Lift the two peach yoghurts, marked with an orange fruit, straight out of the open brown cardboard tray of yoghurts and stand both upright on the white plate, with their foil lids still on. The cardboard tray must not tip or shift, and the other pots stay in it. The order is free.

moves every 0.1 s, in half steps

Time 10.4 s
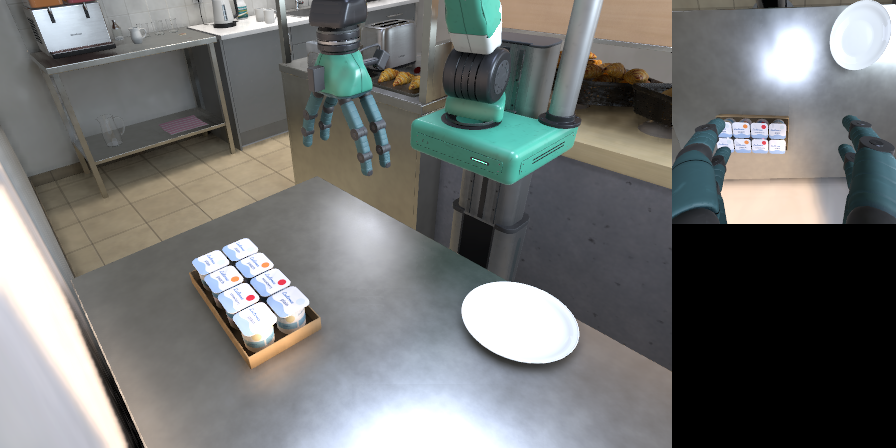C534 R500573404500600500564500423126t518426647i518574647m482574647r482426647e546485458

Rt500501500i500499500m500499500r500501500
R490512504500506500500t500512500i500488500m500488500r500512500
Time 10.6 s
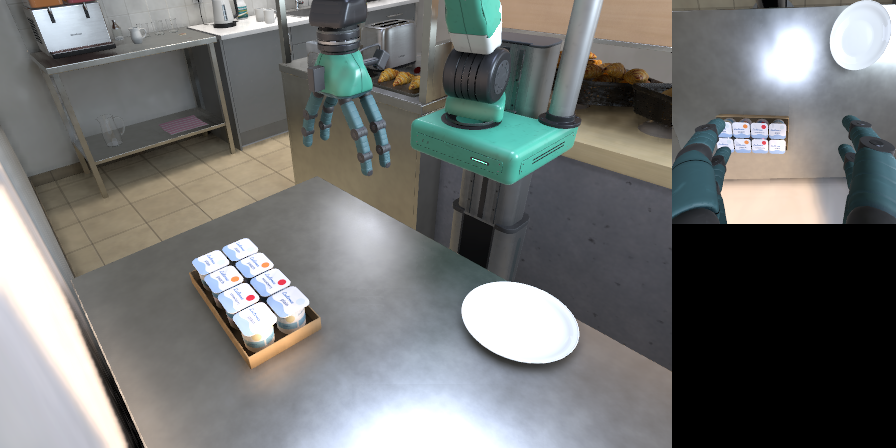C534 R500573404500600500564500423126t518427647i518573647m482573647r482427647e546485458

R476528507500516500500
R456550513500532500500t500511499i500489499m500489499r500511499
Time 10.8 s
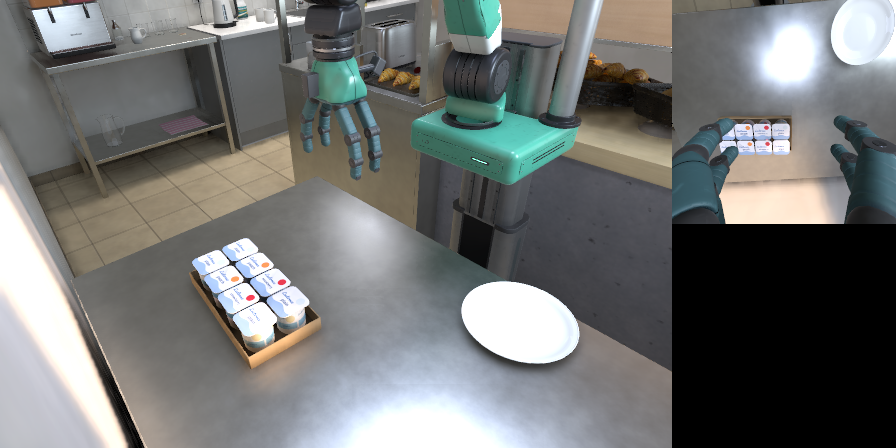C534 R497576405500600500558500419110t518437647i518563647m482563647r482437647e544486458

R442562514500548500500t500507499i500490499m500490499r500510499
R437568518500560500500t500506500i500489500m500489500r500511500
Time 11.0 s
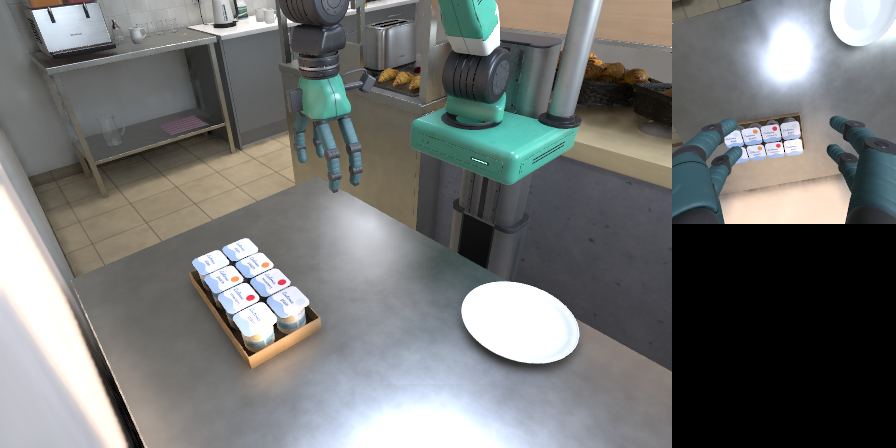C534 R491583406500600500543500410101t518441646i518557646m482557646r482443646e540488456

R441566516500562500500t500505500i500488500m500488500r500512500
R445562516500562500500t500506500i500488500m500488500r500512500
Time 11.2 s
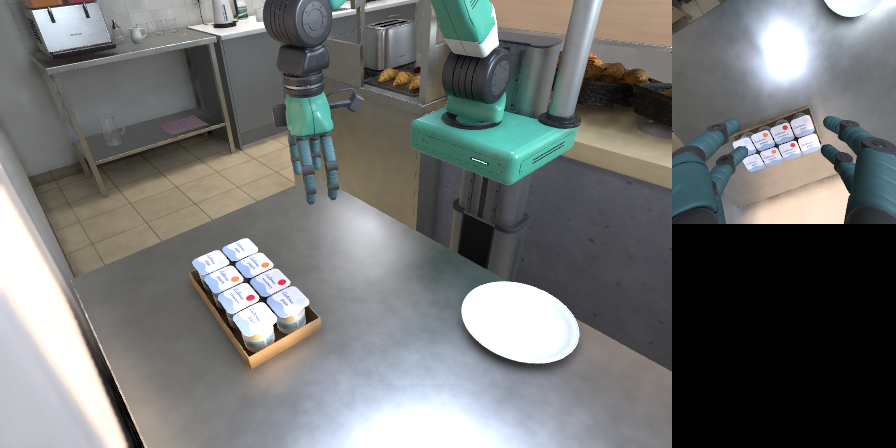C534 R485589408501600500522500403090t518444647i518550647m482550647r482450647e535491454

R450558514500564502500t500507500i500489500m500489500r500511500
R450556514500564502500t500508500i500495500m500495500r500505500
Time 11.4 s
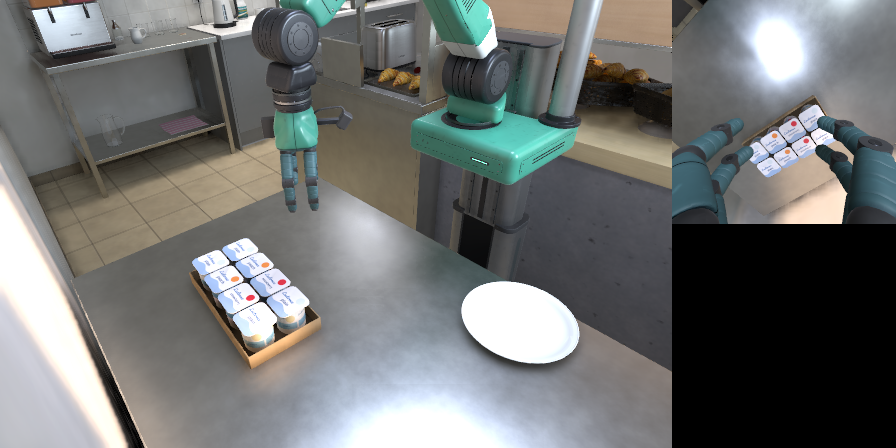C534 R480595409500600500500500400079t518449646i518544647m482544647r482456647e530494453

R452554514500564502500t500508500i500496500m500496500r500504500
R450556514500564500500t500509500
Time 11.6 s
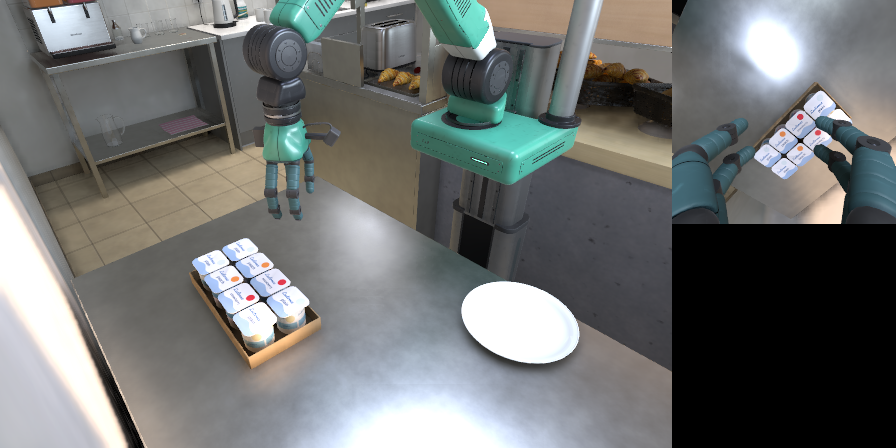C534 R475601411500600500478500402073t518454646i518543647m482543647r482457647e526498452

R450556514500562500500t500501500i500492499m500492499r500508499
R448560514500564500500t500510500i500479497m500479497r500521497
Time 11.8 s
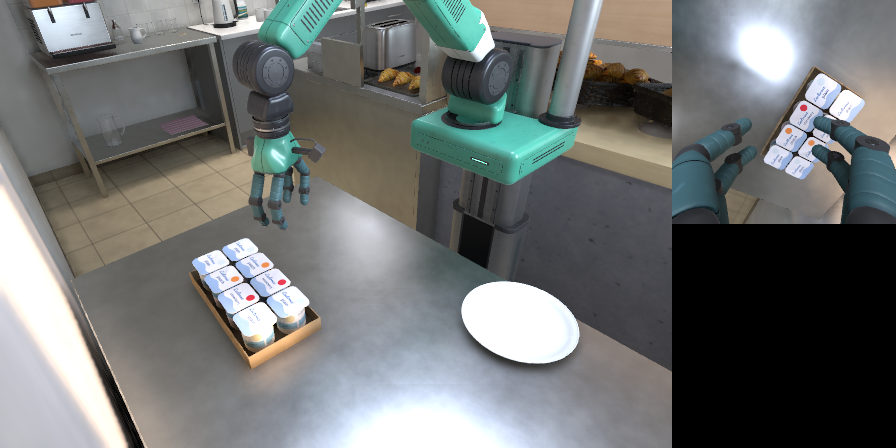C534 R470606412500600500458500409067t518456647i518539646m482539646r482461646e521502451

R448562514500564502500t500504500i500495500m500495500r500505500
R443570516500562502500t500502500i500505501m500505501r500495501
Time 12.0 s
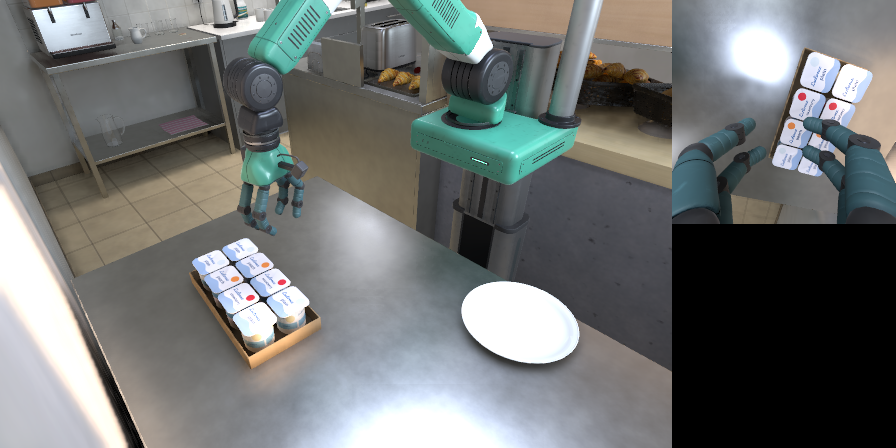C534 R465613414500600500439500421053t518461647i518531645m482531645r482470645e516506450

R439578518500558500500
R445574516500544500500
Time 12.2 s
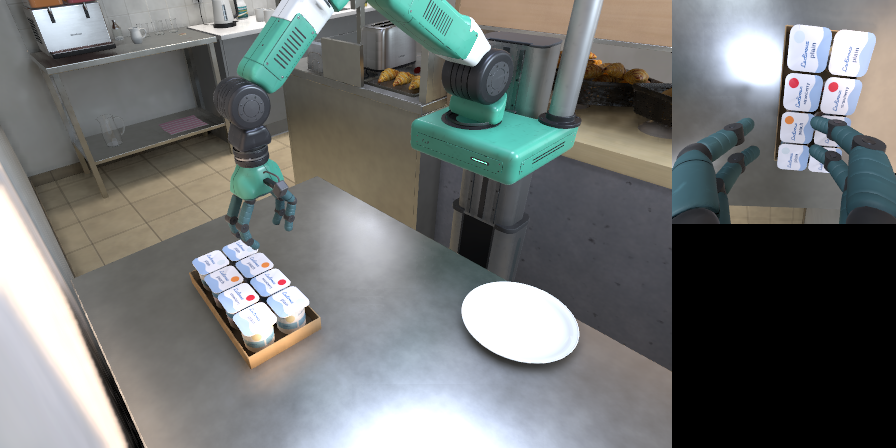C534 R458621416501600500425501434064t518459647i518539647m482539647r482461647e511512450

R458562513500526500500
R474538507500510502500
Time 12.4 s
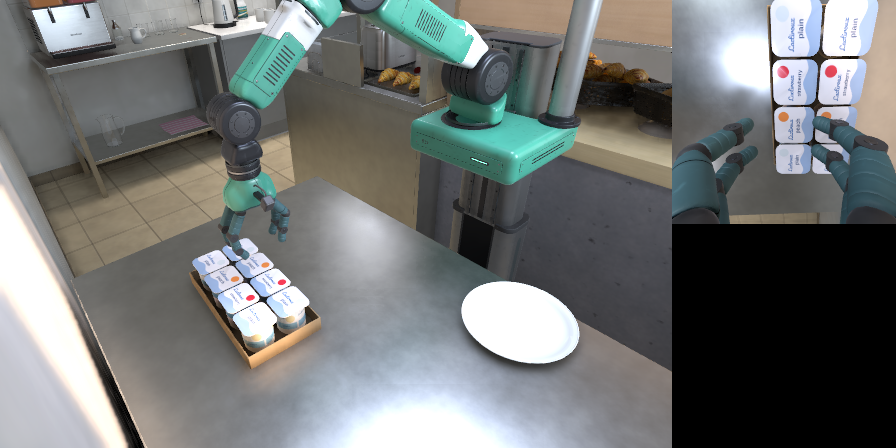C534 R455626417501600500420501440065t518459647i518540647m482540647r482460647e506518449

Ri500501500m500501500r500499500
R498502500
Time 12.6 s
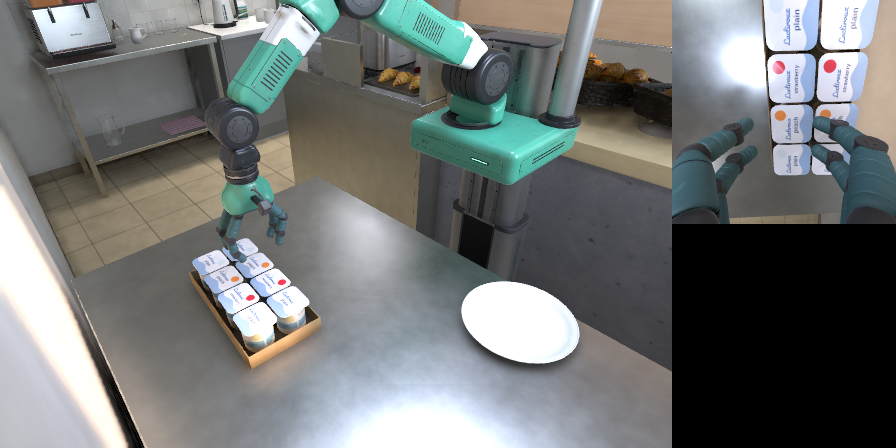C534 R454627417500600500420500440066t518459647i518540647m482540647r482460647e505520449

hold
hold
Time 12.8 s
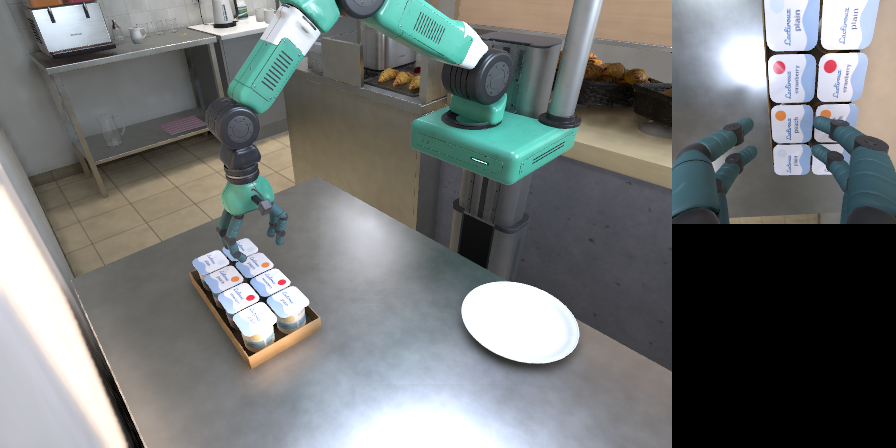C534 R454627417500600500420500440066t518459647i518541647m482541647r482459647e505519449

R494524500
R490546502
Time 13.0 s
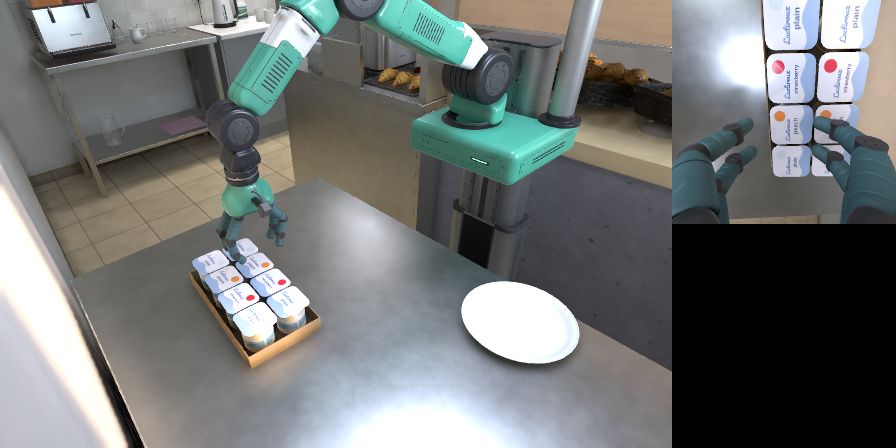C534 R453630417500600500420500440066t518459647i518541647m482541647r482459647e505520449

R490552502500502500500
R494536500
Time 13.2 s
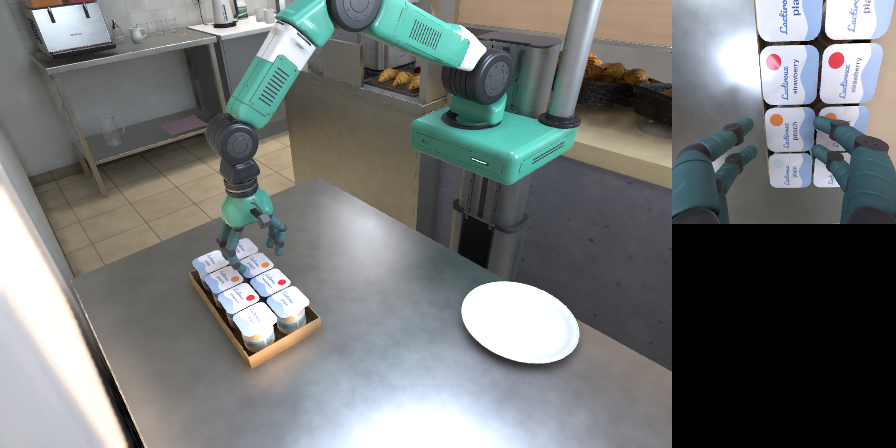C534 R452635417500600500419500441066t518459647i518541647m482541647r482459647e502524448

R500520500
R502512500
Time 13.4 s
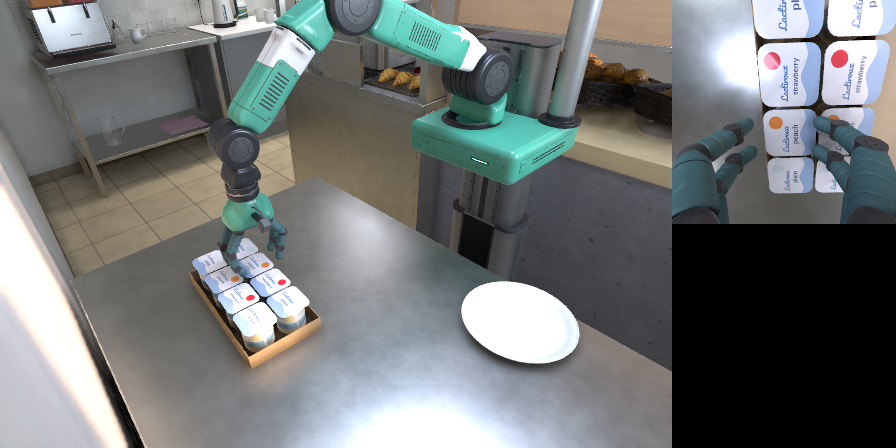C534 R452637417500600500419500441066t518459647i518541647m482541647r482459647e502526448

hold
R502502502
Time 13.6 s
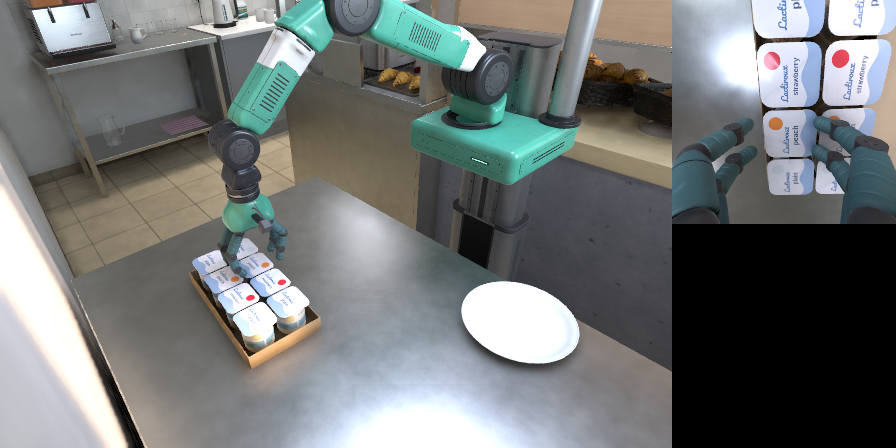C534 R452637417500600500419500441066t518459647i518541647m482541647r482459647e502526447

R506502504
R510502508
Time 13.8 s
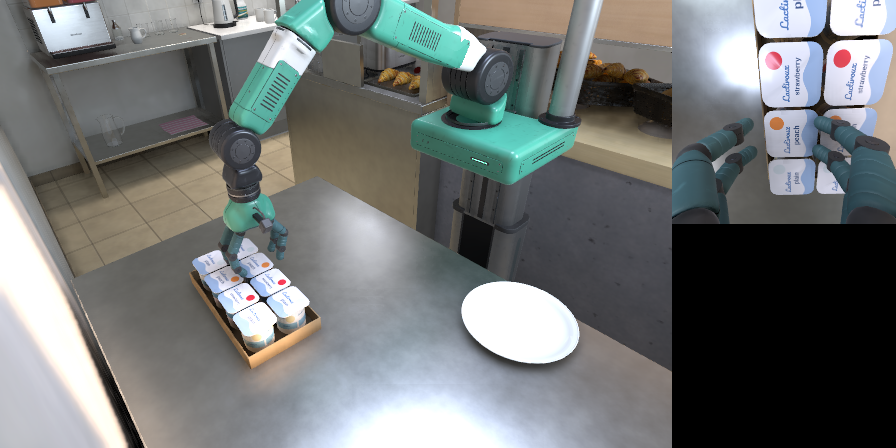C534 R453637417500600500419500441067t518459647i518542647m482542647r482459647e502525448

R512502508
R512502508
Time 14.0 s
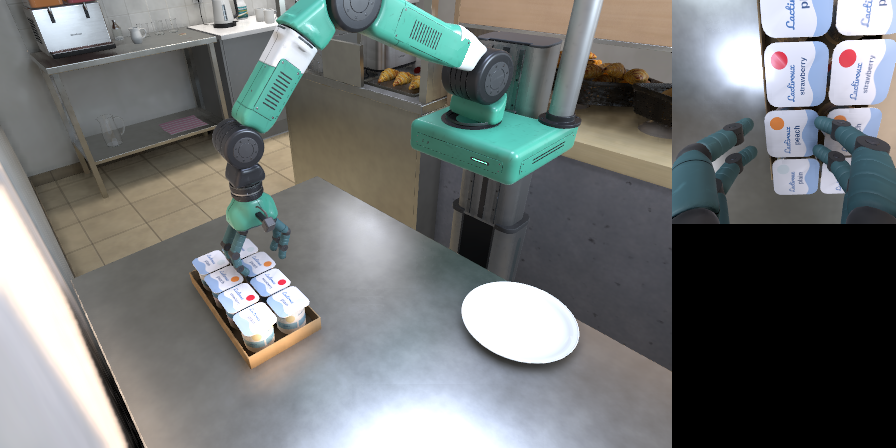C534 R454637418499600500419500441067t518459647i518542647m482542647r482459647e502524448

R508502506
R506500504
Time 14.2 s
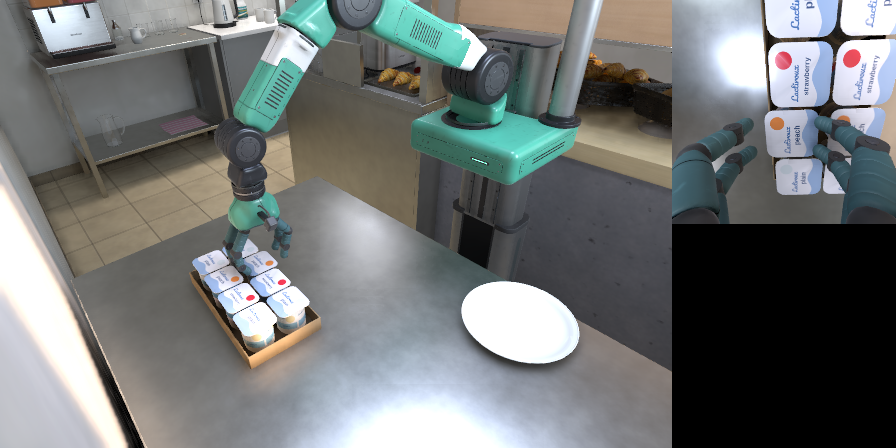C534 R455637419500600500419500441067t518459647i518542647m482542647r482459647e503524448

R500496500i500498500m500498500
R496490498
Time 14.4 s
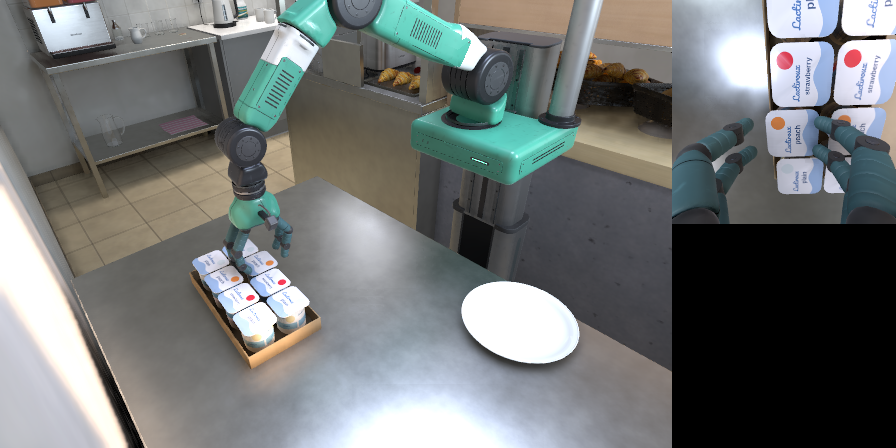C534 R455637419500600500419500441067t518459647i518541647m482541647r482459647e503523448

R490490494
R488492492i500499500
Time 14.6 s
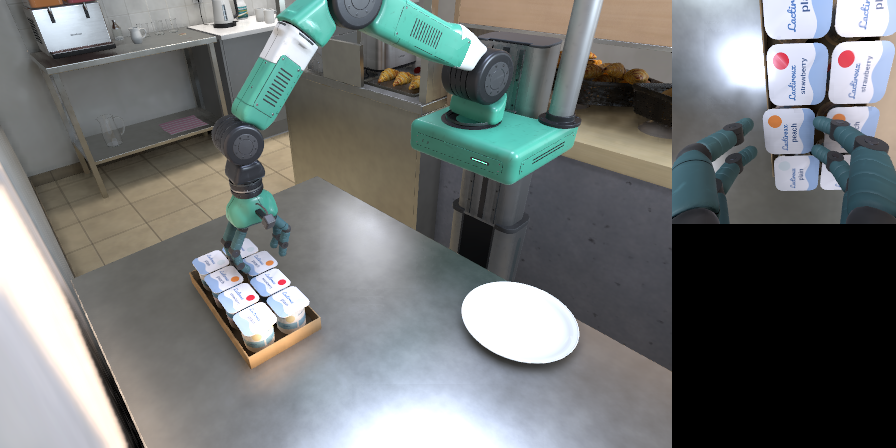C534 R454636418500600500419500441066t518459647i518540647m482541647r482459647e503523448

R490496494i500501500m500501500
R496498496
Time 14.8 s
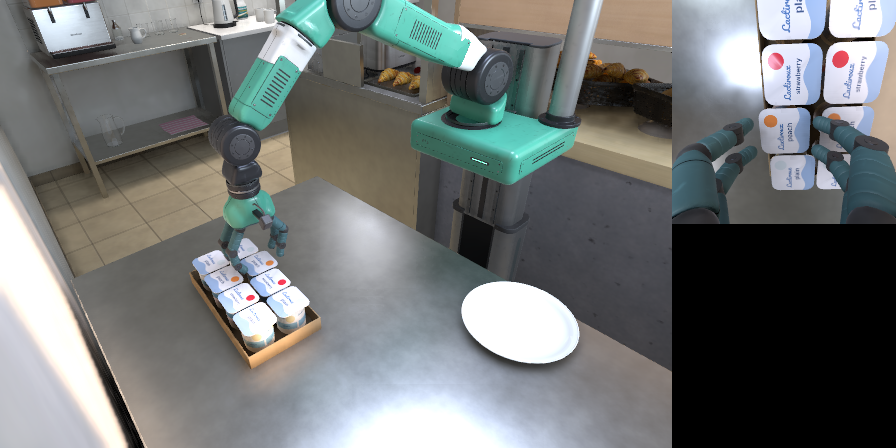C534 R453635417500600500419500441066t518459647i518541647m482541647r482459647e502524448

hold
hold
R498506498500498500500
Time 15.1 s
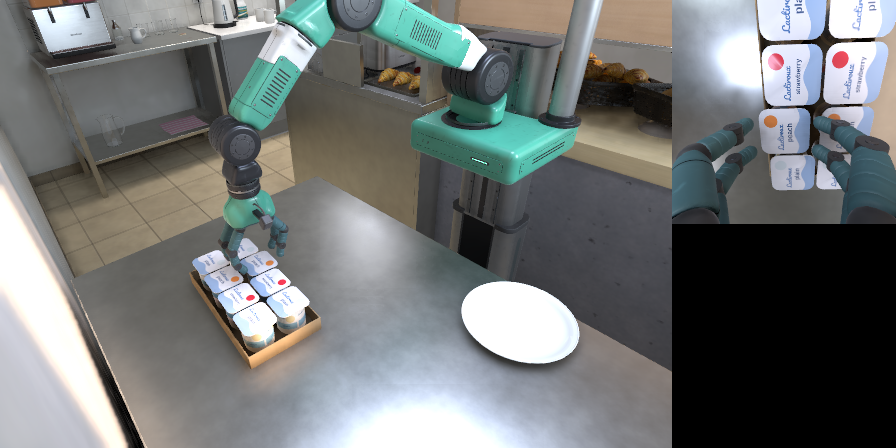C534 R453635417500600500419500441066t518459647i518541647m482541647r482459647e502524448

R496514498
R496520498
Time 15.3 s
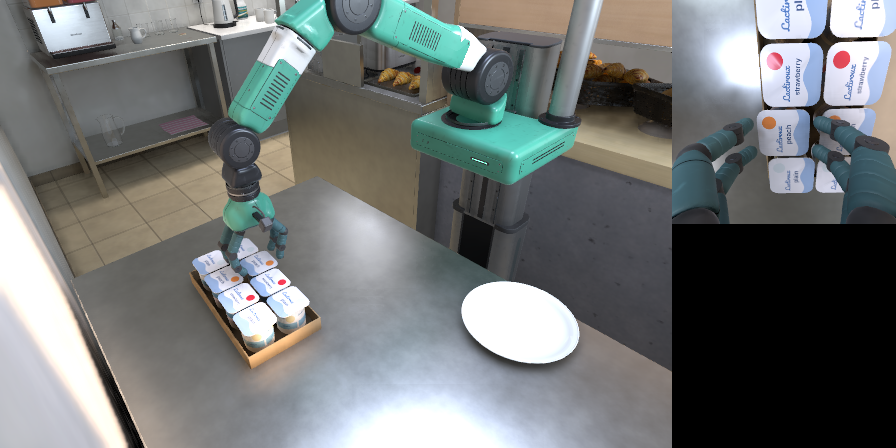C534 R453637417500600500420500440066t518459647i518541647m482541647r482459647e502525448

R498520500
R500518500
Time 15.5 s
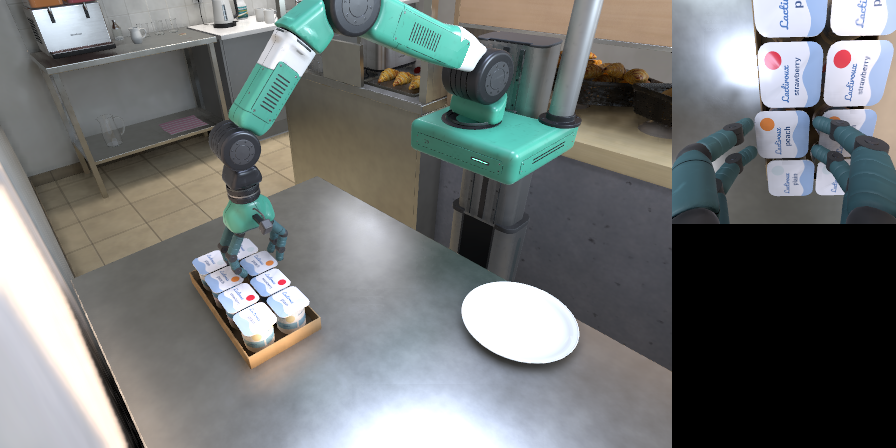C534 R453638417499600500420499440065t518459647i518540646m482540646r482459647e502526447

R500522500
R498518500t500505500i500495500m500495500r500505500
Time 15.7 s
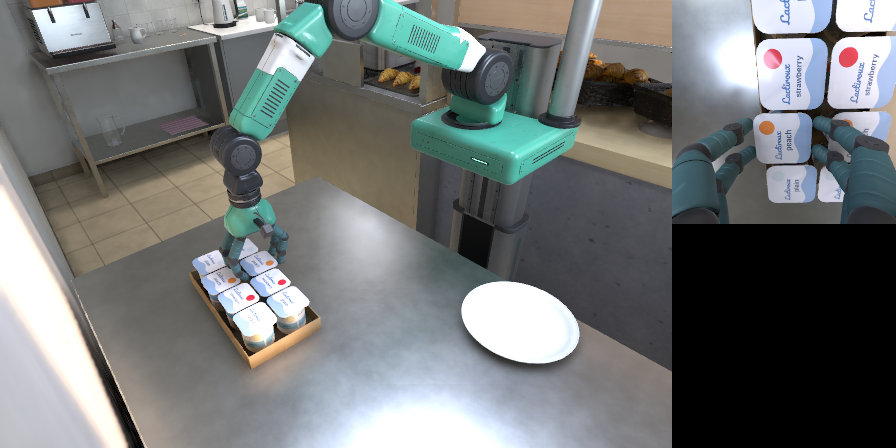C534 R452640417500600500420500440066t518459647i518541647m482541647r482459647e501527447

Ri500495500m500495500
Rt500505500i500495500m500495500r500505500
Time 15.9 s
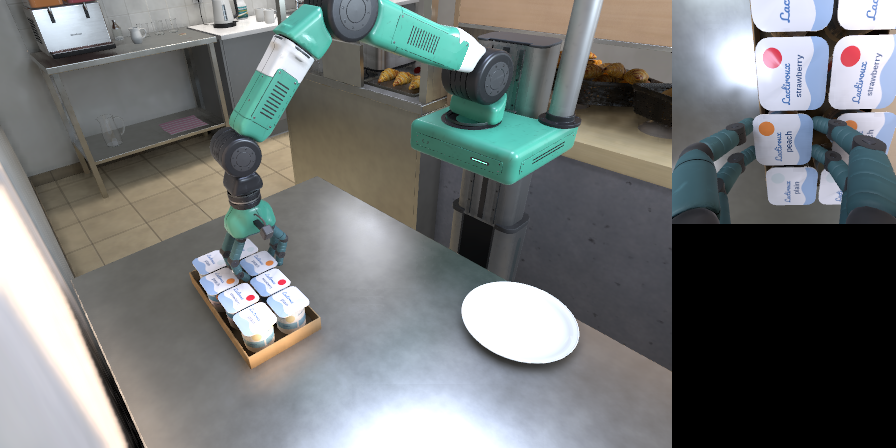C534 R453641417500600500420500440059t518463647i518537647m482537646r482463647e501528447

R500500500t500501500i500499500m500499500r500501500
Rt500504499i500495499m500495499r500505499
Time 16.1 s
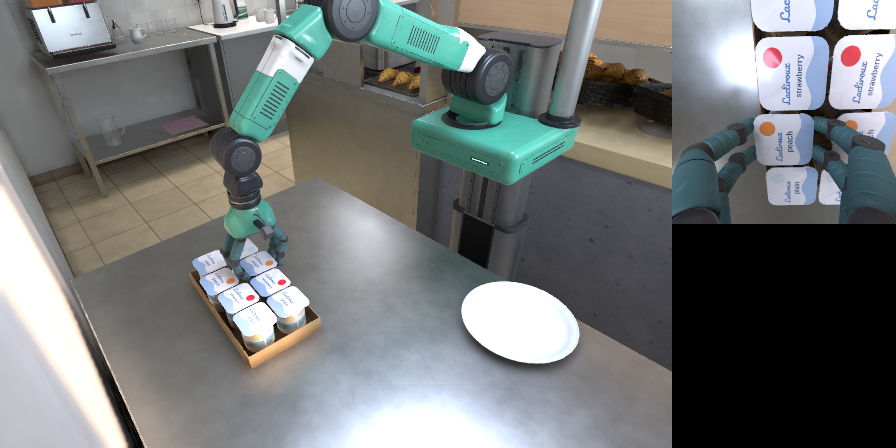C534 R453641417500600500420500440058t518463647i518536647m482536647r482463647e501528447

Rr500505499
Ri500494499m500494499r500506499
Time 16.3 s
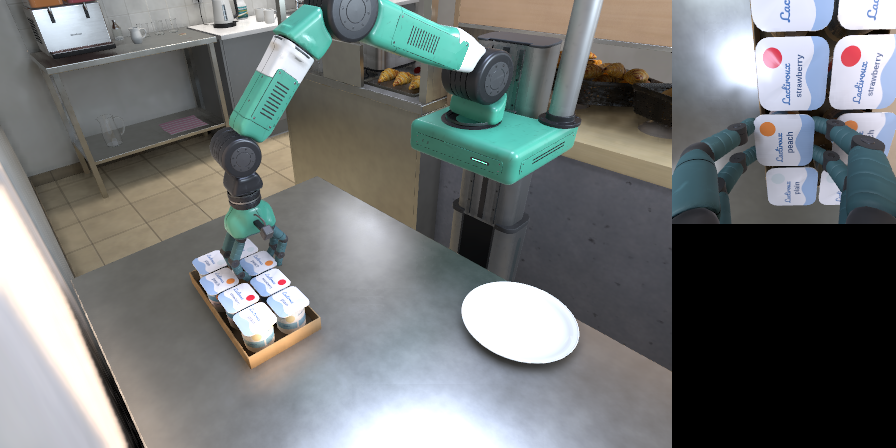C534 R453641417500600500420500440055t518464646i518535646m482535646r482465646e501528447

R500500500t500503500i500495500
Rm500496500r500504500
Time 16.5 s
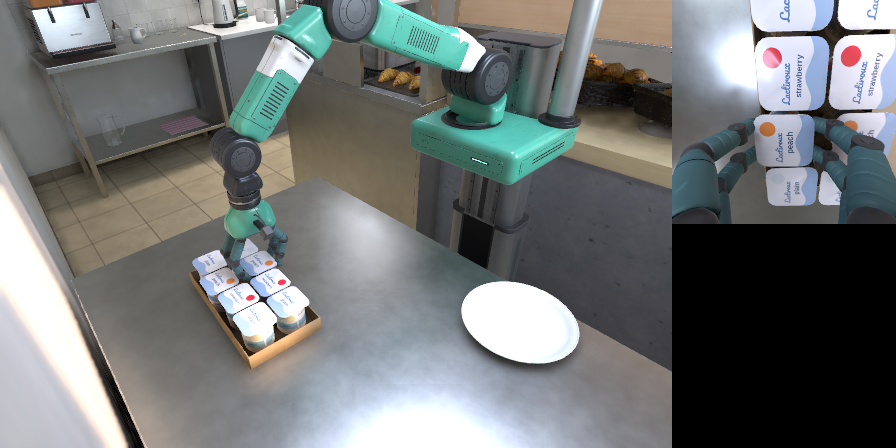C534 R453641417500600500420500440054t518465646i518534646m482534646r482466646e501528447

R502502502
hold
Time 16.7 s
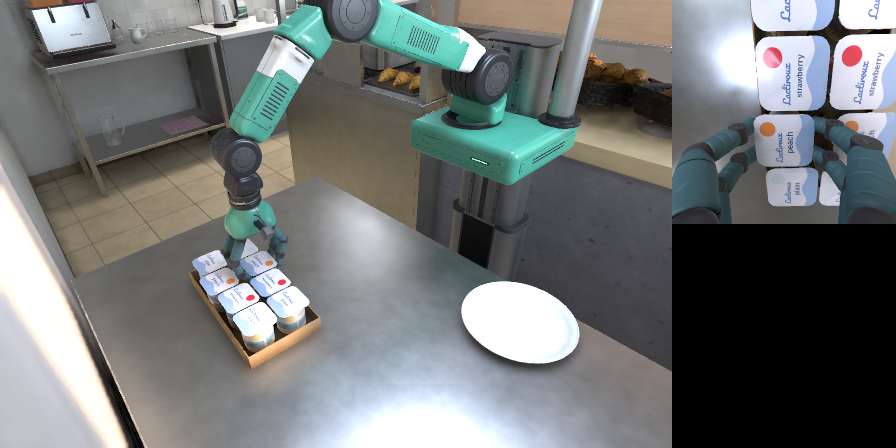C534 R453641417500600500420500440054t518465646i518534646m482534646r482466646e501528447

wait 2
R500498500
R500492500
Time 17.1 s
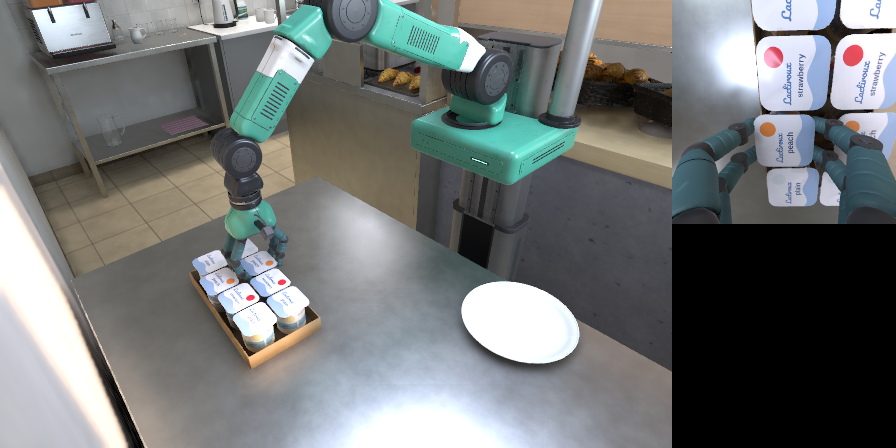C534 R453641417500600500420500440053t518465646i518534646m482534646r482466646e501528447

R500482500
R500470500
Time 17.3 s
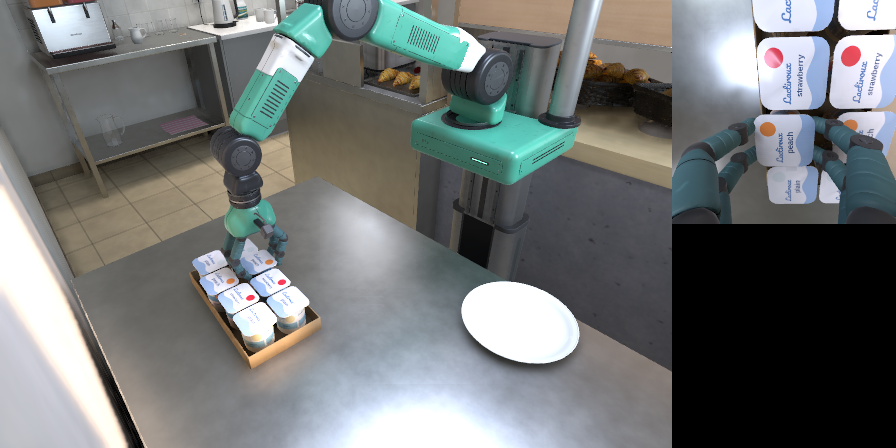C534 R453640417500600500420500440054t518465646i518534646m482534646r482466647e501527447

R500452500
R500438500
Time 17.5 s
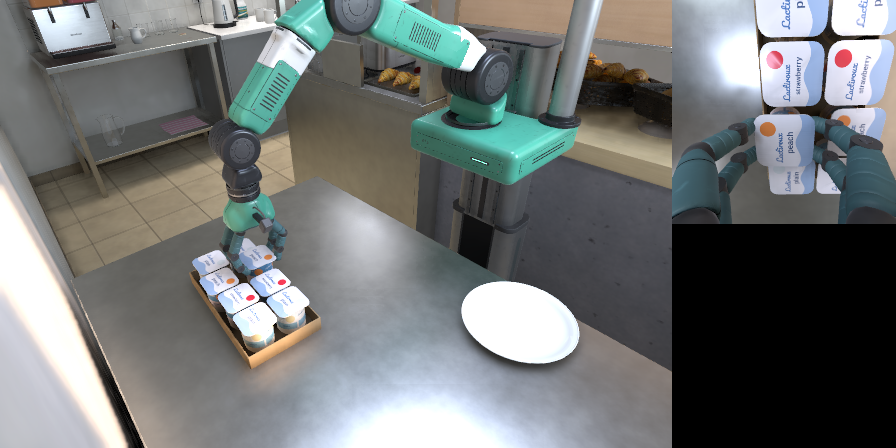C534 R453636417500600500420500440054t518465646i518534646m482534646r482466647e502525448

R500428500
R500430500
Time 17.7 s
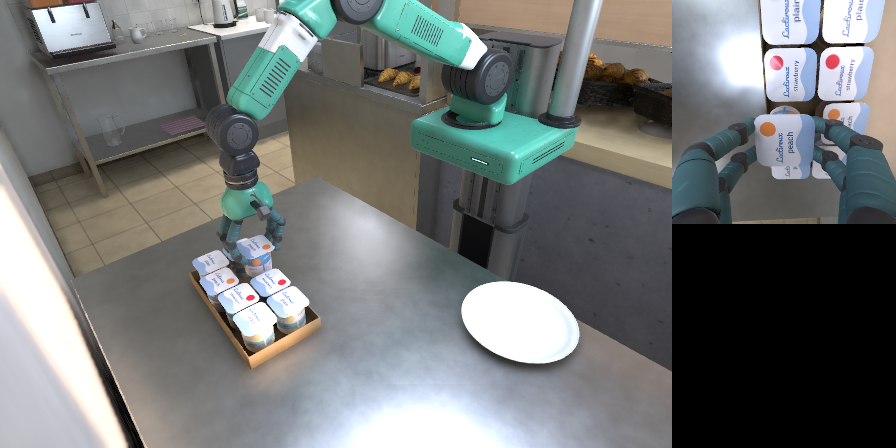C534 R453629417500600500420500440054t518465646i518534646m482534646r482466647e504521449

R500442500
R500462500
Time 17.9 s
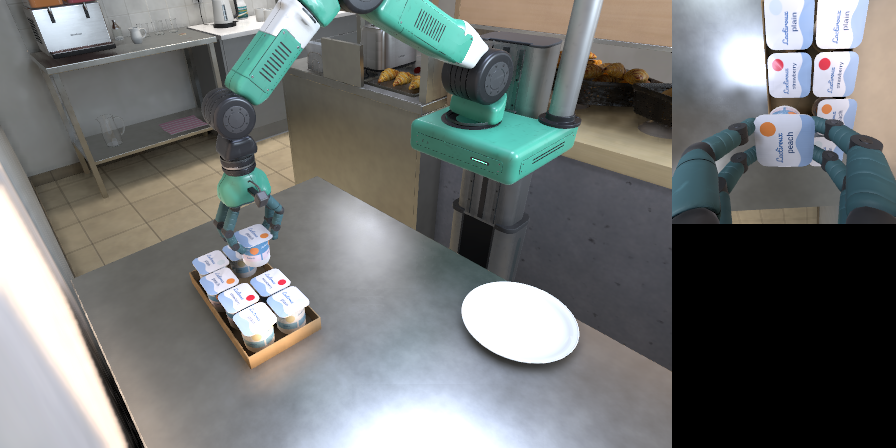C534 R453622417500600500420500440054t518465646i518534646m482534646r482466647e506517450

R500480500
hold
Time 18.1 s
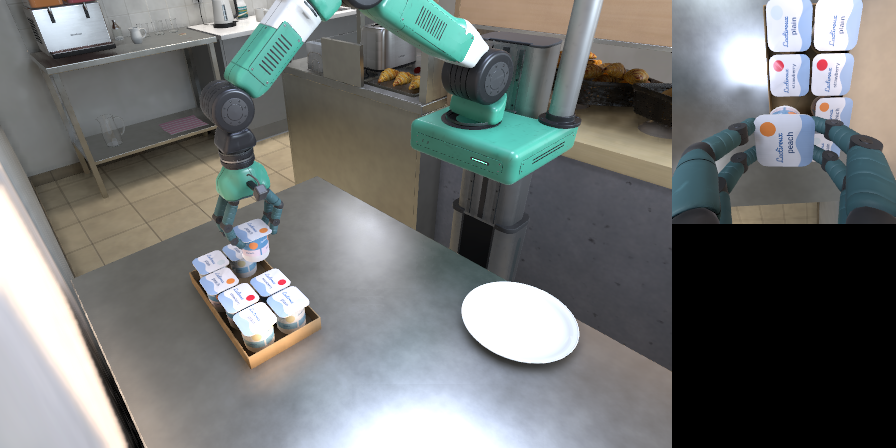C534 R453620417500600500420500440054t518465646i518534646m482534646r482466647e507516451

hold
hold
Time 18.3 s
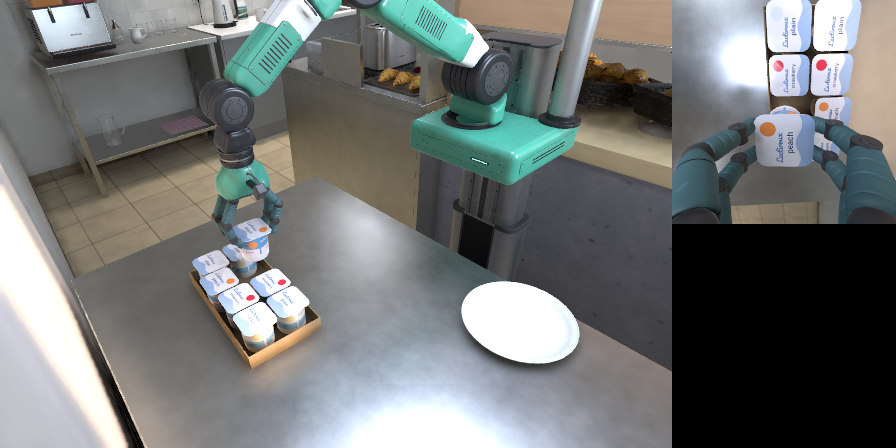C534 R453620417500600500420500440054t518465646i518534646m482534646r482466647e507516451

R518496495
R540490487
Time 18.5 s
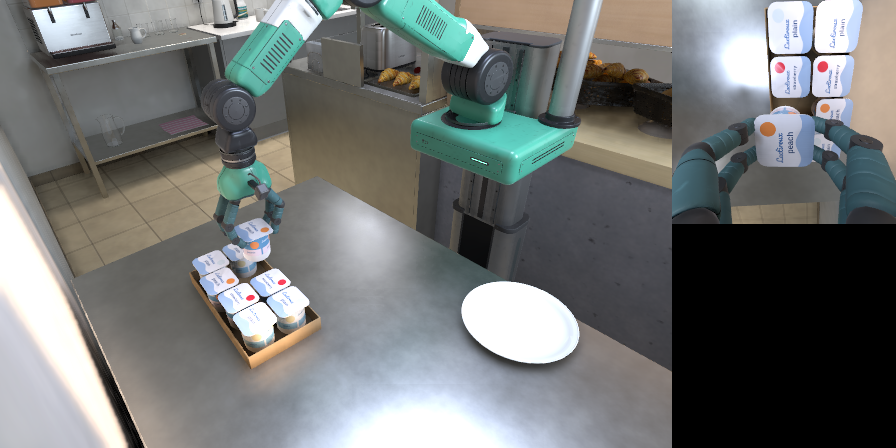C534 R455620417500600500420500440054t518465646i518534646m482534646r482466647e507515451

R569484478
R589482471
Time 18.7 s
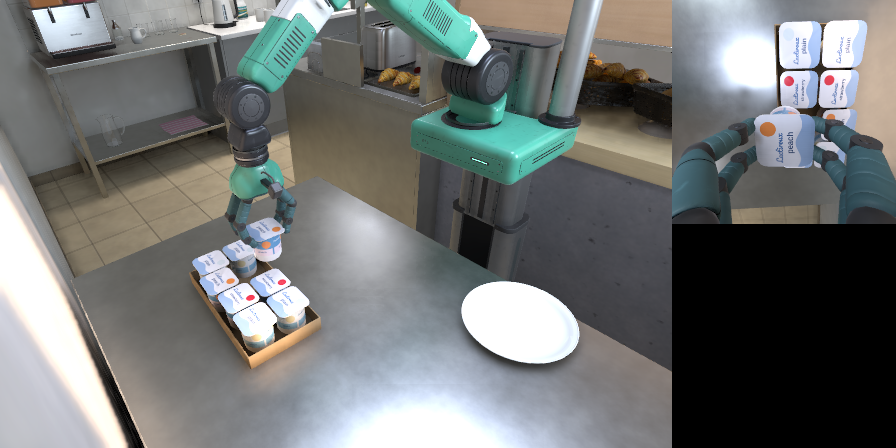C534 R462618415500600500420500440054t518465646i518534646m482534646r482466647e511512450

R609486465
R621490462
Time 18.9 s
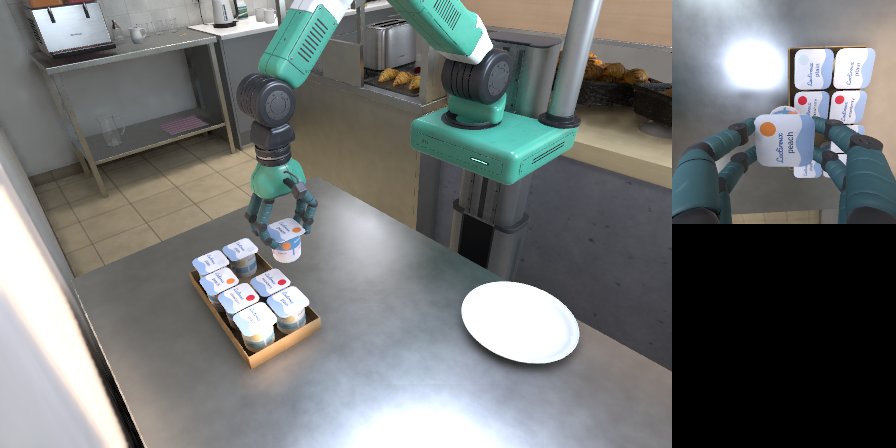C534 R473617411500600500420500440054t518465646i518534646m482534646r482466647e517507448

R629494460498498498500
R629496458
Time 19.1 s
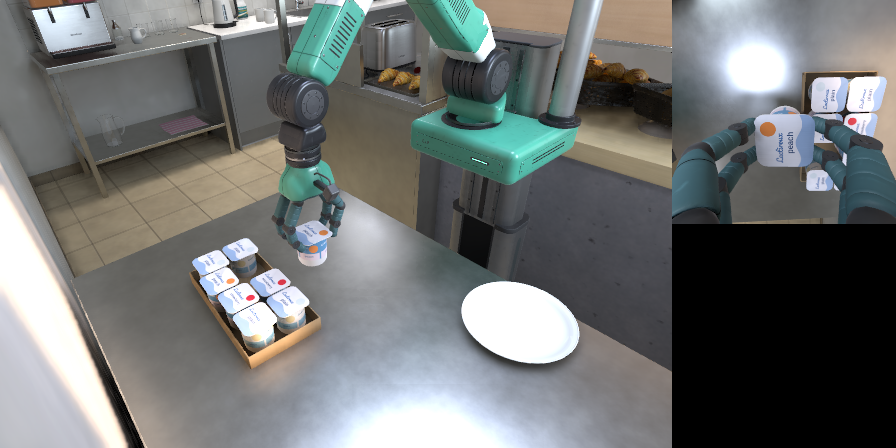C534 R486616407500600500420500440054t518465646i518534646m482534646r482466647e524503446

R629498458
R629500458500500498500
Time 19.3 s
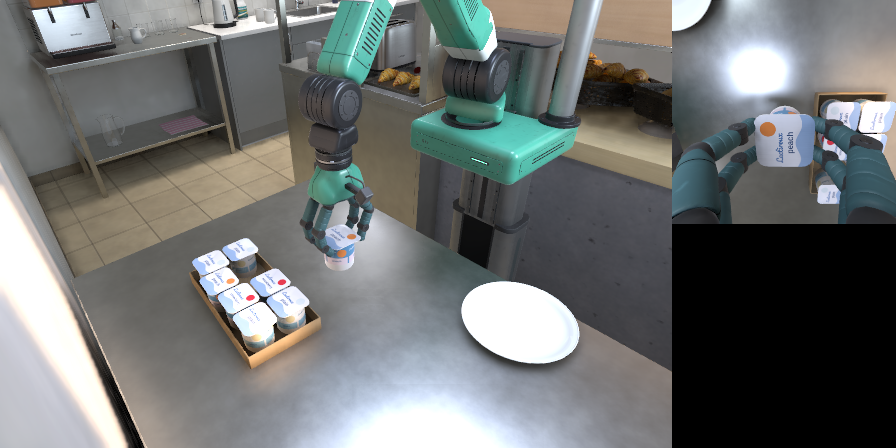C534 R499616403500600499420500439054t518465646i518534646m482534646r482466647e531500444

R631500458500500496500
R631500458498498496500
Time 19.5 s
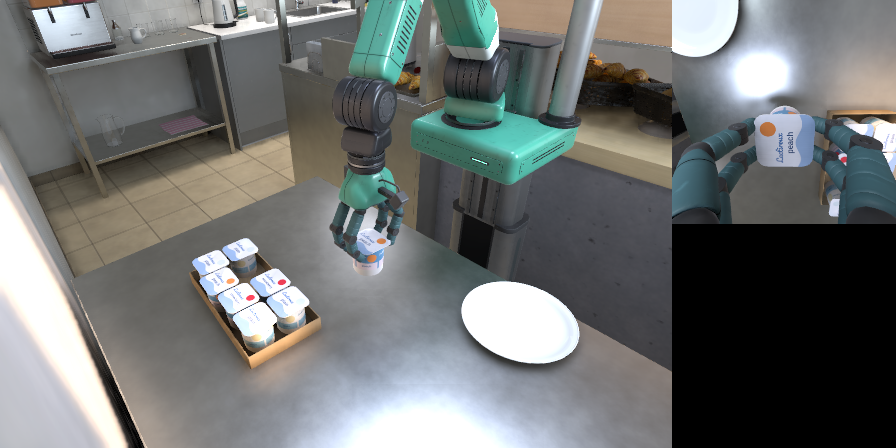C534 R512616398501600500420501439054t518465646i518534646m482534646r482466647e538498441

R629498458
R629498458
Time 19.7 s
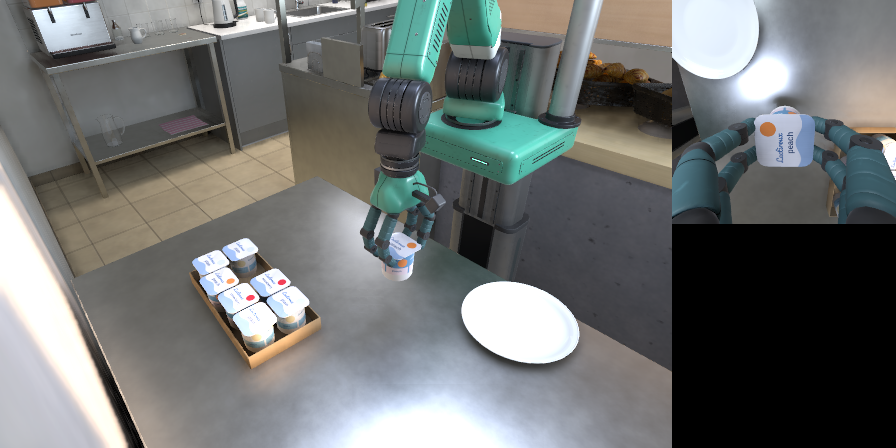C534 R525616394501600499421500439054t518465646i518534646m482534646r482466647e545496439

R631498458
R629500458498498496500
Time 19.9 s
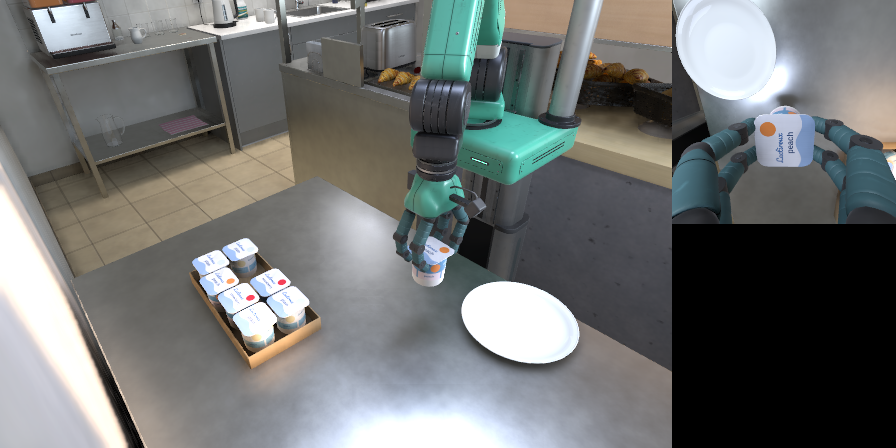C534 R538616390501600499421500439054t518465646i518534646m482534646r482466647e552495436

R629500460
R629502458
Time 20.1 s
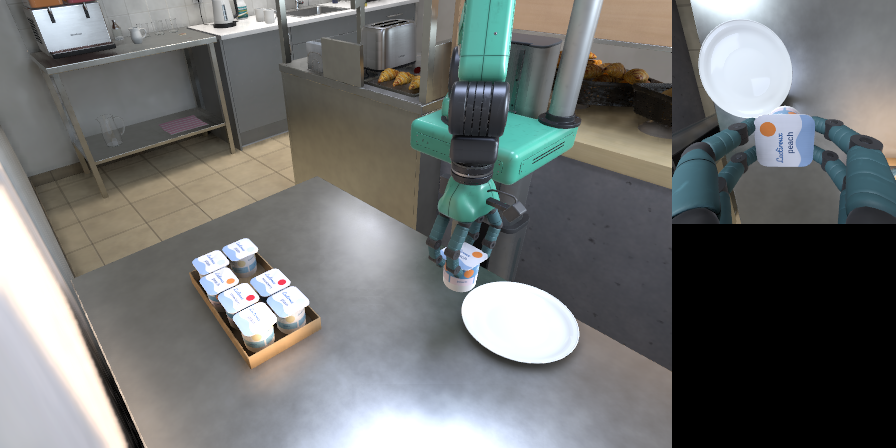C534 R551616386502600498421501438054t518465646i518534646m482534646r482466647e559495434

R627514458
R621530460
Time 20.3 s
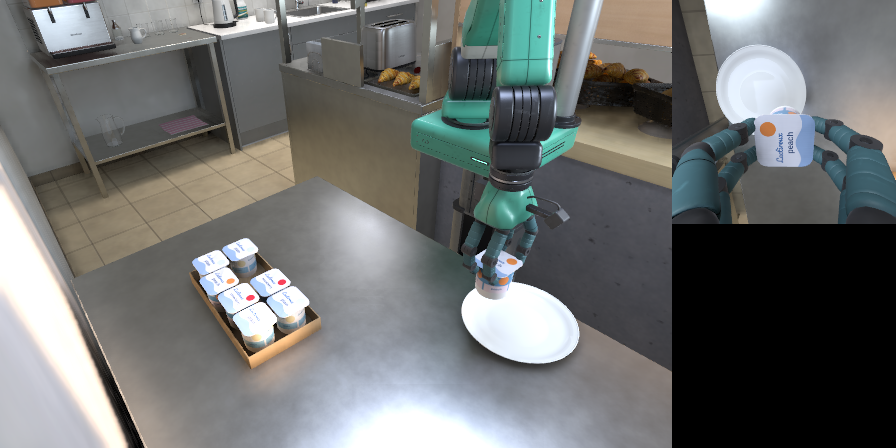C534 R564618382502600498421501438054t518465646i518534646m482534646r482466647e566496431

R605548467
R585556473
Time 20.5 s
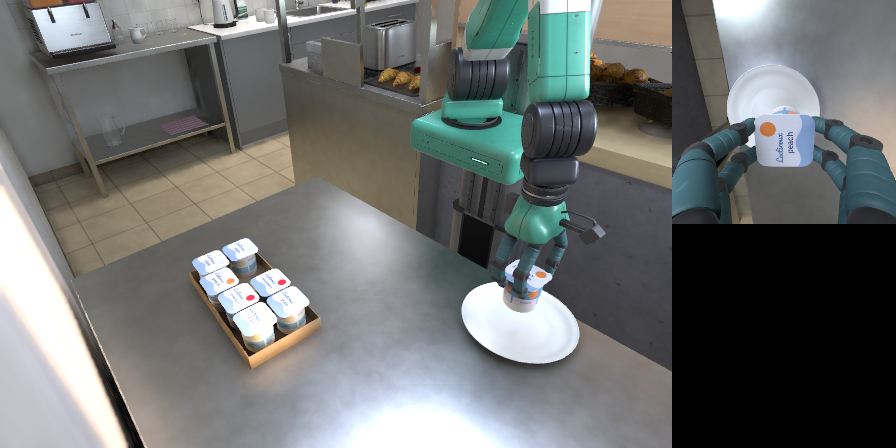C534 R574623379502600498421501438054t518465646i518534646m482534646r482466647e572499427

R559554482
R538542487
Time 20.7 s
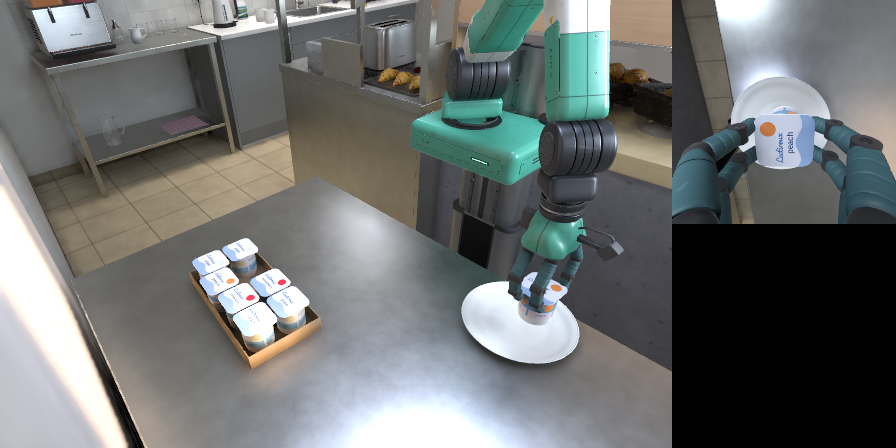C534 R580629377503600498421501438054t518465646i518534646m482534646r482466647e576503423

R518524495
R506508498
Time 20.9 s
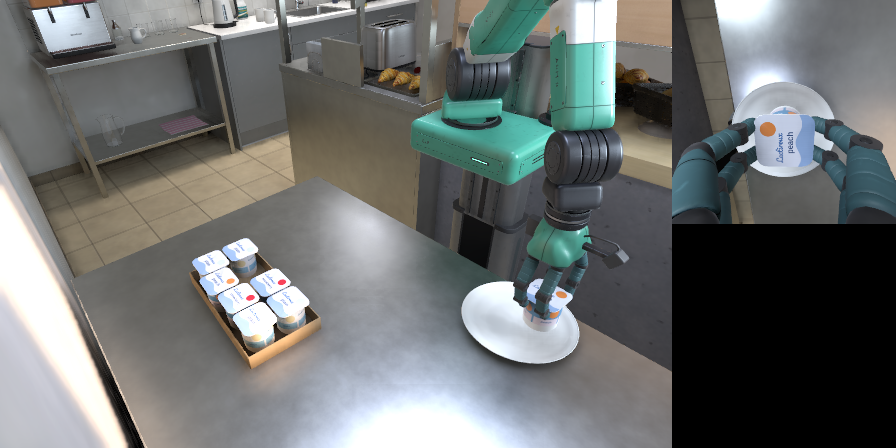C534 R581631376503600498421501438054t518465646i518534646m482534646r482466647e578506421

hold
R500498500500500498500
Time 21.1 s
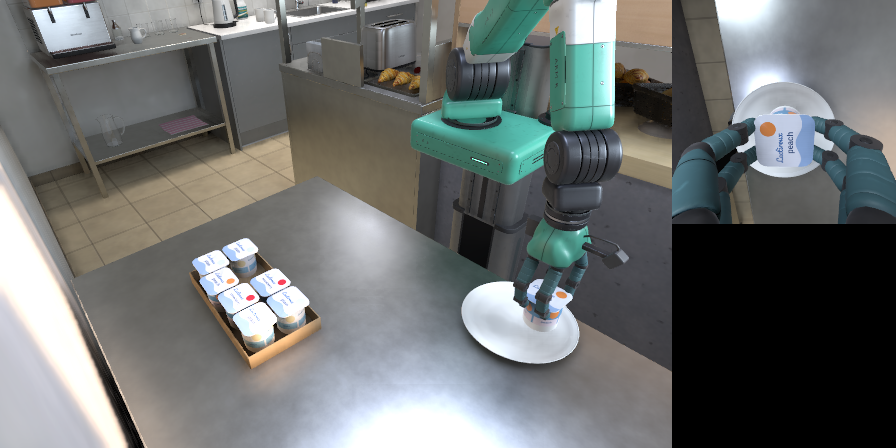C534 R581631377503600498421501438054t518465646i518534646m482534646r482466647e578506421

hold
hold
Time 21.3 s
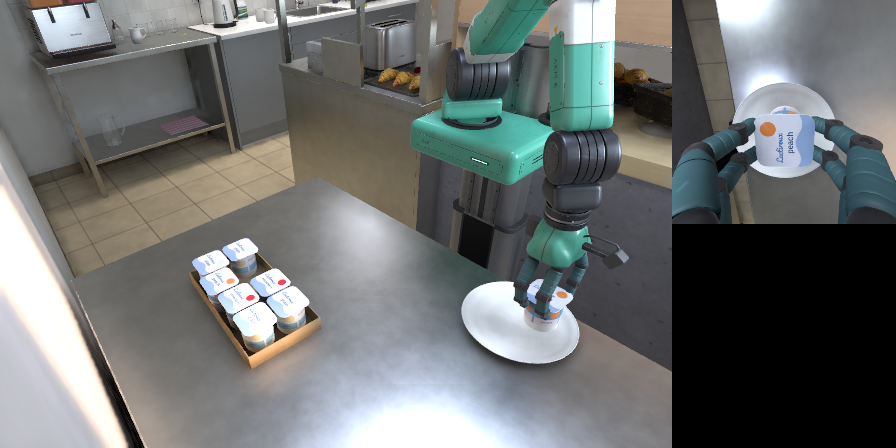C534 R581631376504600498421502438054t518465646i518534646m482534646r482466647e578506421

hold
R500516504
R502532506
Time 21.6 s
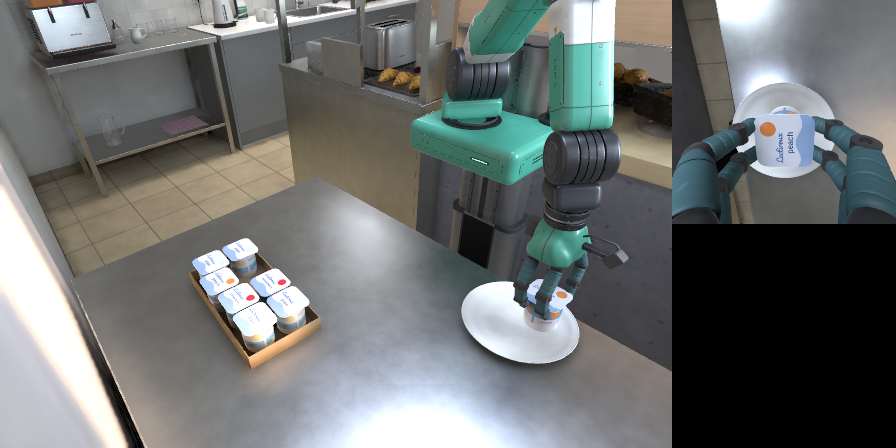C534 R581631377504600498421502438053t518465646i518534646m482534646r482466647e578506420

R502540504
R502534500500500502500
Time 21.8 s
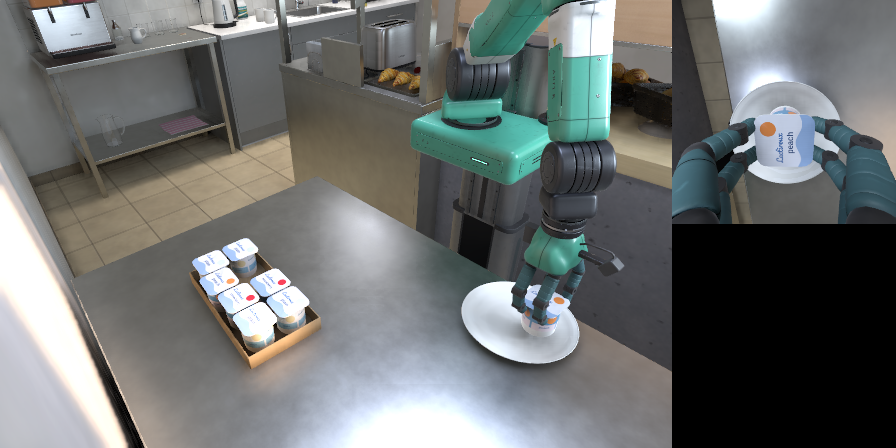C534 R581636377504600498421502438054t518465646i518534646m482534646r482466647e578509418

R500526500
R500520500
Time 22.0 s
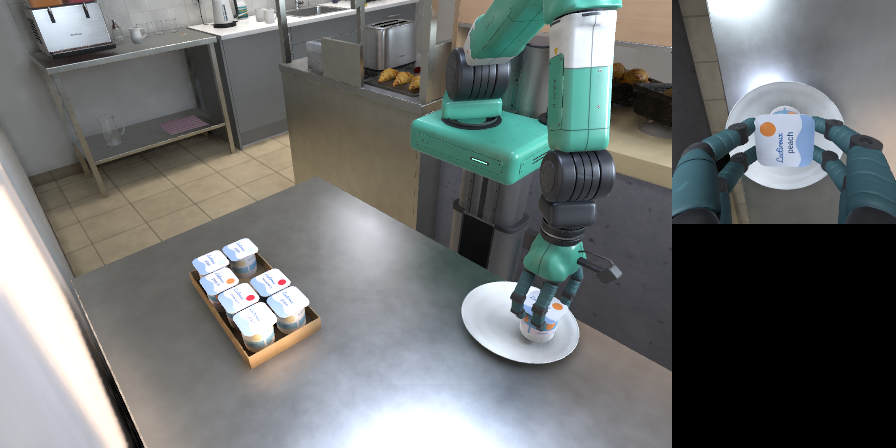C534 R581638377503600498421501438054t518465646i518534646m482534646r482466647e578511417

R500514500
R500510500i500497500m500498500r500502500
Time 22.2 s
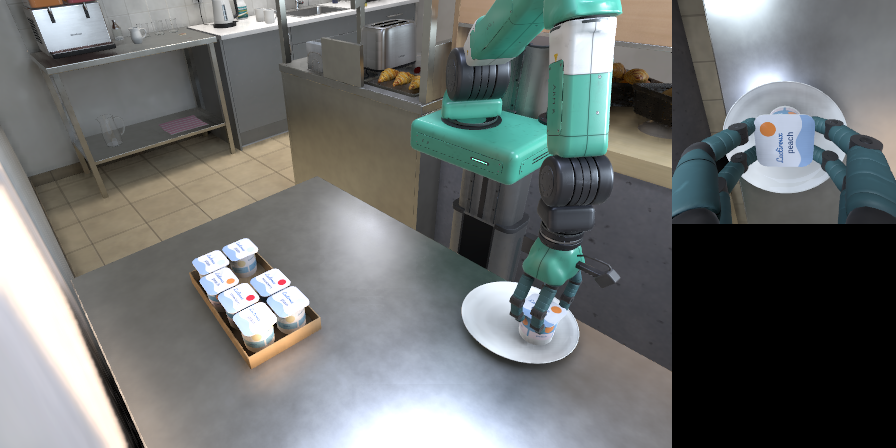C534 R581640377503600498421501438054t518465646i518534646m482534646r482466647e578512416

Rt500501500i500499500m500499500r500501500
Rt500499500i500501500m500501500r500499500
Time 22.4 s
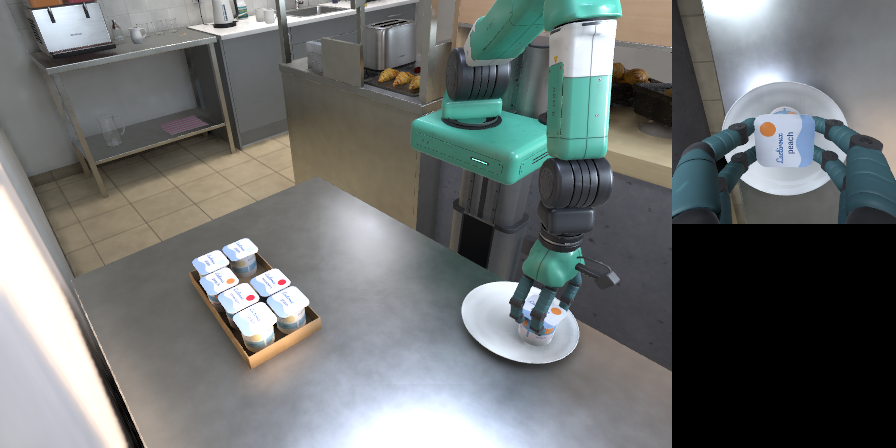C534 R581641377503600498421501438054t518465646i518534647m482534646r482466647e578512415

Rt500496500i500503500m500504500r500496500
Rt500494500i500505500m500506500r500494500
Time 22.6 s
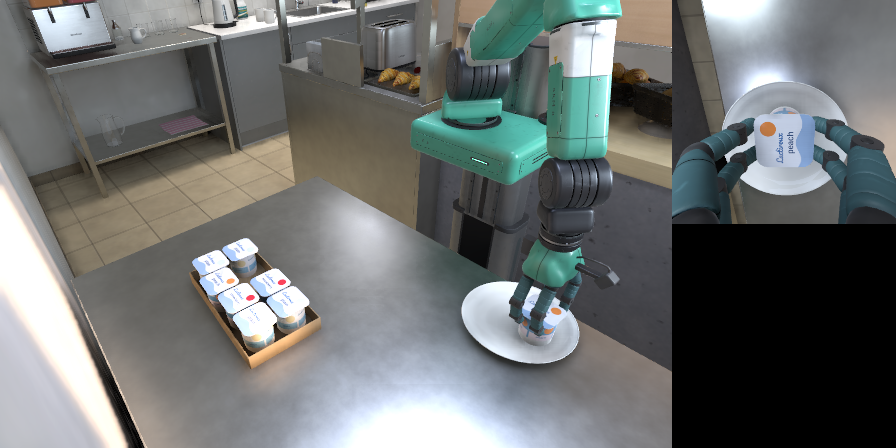C534 R581641377503600498421501438058t518463646i518536647m482536646r482465647e578512415

Rt500490500i500511500m500510500r500490500
Rt500493500i500509500
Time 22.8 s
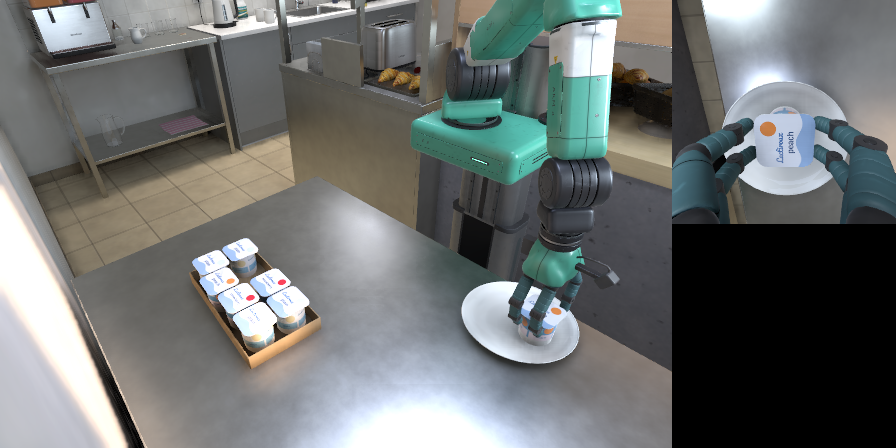C534 R581641377503600498421501438069t518457647i518542647m482541646r482459647e578512415

Rt500496500i500506500r500494500
hold
hold
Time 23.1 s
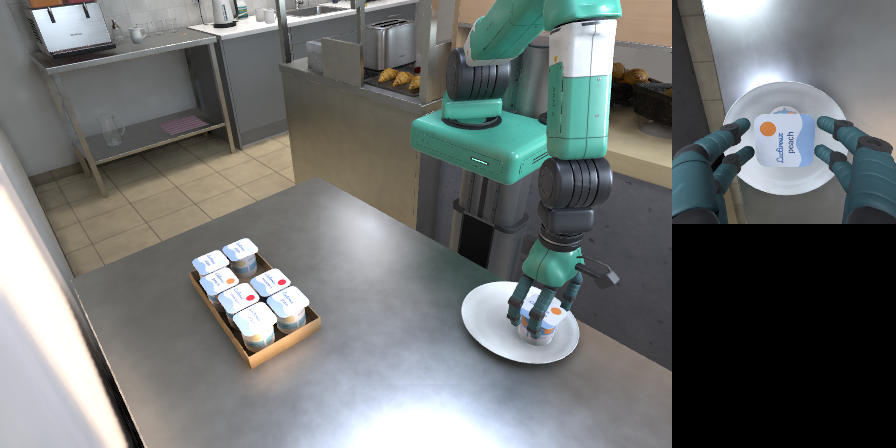C534 R581641377503600498421501438074t518455647i518545647m482544646r482455647e578512415

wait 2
R498498500
R498490498
R498472498
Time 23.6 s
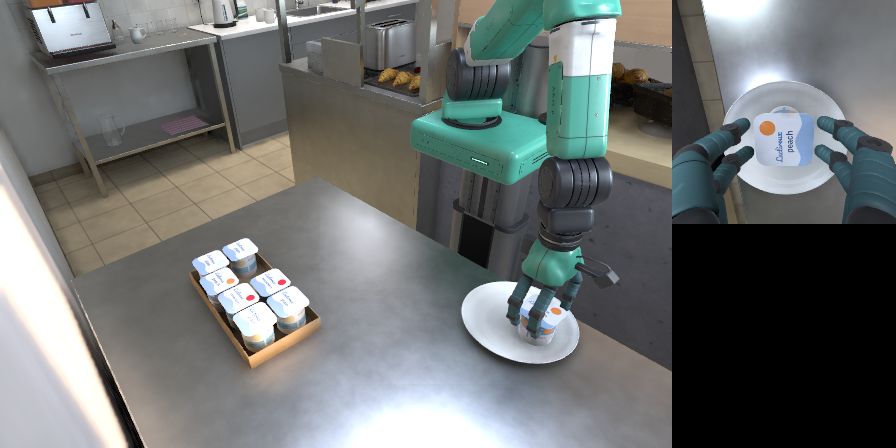C534 R581640377503600498421501438074t518455647i518545647m482544646r482455647e578512416

R498452500t500504500i500496500m500497500r500504500
R488430504i500494500m500494500r500506500
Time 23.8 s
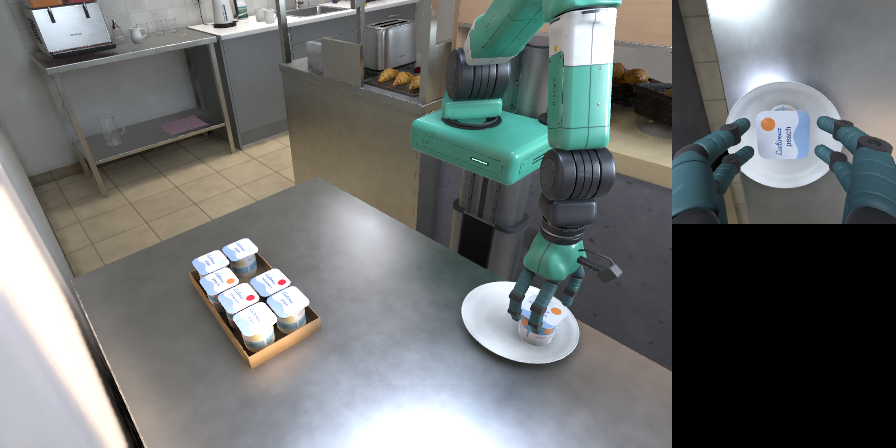C534 R581636377503600498421501438073t518455647i518545647m482544646r482456647e578509418

R472416507i500496500m500497500r500503500
R442412510t500504500i500495500m500495500r500505500
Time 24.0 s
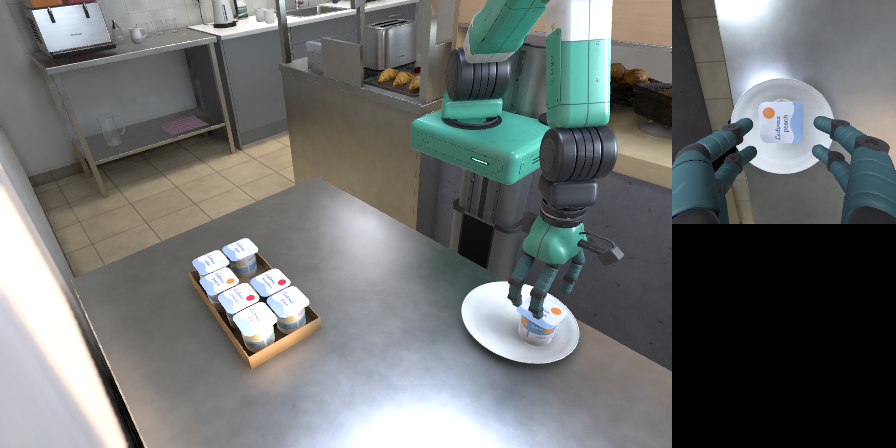C534 R579628378503600498421501438066t518458647i518541647m482541646r482459647e576503423

R411420517t500501500i500501500m500501500r500499500
R387448522i500501500m500501500r500499500
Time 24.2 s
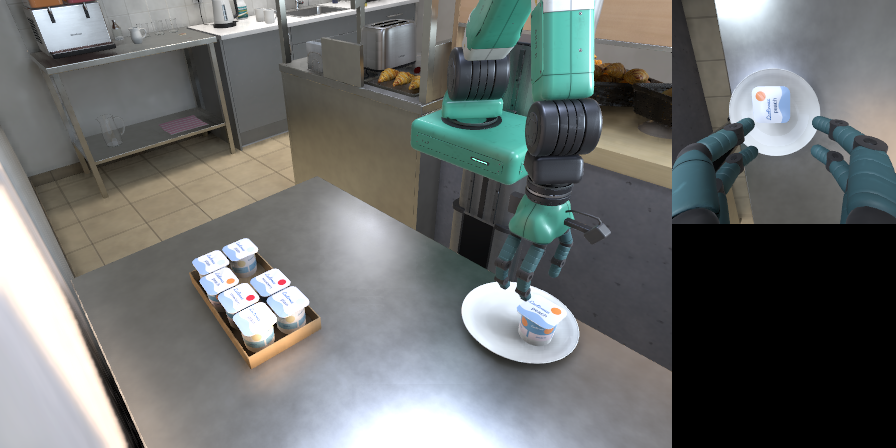C534 R571619379503600498421501438063t518460647i518539647m482539646r482461647e571498428

R375478524502502500500t500499500
R371498526r500499500
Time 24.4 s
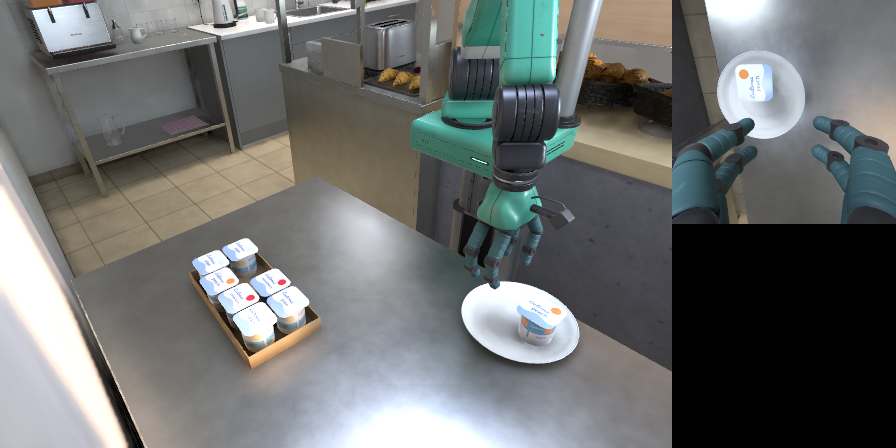C534 R558616382503600498421501438065t518460647i518541647m482541646r482459647e565496431

R367502524
R367502526
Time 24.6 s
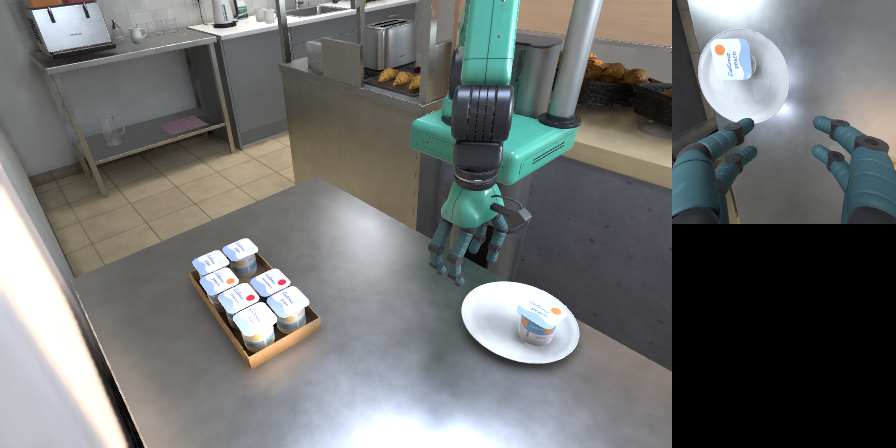C534 R545616384503600499421502439066t518460647i518541647m482541646r482459647e557497433

R367502526
R369504526502502504500
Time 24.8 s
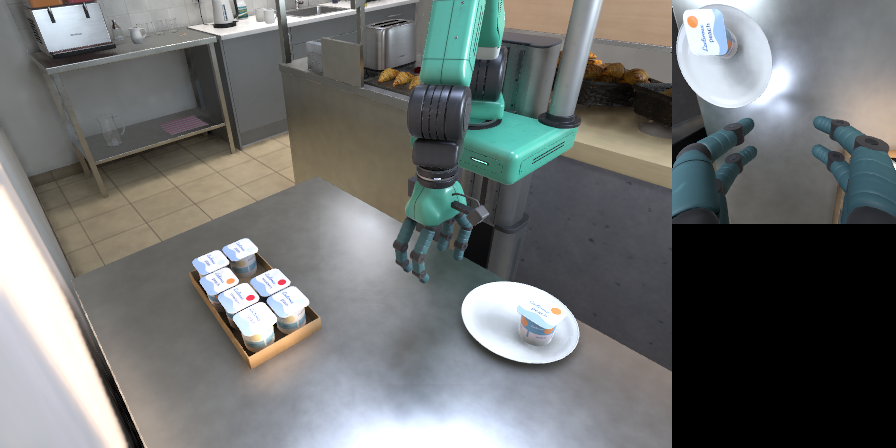C534 R532616387503600499421502439066t518459647i518541647m482541646r482459647e550498434

R369504526
R369504526
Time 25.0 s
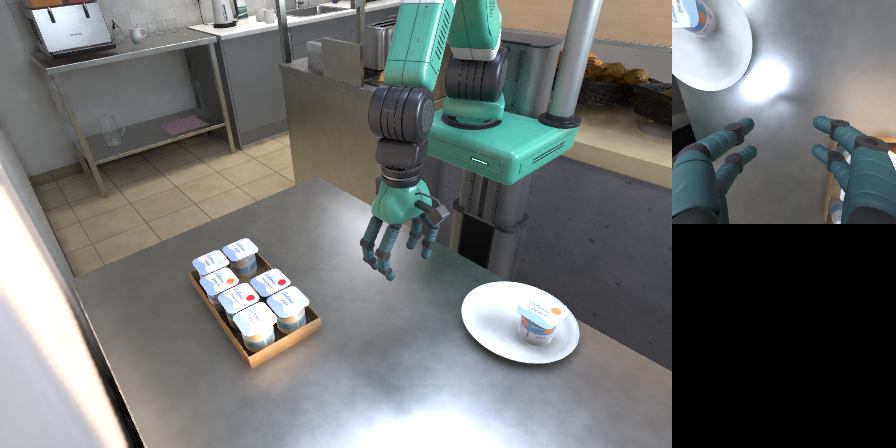C534 R519617389502600499420501439066t518459647i518541647m482541646r482459647e543499435

R367502526
R367502526
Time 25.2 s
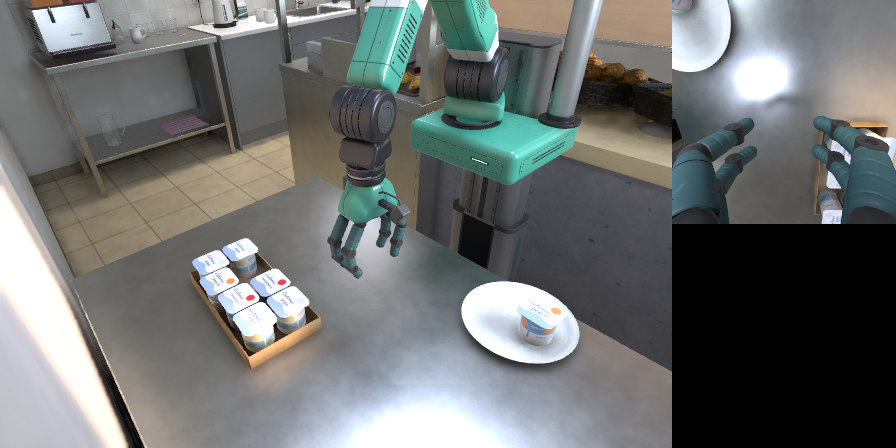C534 R506617392502600499420501440066t518459647i518541647m482541646r482459647e535502437

R367502526
R367504526500502504500
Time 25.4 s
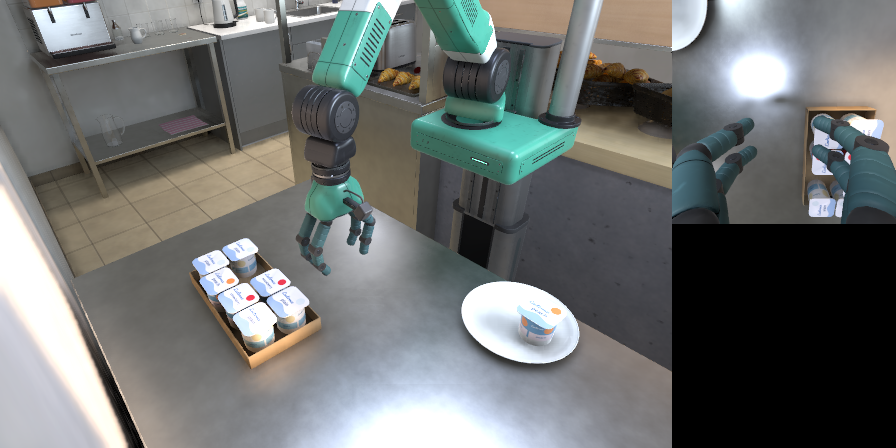C534 R492617394502600499420501439066t518459647i518541647m482541646r482459647e528505438

R367504524
R367502524
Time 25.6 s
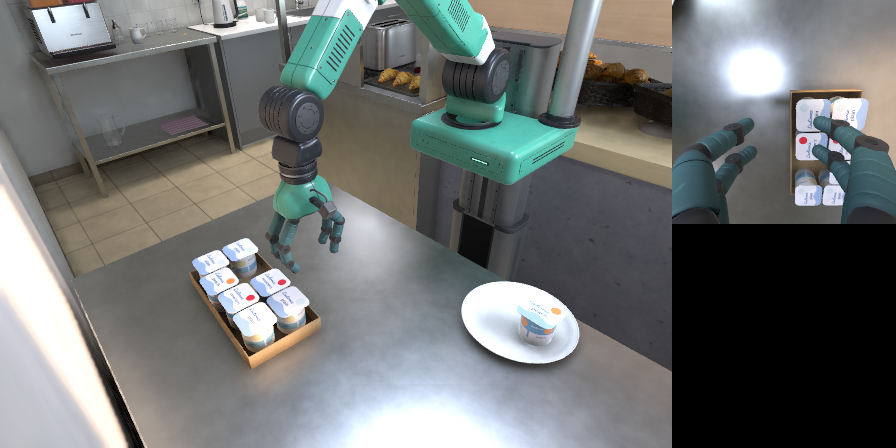C534 R479618397501600499420500440066t518459647i518541647m482541646r482459647e521510440

R369504526502500502500
R369508526
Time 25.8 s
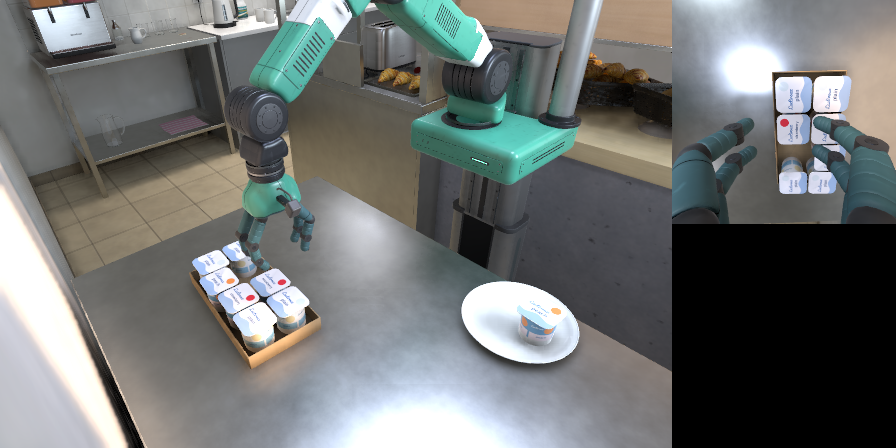C534 R466618399501600500420501440066t518459647i518541647m482541646r482459647e514515441

R373518524
R383532522500502502500
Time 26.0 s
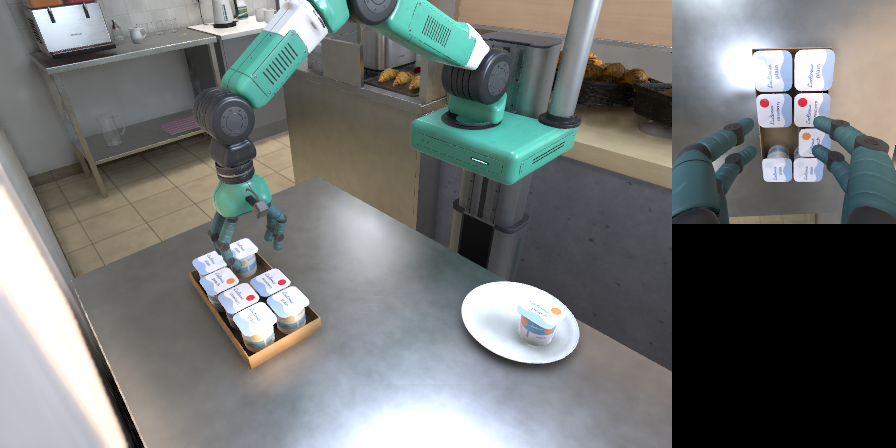C534 R453619402501600500420501440066t518459647i518541647m482541646r482459647e507523442

R399546521
R428550514
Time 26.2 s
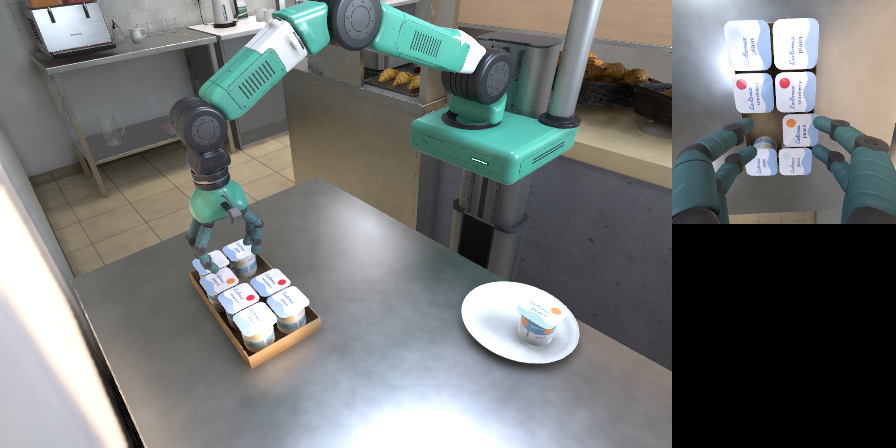C534 R442624404501600500419501441066t518459647i518541647m482541646r482459647e500533443

R454544509
R478526503
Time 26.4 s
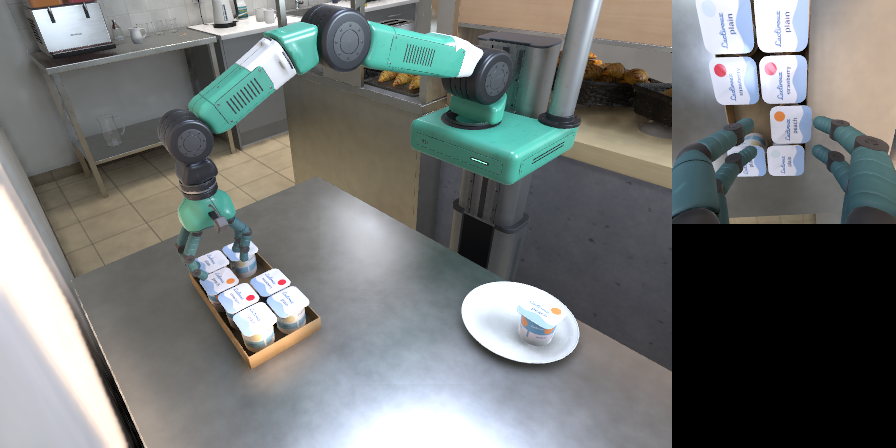C534 R437628405501600500419501441066t518459647i518541647m482541646r482459647e497540443

hold
R500500498
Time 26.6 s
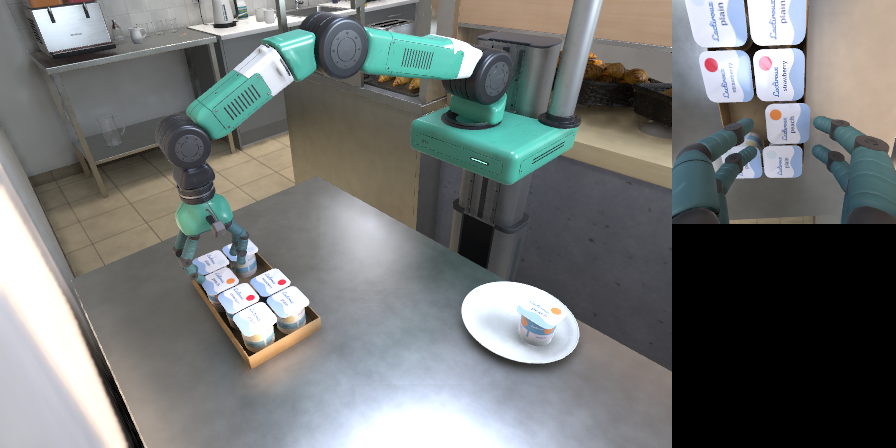C534 R436630405500600500419500441066t518459647i518541647m482541646r482459647e496542443

hold
hold
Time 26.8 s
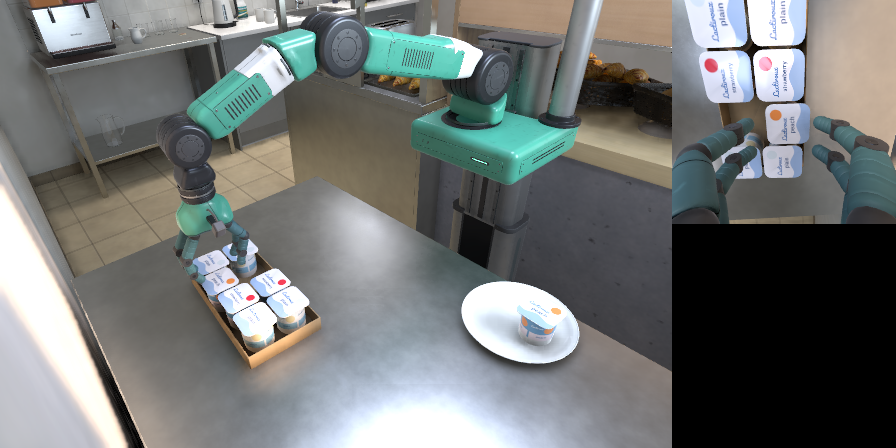C534 R436630405500600500419500441066t518459647i518541647m482541646r482459647e496542443

hold
R496514496500498500500
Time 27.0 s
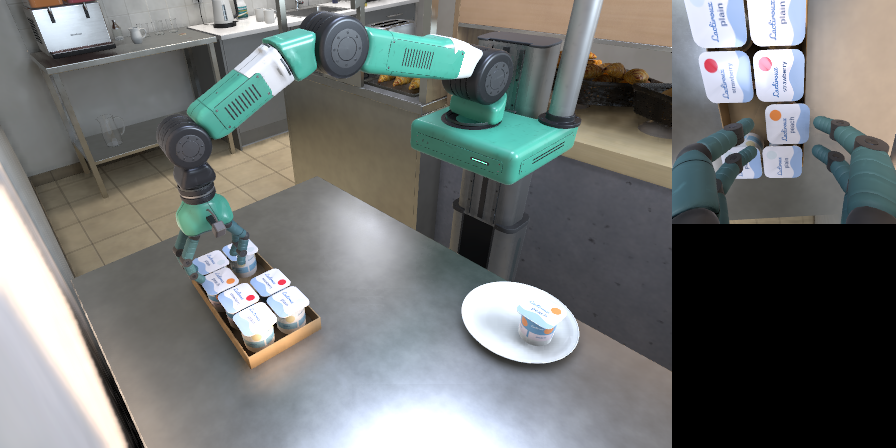C534 R436630405500600500419500441066t518459647i518541647m482541646r482459647e496542443

R492530492
R494538494
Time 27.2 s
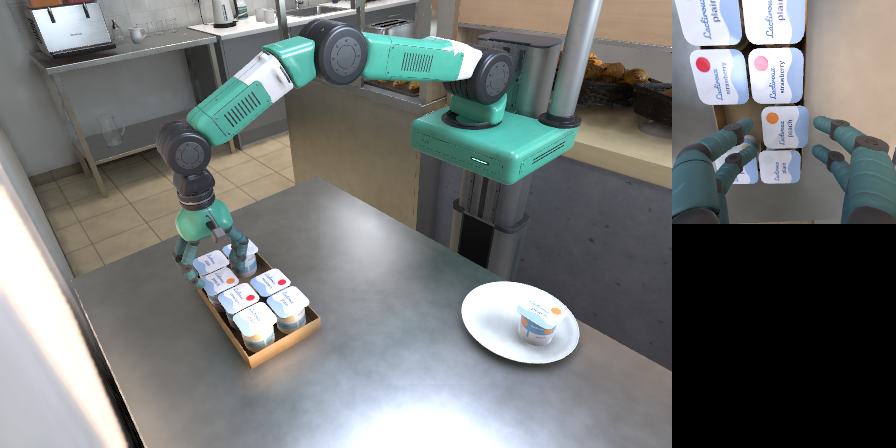C534 R435633404500600500420500440066t518459647i518541647m482541646r482459647e496545443

R498534496
R500534500
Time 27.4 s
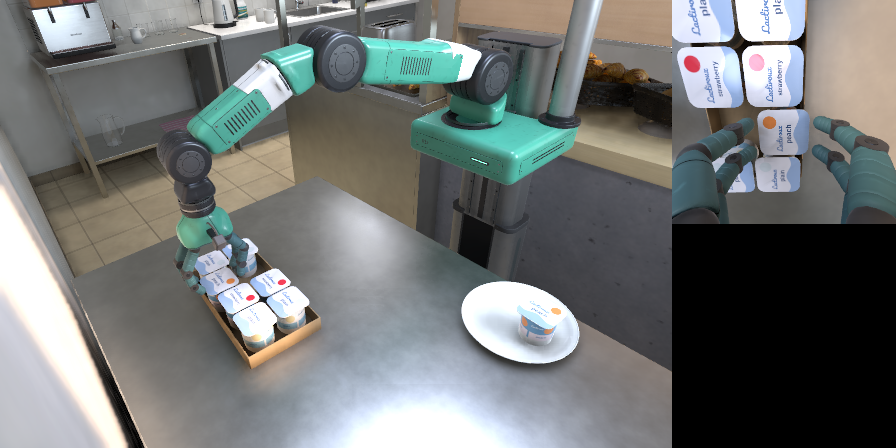C534 R435636404500600500420500440066t518459647i518541647m482541646r482459647e495547442

R500534500t500505500i500495500m500495500r500505500
R500526500
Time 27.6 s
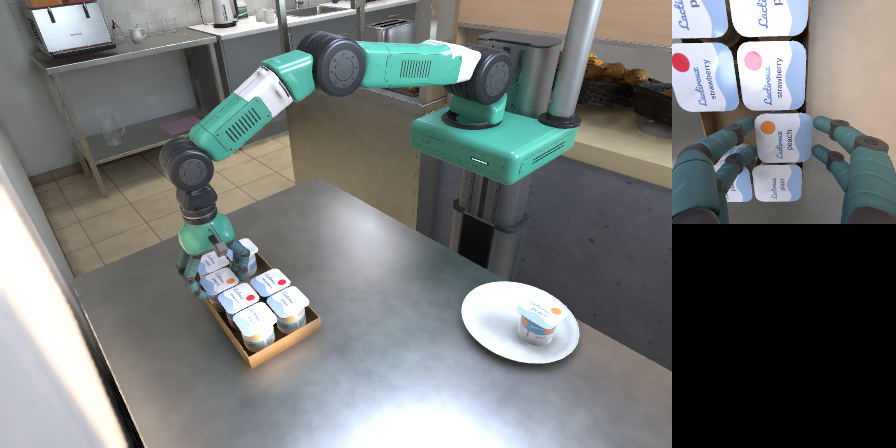C534 R435640404500600500420500440062t518461647i518539647m482539646r482461647e495549442

R502512502t500505500i500495500m500495500r500505500
Rt500504500i500495500m500495500r500505500
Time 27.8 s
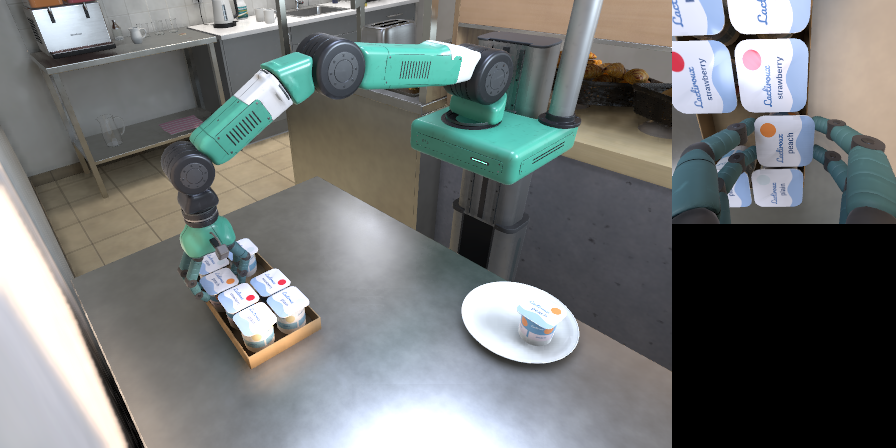C534 R436641404500600500420500440057t518464647i518537647m482537646r482464647e495550442

R502500502t500504499i500494499m500495499r500505499
R502502502r500505499
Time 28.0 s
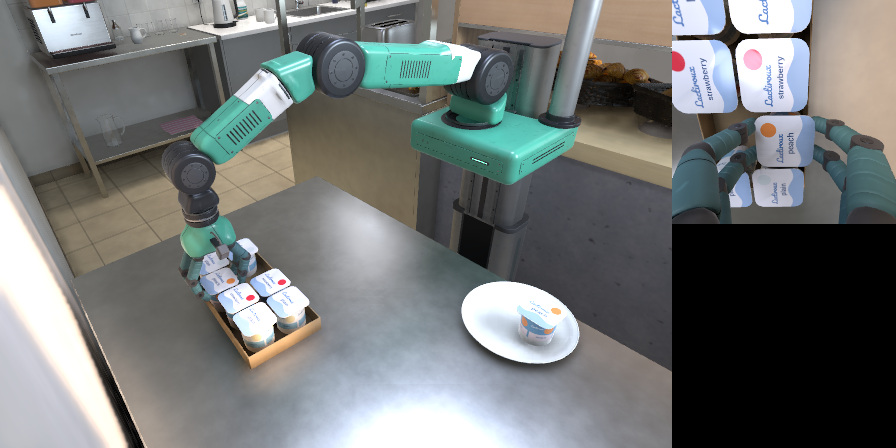C534 R436641404500600500420500440054t518465646i518535647m482535646r482466646e495550442

Rt500504499i500494499m500495499r500505499
Rm500496500
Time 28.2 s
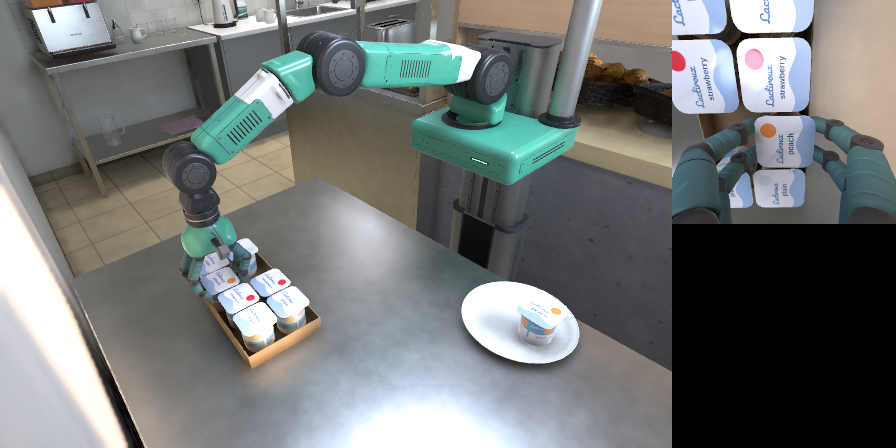C534 R436641405500600500420500440053t518466646i518534646m482534646r482466646e495549442

R500500500i500496500
Rr500503500
hold
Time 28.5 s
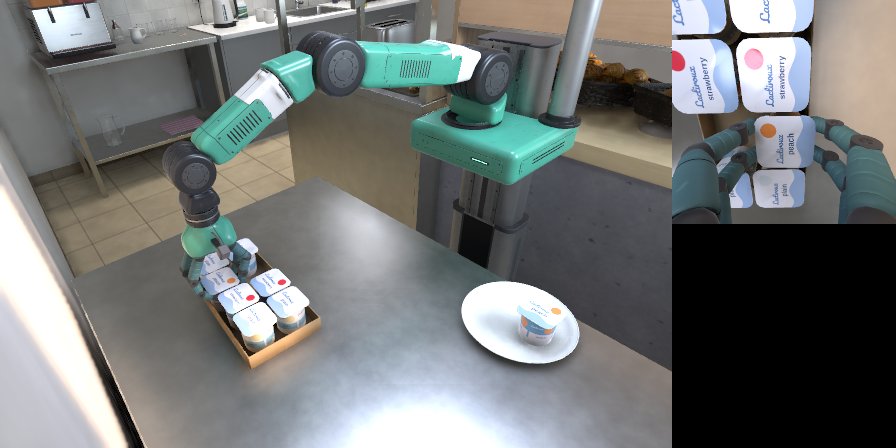C534 R436641405500600500420500440053t518466646i518534647m482534646r482467646e495549442

hold
R500496500
R500492500
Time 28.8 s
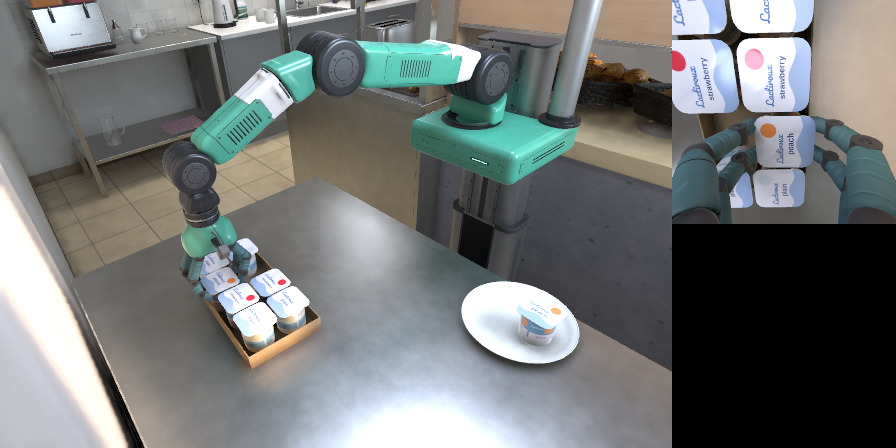C534 R436641405500600500420500440053t518466646i518534647m482534646r482466646e495549442

R500482500
R500470500
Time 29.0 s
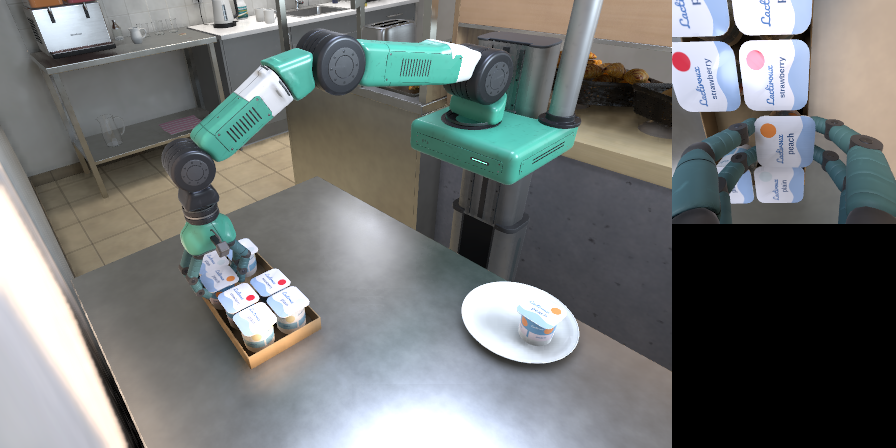C534 R436639405500600500420500440053t518466646i518535647m482534646r482466646e495548442

R500452500
R500438500
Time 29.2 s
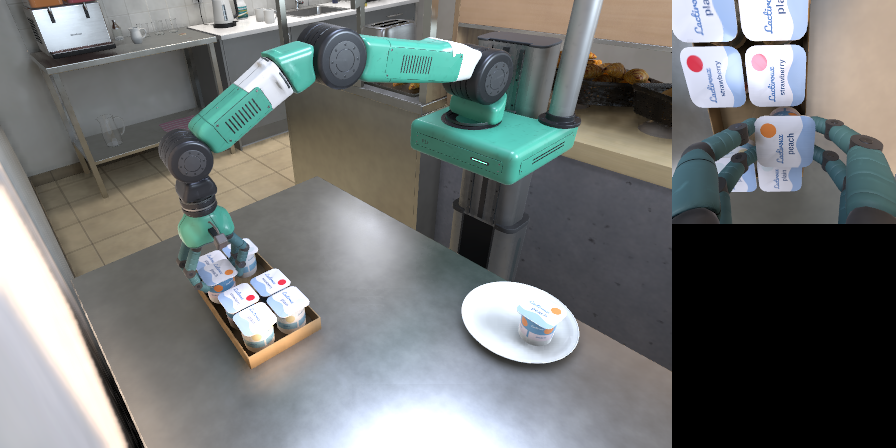C534 R436634404500600500420500440053t518466646i518535647m482534646r482466646e495546443

R500428500
R502430500
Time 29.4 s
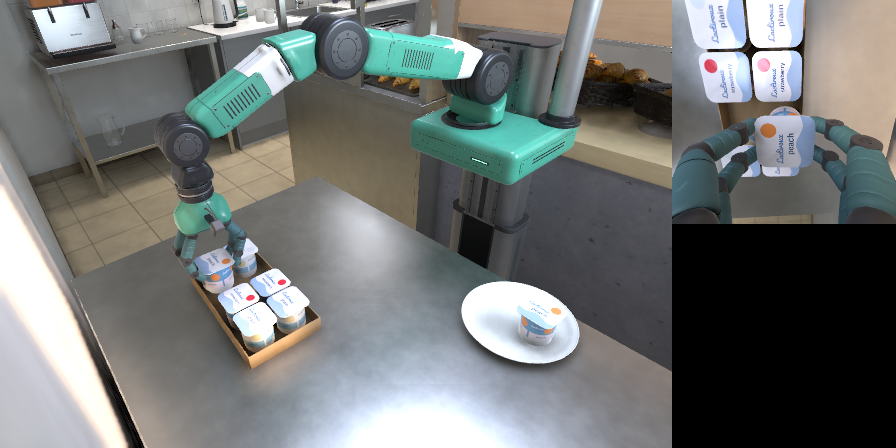C534 R436627405500600500420500440053t518466646i518535647m482534646r482466646e496542443

R502442500
R500462500
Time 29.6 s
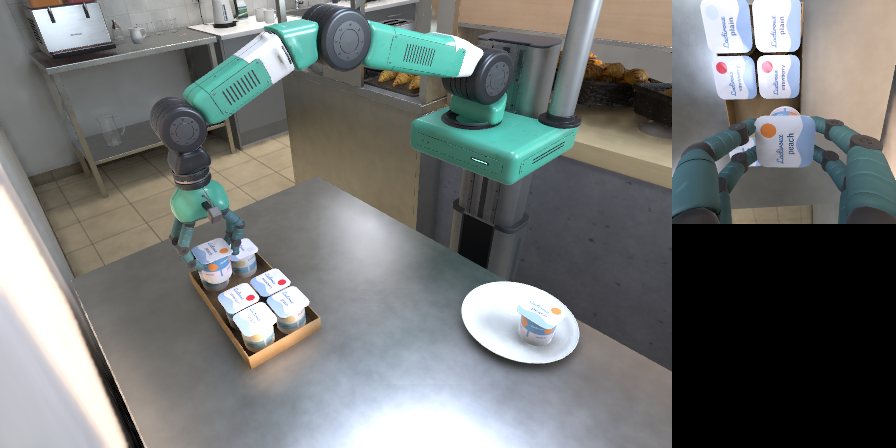C534 R436622405500600500420500440053t518466646i518534647m482534646r482466646e497539444

R500480500
hold
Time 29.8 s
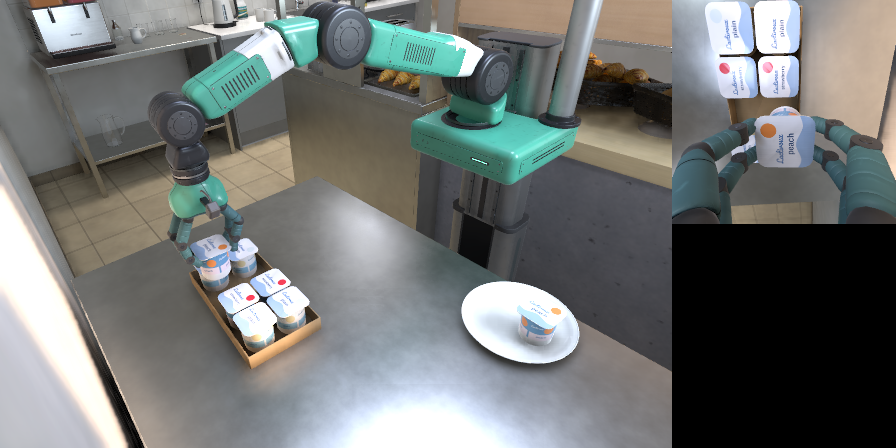C534 R436620405500600500420500440053t518466646i518534647m482534646r482466646e498538444

hold
hold
R518496499
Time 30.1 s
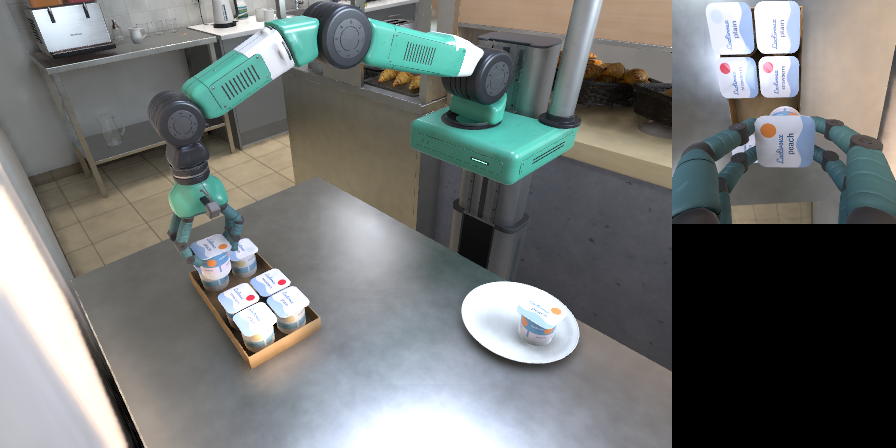C534 R436620405500600500420500440053t518466646i518534647m482534646r482466646e498538444

R540490495
R568482492
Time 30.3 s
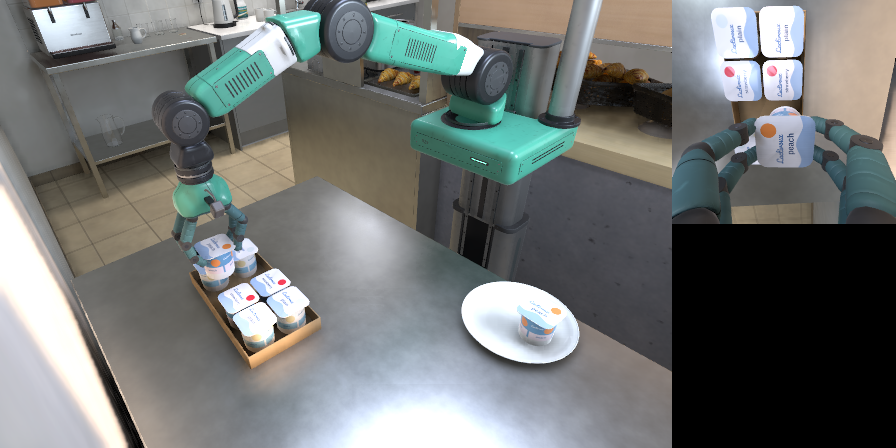C534 R439619404500600500420500440053t518466646i518535647m482534646r482466646e500534444

R588482491
R610486490
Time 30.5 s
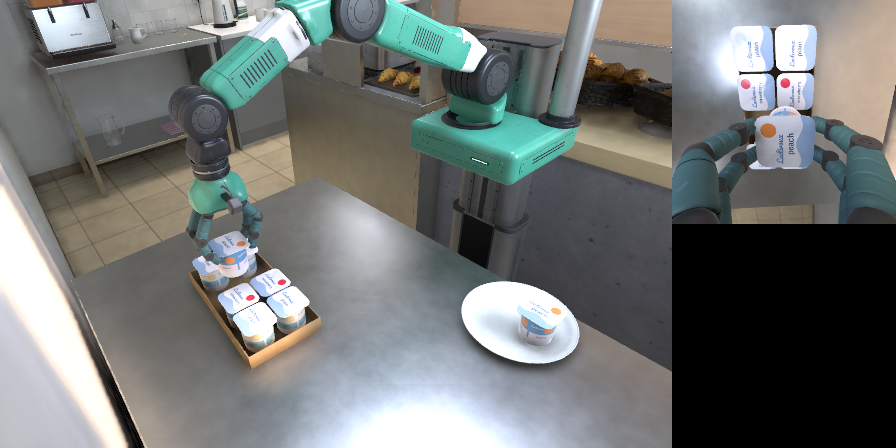C534 R448618403500600500420500440053t518466646i518535647m482534646r482466646e505525443

R624490488
R633492486
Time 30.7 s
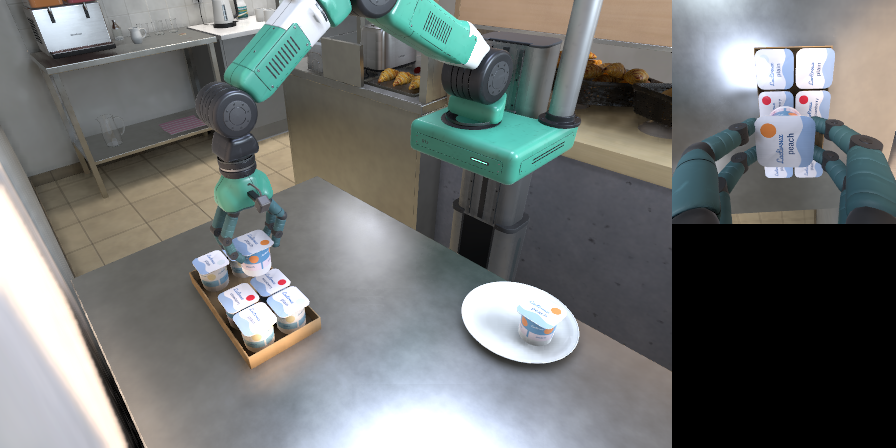C534 R460617402500600500420500440053t518466646i518534647m482534646r482466646e512517443

R637496486500498498500
R634498488
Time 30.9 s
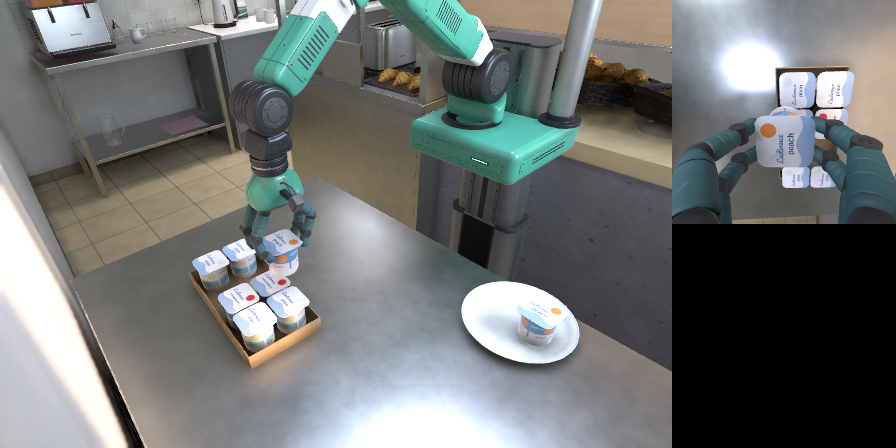C534 R473616401500600500420500440053t518466646i518534647m482534646r482466646e519510442

R634500488
R635500486
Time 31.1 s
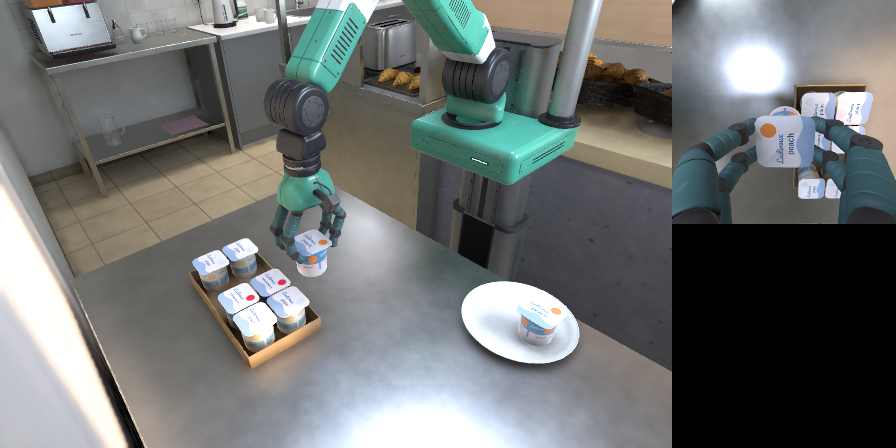C534 R486616399500600500420500439053t518466646i518534647m482534646r482466646e526504441

R635500486
R633498486498498498500
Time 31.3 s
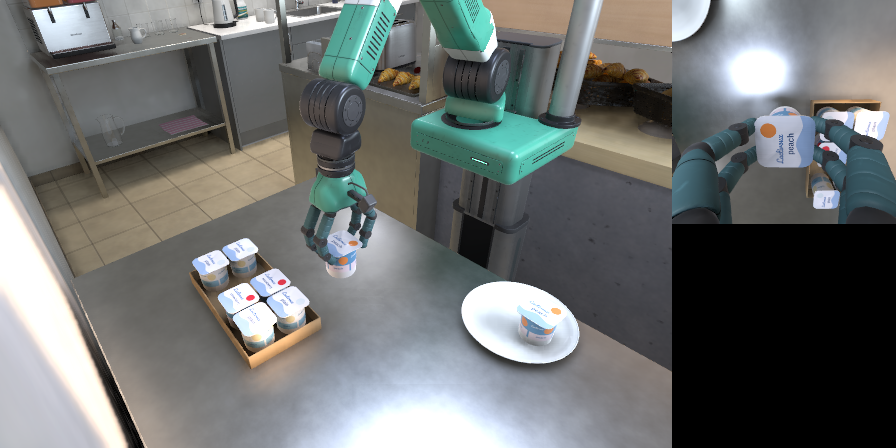C534 R500616398500600500420500439053t518466646i518534647m482534646r482466646e533500440

R635498486
R635498486
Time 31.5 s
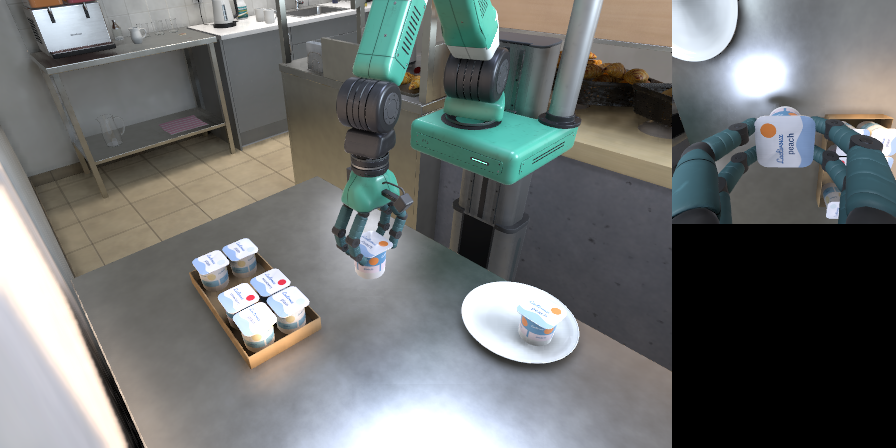C534 R513616397500600499421499439053t518466646i518534647m482534646r482466646e541497440

R635500486
R635500486
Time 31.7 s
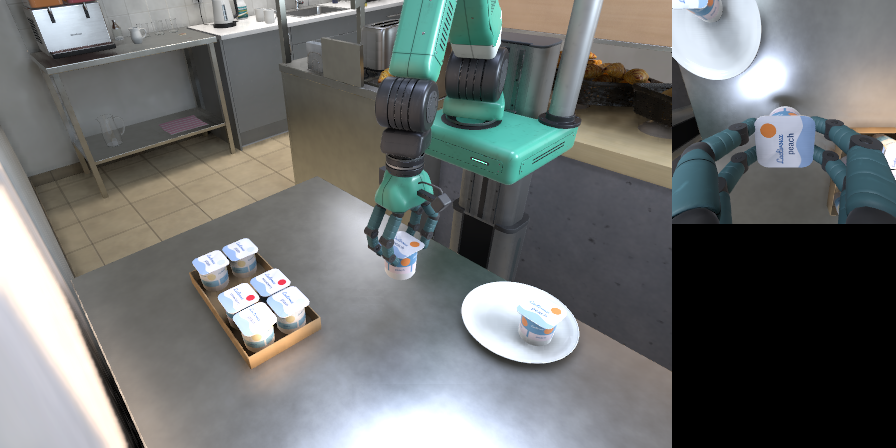C534 R527616395500600499421499439053t518466646i518534647m482534646r482466646e548495439

R635500486
R633502486
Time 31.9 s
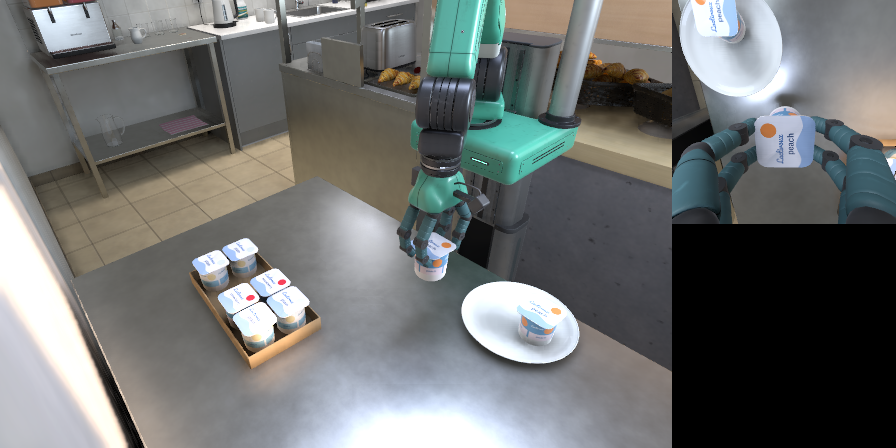C534 R540616394500600499421499439053t518466646i518534647m482534646r482466646e555493438

R631506486
R618514490500498496500
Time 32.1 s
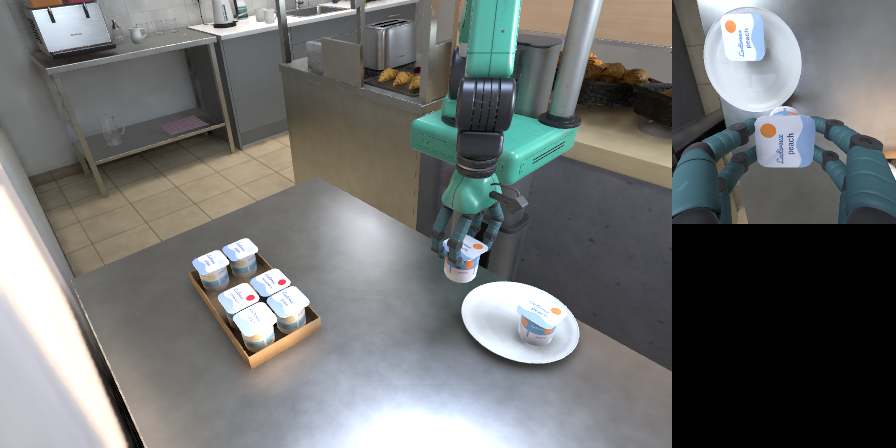C534 R553617393500600499421499439053t518466646i518534647m482534646r482466646e563493436

R602520489
R576524492500500498500
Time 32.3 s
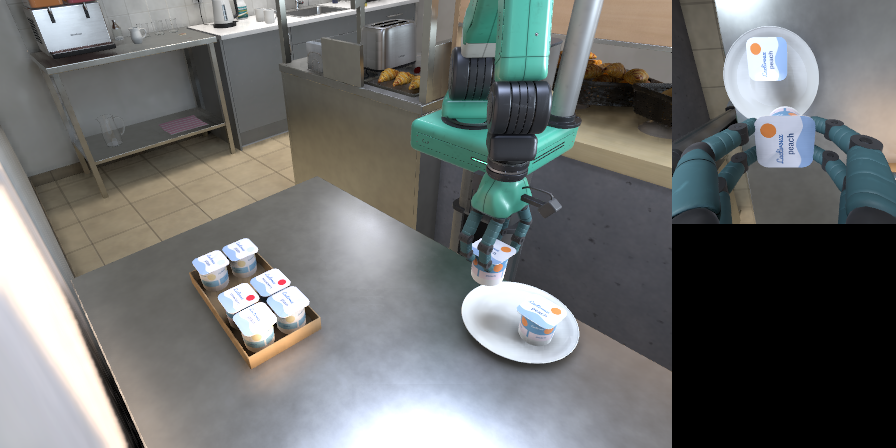C534 R564619392501600499421500438053t518466646i518534647m482534646r482466646e568493434

R554520494
R528512497
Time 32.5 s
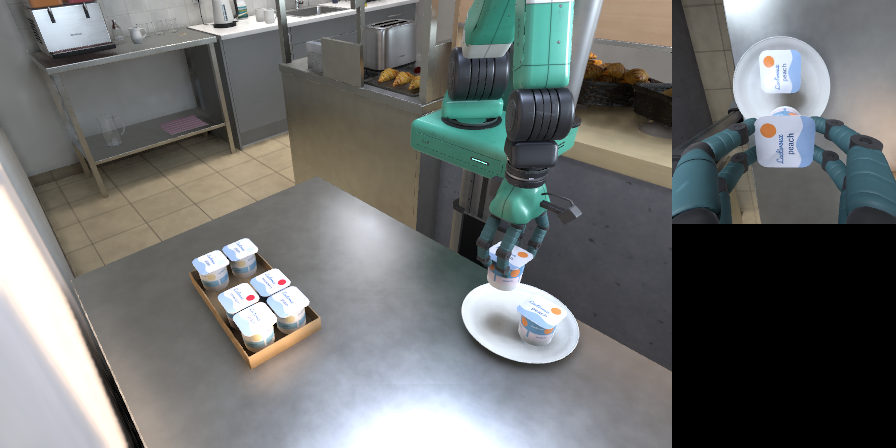C534 R570621391501600499421500438053t518466646i518534647m482534646r482466646e572495432

R510504500
hold
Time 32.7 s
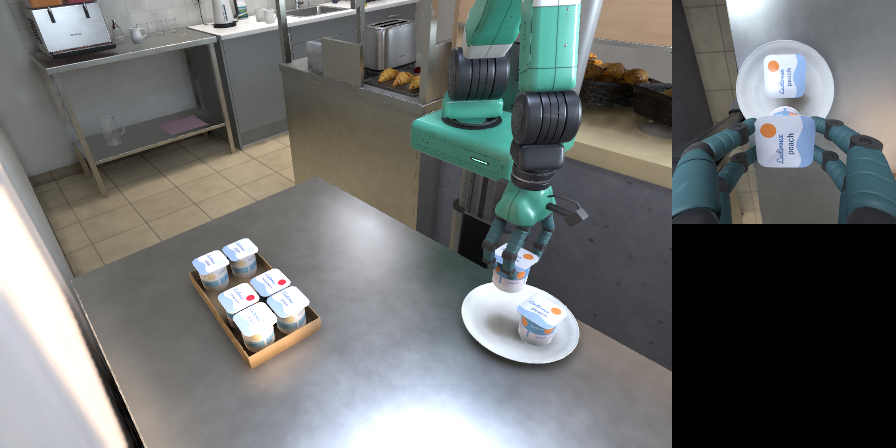C534 R571622391501600499421500438053t518466646i518534647m482534646r482466646e572495432

hold
hold
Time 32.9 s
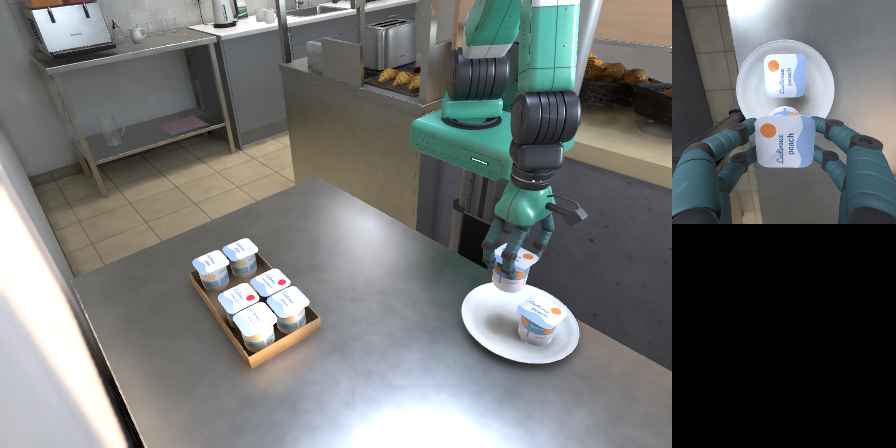C534 R571622391501600499421500438053t518466646i518534647m482534646r482466646e572495432

R500514500
R500532500498500500500
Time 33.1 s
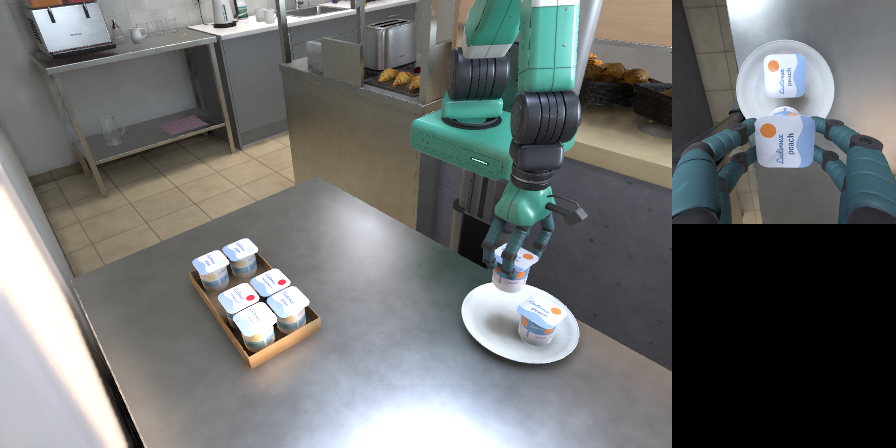C534 R571622391501600499421500438053t518466646i518534647m482534646r482466646e572496431

R500552500
R500562500
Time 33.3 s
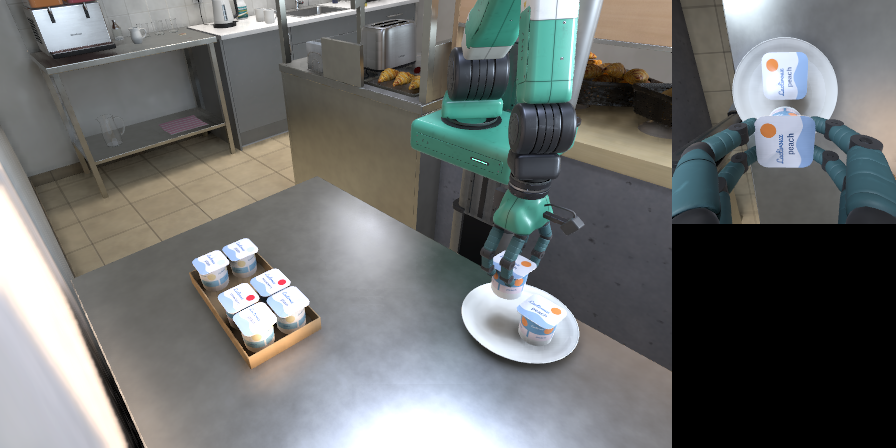C534 R571627391501600498421500439053t518466646i518534647m482534646r482466646e572498428

R500562500
R500554500
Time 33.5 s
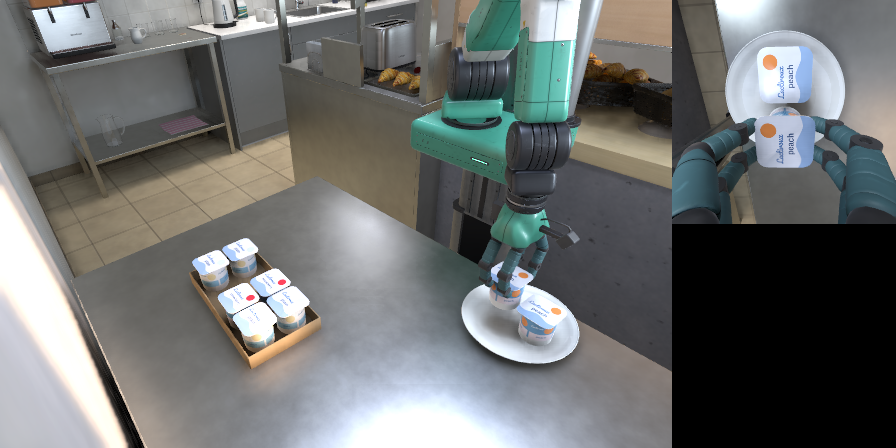C534 R571634391501600498421500438053t518466646i518534647m482534646r482466646e572503424

R500538500
R500526502
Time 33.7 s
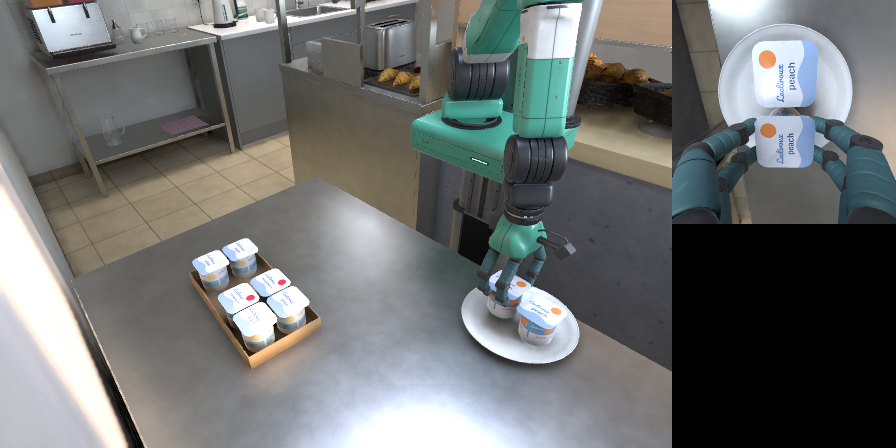C534 R571638391501600498421500438053t518466646i518534647m482534646r482466646e572506421

R500514502
R500510500t500502500
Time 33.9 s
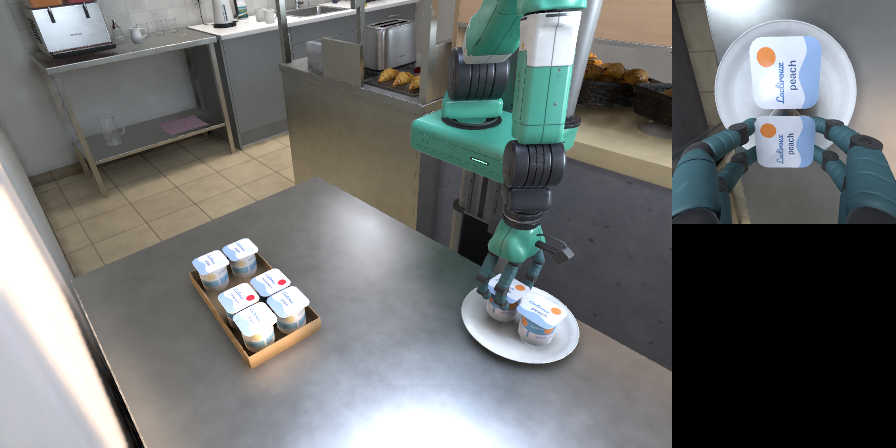C534 R571640391501600498421500438053t518466646i518534647m482534646r482466646e572507420

Rt500501500i500499500m500499500r500501500
Rt500499500i500501500m500501500r500499500
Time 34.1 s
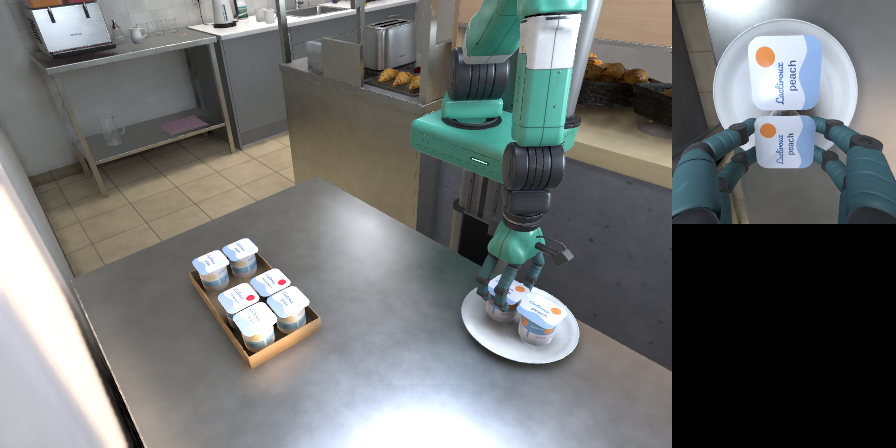C534 R571641391501600498421500438053t518466646i518534647m482534646r482467646e572507419

Rt500497500i500504500m500504500r500496500
Rt500495500i500505500m500506500r500494500
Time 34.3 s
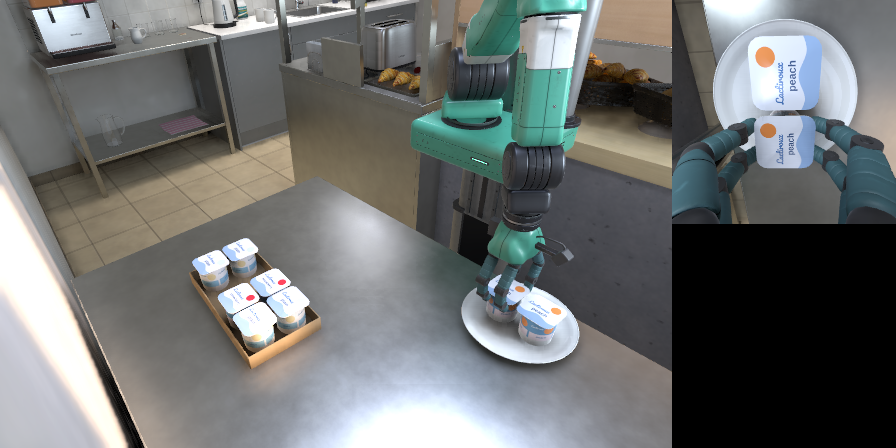C534 R571641391501600498421500438056t518464646i518536647m482535646r482466646e572507419

Rt500490500i500511500m500510500r500489500
Rt500492500i500508500
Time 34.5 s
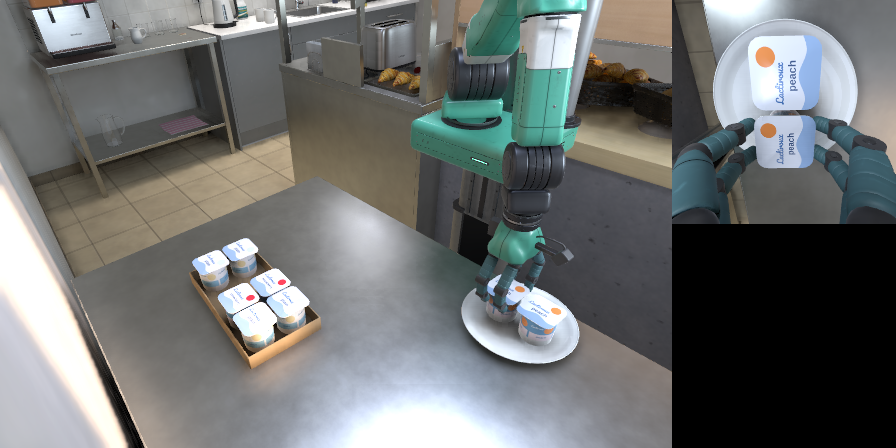C534 R571641391501600498421500438064t518460646i518540647m482539646r482461646e572507419

hold
hold
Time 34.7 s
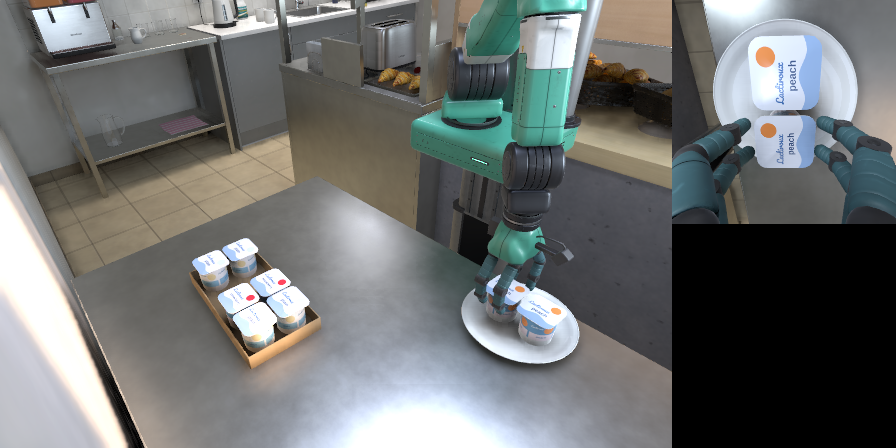C534 R571641391501600498421500438073t518456646i518545647m482544646r482456646e572507419

hold
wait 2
R500496500
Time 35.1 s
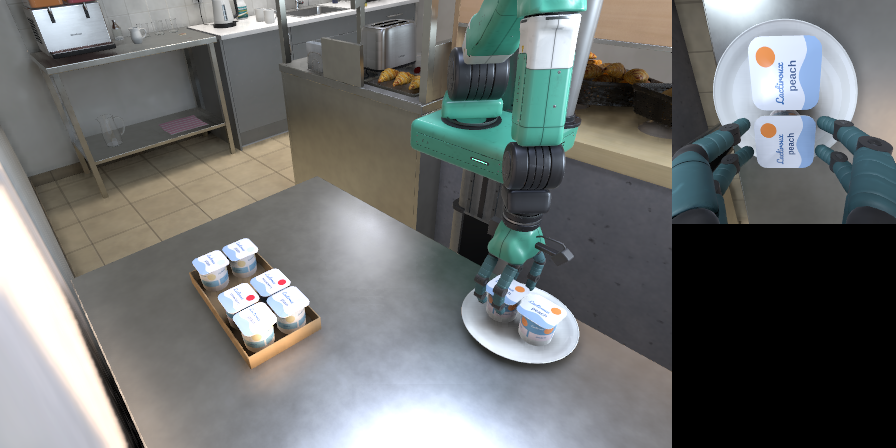C534 R571641391501600498421500438074t518455646i518545647m482545646r482455646e572507419

R498490500
R498474500
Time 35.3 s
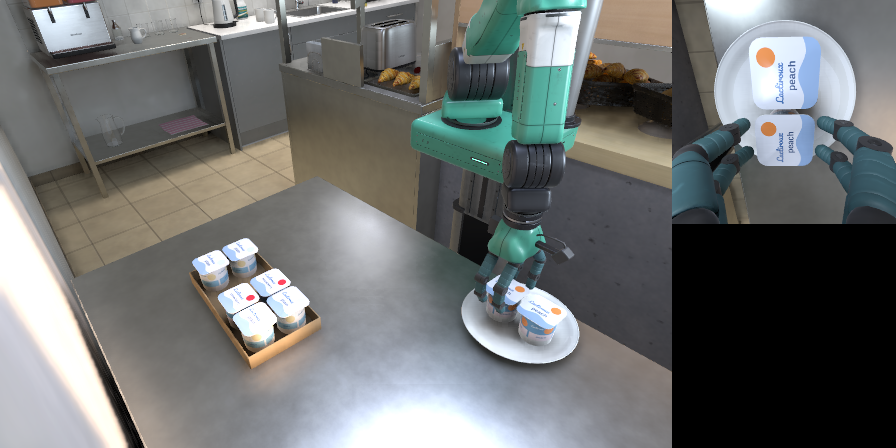C534 R571640391501600498421500438074t518455646i518545647m482545646r482455646e572507420

R500454500
R500432502
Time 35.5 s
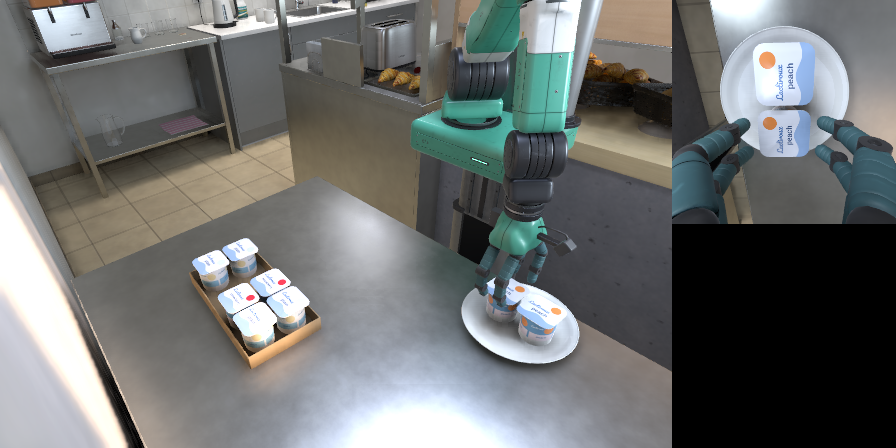C534 R571634391501600498421500438074t518455646i518545647m482545646r482455646e572504422

R500416506t500494500i500505500m500506500r500494500
R500408514t500485500i500514500m500515500r500485500
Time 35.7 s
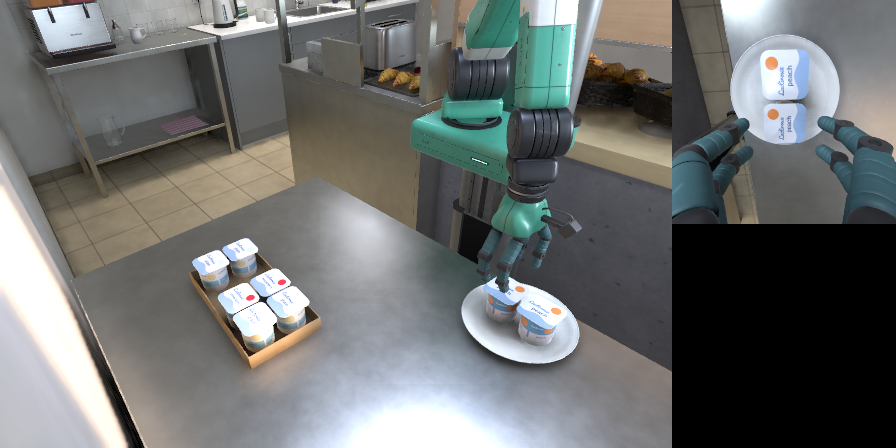C534 R571626392501600498421500438079t518452646i518547647m482547646r482453647e572498428

R501408524t500495500i500505500m500505500r500495500
R503420528t500487500i500513500m500512500r500488500
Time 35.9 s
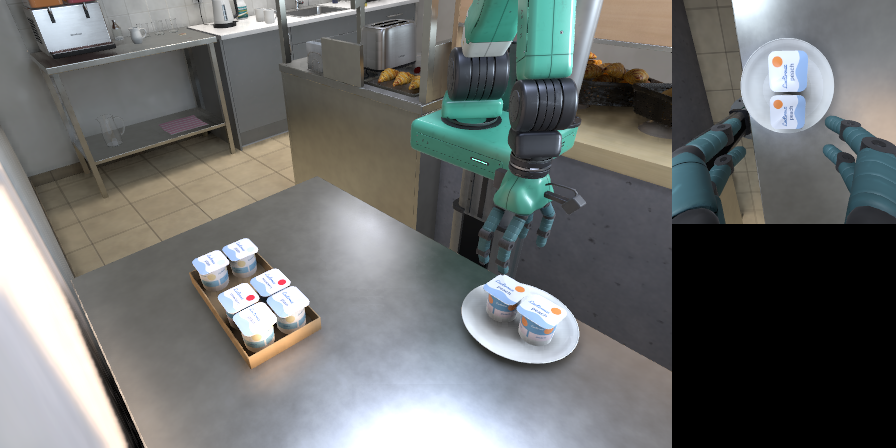C534 R571616394501600498421500438092t518446646i518554647m482554646r482446647e572492436

R501440528t500481500i500520500m500519500r500481500
R501466518t500484501m500518500r500481500
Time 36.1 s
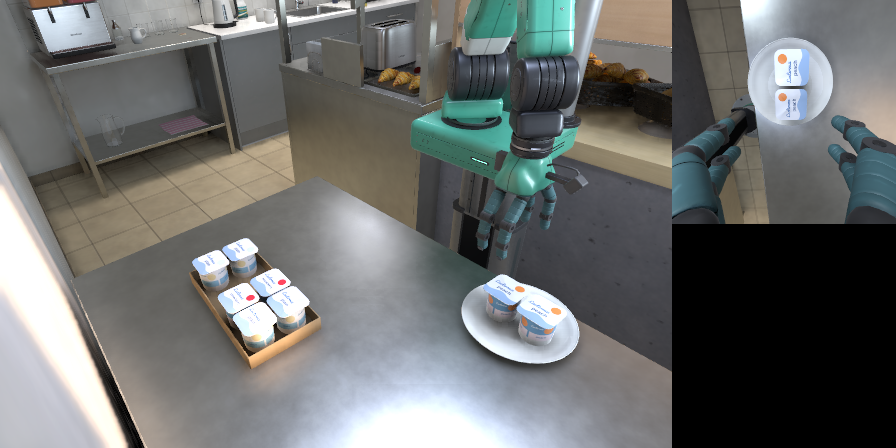C534 R571611397501600498421500438119t518432647i518567648m482566647r482434647e573488442

Rt500489500m500513499r500487499
Rm500504500
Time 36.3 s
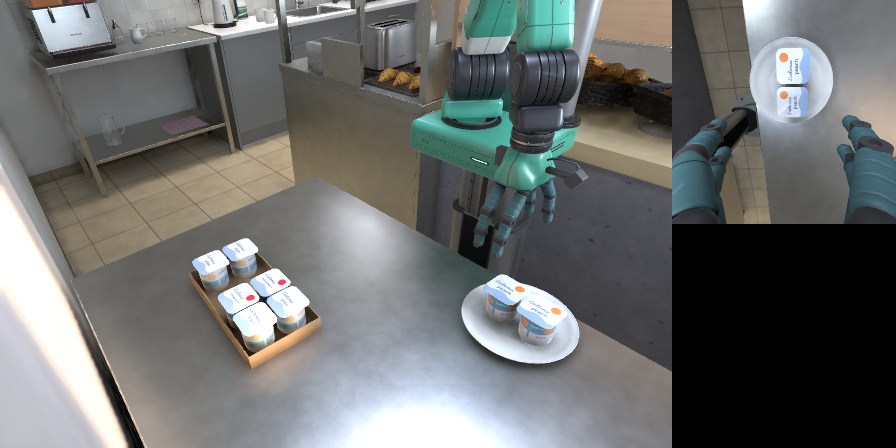C534 R572610397501600498421500438126t518427647i518574647m482573646r482427647e573487444

Rr500499500
hold
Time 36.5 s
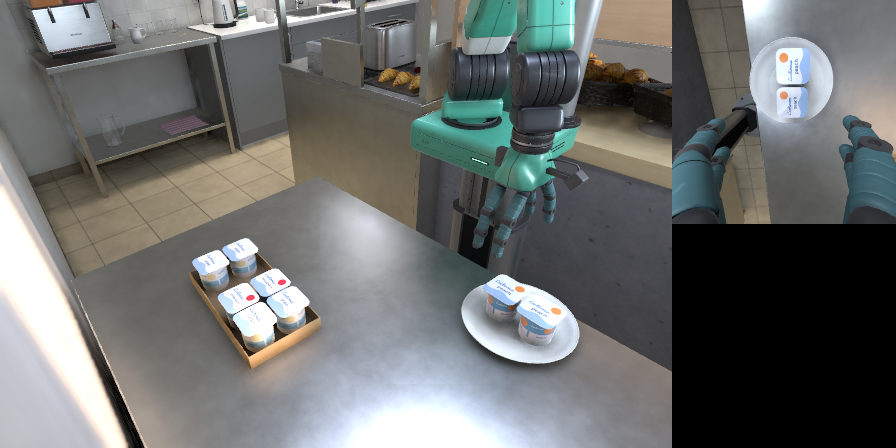C534 R572610397501600498421500438126t518426647i518574647m482574647r482426646e573487444

hold
hold
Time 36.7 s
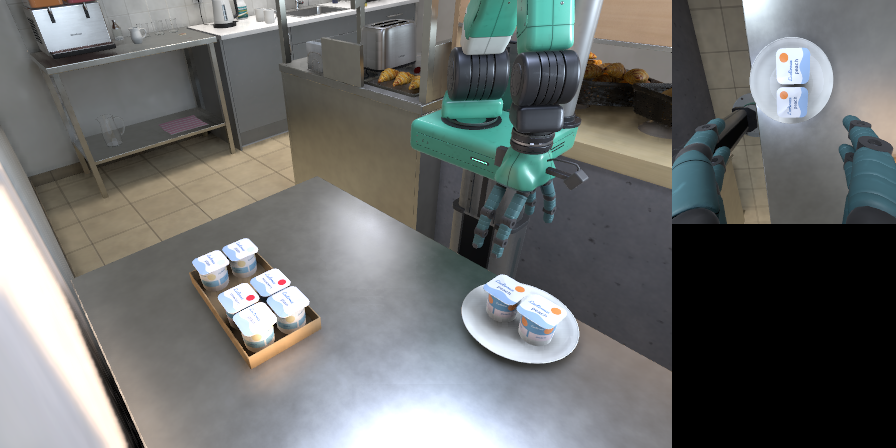C534 R572610397501600498421500438126t518426647i518574647m482574647r482426647e573487444

hold
hold
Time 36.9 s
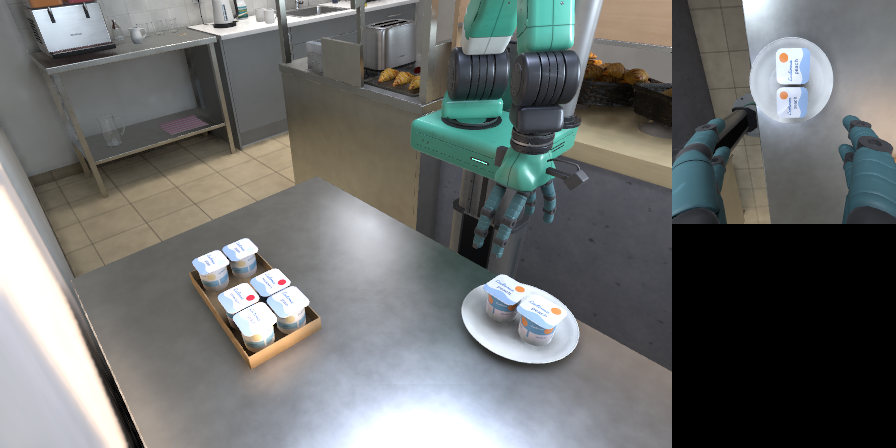C534 R572610397501600498421500438126t518426647i518574647m482574647r482426647e573487444

hold
hold
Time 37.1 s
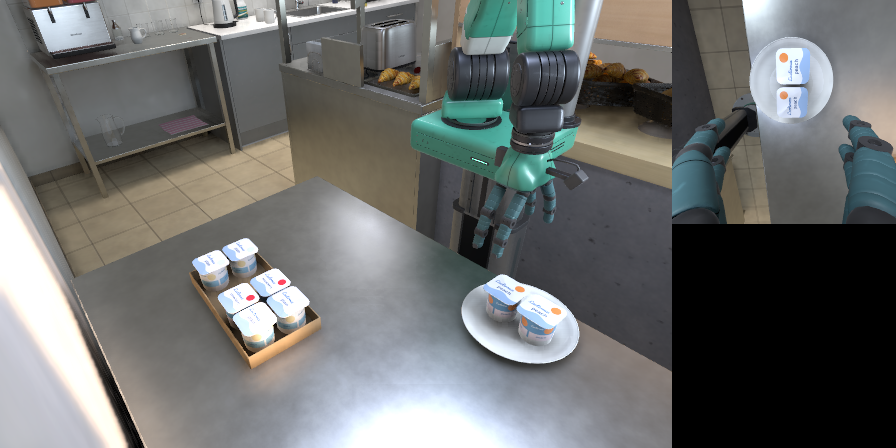C534 R572610397501600498421500438126t518426647i518574647m482574647r482426647e573487444

hold
hold
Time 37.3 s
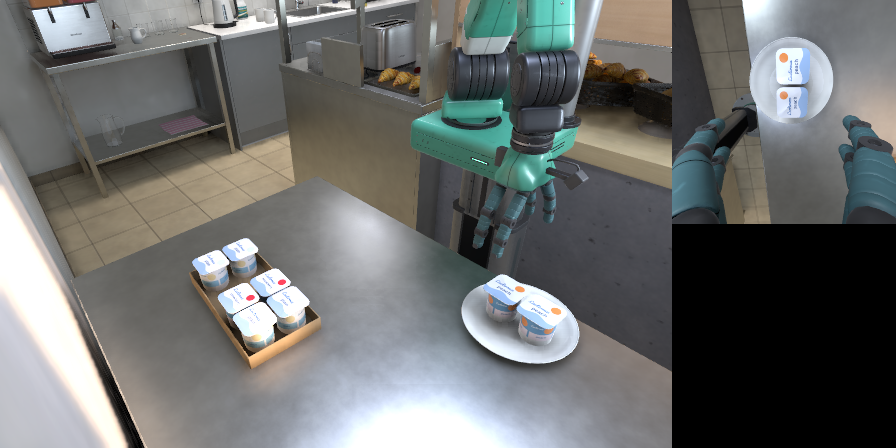C534 R572610397501600498421500438126t518426647i518574647m482574647r482426647e573487444

done
